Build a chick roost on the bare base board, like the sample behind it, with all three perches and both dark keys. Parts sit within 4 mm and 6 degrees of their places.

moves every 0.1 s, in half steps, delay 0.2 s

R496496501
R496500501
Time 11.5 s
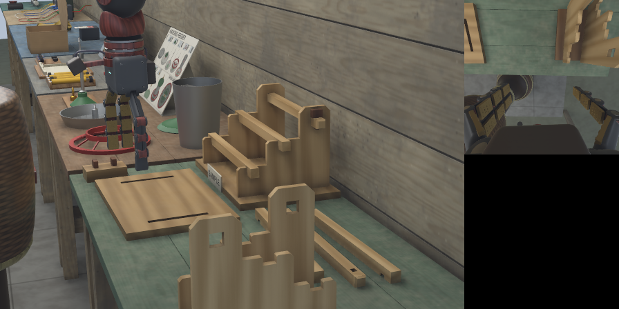C516 R457590562500600500537500407132e399443601

R498512501e504518499
R498526501e504534499
R497540503e504546499
R497548503e507550496
R496554501e509552495
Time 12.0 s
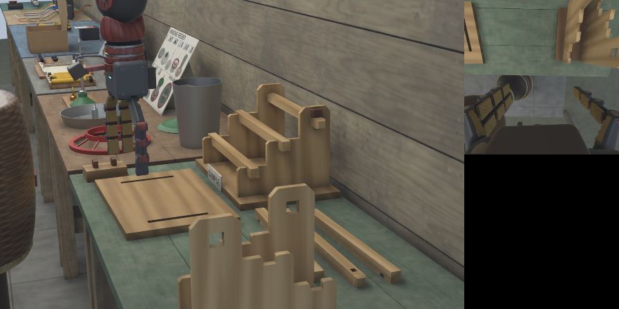C516 R457595562500600500537500407132e399448601

R498548501e507550496
R498540501e504546499
R496536501e502544499
R496538501e502544499
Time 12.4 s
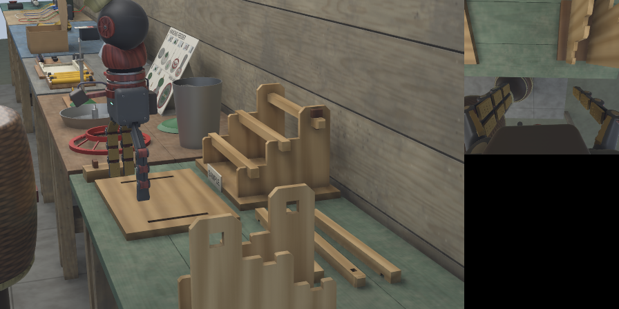C516 R457605562500600500537500407132e400458601

R498538501e504546499
R498540501e504546499
R498538501e504544499
R496536501e504542499
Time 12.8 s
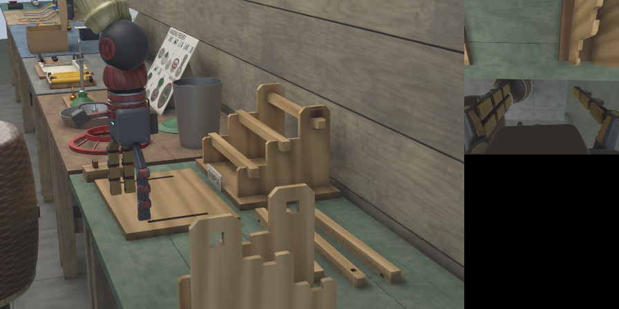C516 R457614562500600500537500407132e400466601

R498534501e504542499
R496530501e501540502
R498518501e497530503
hold
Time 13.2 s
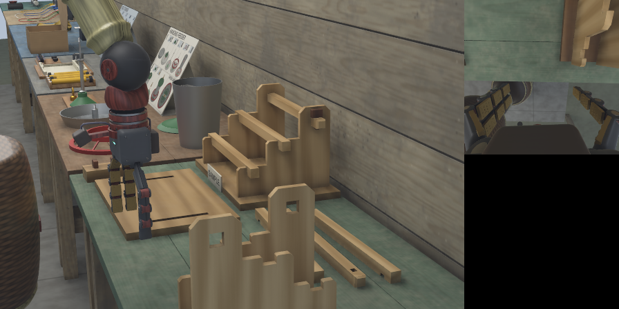C516 R457622562500600500537500407132e400474601

hold
hold
hold
R497498503
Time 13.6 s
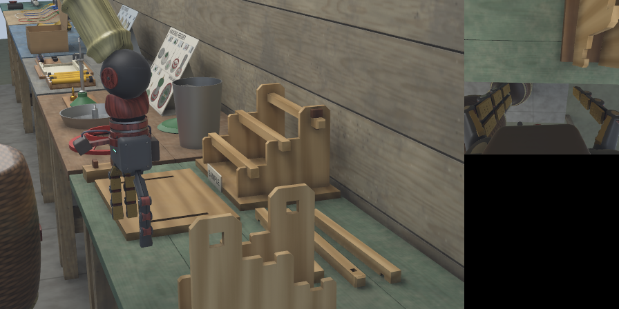C516 R457623562500600500537500407132e399476601

R499496503500500500460
R512488498500500500460
R530476494500502500460
R557462487499504498500
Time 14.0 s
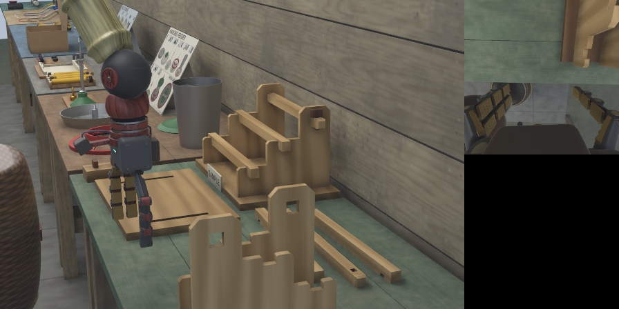C516 R458623562500600500537500407132e399476601

R580452482499506498500
R598448478499506498460
R608450477500506500460
R614458475500506500460
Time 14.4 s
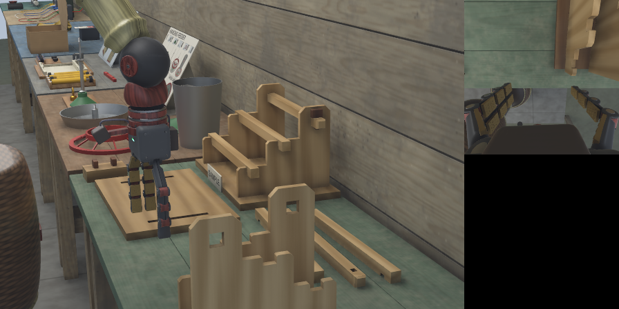C516 R471616559500600500534500406119e405478601

R618466473499504498460
R611476473499502498460
R601480473499500498460
R575488479499500498463
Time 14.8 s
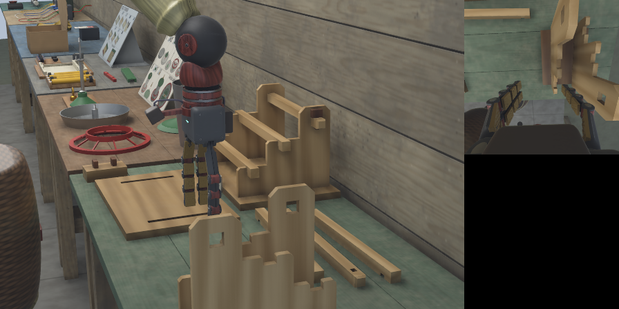C516 R495608554499600500531500405082e417486597

R551494487
R522496495
hold
R496496501
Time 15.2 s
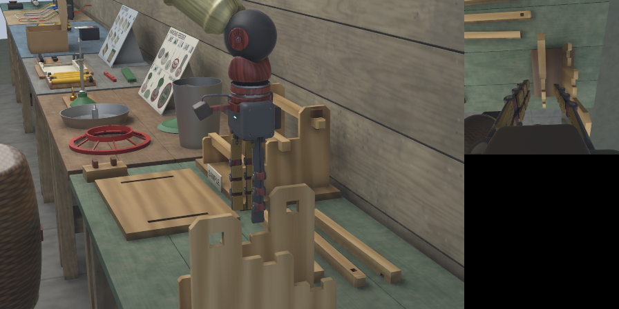C516 R509607550499600500531500405046e424493595

hold
hold
hold
hold
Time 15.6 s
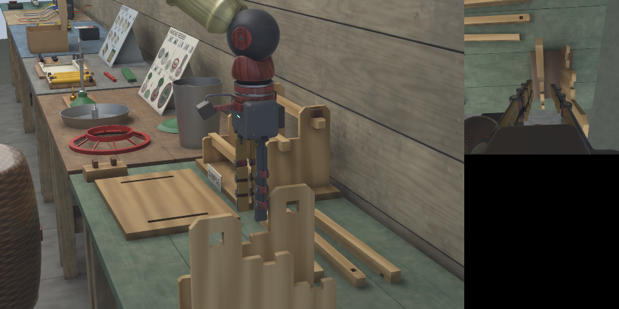C516 R509607550500600500531500405041e424493595

R494494502
hold
hold
hold
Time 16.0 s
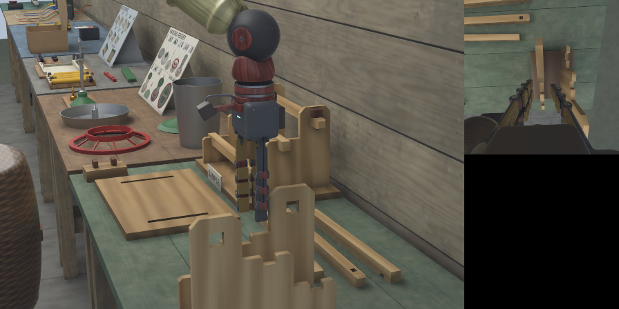C516 R509607550500600500531500405041e424492595

hold
R496512501
R496530499499500498500
R496546499
R498550501
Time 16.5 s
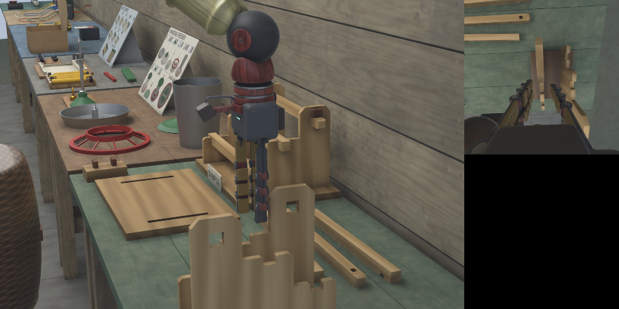C516 R509610550500600500531500405041e425493594

R498548501
R496544501500500500460
R498538501
R496534501
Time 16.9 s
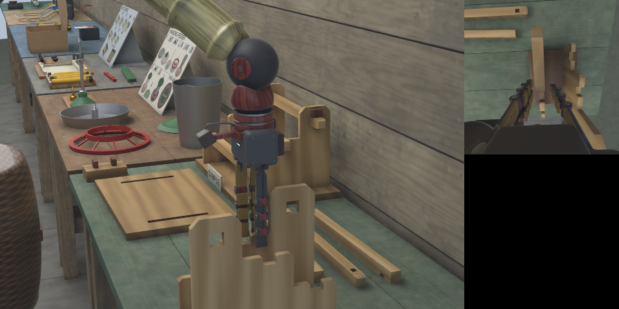C516 R509620550500600500531500405041e428498593

R498518501
hold
hold
hold
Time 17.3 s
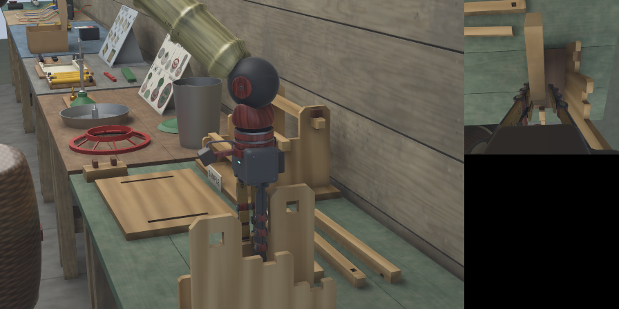C516 R509626550500600500531500405021e429501592

hold
hold
hold
R497478503
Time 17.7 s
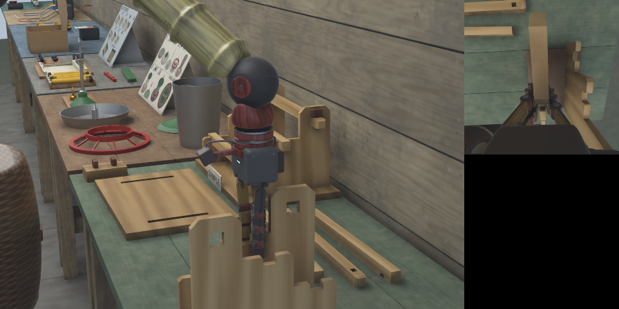C516 R509625550500600500531500405012e429501592

R496460506
R487448530
R475450559
R463456592
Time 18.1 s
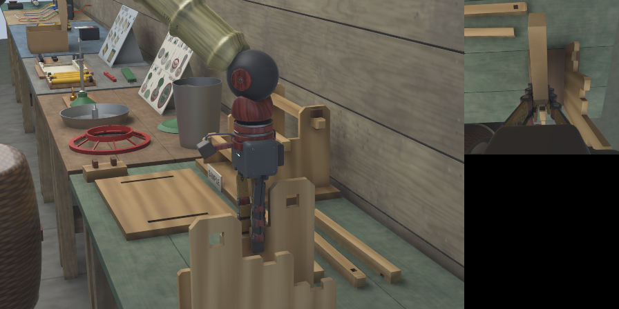C516 R508620552500600500531500405011e427497594

R458460613500498500500
R454464623
R454466623
R456468622
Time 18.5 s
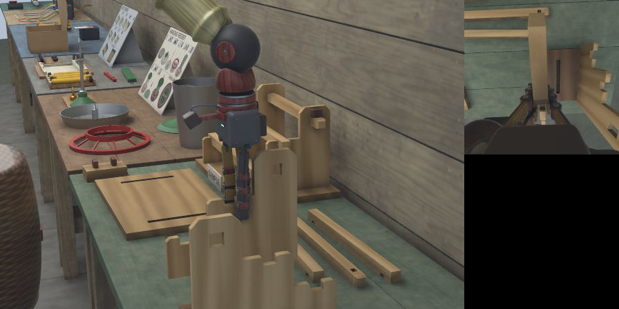C516 R501613573501600499532498405011e418484606

R459470623
R461476625501498502500
R460486627
R458500628
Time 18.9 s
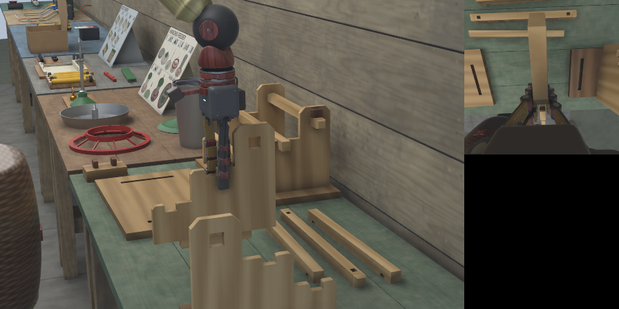C516 R493608598501600498532498405011e410475619

R458510626502498499500
R457516624
R455520625
R455520625
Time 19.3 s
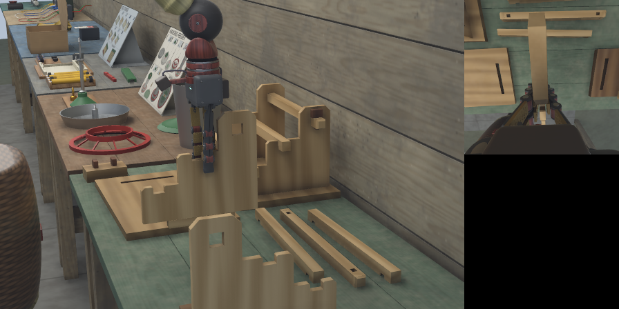C516 R485610623501600498533498406011e404472630

R454522623
R456522616
R459520604502498499500
R467518578
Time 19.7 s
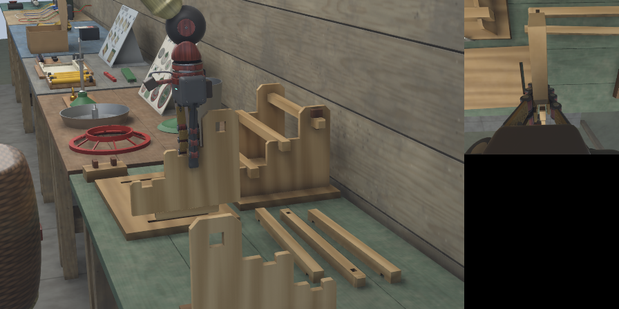C516 R476615648501600498533498406011e401471640

R479516551
R491510524503500501500
hold
R500496500
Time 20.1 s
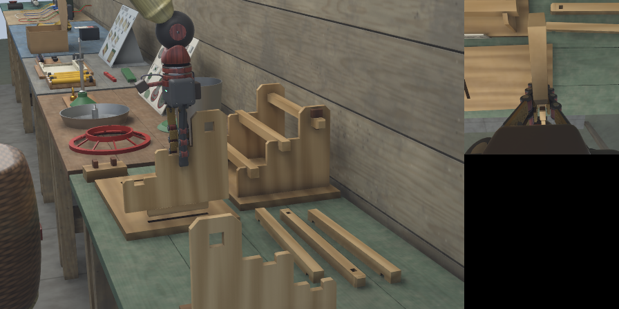C516 R471619660501600498534498406011e401472645

hold
hold
hold
hold
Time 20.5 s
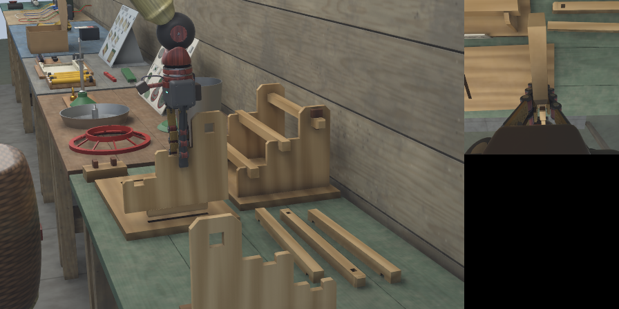C516 R471619660501600499534499406011e401472645

R499496498
R499496496
hold
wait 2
R500506500
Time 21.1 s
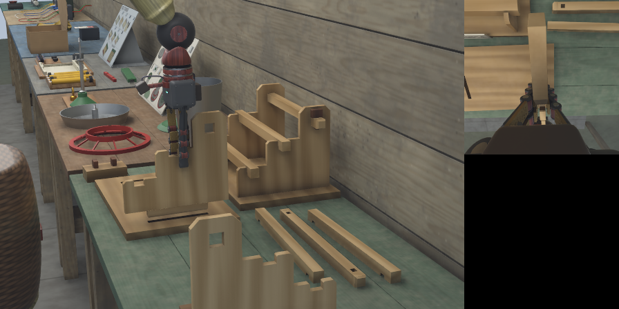C516 R472619660501600499534499406011e401472645

R502516499
R502522499
R500520500
R497520499
R497518499
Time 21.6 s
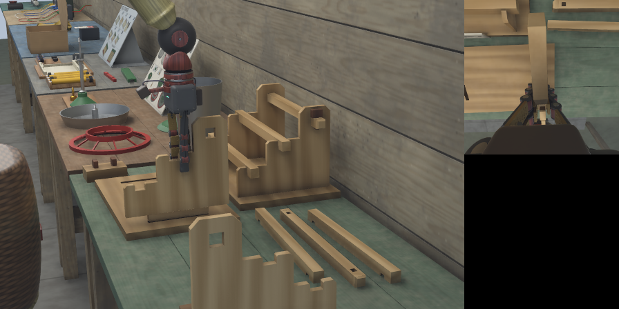C516 R472623660501600499534499406011e404474646

R499510498
hold
hold
R499500498500502500529
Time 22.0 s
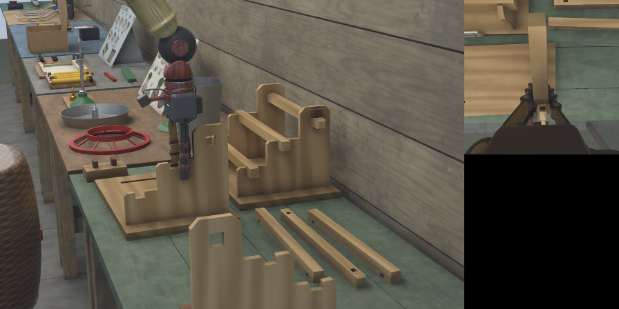C516 R472626660501600499534499406011e406476646

hold
hold
R497500499
hold
hold
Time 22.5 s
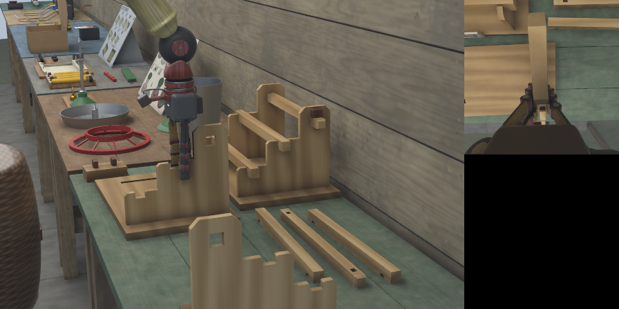C516 R472626660501600499533499406013e406476646

hold
hold
hold
hold
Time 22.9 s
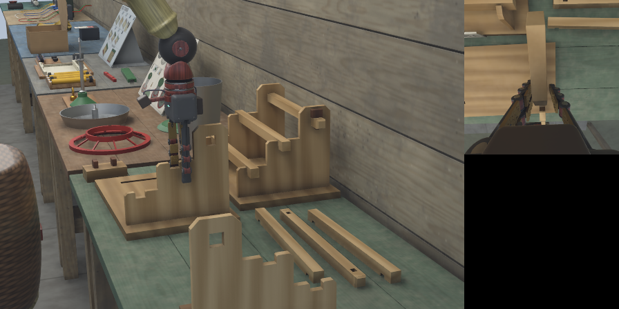C516 R472626660501600499533499406041e406476646

R499486498
R499468498
R496448499500502500500
R489436497500506500500
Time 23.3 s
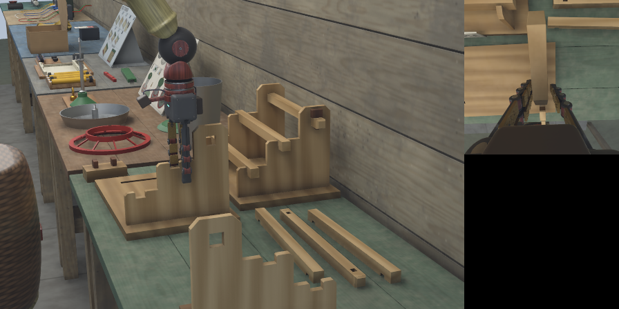C516 R472625660501600499533499406041e404475646

R475430489500516500500
R458424476500526500500
R452420457500538500500
R457416434501544502500
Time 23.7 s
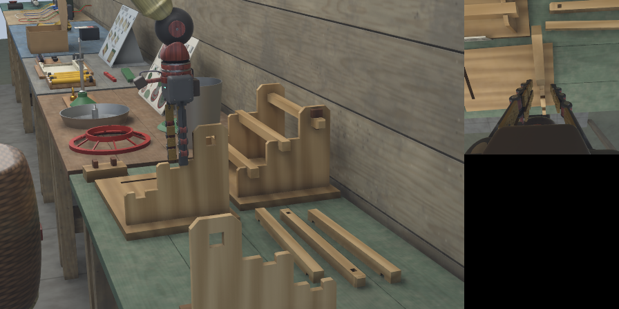C516 R469613659501600499526499403041e393467643

R473416412501550502500
R494420394501556502500
R515430386499564503500
R530438380499568503500
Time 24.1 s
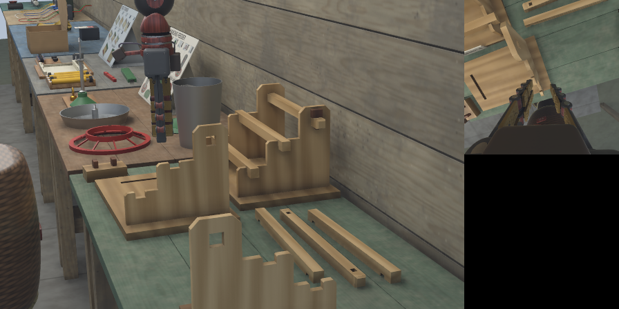C516 R461596645501600500495500400041e378461636

R539448382499570503500
R542454387498572501500
R546464392498572501500
R547468396498572501500
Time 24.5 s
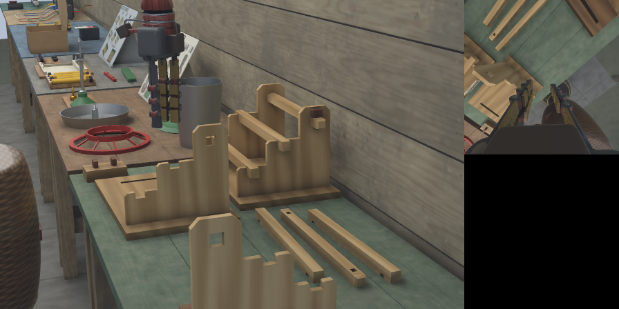C516 R468584622500600500450500414041e379460630

R549476399498572501500
R551478401497572499500
R550482403497572499500
R551484405498572501500
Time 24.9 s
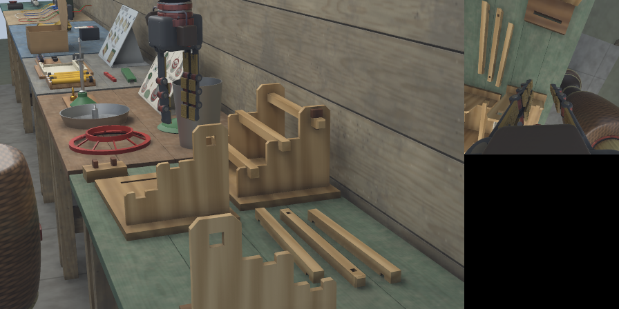C516 R478578601499600500414500449041e388462623

R553488406498572501500
R555494406497570499500
R556498403497570499500
R555500399499570498500
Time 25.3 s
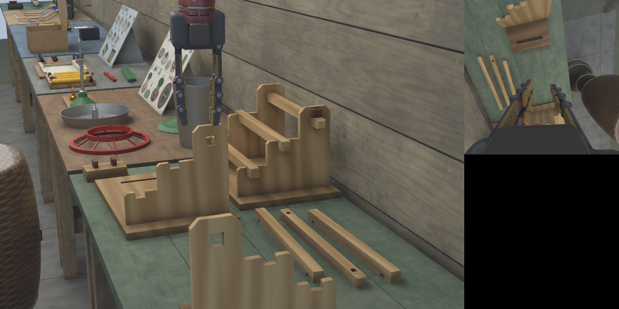C516 R488576581499600501400499497041e399468615

R558508394499572498500
R560514389497572499500
R559526387497568499500
R555538387497564499500
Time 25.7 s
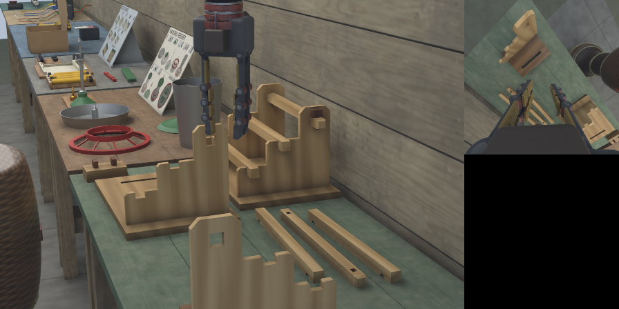C516 R500577560499600501411498545041e412478602

R544554392497560499500
R532568401497556497500
R513580418497550497500
R491588442497544499500
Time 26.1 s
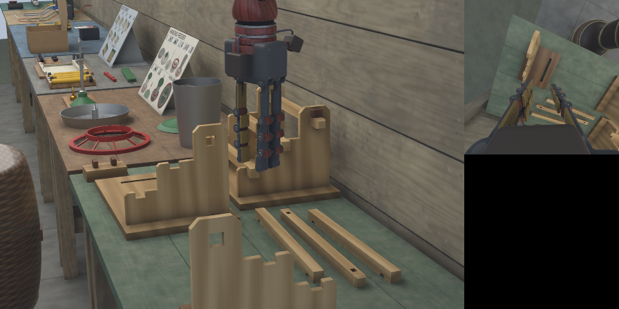C516 R511586538499600501439498579041e424494588

R480580466497534499500
R478564486497526499500
R484538497499516498500
R492516501
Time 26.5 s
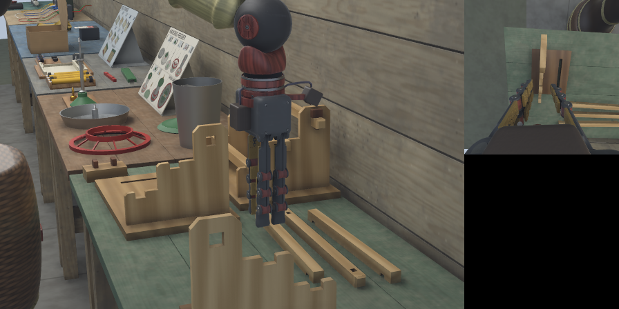C516 R510603526499600501464499593041e427502582

hold
hold
hold
hold
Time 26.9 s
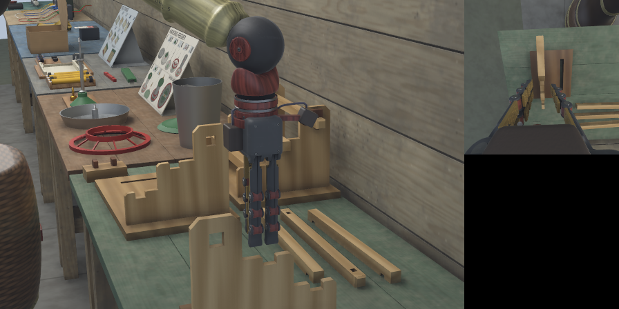C516 R509607526500600501469499595041e427503582

hold
R495494504
hold
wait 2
R496512501
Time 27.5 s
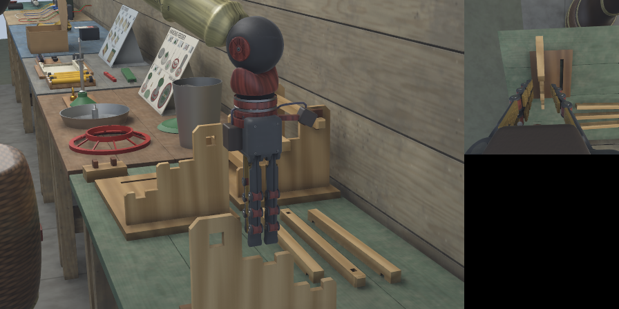C516 R509607526500600501469499595041e426502582

R494530502497500499500
R494546502
R496548501
R496548501
R496546501500500500460
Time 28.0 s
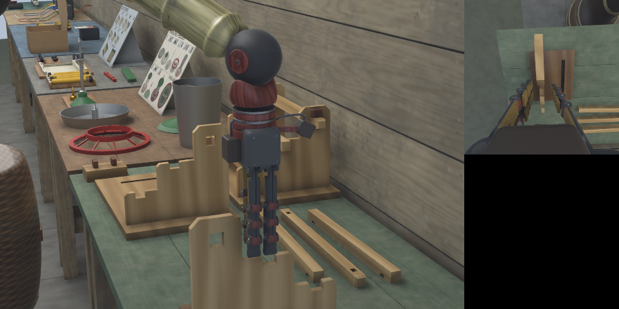C516 R509614526500600500469500595041e428505581

R496538501
R498530501
R496518501
hold
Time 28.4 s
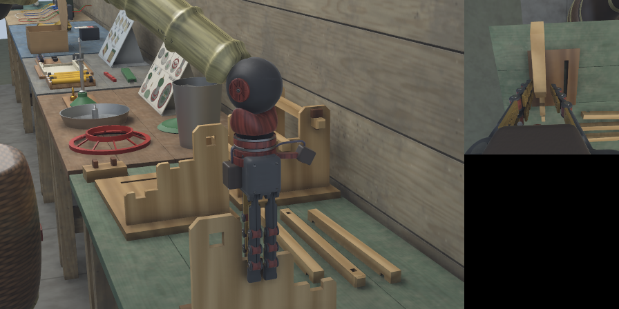C516 R509624526500600500469500595040e429510580

hold
hold
hold
hold
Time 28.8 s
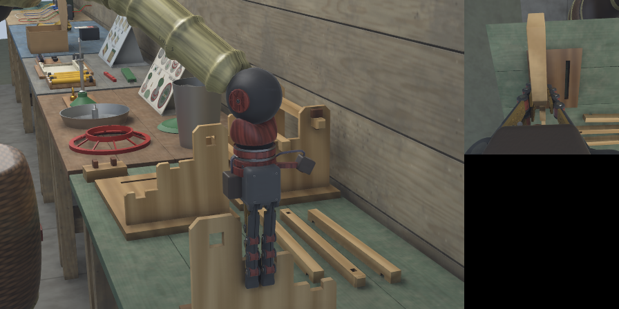C516 R509626526500600500469500595012e430510580

hold
R498476501
R497456505
R496444518499496498500
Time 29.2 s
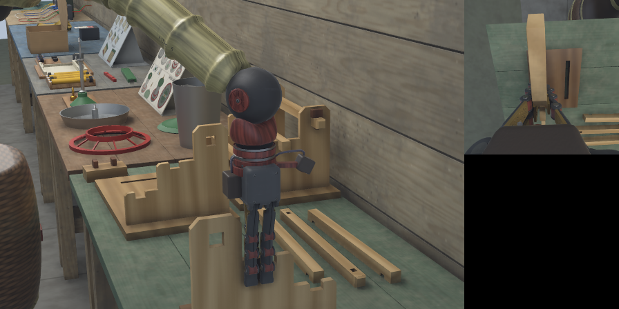C516 R509626526500600500469500595012e429510580

R490448539500488500500
R484444571500478500500
R477438596500470500500
R468434614500464500500
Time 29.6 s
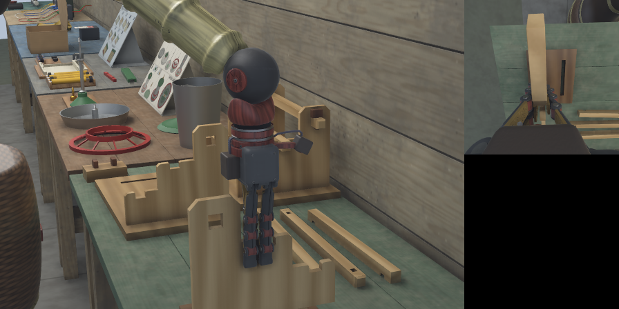C516 R508616531501600499464501593011e426500586

R460434621501460502500
R454436623501456502500
R450440622501454502500
R446442621503452501500
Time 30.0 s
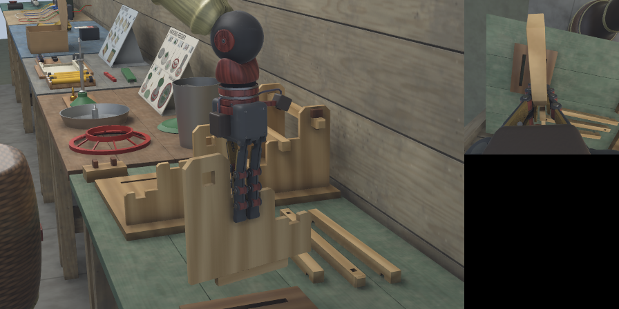C516 R502604554501600499441502581011e416484600

R441444621503450503500
R437448620501446504500
R434450619501442502500
R430456620503440501500
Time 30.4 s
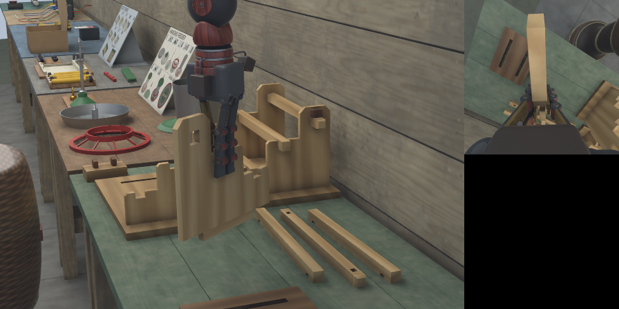C516 R491593578501600499417501556011e403471615

R429458621503438501500
R429464621501434502500
R429468621501432502500
R427474621501430502500
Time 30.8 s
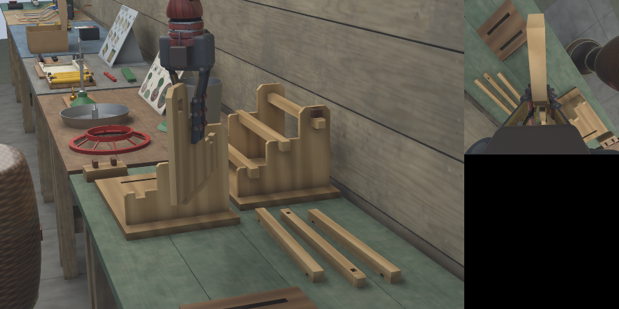C516 R478585603501600499401501517011e386462626

R429478623503430501500
R430484625503430503500
R435490627501430504500
R440498630501430502500
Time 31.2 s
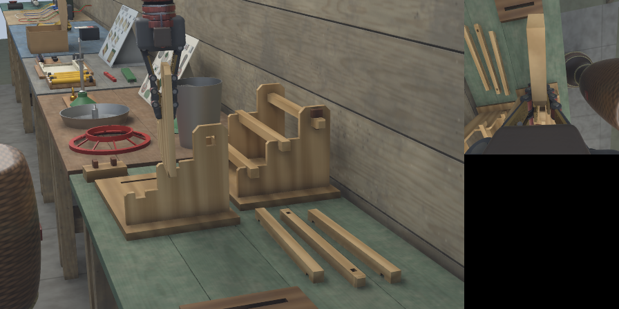C516 R463581628501600499405501469011e370458634

R444502630503430501500
R449508631503432501500
R456512633503436501500
R463520635503438501500
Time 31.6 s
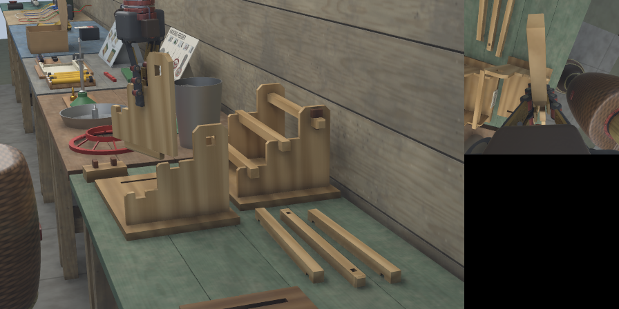C516 R452581654501600498431500428011e363457637

R472526636503440503500
R480532635503444503500
R485536633503446501500
R492542633504450501500
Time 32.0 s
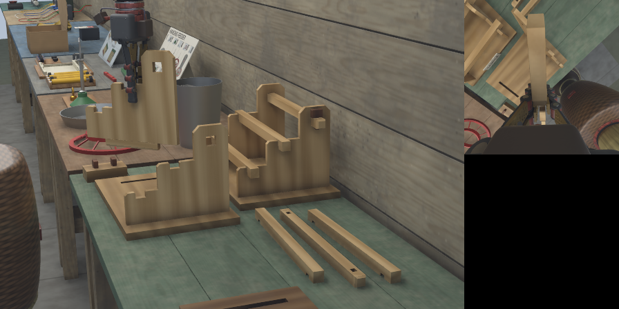C516 R445586682501600498467498406011e368459644

R497548632504452501500
R504558627503456501500
R511568621502458499500
R514580605502460499500
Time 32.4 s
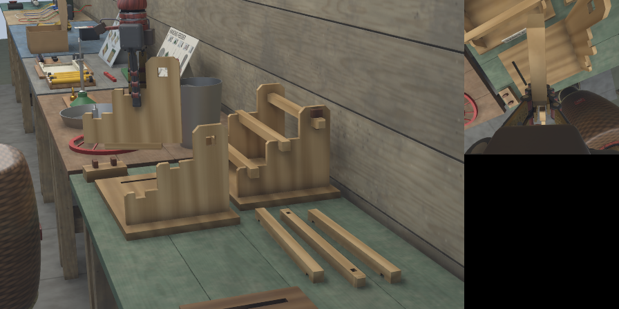C516 R443596709500600499501499400011e380464659

R515584583504464499500
R511574551504472499500
R506554523504482499500
R502528506502490499500
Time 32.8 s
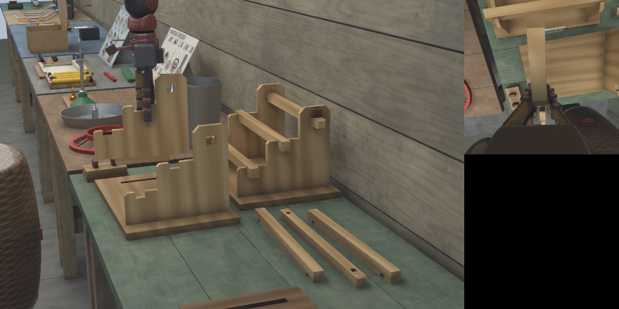C516 R446613729500600499527499404011e391475674

hold
hold
hold
R499498498
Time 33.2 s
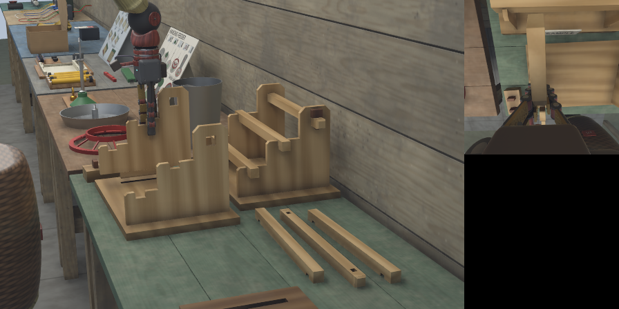C516 R446619731500600499533499406011e392477676

hold
R500498494
R502498493
hold
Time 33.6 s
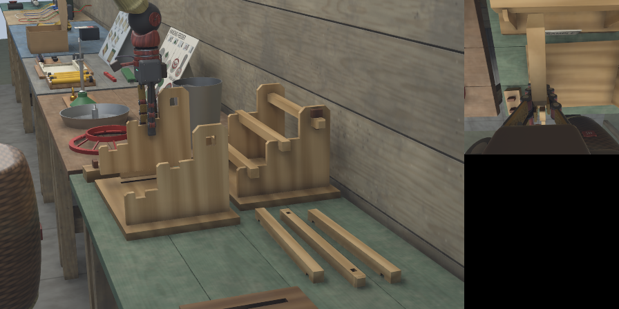C516 R446619731500600499533499406011e393477676

hold
hold
R496504501502500499500
R497512503
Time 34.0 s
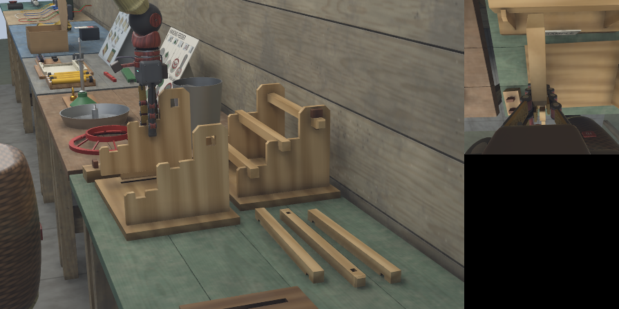C516 R447619730500600499533499406011e393477676

R496518501
R500518500
R499520498
R499518496
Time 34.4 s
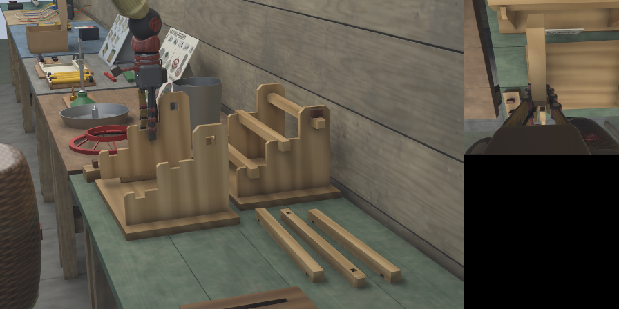C516 R447623731500600500533500406011e394479678

R497510497
hold
hold
R499500496502498499529
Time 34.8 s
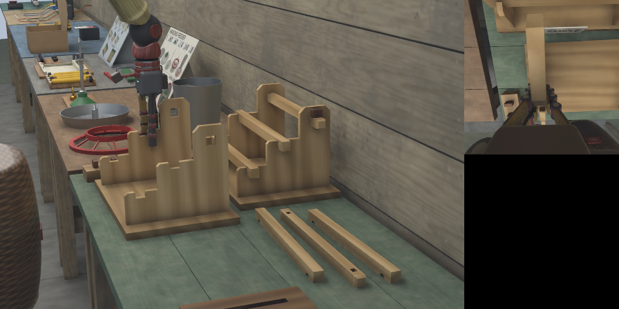C516 R446626731500600500533500406011e395480679

hold
R499500498500500500500
hold
R499496498
hold
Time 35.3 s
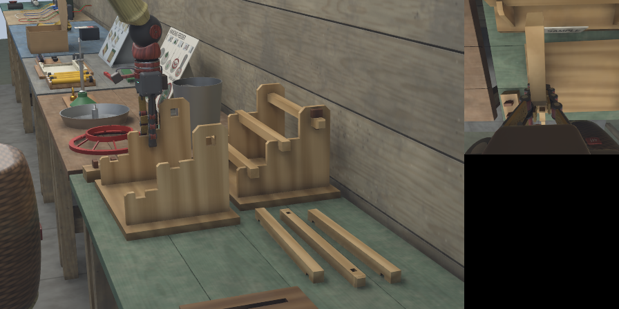C516 R446627731500600500533500406020e396481679

hold
hold
R499486498
R499466498
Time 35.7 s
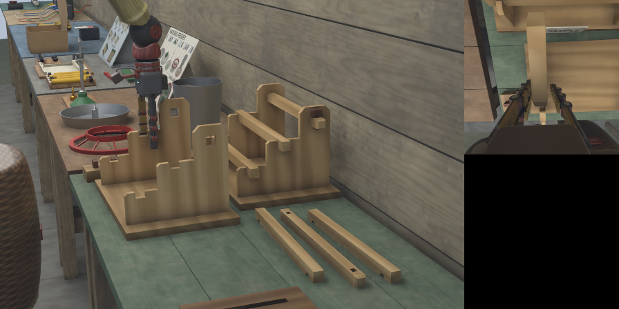C516 R446627731500600500533500406041e395480679

R492442496502502499500
R482426491500506500500
R472410480500512500496
R466394467500520500500
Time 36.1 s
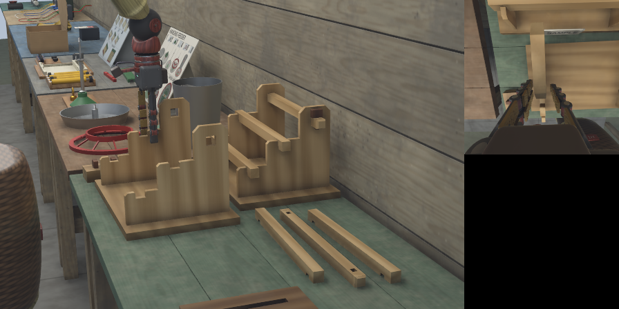C516 R446619731500600501533500405041e391475675

R472388448500524500500
R492390433499528503500
R522404421499530503500
R551420413499534503500
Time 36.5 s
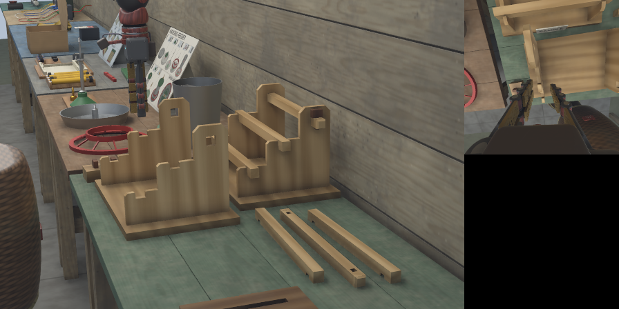C516 R440599724502600501520501402037e379465661

R575438408499536503500
R590454404498540501500
R601470405498542501500
R608486407498546501500
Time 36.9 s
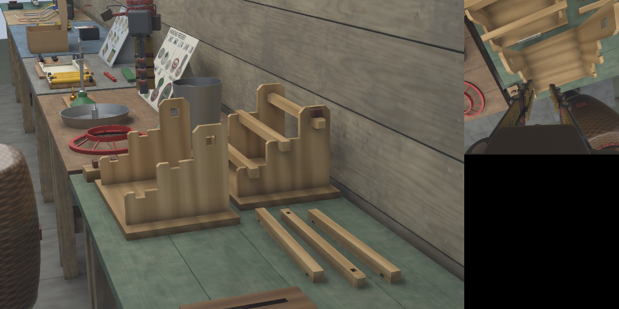C516 R451584706500600502496502400037e378461652

R613500410498548501500
R614510413497548499500
R616520417497548499500
R614528420497550499500
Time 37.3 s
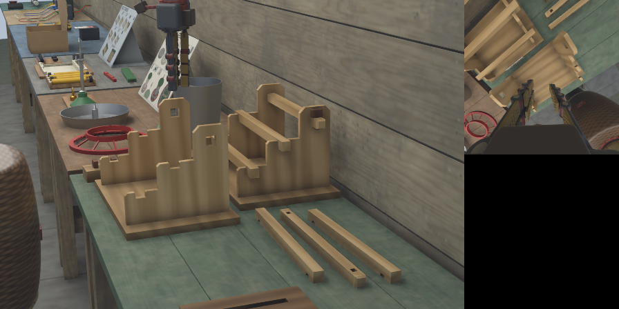C516 R473582689499600501465501406037e390464650

R615536422497548499500
R614542424497546499500
R613550427499544498500
R611558429499542496500
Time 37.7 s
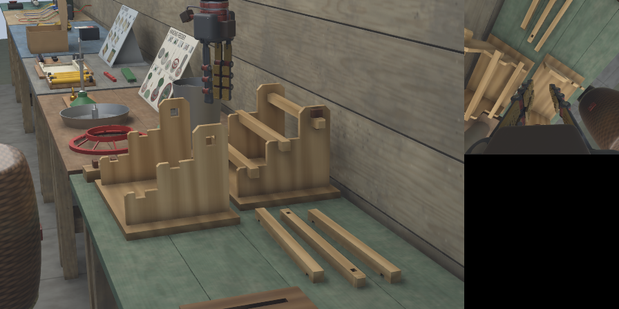C516 R496588673499600501436500423037e408473648

R608564432499538496500
R605568435499534496500
R603574436499532498500
R600582439499530498500
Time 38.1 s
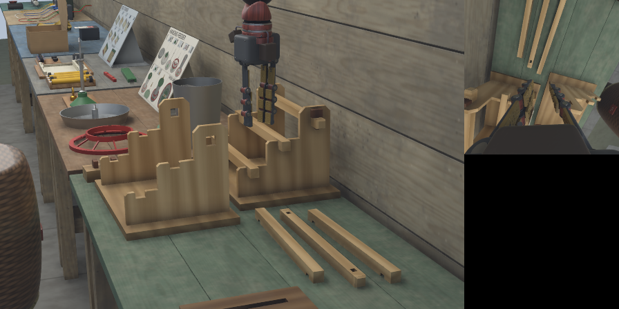C516 R519600660499600501417499444037e427486644

R595588443499526498500
R590596447499520496500
R580600450499514496500
R568602456
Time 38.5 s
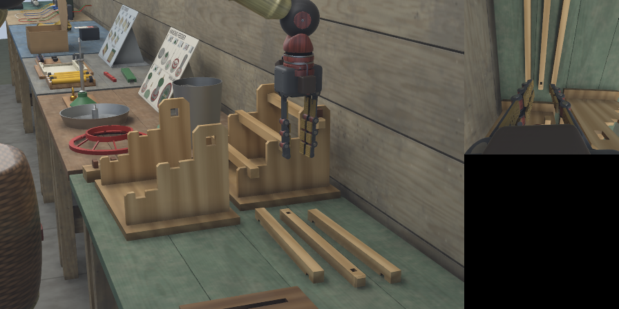C516 R539616648498600501408499461037e445507640

R552590468
R531572479
R514544491
R501520497
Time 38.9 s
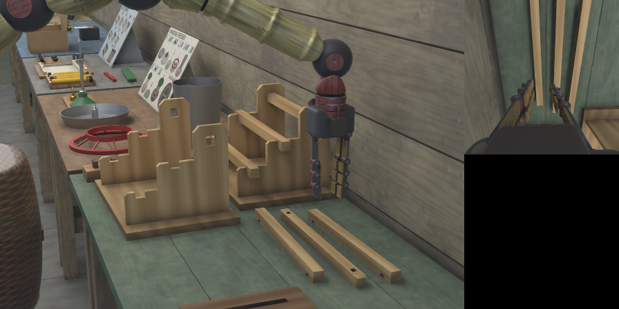C516 R552636640499600501406499465037e455527637

hold
hold
hold
hold
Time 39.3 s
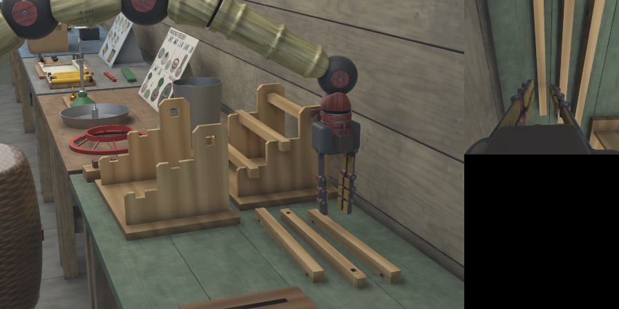C516 R553640639500600500406500465037e455529636

R496496501
hold
hold
hold
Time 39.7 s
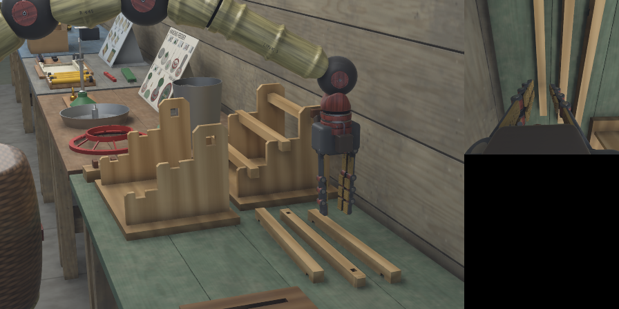C516 R553640639500600500406500465037e455529636

hold
R496510501
R494524502
R494540502498500501500
R498542501498500501464
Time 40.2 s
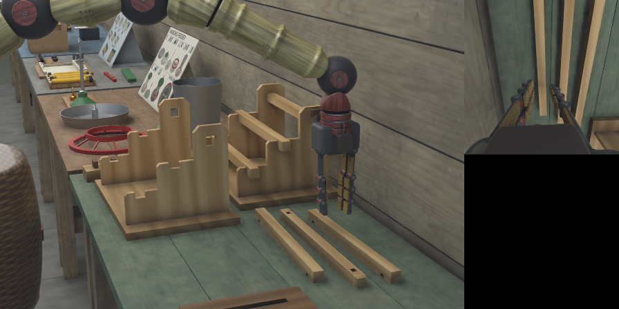C516 R553642640500600500406500465037e456530636

R496540501
R496530501
R496514501
R496502501
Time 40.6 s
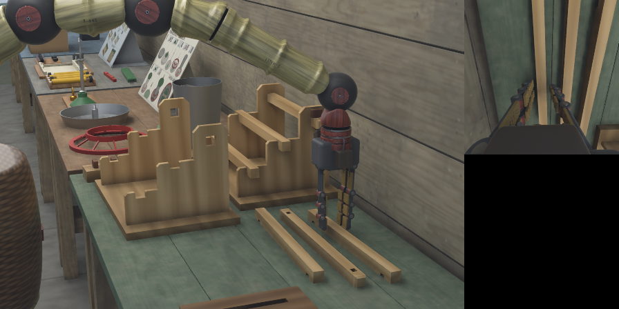C516 R553651640499600500406499465035e457536637

hold
hold
hold
hold
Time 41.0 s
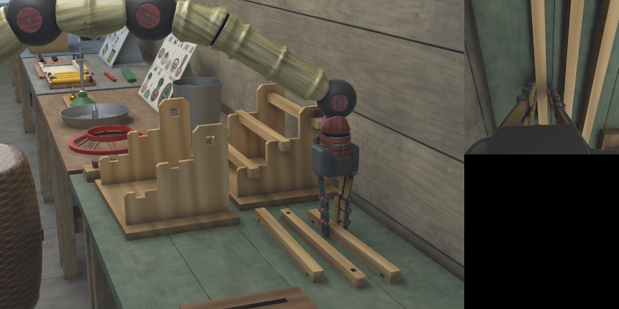C516 R553652640499600500406499465022e458537637

hold
hold
R496492501
hold
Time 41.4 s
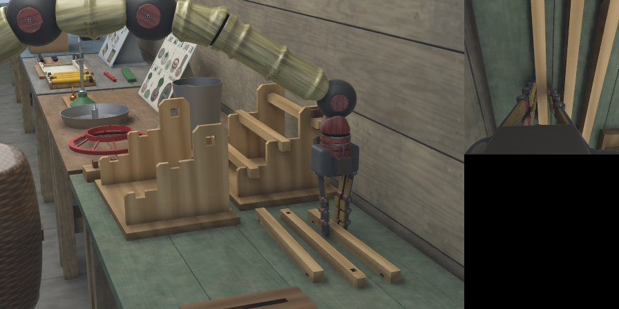C516 R553652640499600500406499465021e458537637

hold
hold
hold
R496474499499496498500
R494452500499490498500
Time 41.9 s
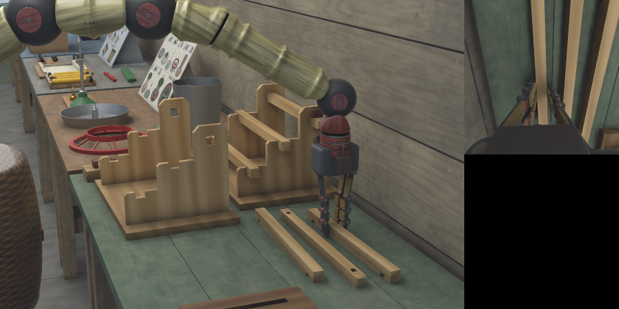C516 R553652640499600500406499465021e457536637

R482418504499476498500
R466398507500460500500
R446384509500446500500
R427386508499438503500
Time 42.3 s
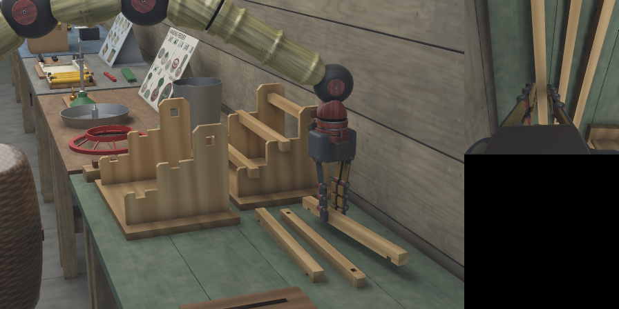C516 R550639640501600500413501451021e453523637

R416394507499434503500
R411404506499432503500
R411416506499430503500
R413426506499430503500
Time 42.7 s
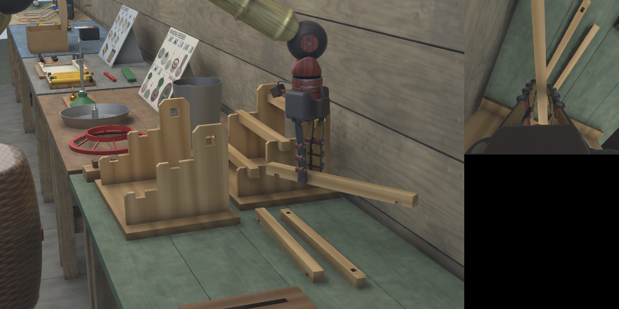C516 R535618641501600500443500418021e439500637

R415434505499430503500
R415440505499430503500
R416446507499430503500
R416450507499430503500
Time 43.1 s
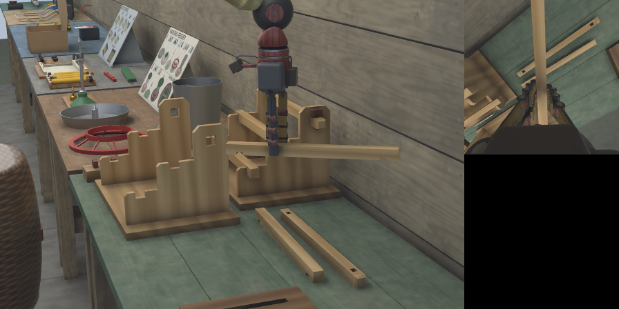C516 R518604642501600499489500401021e424484638

R417454509499430503500
R415458511501430502500
R414462514501430502500
R412464515501430502500
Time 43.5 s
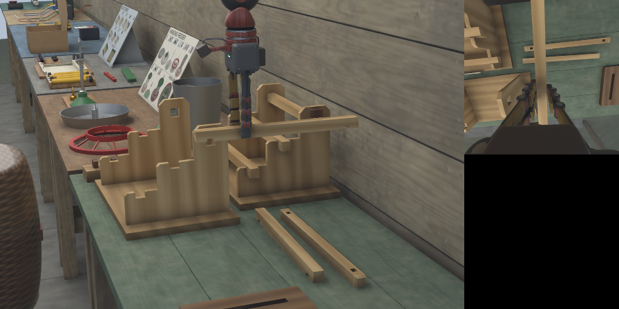C516 R501596644501600499537499407021e409473638

R409470518498430501500
R408474520498430501500
R403482524499430503500
R400490529501430502500
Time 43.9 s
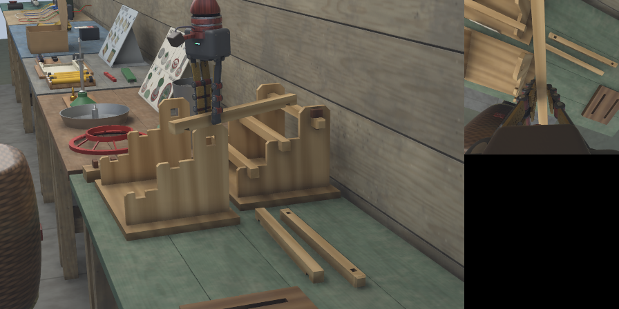C516 R484590648502600499577498436021e393465638

R394504535501430502500
R392518542501430502500
R394540550501432502500e456490508
R402562554501434502500e479498513
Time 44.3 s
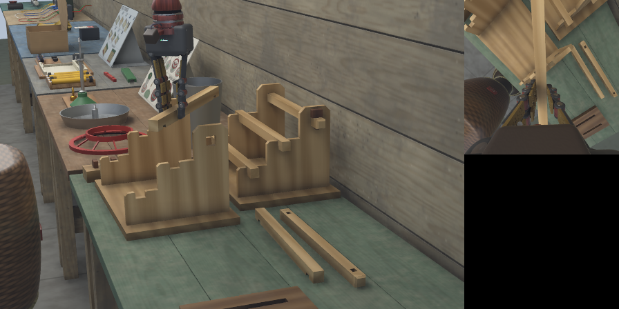C516 R463590655502600499598498480021e377461639

R417584553501436502500e507510521
R435600547501442502500e532522527
R455608536503460501500e555532532
R470606525503480501500e568536534
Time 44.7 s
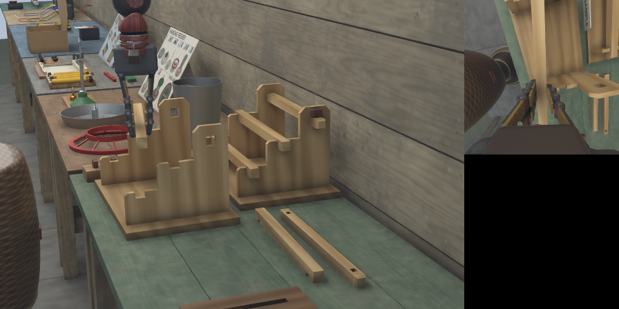C516 R446607666501600498597499525021e376462643

R485586513
R493558504
R497528499
R497508497502500499500
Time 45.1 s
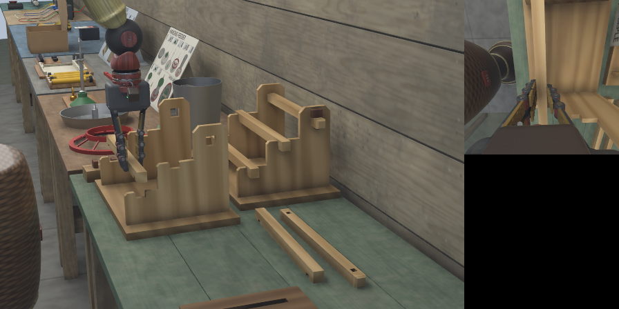C516 R442625670500600499594500533021e387468648

hold
hold
hold
hold
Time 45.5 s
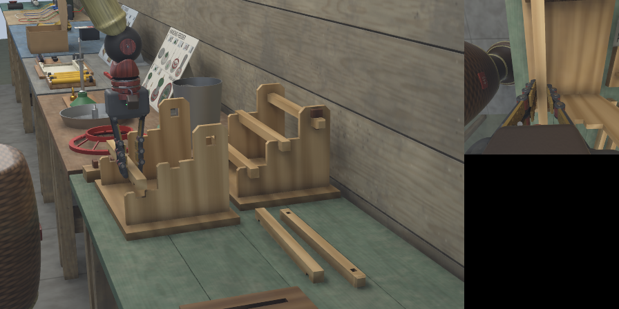C516 R442626670501600500594500533021e388469649

hold
R501498496
R503498495
hold
hold
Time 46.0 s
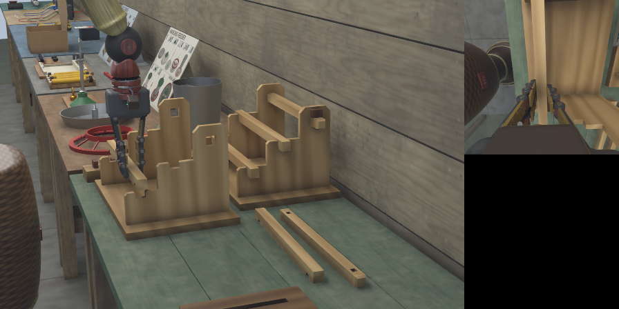C516 R442626669501600499594500533021e389469649

hold
R496504499502500499500
R494512500
R493518498502498499500
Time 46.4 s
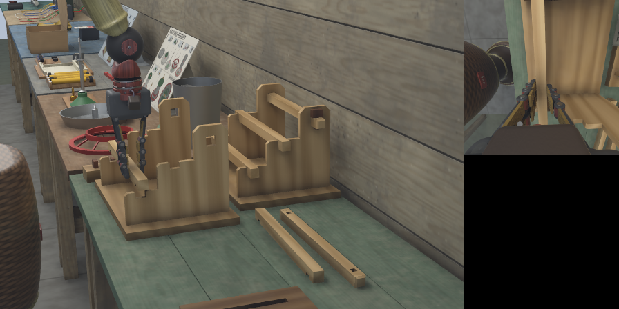C516 R443627669501600500594499533021e389469649

R497518497
R499518498502500499500
R499518498
R497518499
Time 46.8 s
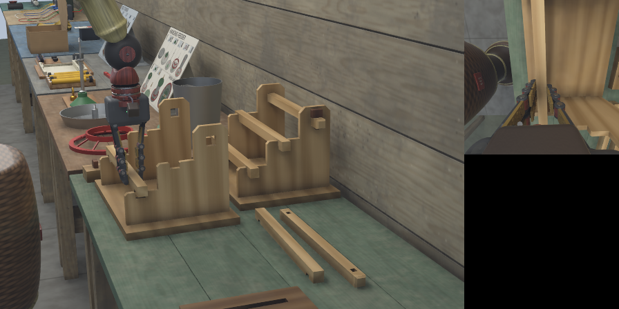C516 R442631670501600500594499534021e392471650

R497516497
R499508498
hold
R499500498
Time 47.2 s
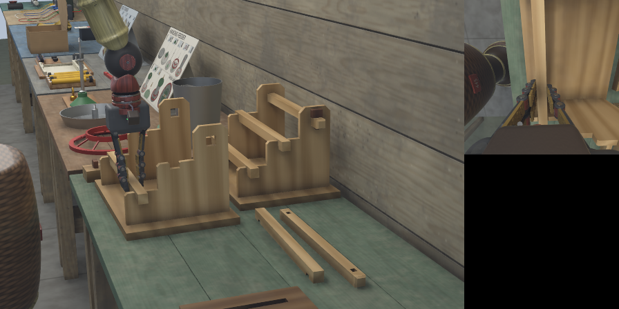C516 R442635670501600501594499534022e394473651

hold
hold
R499500498500500500515
hold
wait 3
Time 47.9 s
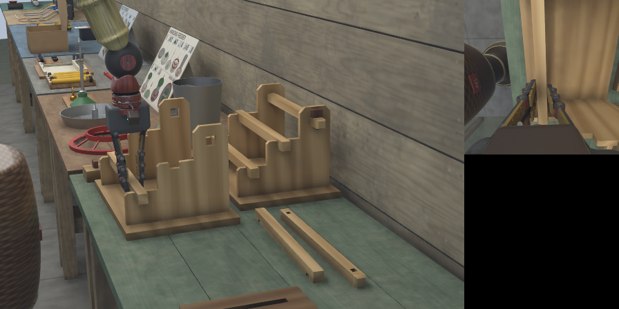C516 R442635670501600501594499534021e394473651

hold
hold
R497496497
R497486497
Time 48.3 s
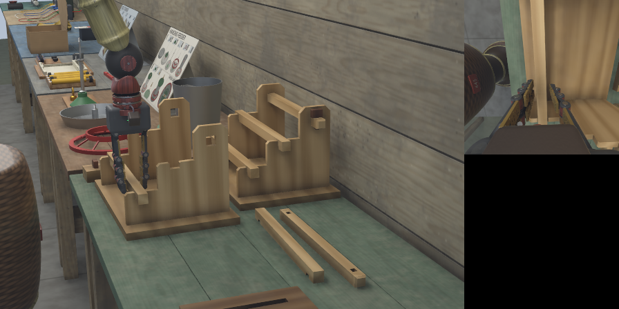C516 R442635670501600500594499534037e395474651

R499466496
R506438494
R516412484
R536400469
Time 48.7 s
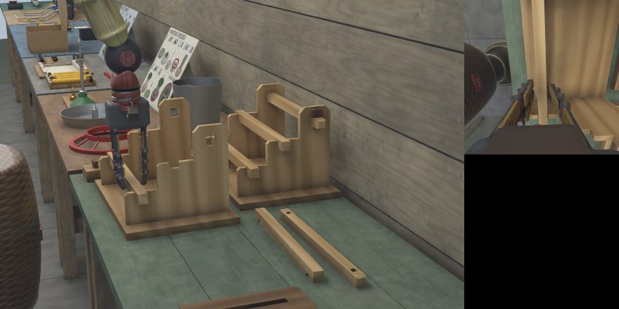C516 R442629669501600500594499534037e390470649

R558406451500502500500
R578424436
R594446422
R606470414498502501500
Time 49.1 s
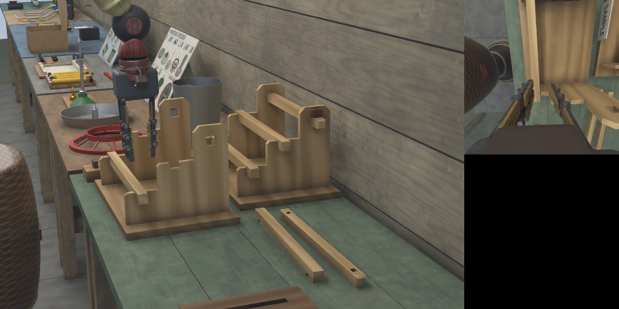C516 R452611661502600501594498533037e383464642

R611494410498504501500
R610518413
R608536420
R608550424497502499500
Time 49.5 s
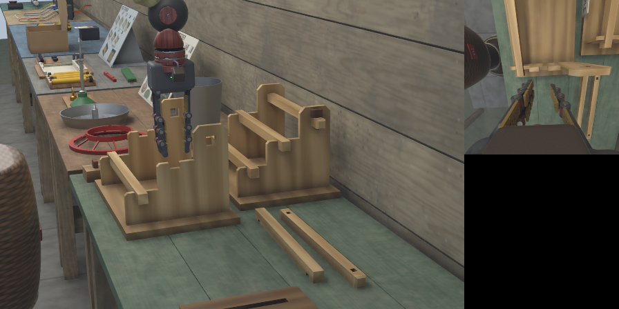C516 R474609644500600501595500531037e397468637

R606558427497504499500
R607560429
R608560430499502496500
R608558430499502496500
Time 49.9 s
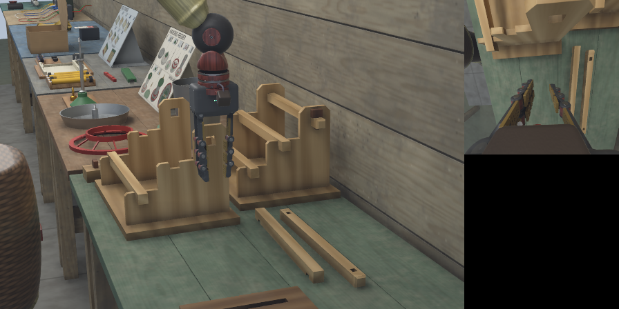C516 R496620629499600501595501530037e417481631

R608558430
R606554431499502496500
R601552435
R583546445499502496500
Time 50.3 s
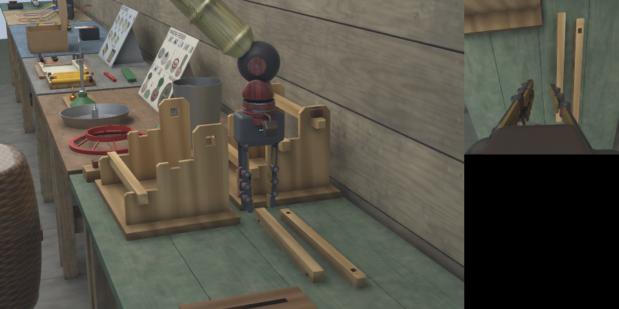C516 R518632615499600501596500529037e435498624

R559538461
R533524478
R512510492
hold
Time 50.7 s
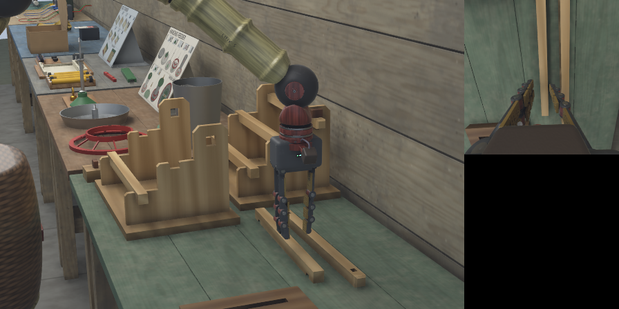C516 R532640606500600501596500528037e444511619

hold
hold
hold
hold
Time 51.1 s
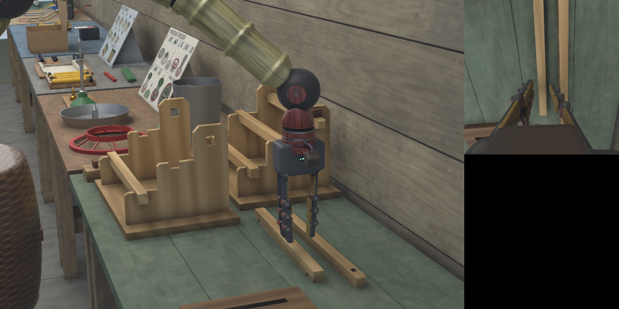C516 R532640606501600500596499528037e444511619

R499496503
R497496505
hold
hold
hold
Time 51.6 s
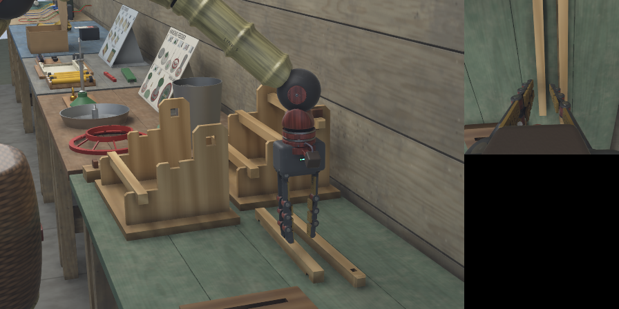C516 R532641606501600500596499528037e445511619

R496508501
R496524501499500503500
R496538501
R498540501500500500464
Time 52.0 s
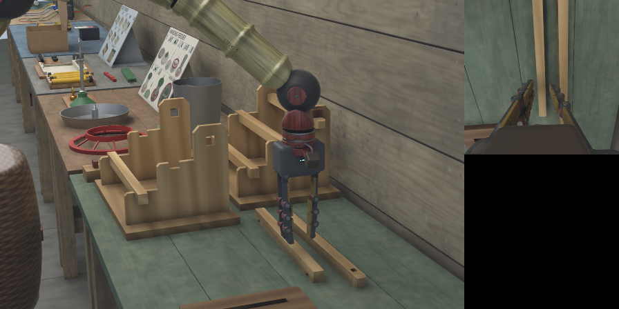C516 R532643606500600500596500528037e445513619

R496536501
R496528501
R496514501
R496504501
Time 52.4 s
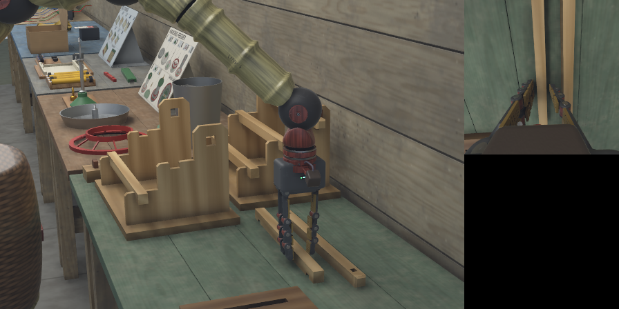C516 R532651606500600500596500528033e448518619

hold
hold
hold
hold
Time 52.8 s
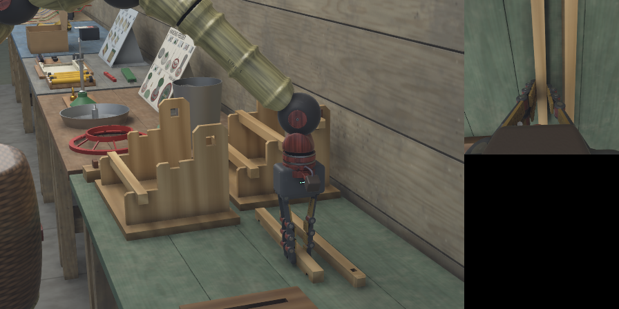C516 R532652606500600500596500528022e448519619

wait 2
R498494501
hold
R496494501
R496494501
hold
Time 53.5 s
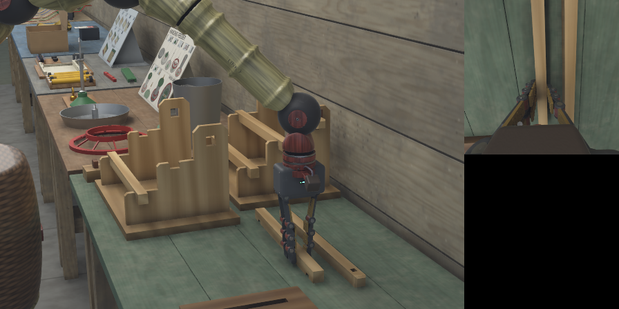C516 R532652606500600500596500528022e448518619

hold
R497476503
R497452509
R494418527
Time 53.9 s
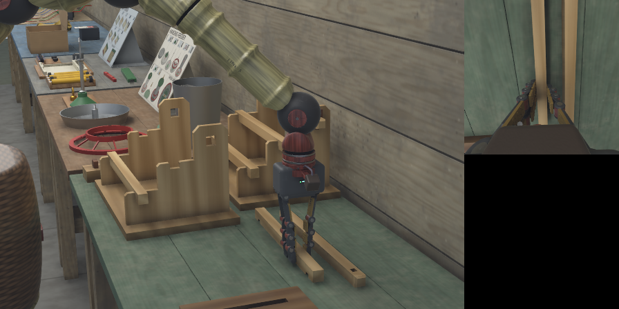C516 R532652606500600500596500528021e447518619

R488398546
R483382563
R475380571500498500500
R466382577
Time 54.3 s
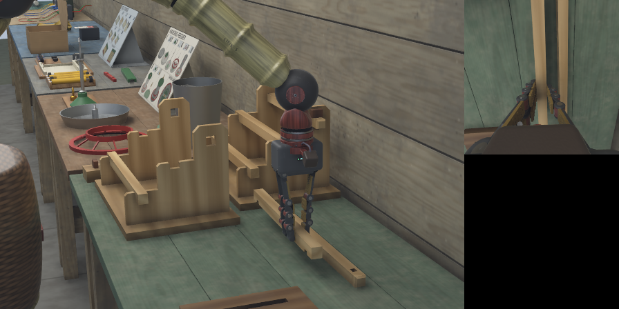C516 R531636613501600500596499528021e441505624

R458386577
R448390577503498501500
R439394575
R426400575503498501500
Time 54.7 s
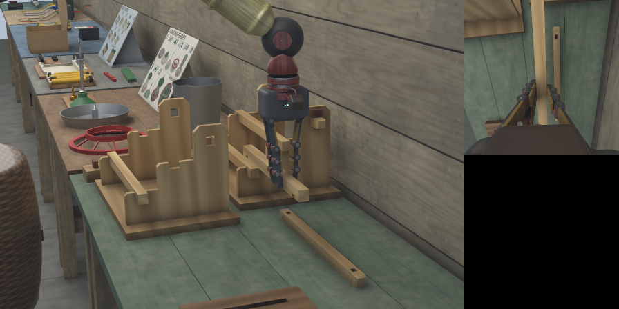C516 R524613628502600499596499529021e429488632

R417406572
R405416570502498499500
R396428566
R383448566503496501500
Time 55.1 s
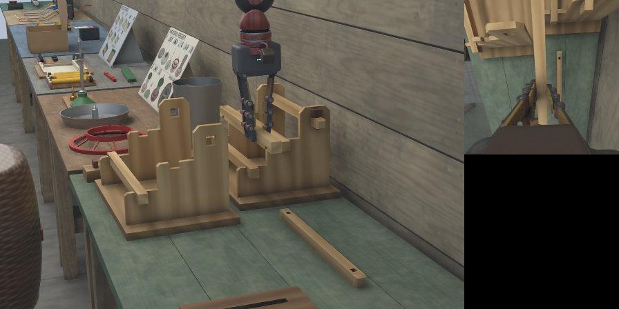C516 R509594643502600500595498530021e411473638

R378466564
R376492565501498502500
R380518563501498502500
R389550566
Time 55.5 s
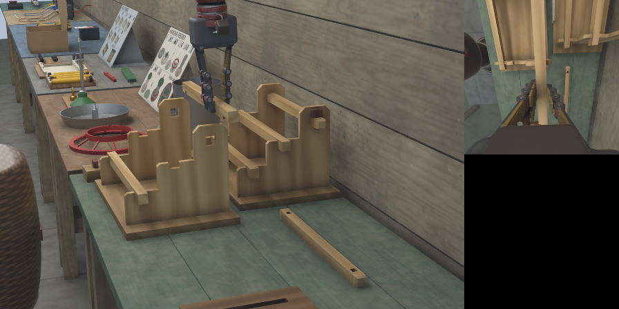C516 R486584656504600501595496532021e390464641

R406570567503498501500
R430590563
R453594554
R474582536
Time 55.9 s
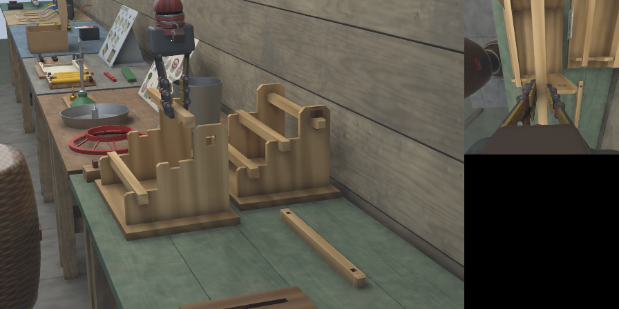C516 R465595670504600500594496533021e383463645

R487558519
R493530504
hold
hold
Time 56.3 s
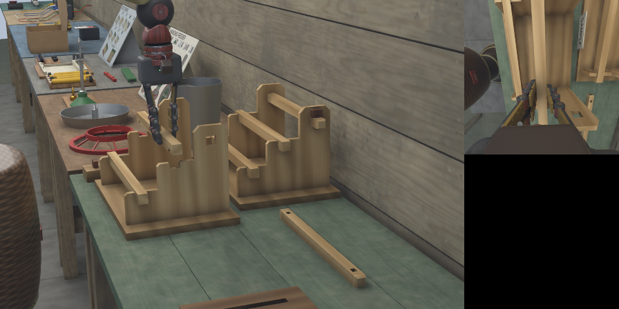C516 R461611677503600501594497533021e389467649

R499496498
hold
hold
hold
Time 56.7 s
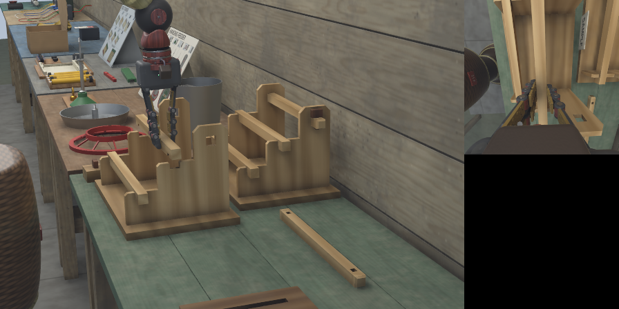C516 R460611677503600501594497533021e389467649

R501498496
hold
R501498496
R499498496
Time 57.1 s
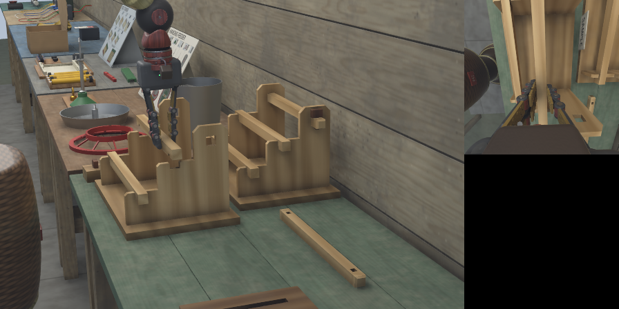C516 R461612677503600501594497533021e390468649

hold
hold
R497504499503498501500
R497512497
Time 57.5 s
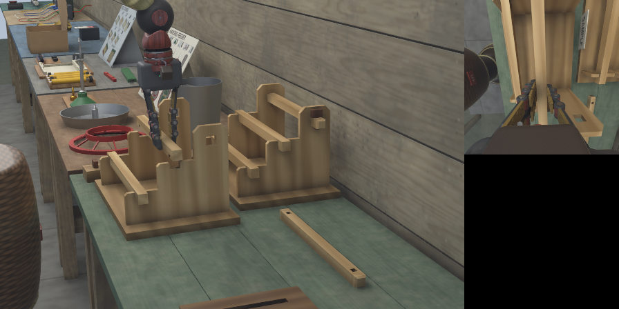C516 R461612676503600501594497533021e390468649

R497518497501498502500
R499516496
R499516498
R499516498
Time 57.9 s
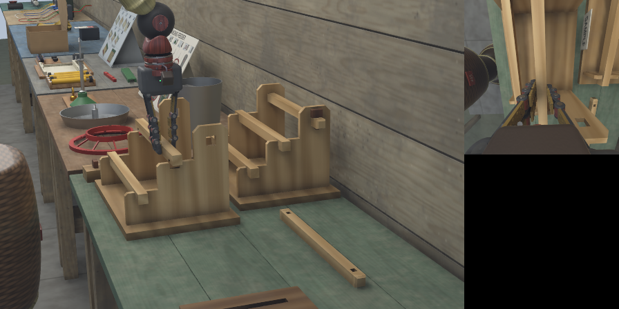C516 R461616676502600501594498535021e392469650

R499516498
R499516496
R497510499
hold
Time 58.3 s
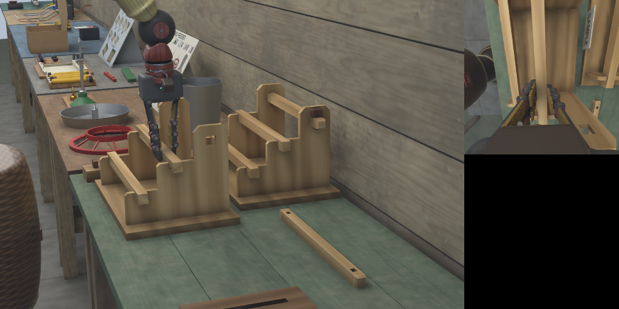C516 R461619676502600501594498534022e395471650

hold
hold
R499500496500500500515
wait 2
R497500499
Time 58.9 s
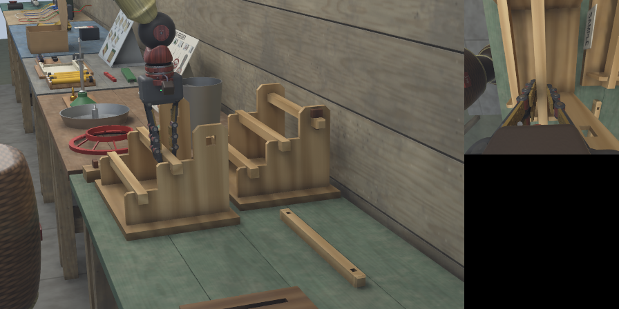C516 R461620676502600501594498534022e395471651

hold
hold
hold
hold
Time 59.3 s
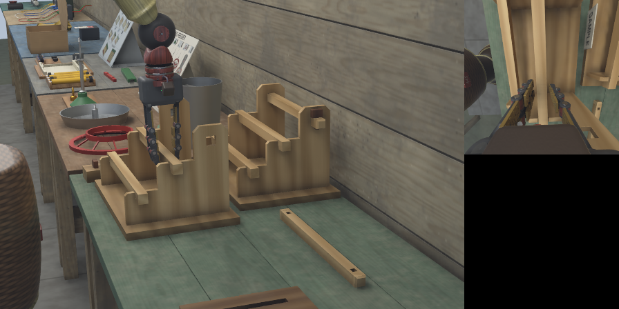C516 R461620676502600501594498534037e395471651

R499486498
R499466498
R506438494
R513410489
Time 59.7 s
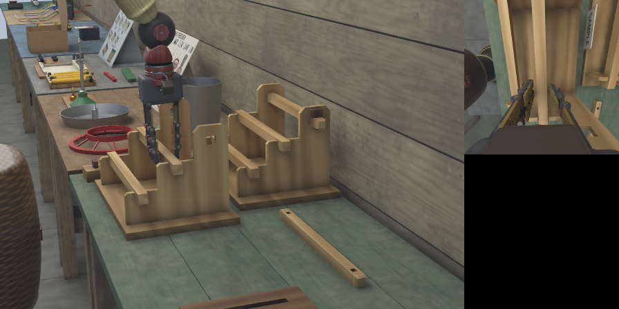C516 R461618676502600501594497534037e393470650

R534394480500500500509
R552394468
R578410455
R597430444
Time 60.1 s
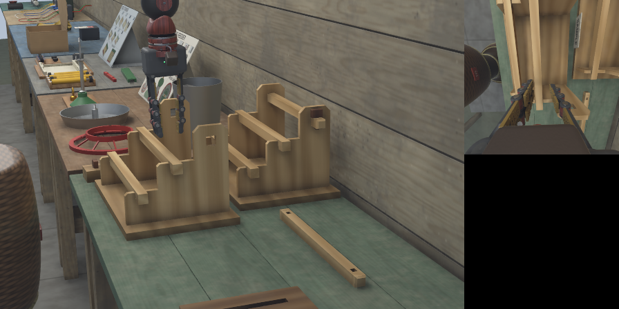C516 R467598673503600501594497534037e386464646

R611458434
R614484426
R609512422
R602534420
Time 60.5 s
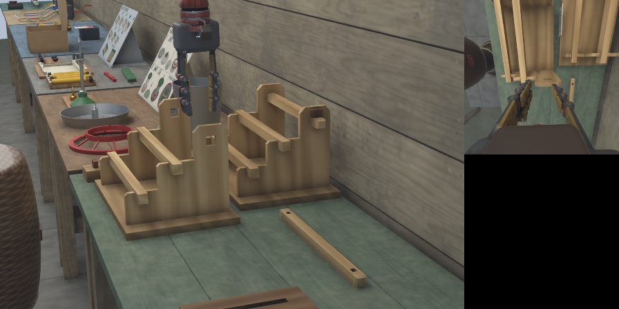C516 R488589661501600502594498534046e397467642

R593556418497502499500
R589568420498504501500
R585576421498504501500
R584580423497504499500
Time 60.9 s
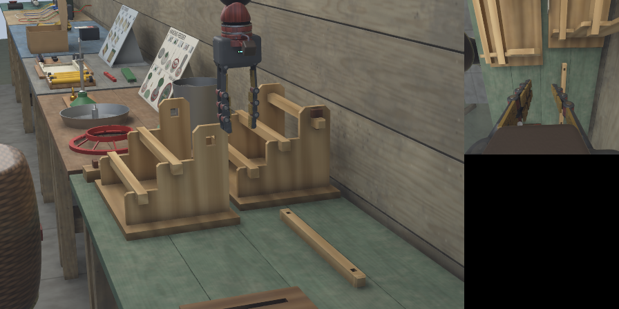C516 R508599644500600501594499533046e416477638

R580582425
R578582425
R577584428
R579584427
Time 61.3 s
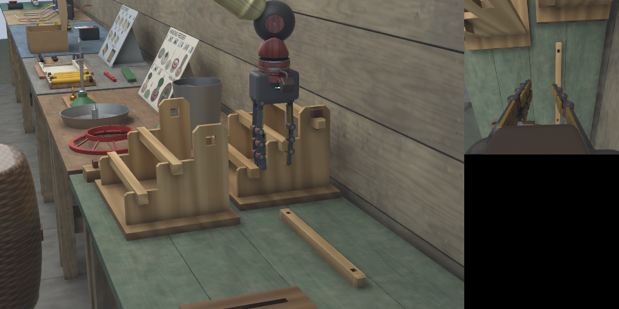C516 R525615629499600501595500532046e433493631

R576584430
R571582436
R559572449
R540554463
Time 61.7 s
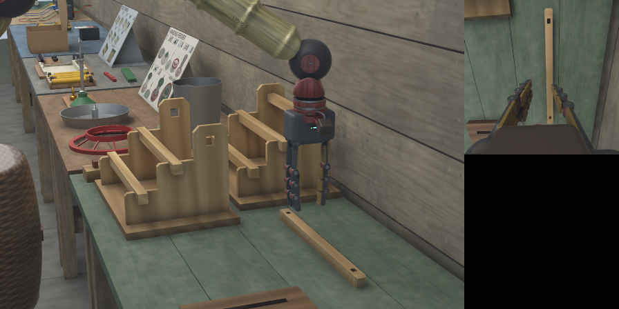C516 R541632615499600501595501531046e447514624

R521532480
R506512494
hold
hold
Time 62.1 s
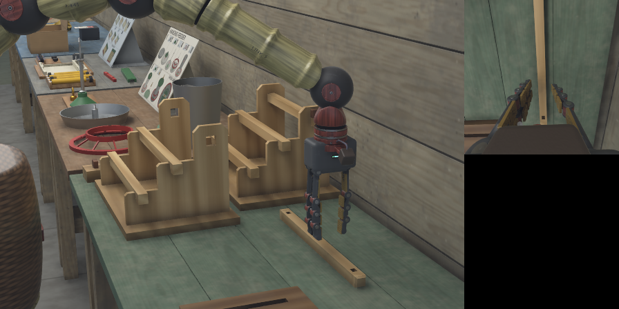C516 R547641609500600500595500531046e452524621

hold
hold
hold
R497494503
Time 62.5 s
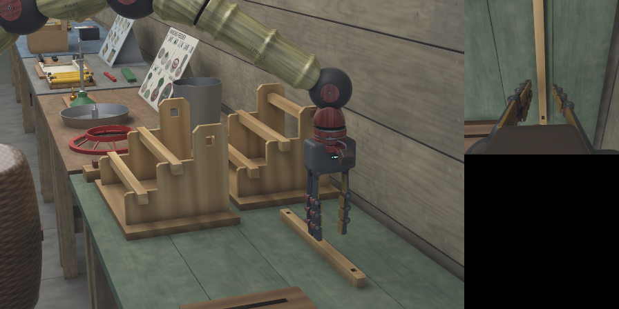C516 R547641609500600500595500531046e452524621

hold
hold
hold
R497510503
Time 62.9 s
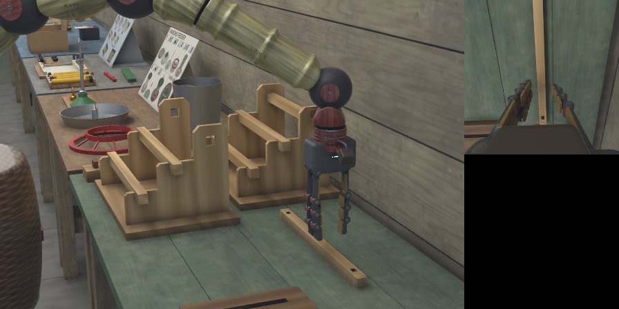C516 R547641610501600500595499531046e452524621

R495524504
R495538504501502502500
R496540501500502500460
R498538501500500500460
R496530501500500500460
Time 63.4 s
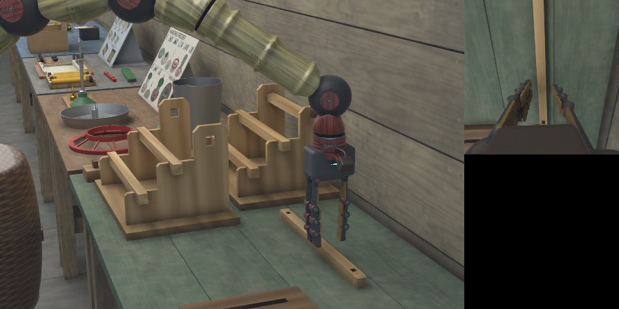C516 R547647610500600500595500531046e454528621

R496514501
R496502501499500498500
R496496501499500498460
hold
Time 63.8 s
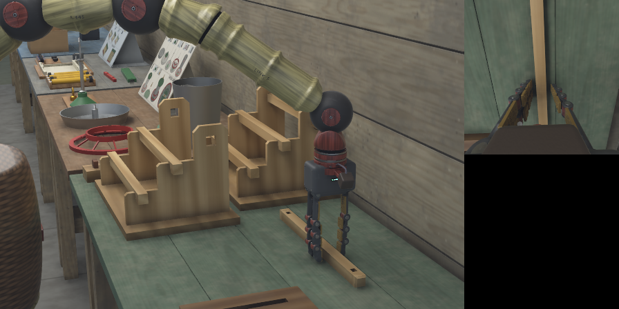C516 R547653610499600500595500531036e455531621

hold
hold
hold
R494478500
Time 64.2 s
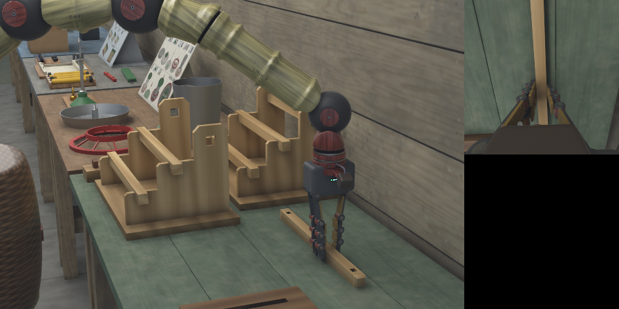C516 R547652610500600500595500531022e454531621

R487458498
R468426494
R446406489500498500500
R429392482
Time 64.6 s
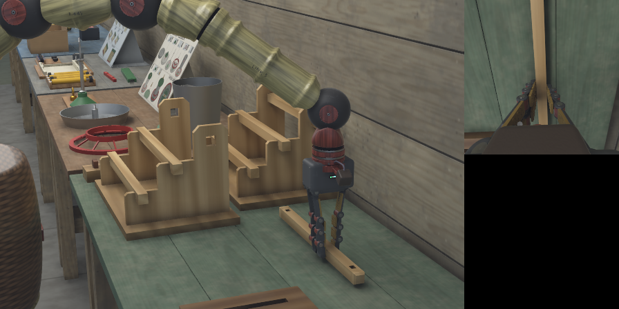C516 R545648610500600500595500531021e452524621

R418392477501498502500
R411398473501498502500
R407406474
R409410480501498502500
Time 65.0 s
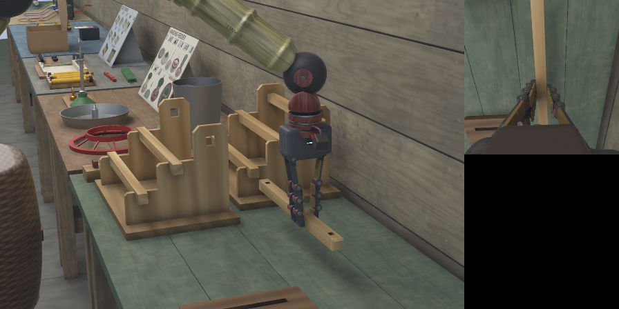C516 R531628606502600500595499532021e438501619

R416416488499498503500
R435432494
R453454499
R475478500
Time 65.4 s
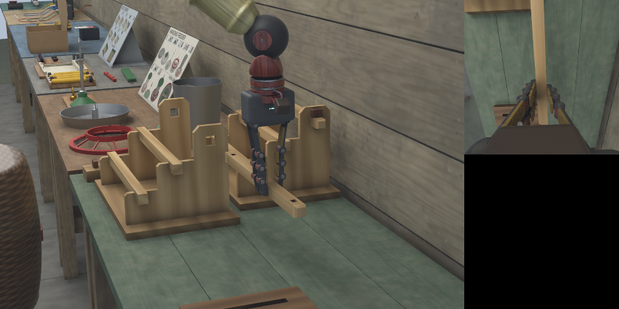C516 R514611602502600500594498533021e423485620

hold
R498496501
hold
hold
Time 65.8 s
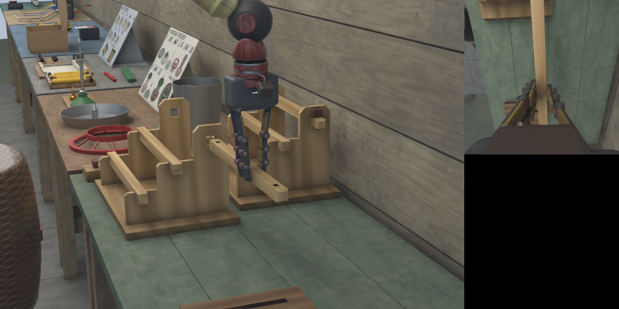C516 R510607602501600499594500533021e421483620

hold
hold
R496494501
hold
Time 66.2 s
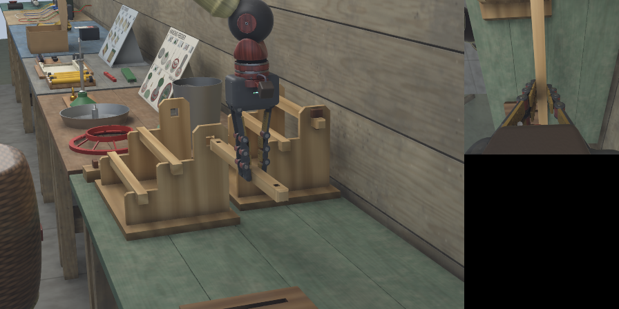C516 R510607602501600499594500533021e420483620

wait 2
R493496511502498499500
R490498520
R489498525
R488496527
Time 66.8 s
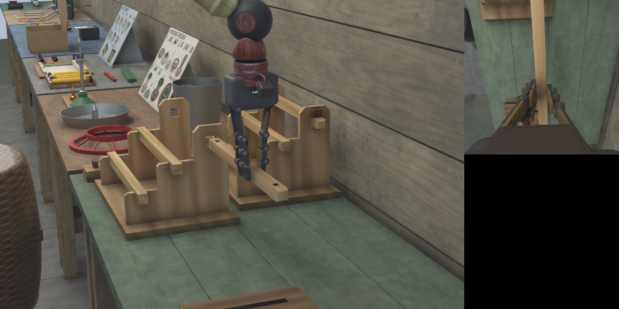C516 R509607604501600500594499534021e420482620

R489496529
R487496532
R483496544
R475496559
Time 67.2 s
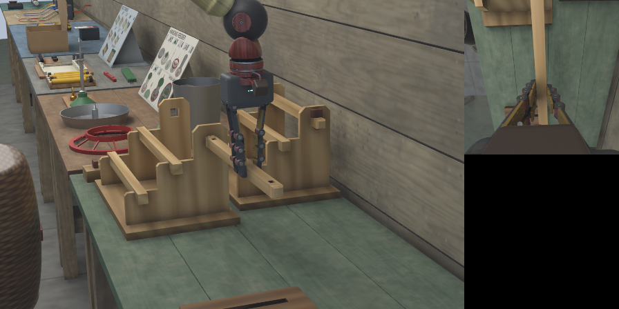C516 R507607609501600500594499534021e418481623

R468496576
R468496582
R467496585
R466498583
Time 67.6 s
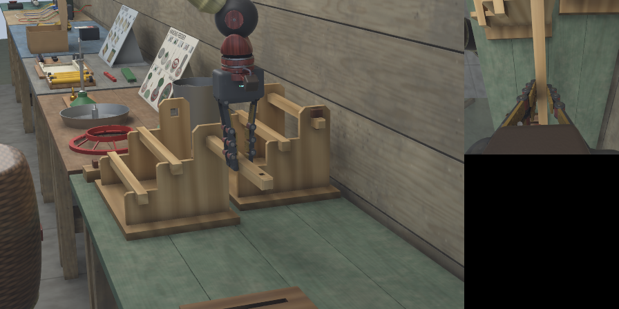C516 R502607623501600500594499534021e414478629

R466498583
R466498583503500501500
R468496580
R470496575
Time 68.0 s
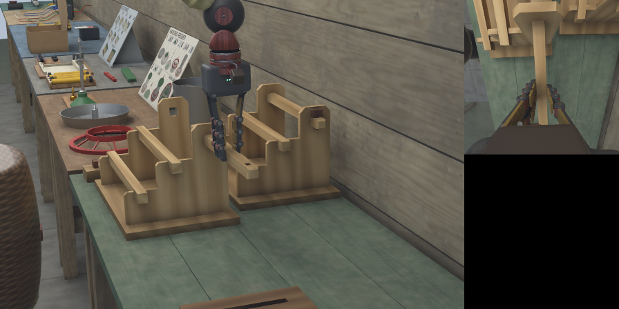C516 R496607640501600500594499534021e410475636

R476496561
R482498546
R489498525
hold
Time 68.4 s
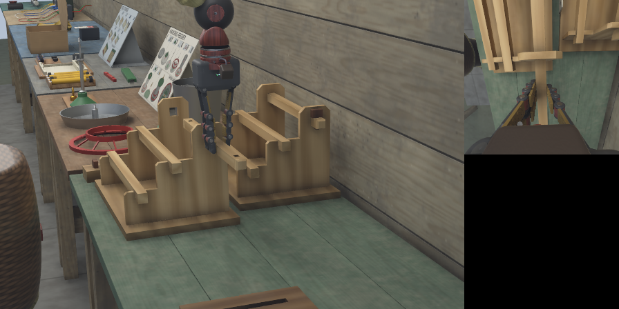C516 R491607653501600500594499534021e407474641

hold
hold
R496496506
R492496515
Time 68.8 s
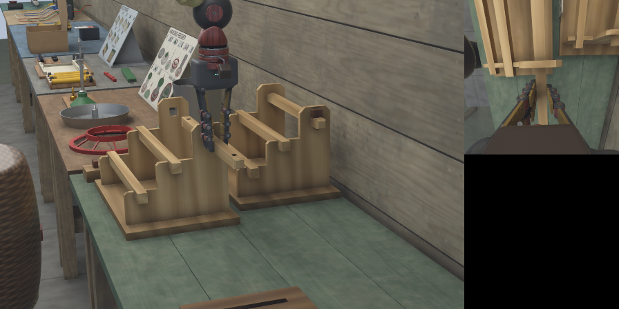C516 R491608654500600501594499534021e407474642

hold
hold
R496498506
hold
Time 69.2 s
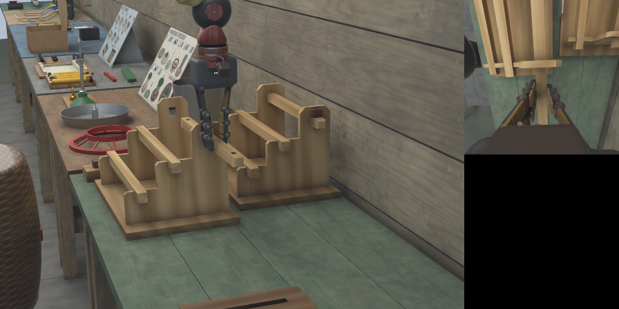C516 R491607656501600499594500534021e407474643

hold
R492498513
R490498520
hold
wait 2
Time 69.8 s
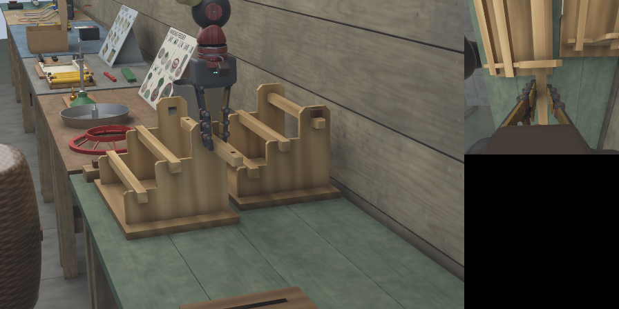C516 R490607658501600500594499534021e407474644

hold
R493498511
R489498518
hold
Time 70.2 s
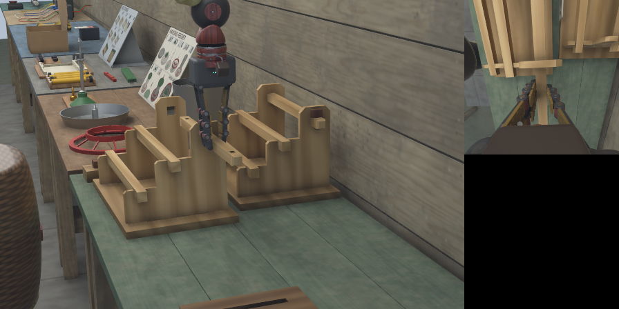C516 R490607658501600500594499534021e407474644

R492498509
hold
hold
R493498511
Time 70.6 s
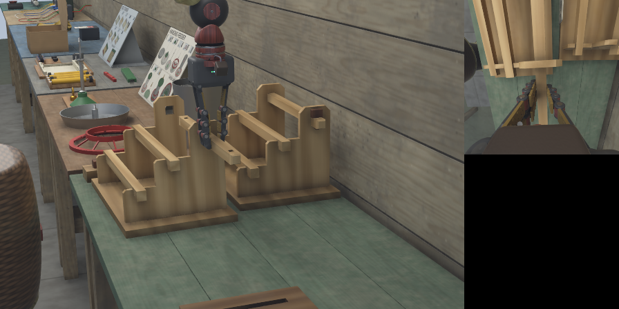C516 R489607660501600500594499534021e406474644

R489498518
hold
hold
hold
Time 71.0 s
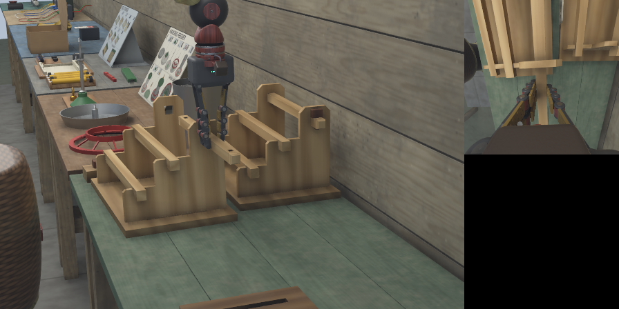C516 R489607661501600500594499534021e406474645

R497496503502498499500
R497496503500498500500
R497494505497496499500
R497494503496496499500
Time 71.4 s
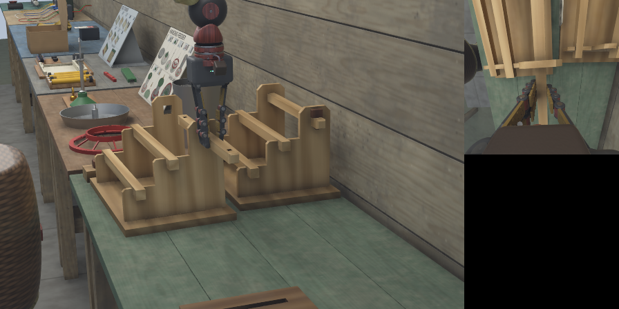C516 R488607662501600500594499535021e406474645

R497494505
R496496508
hold
R497496503
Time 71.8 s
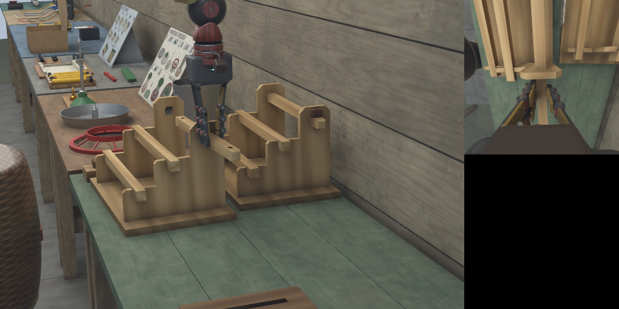C516 R488607663501600498593500536021e406473646

hold
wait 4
R499496496
hold
hold
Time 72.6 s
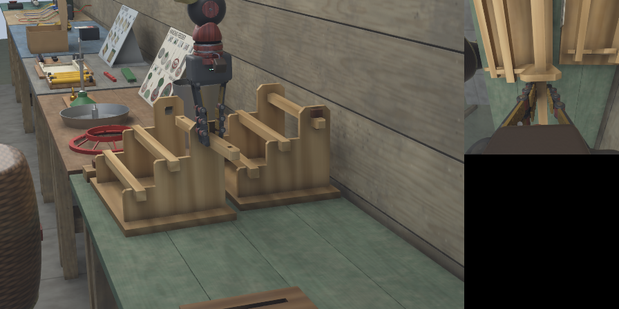C516 R488607664501600498593500536021e405473646

hold
R499496498497500499500
R499496498495500497500
R497494499494500496500
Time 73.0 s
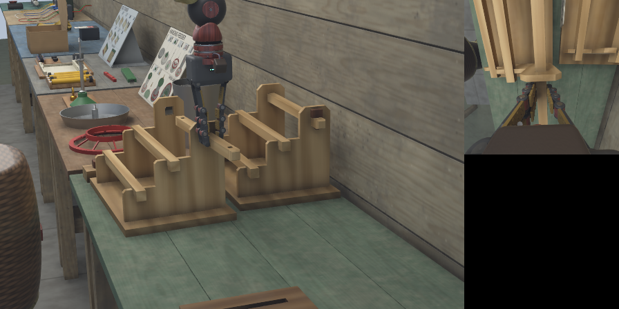C516 R488607664501600497593500536021e405473646

R497496499495500497515
R497496499497500499500
hold
hold
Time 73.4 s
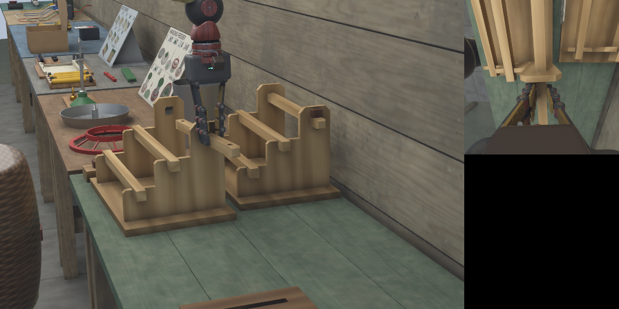C516 R488607664503600494593499536021e405473647

hold
hold
hold
hold
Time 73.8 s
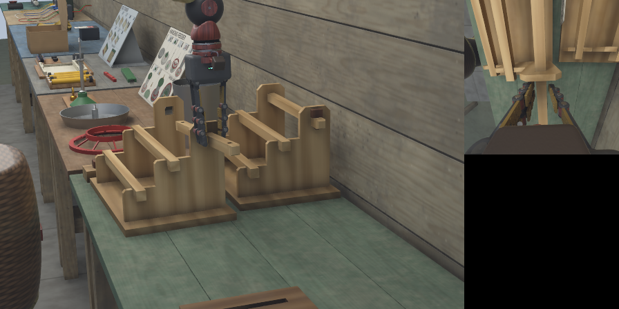C516 R488607664503600494593499536036e405473647

R499494498
R499478498
R499456496
R496430501
R493422511
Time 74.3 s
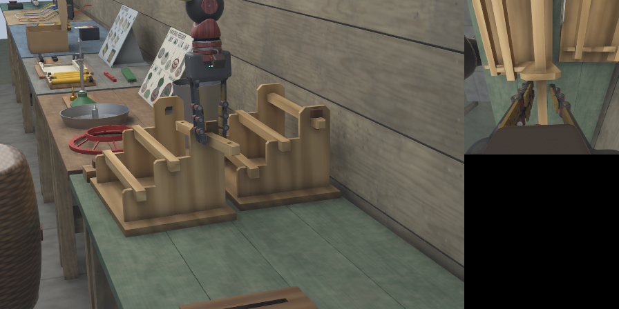C516 R488603663503600494593499536036e403472647

R484440539
R472470566498500501500
R465494585
R466504587
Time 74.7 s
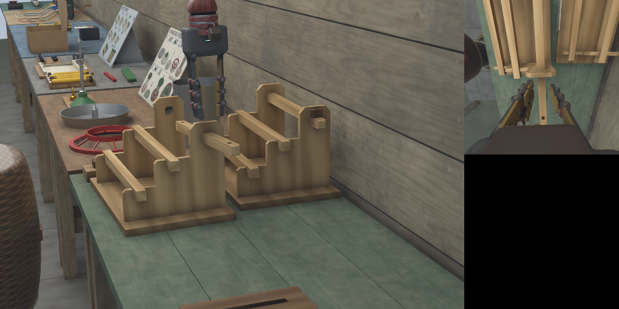C516 R485592670504600494593499536036e397468648

R470520573500500500500
R474538555
R483554531
R493560511502500499464
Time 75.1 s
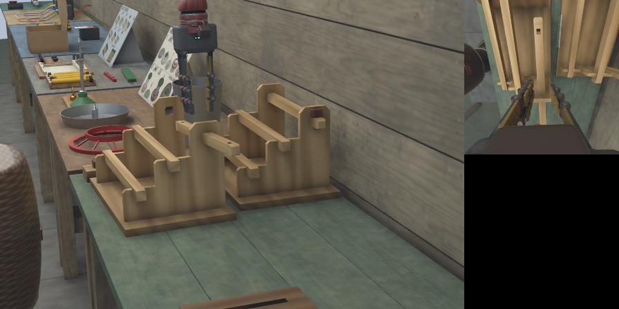C516 R479596686504600492593499536036e396469655

R497556499
R499546496
R499526496
R499508496500500500500
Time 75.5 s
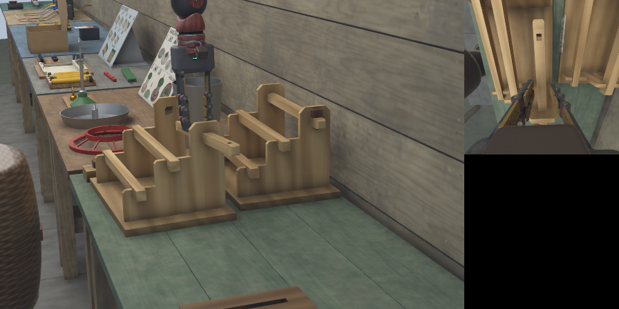C516 R479608688504600493593499536036e401473657

hold
hold
hold
hold
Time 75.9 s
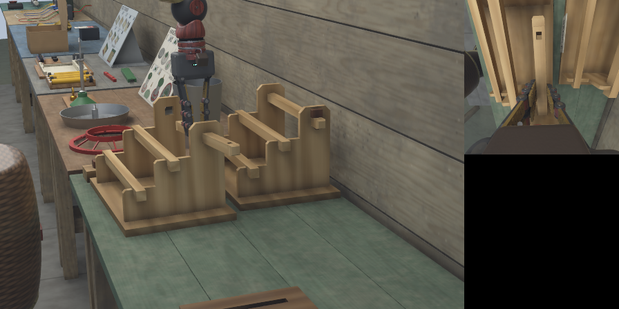C516 R479609688504600493593499536022e402474658

hold
hold
hold
hold
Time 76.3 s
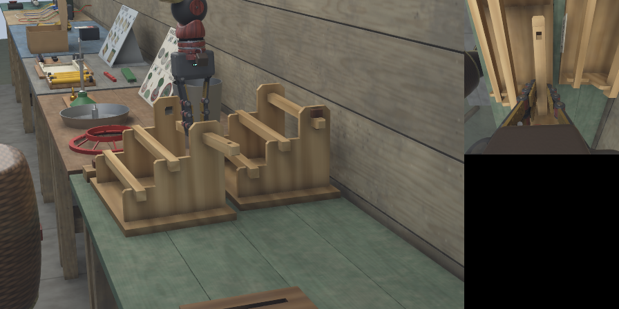C516 R479609688504600493593499536021e402474658

hold
R499494498505500503500
R498492501508500504500
R494492513509500503500
R486494528507500502500
R480496542
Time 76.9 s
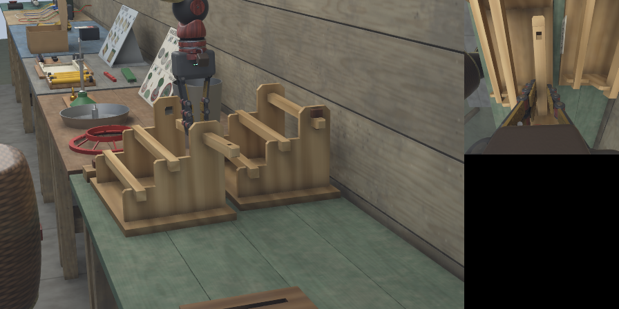C516 R479608688502600496593500536021e402474657

R479498549
R478498554503500501500
R479496549
R480494540504500501500
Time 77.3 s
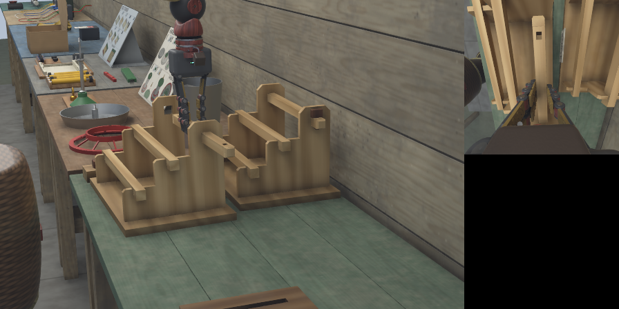C516 R475608697501600498593500536021e401474661

R485492530505498503500
R492492515
R497494505503500501500
hold
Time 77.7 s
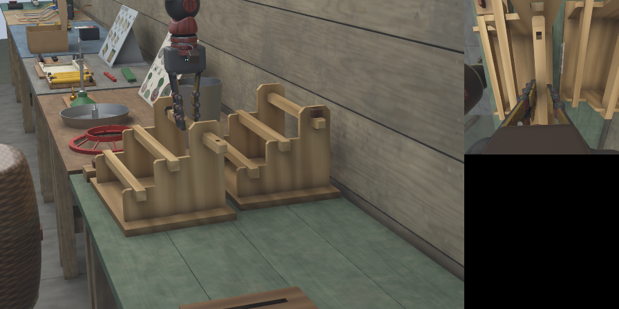C516 R472608706500600500593500537021e400474663

hold
hold
R496498501
R494498506
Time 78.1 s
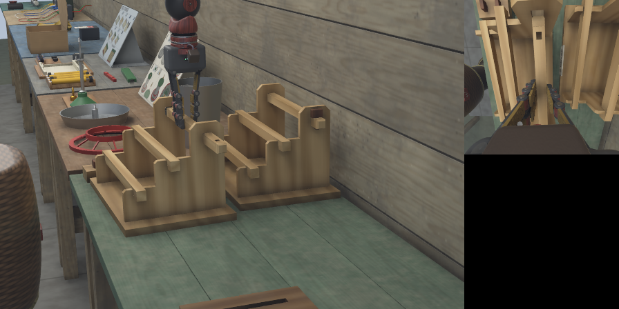C516 R472608706500600501593500536021e400474663

R490498514
R489496518
R490496520
R491496518
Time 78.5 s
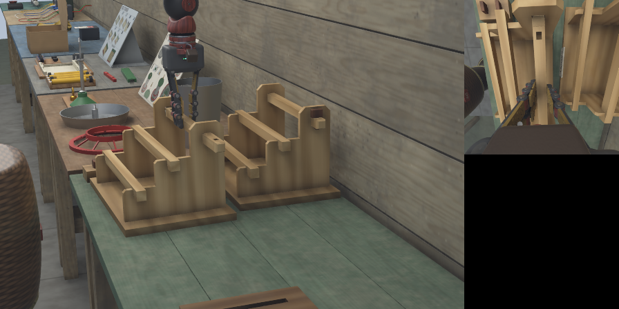C516 R470608709500600501593500536021e399474664

R493496511
hold
hold
hold
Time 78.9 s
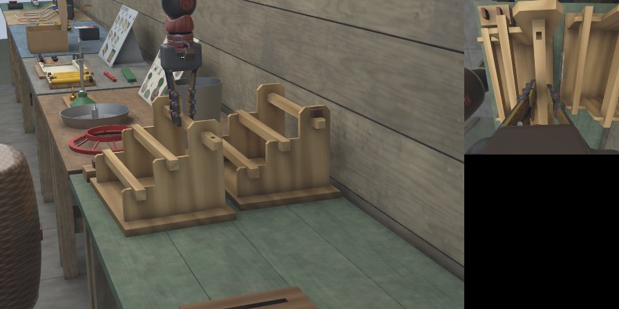C516 R469608712500600501593500536021e399474665

R498498501
R496498506502500499500
R495498510
R495498510
R495498510
R494498508
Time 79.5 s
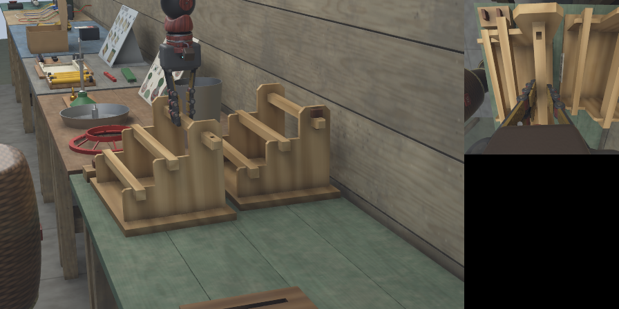C516 R469608714500600501593499536021e399474666

hold
R496498501
hold
hold
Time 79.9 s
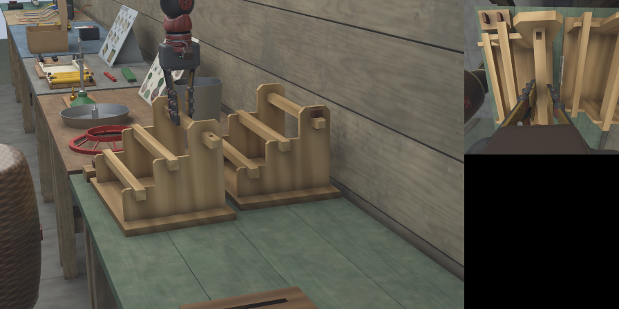C516 R468608715500600501593499536021e398474667

hold
R495498504
R493498511
R492498515
R492498513
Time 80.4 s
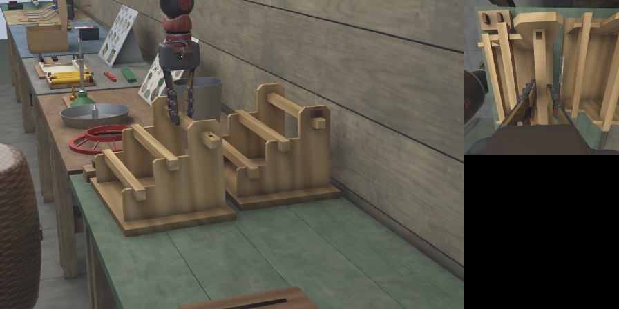C516 R467608716500600501593499536021e398475667

hold
R496498501
hold
hold
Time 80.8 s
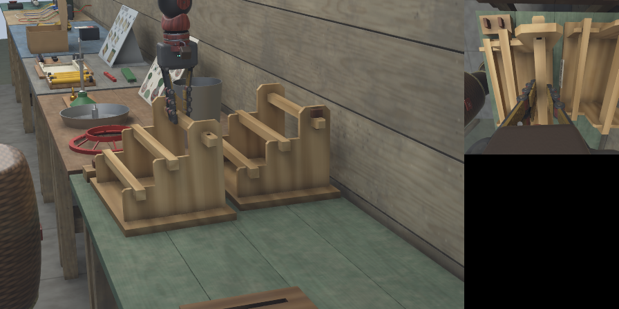C516 R466608719500600501593499536021e398475668

R497498505
R493498511
R492498515
R492498513
R494498508
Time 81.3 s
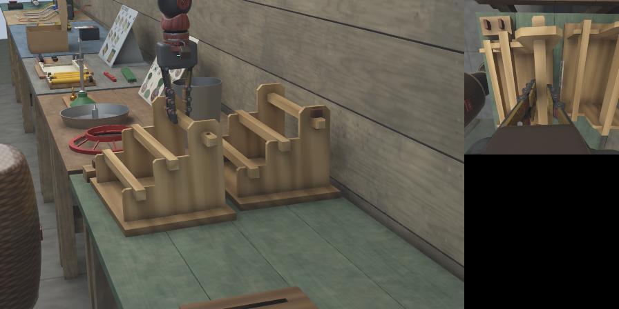C516 R466608721500600501593499536021e398475669

hold
hold
hold
R501498491
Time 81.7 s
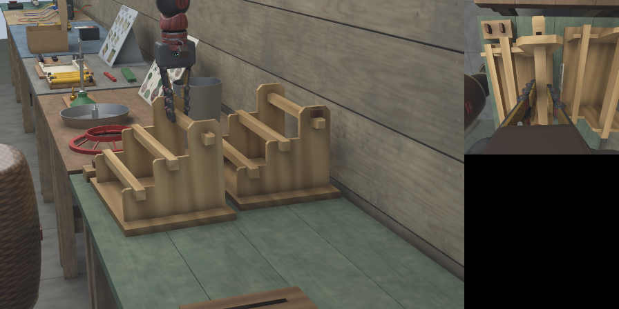C516 R465608723500600501593499536021e398475670

R504498486
R505498484
R503498484
R503498489
hold
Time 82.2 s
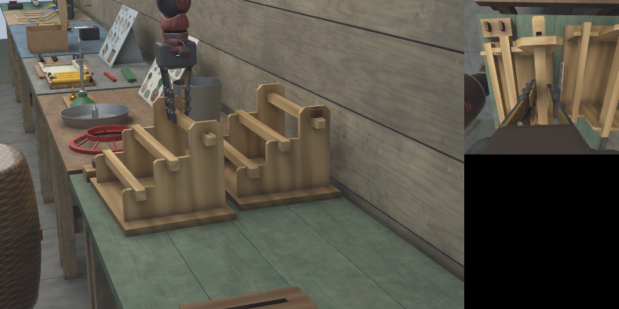C516 R466608720500600501593500536021e398475669

hold
hold
R499496498
hold
hold
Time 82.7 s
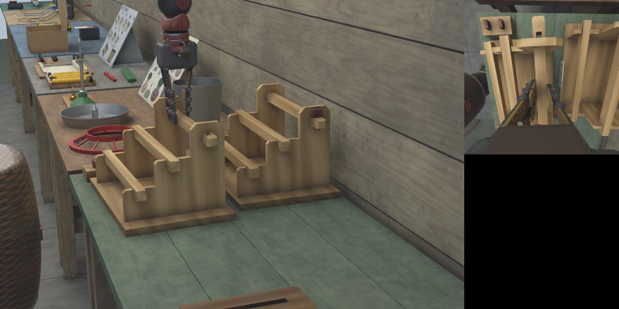C516 R466608720500600501593500536021e398475668

hold
R499496498500500500525
hold
hold
R499496496
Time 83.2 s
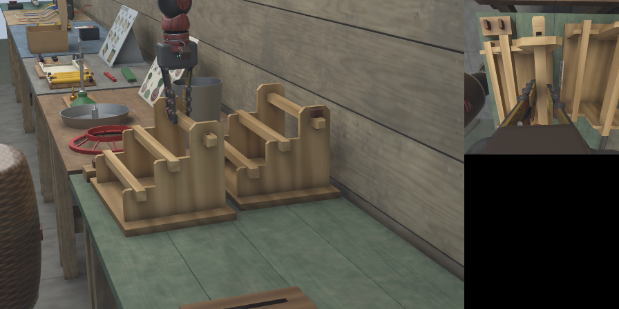C516 R466608720500600501593500536021e398475669

hold
hold
hold
hold
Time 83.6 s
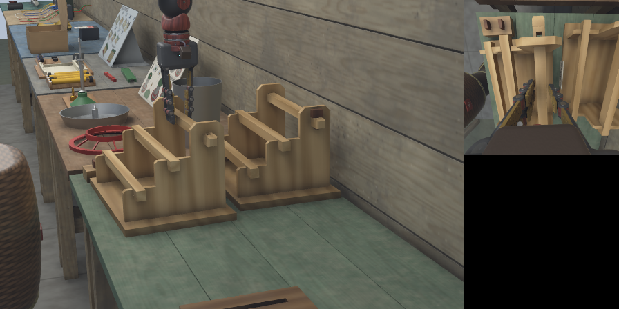C516 R466608720500600501593500536040e398475669

R499494498
R499480498
R497462499500498500500
R487444506497490499500
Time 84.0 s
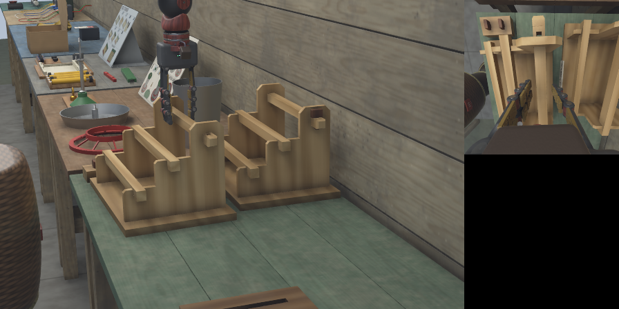C516 R466607720500600501593500536046e398475668

R472436518492478496503
R449436536487466494503
R430442551484456491503
R415458560483448487503
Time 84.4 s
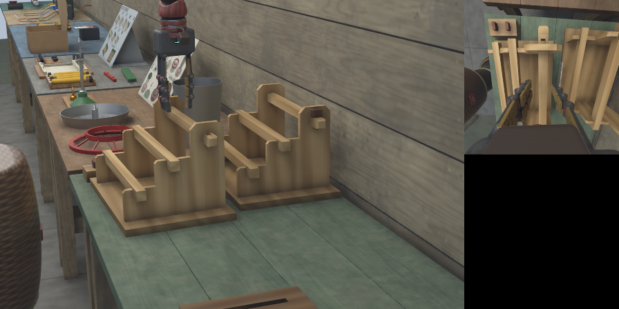C516 R463597722502600498589499546046e391470668

R408478560482442485500
R410500551484438484500
R415518541485438482500
R420536533489438480500
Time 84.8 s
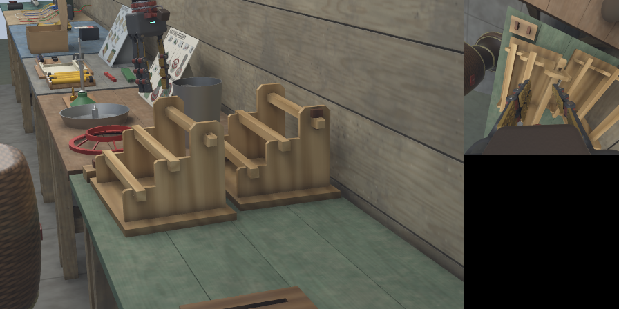C516 R446590735515598488566499575049e379467672

R425548527491440480500
R430560525495440478500
R437570525496438476500
R440582528498438475500
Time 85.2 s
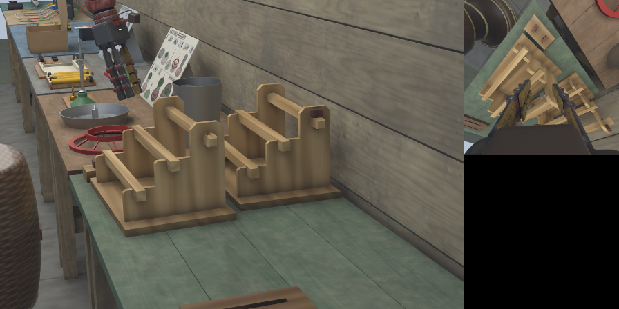C516 R430598742534594490528500596049e369468674

R442594530501440477500
R453600530504446480500
R467598522505454484500
R481580513505466490500
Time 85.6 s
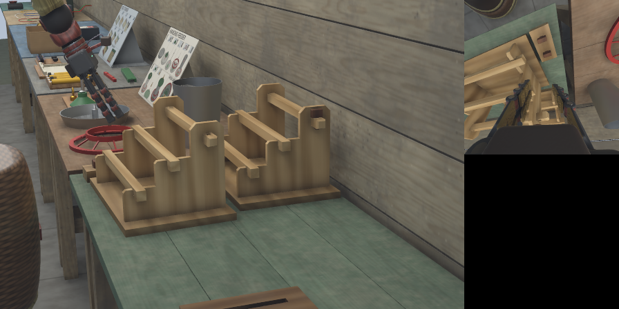C516 R418616749550586507485500599049e364477681

R491556503506478494500
R498528501505488496500
hold
hold
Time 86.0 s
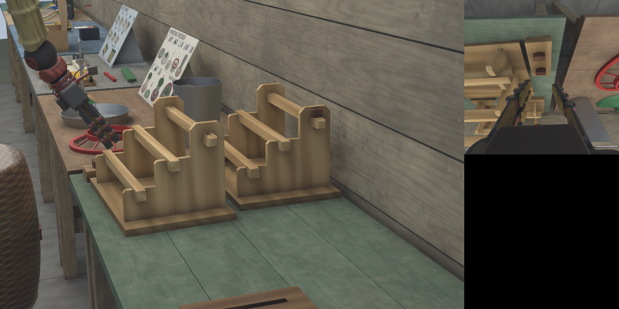C516 R414631752554582521464500593049e363486683

hold
hold
hold
hold
hold
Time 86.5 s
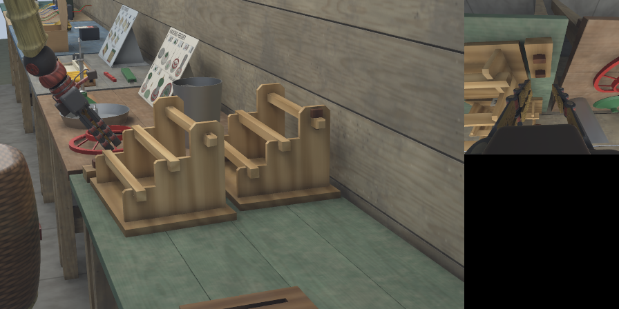C516 R415632752554581522463499593049e363487683

R501496496
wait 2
R499496498
hold
R499502498
R499512496
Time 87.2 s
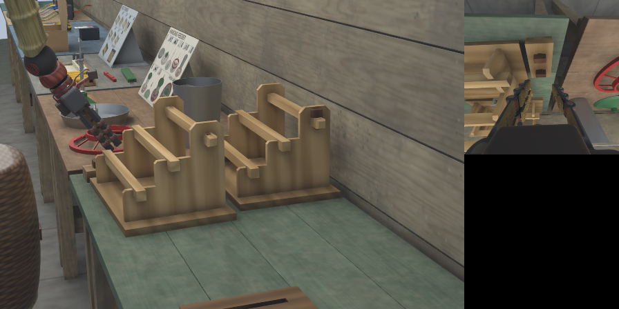C516 R415632752554581522463499593049e364486683

R499524496
R497534497
R497538497501502502500
R499532496
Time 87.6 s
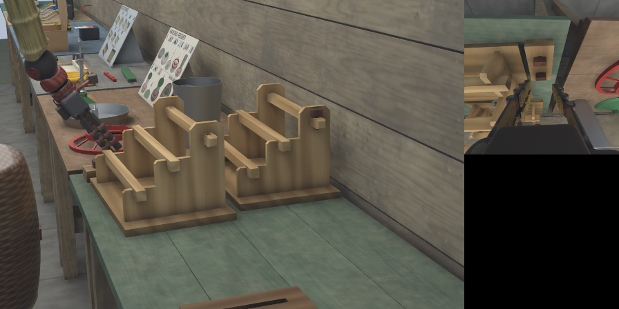C516 R415637752554581522464499593049e364490685

R499520498500500500500
R499508496
hold
hold
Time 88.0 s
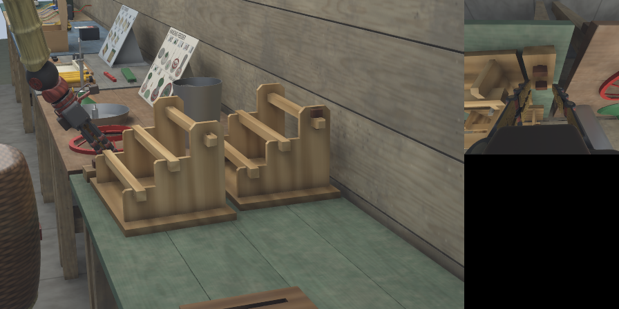C516 R415642752554582521464500593049e365494687

R499496498500500500472
hold
hold
hold
hold
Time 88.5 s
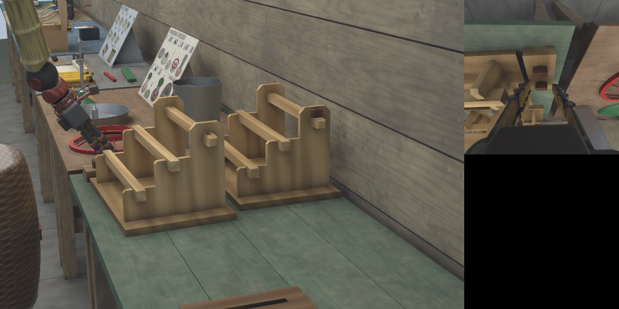C516 R415642752554582521464500593049e365494687

hold
hold
hold
hold
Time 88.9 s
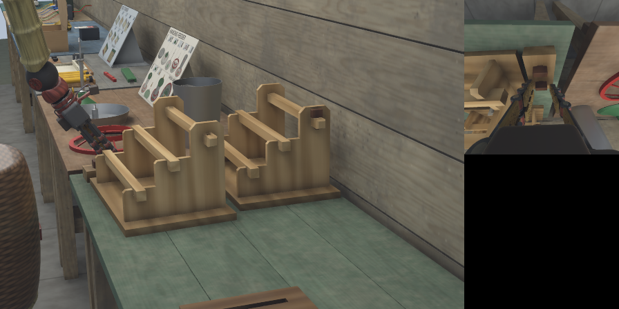C516 R415642752554582521464500593029e365494687

hold
R499496496500500500492
hold
hold
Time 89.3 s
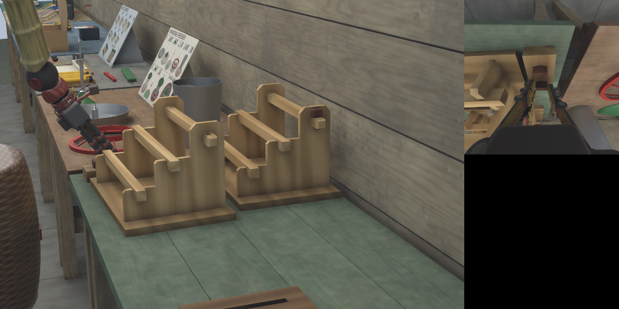C516 R415642752554582521464500593027e365494687

hold
R499498498
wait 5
R497498499
hold
hold
hold
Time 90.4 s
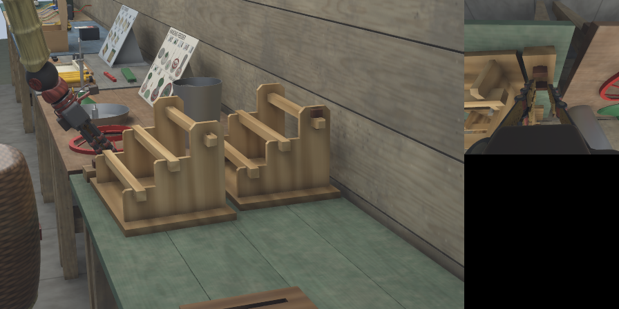C516 R415642752554582521464500593027e365494688

R499480496
R499458496
R501432497502508499500
R505418496500520500500
R516400499500540500500
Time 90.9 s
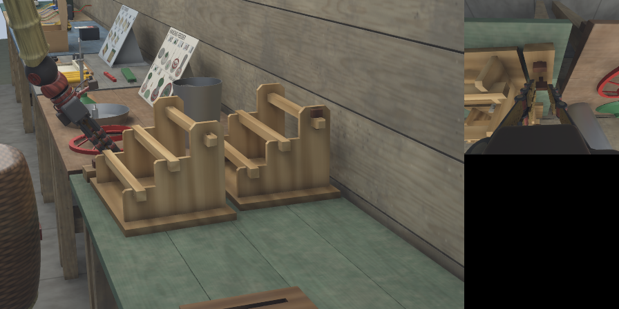C516 R415635752554582521465499594027e364489685

R525390500498556501500
R531392498498566501500
R531402498498570501500
R533414497500572500500
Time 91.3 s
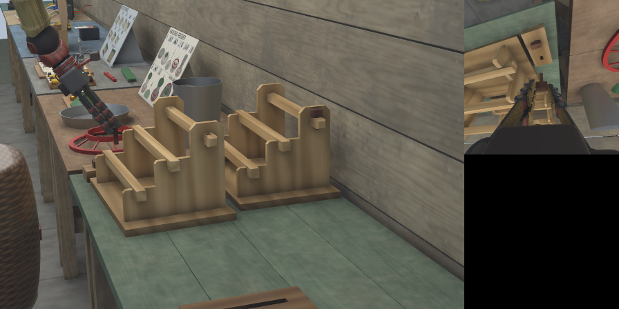C516 R419615752557582502499499600027e363478684

R535422499499572498500
R544428498497572499500
R552434497498570501500
R565444497500570500500
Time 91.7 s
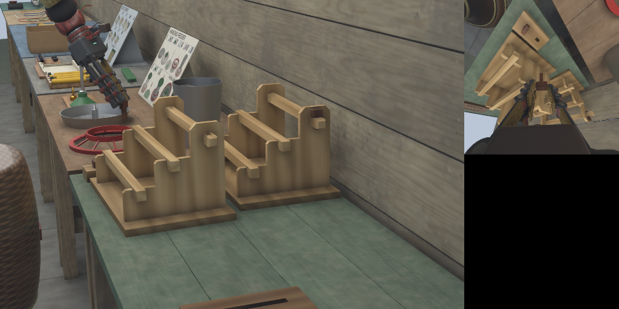C516 R426599752551582474546499589027e368477690

R578454493499570498500
R593468488497566499500
R595482483497560499500
R580496482499546498500
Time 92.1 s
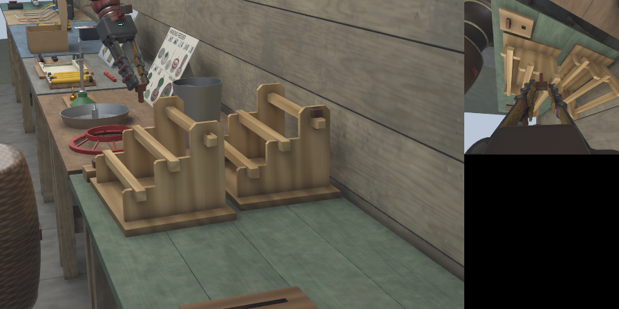C516 R442590752533582454582500558027e380483698

R554502484499530498500
R526500489501514497500
hold
hold
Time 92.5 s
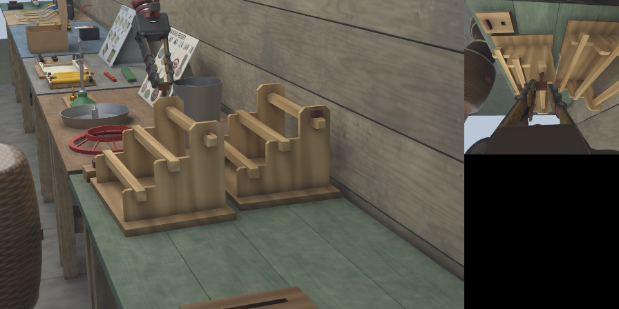C516 R454590749521582447593500536027e391490702

R497496499500500500500
hold
R501498497
hold
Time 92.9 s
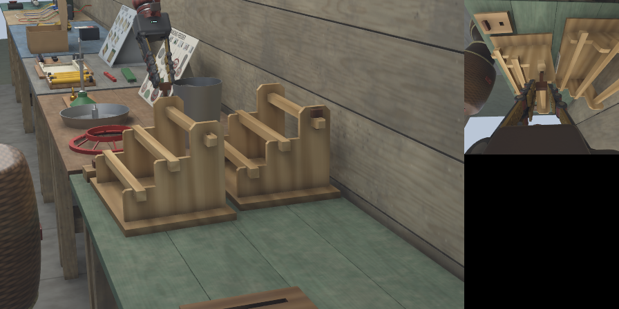C516 R454590749521582447593499536027e391490702

hold
hold
hold
R499496496
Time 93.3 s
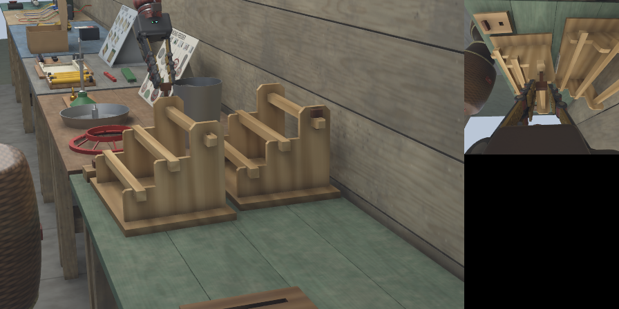C516 R454590749521582447593500536027e391490702

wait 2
R501502491
R503508489
R503514489
R500516494
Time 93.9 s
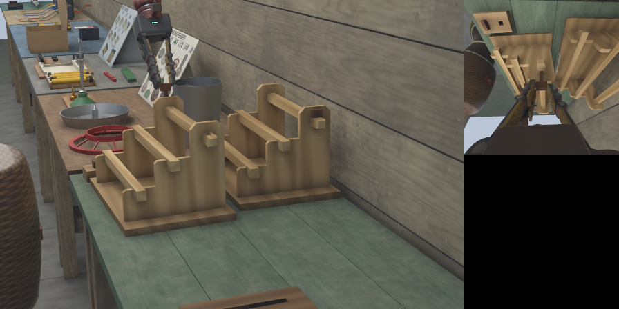C516 R455591748521582447593500536027e391490701

R499518496
R499518496
R499518496
R499516496
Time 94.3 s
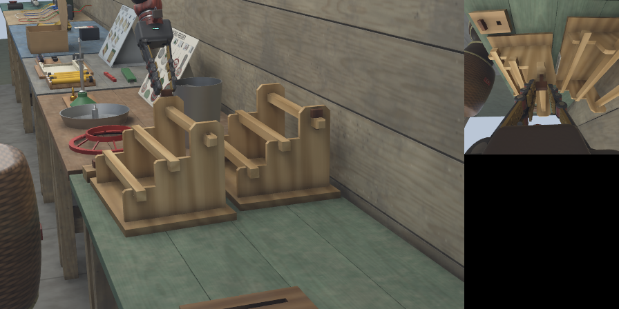C516 R455595748521582447593500536027e392492702

R499510496
hold
hold
hold
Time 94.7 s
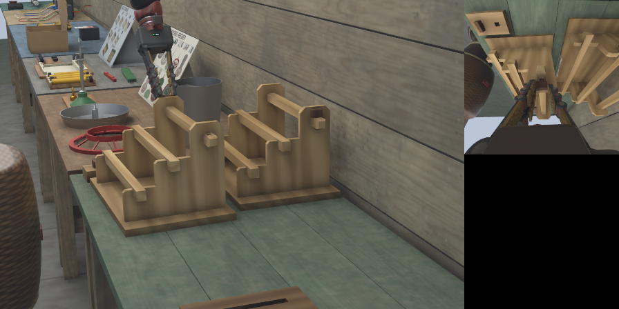C516 R455598748521582447593500536027e392493703

R497496497500500500521
hold
hold
R499496498
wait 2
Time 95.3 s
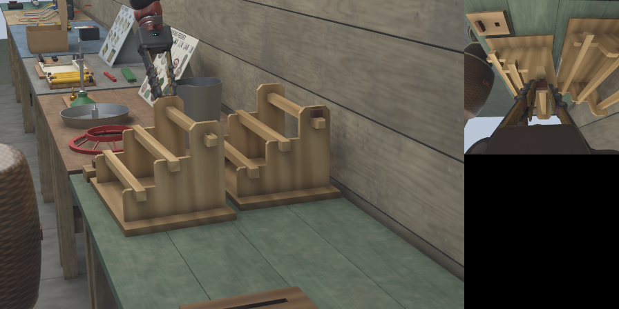C516 R455598748521582447593500536034e392493703

hold
hold
R497488499
R495474504
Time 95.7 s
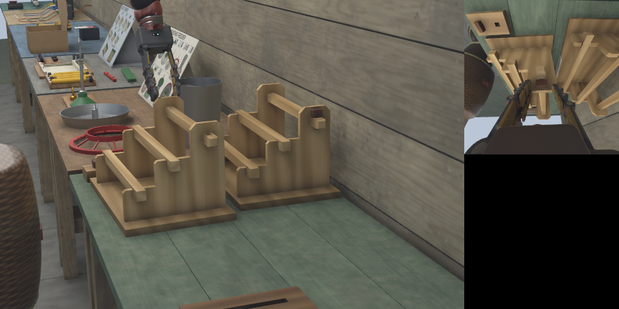C516 R455598748521582447593500536048e392493703

R484468508500506500500
R467476509502516499500
R442492509502530499500
R420502512504546501500
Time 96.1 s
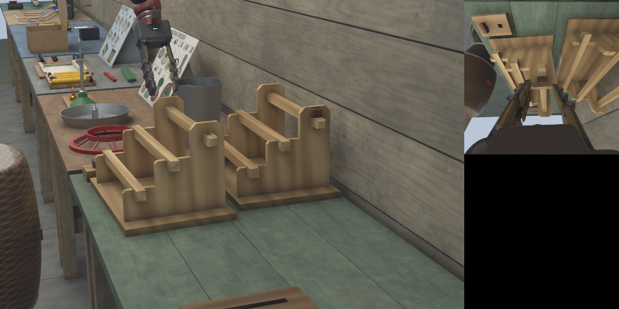C516 R452594749518582446595499532048e391492703

R406512510504558501500
R409524505504566501500
R419536497506568500500
R430546492506570500500
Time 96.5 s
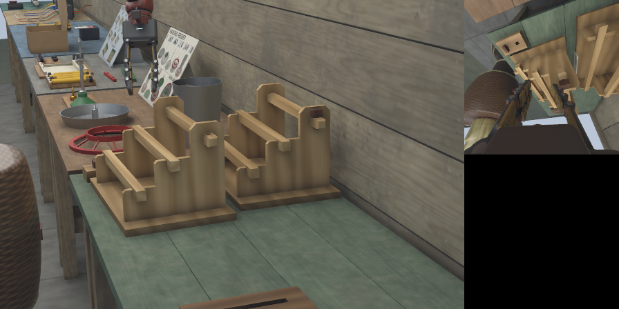C516 R435597752499584446600498495048e390493705

R435550490508570499500
R442552490508570499500
R444558489506570498500
R446564489506572498500
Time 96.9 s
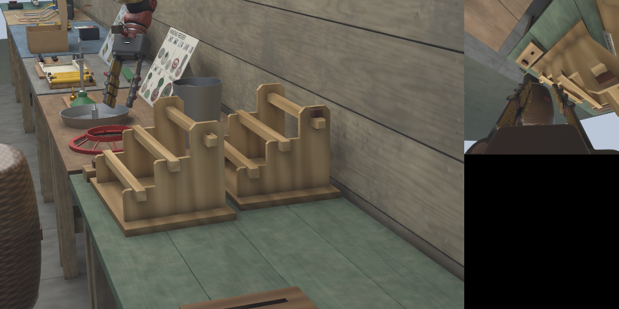C516 R422607751476586456586499450048e392493703

R446574489505568496500
R449580485505564496500
R458576487505554496500
R473562490503540497500
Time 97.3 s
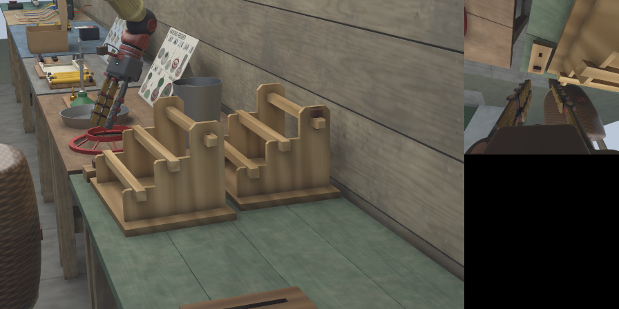C516 R411622749461588473554499416048e393494699

R488538496503524497500
hold
R499500498
hold
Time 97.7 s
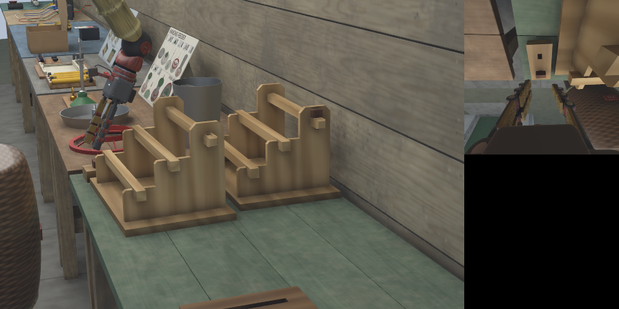C516 R407632749458589483537499407048e394495698

R499496496500500500500
R499498498
R499508498
R499522498
R499534498
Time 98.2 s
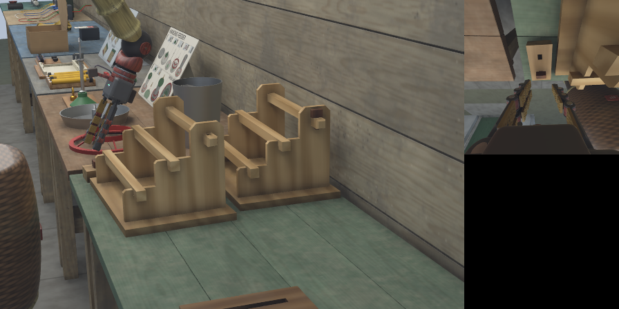C516 R408632749458589483537499407048e395496698

R500538500
R499534498
R499526496
R499514496
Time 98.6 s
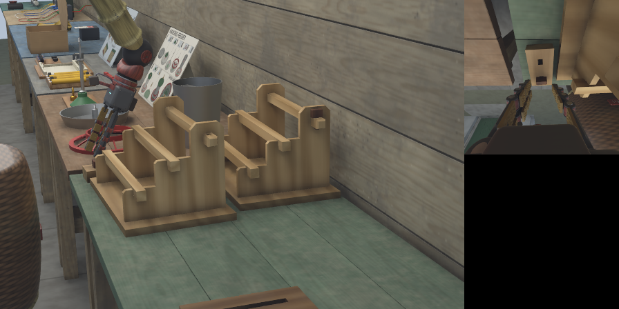C516 R408639749458589483537499407048e397501701

hold
R499496498
R499494498500500500473
R499496498
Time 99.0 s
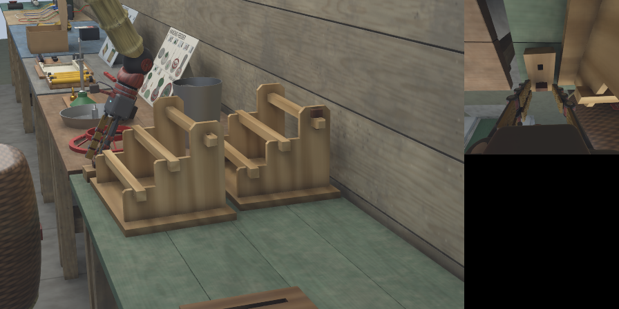C516 R408643749458589483537499407048e397502702

hold
hold
R499496498
hold
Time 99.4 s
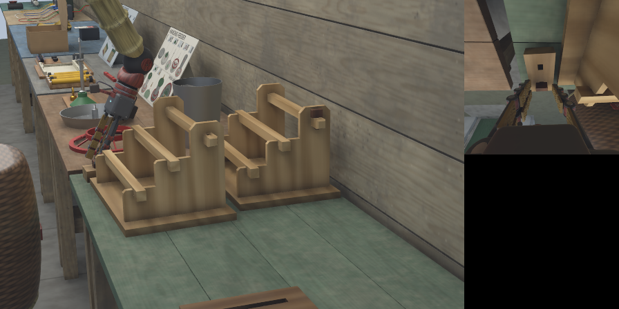C516 R408643749458589483537499407048e397502702

hold
hold
hold
hold
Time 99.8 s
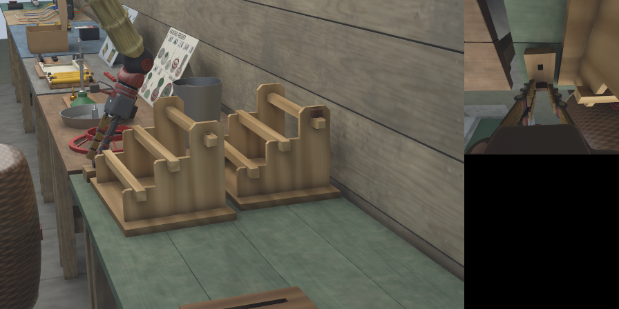C516 R408642749458589483537499407028e397502702

R499496498502500499492
hold
hold
hold
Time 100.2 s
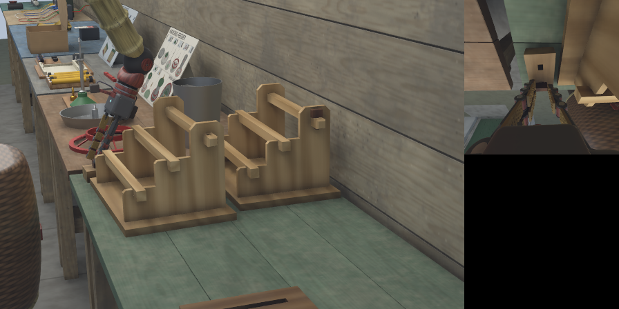C516 R408642749458589483537500407027e397502702

hold
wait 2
R499478496
R499456496
R501432496
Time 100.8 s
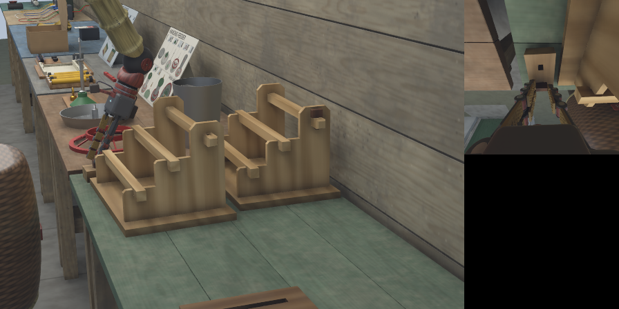C516 R408642749458589483537500407027e397501701

R503418489
R515404474
R525398456
R540396436
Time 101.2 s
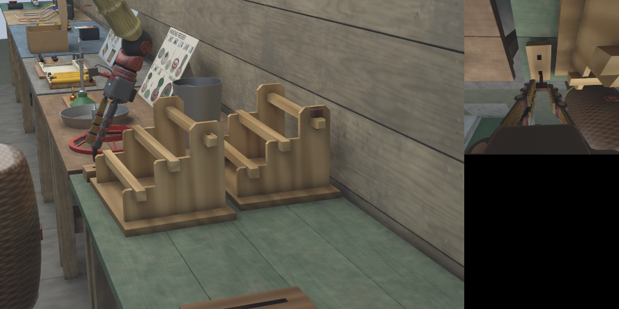C516 R409626747459590484537500407027e393491695

R547402421
R553410413499504503500
R556416410496512501500
R561422406496526501500
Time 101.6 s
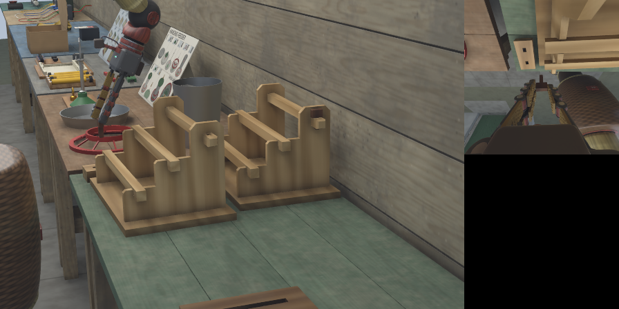C516 R418607732458589485535501406027e392480680

R566426406498536501500
R573430408498544501500
R578432413498550501500
R584434417498556501500
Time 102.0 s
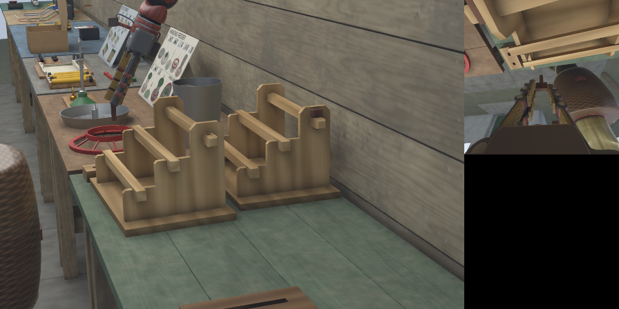C516 R431592714455589495513500401027e392472665

R589436420498560501500
R594440420497564499500
R594446420497568499500
R595452420499568498500
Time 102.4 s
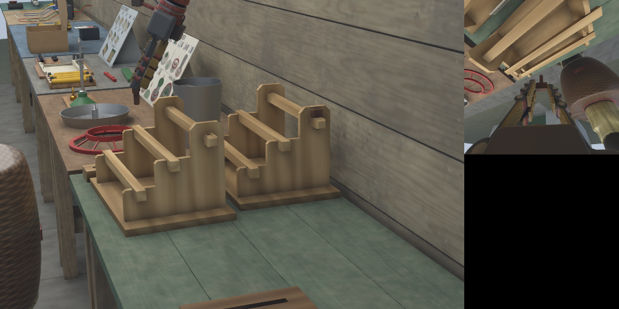C516 R449579698456589513472500404027e394468652

R595458418500566500500
R595474413500562500500
R595490413498558501500
R588516422497550499500
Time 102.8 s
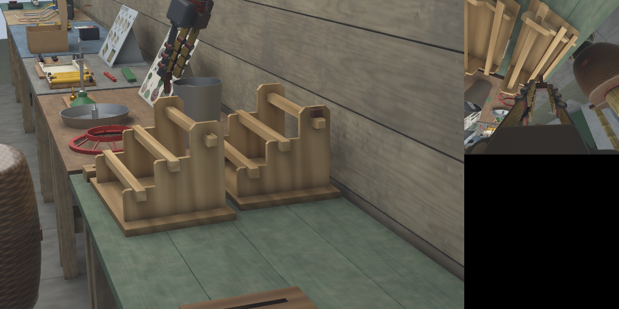C516 R469571681466589531431500427027e397467642

R573538434497542499500
R551562451499534498500
R534574468499530498500
R516570484499524498500
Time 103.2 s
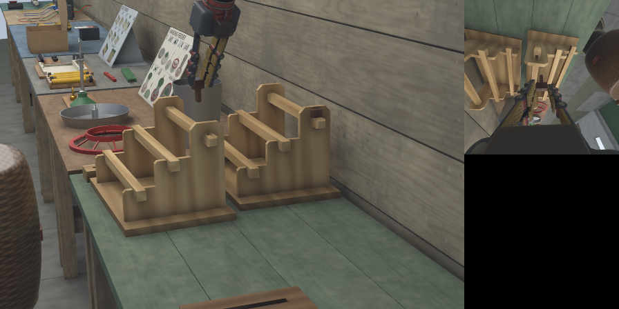C516 R485578667477589540412499452027e405471636

R504554494497516499500
R498530501499508498500
hold
hold
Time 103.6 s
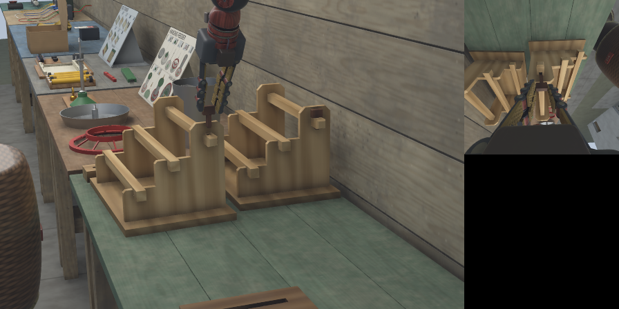C516 R487590665482589542407499463027e408474634

hold
hold
hold
hold
R497498503
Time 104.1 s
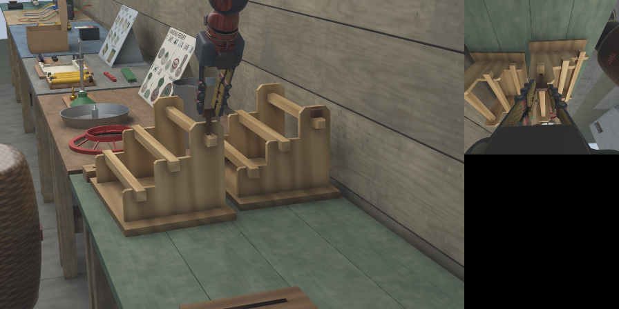C516 R487590665483589542407499463027e408474634

hold
R497496503
R496496501
hold
hold
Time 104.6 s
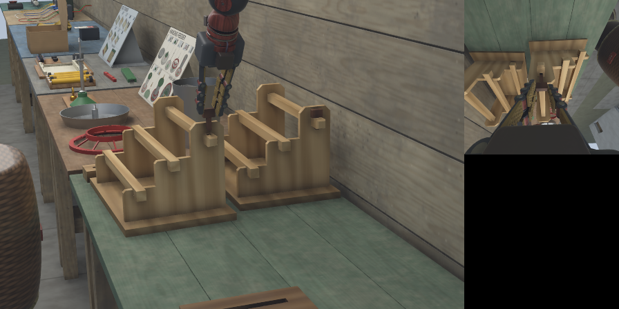C516 R487590666483589542407499463027e408474635

R497504503
R494510508497502499500
R494516508
R497514503
R496518499
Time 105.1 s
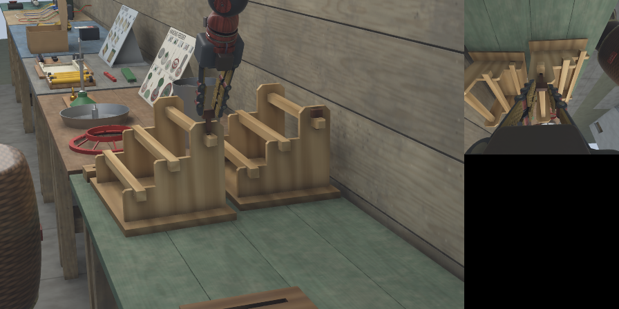C516 R487592667483589542407499464027e408475635

R497518499
R497518499
R498514501
R498508501
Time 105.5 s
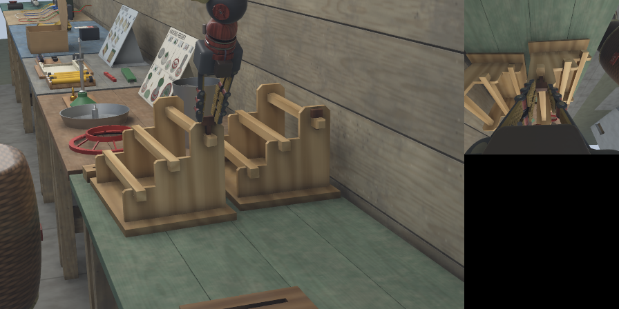C516 R487596667483589542407499464027e410476635

hold
hold
hold
R496498499500500500511
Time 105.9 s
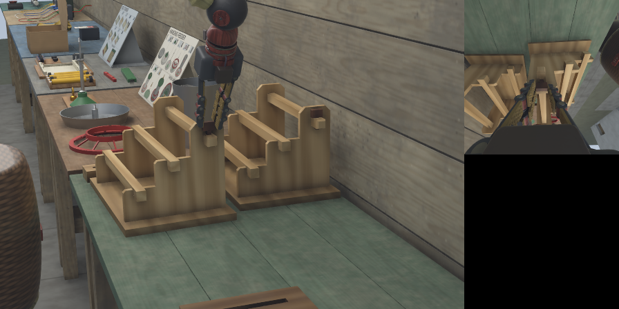C516 R487598667483589542407499464027e411477635

hold
hold
R498496501
hold
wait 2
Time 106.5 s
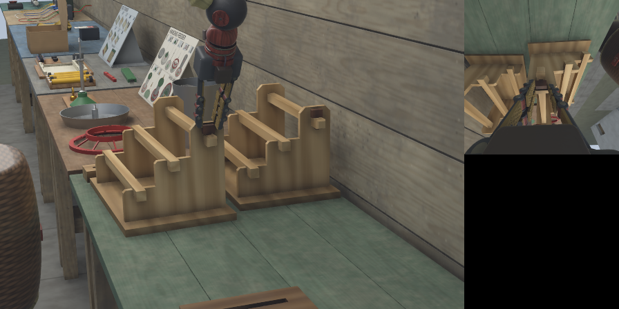C516 R487598667483589542407499464037e411477635

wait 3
R499482496500500500510
R501462491
R508432485
R515412480
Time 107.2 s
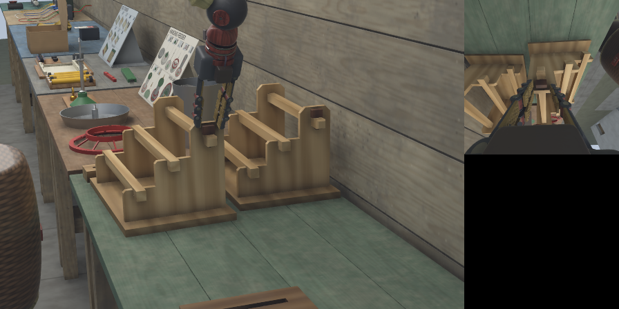C516 R487596666483589542407499464038e410476635

R522402478
R525406479
R518426485
R511448490
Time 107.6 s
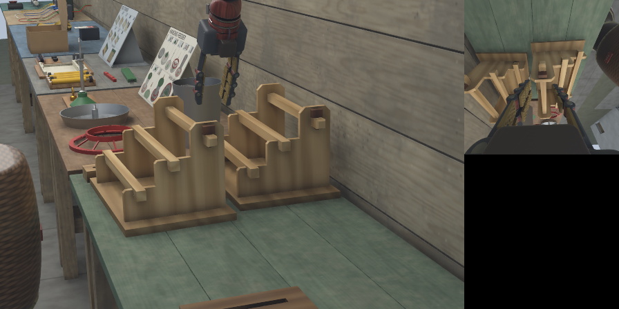C516 R490579662484589542407500464048e406472633

R503474497
hold
R496496501
hold
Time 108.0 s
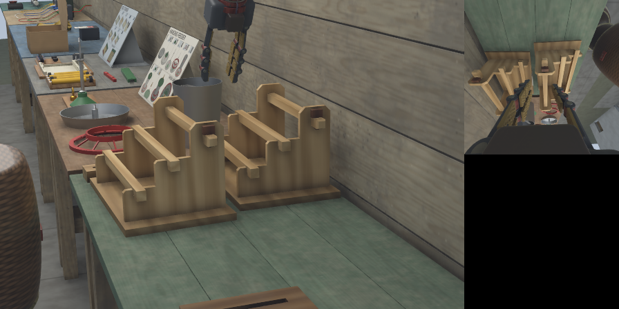C516 R493570660483589541407499464048e406471633

hold
hold
hold
hold
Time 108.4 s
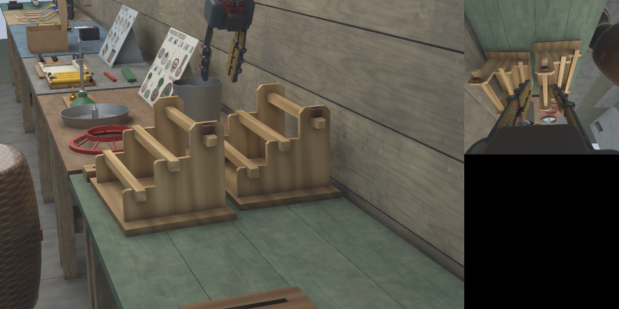C516 R493570661483589542407499464048e406471633

hold
hold
hold
hold
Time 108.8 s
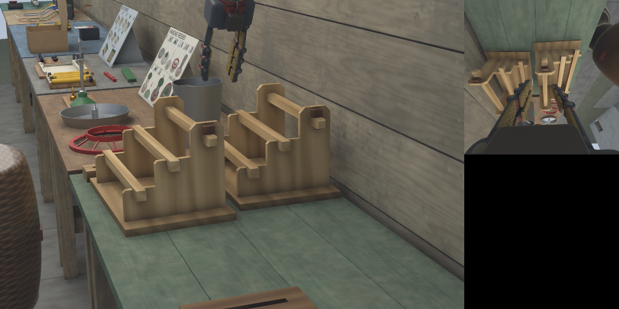C516 R493570661483589542407499464048e406471633

done
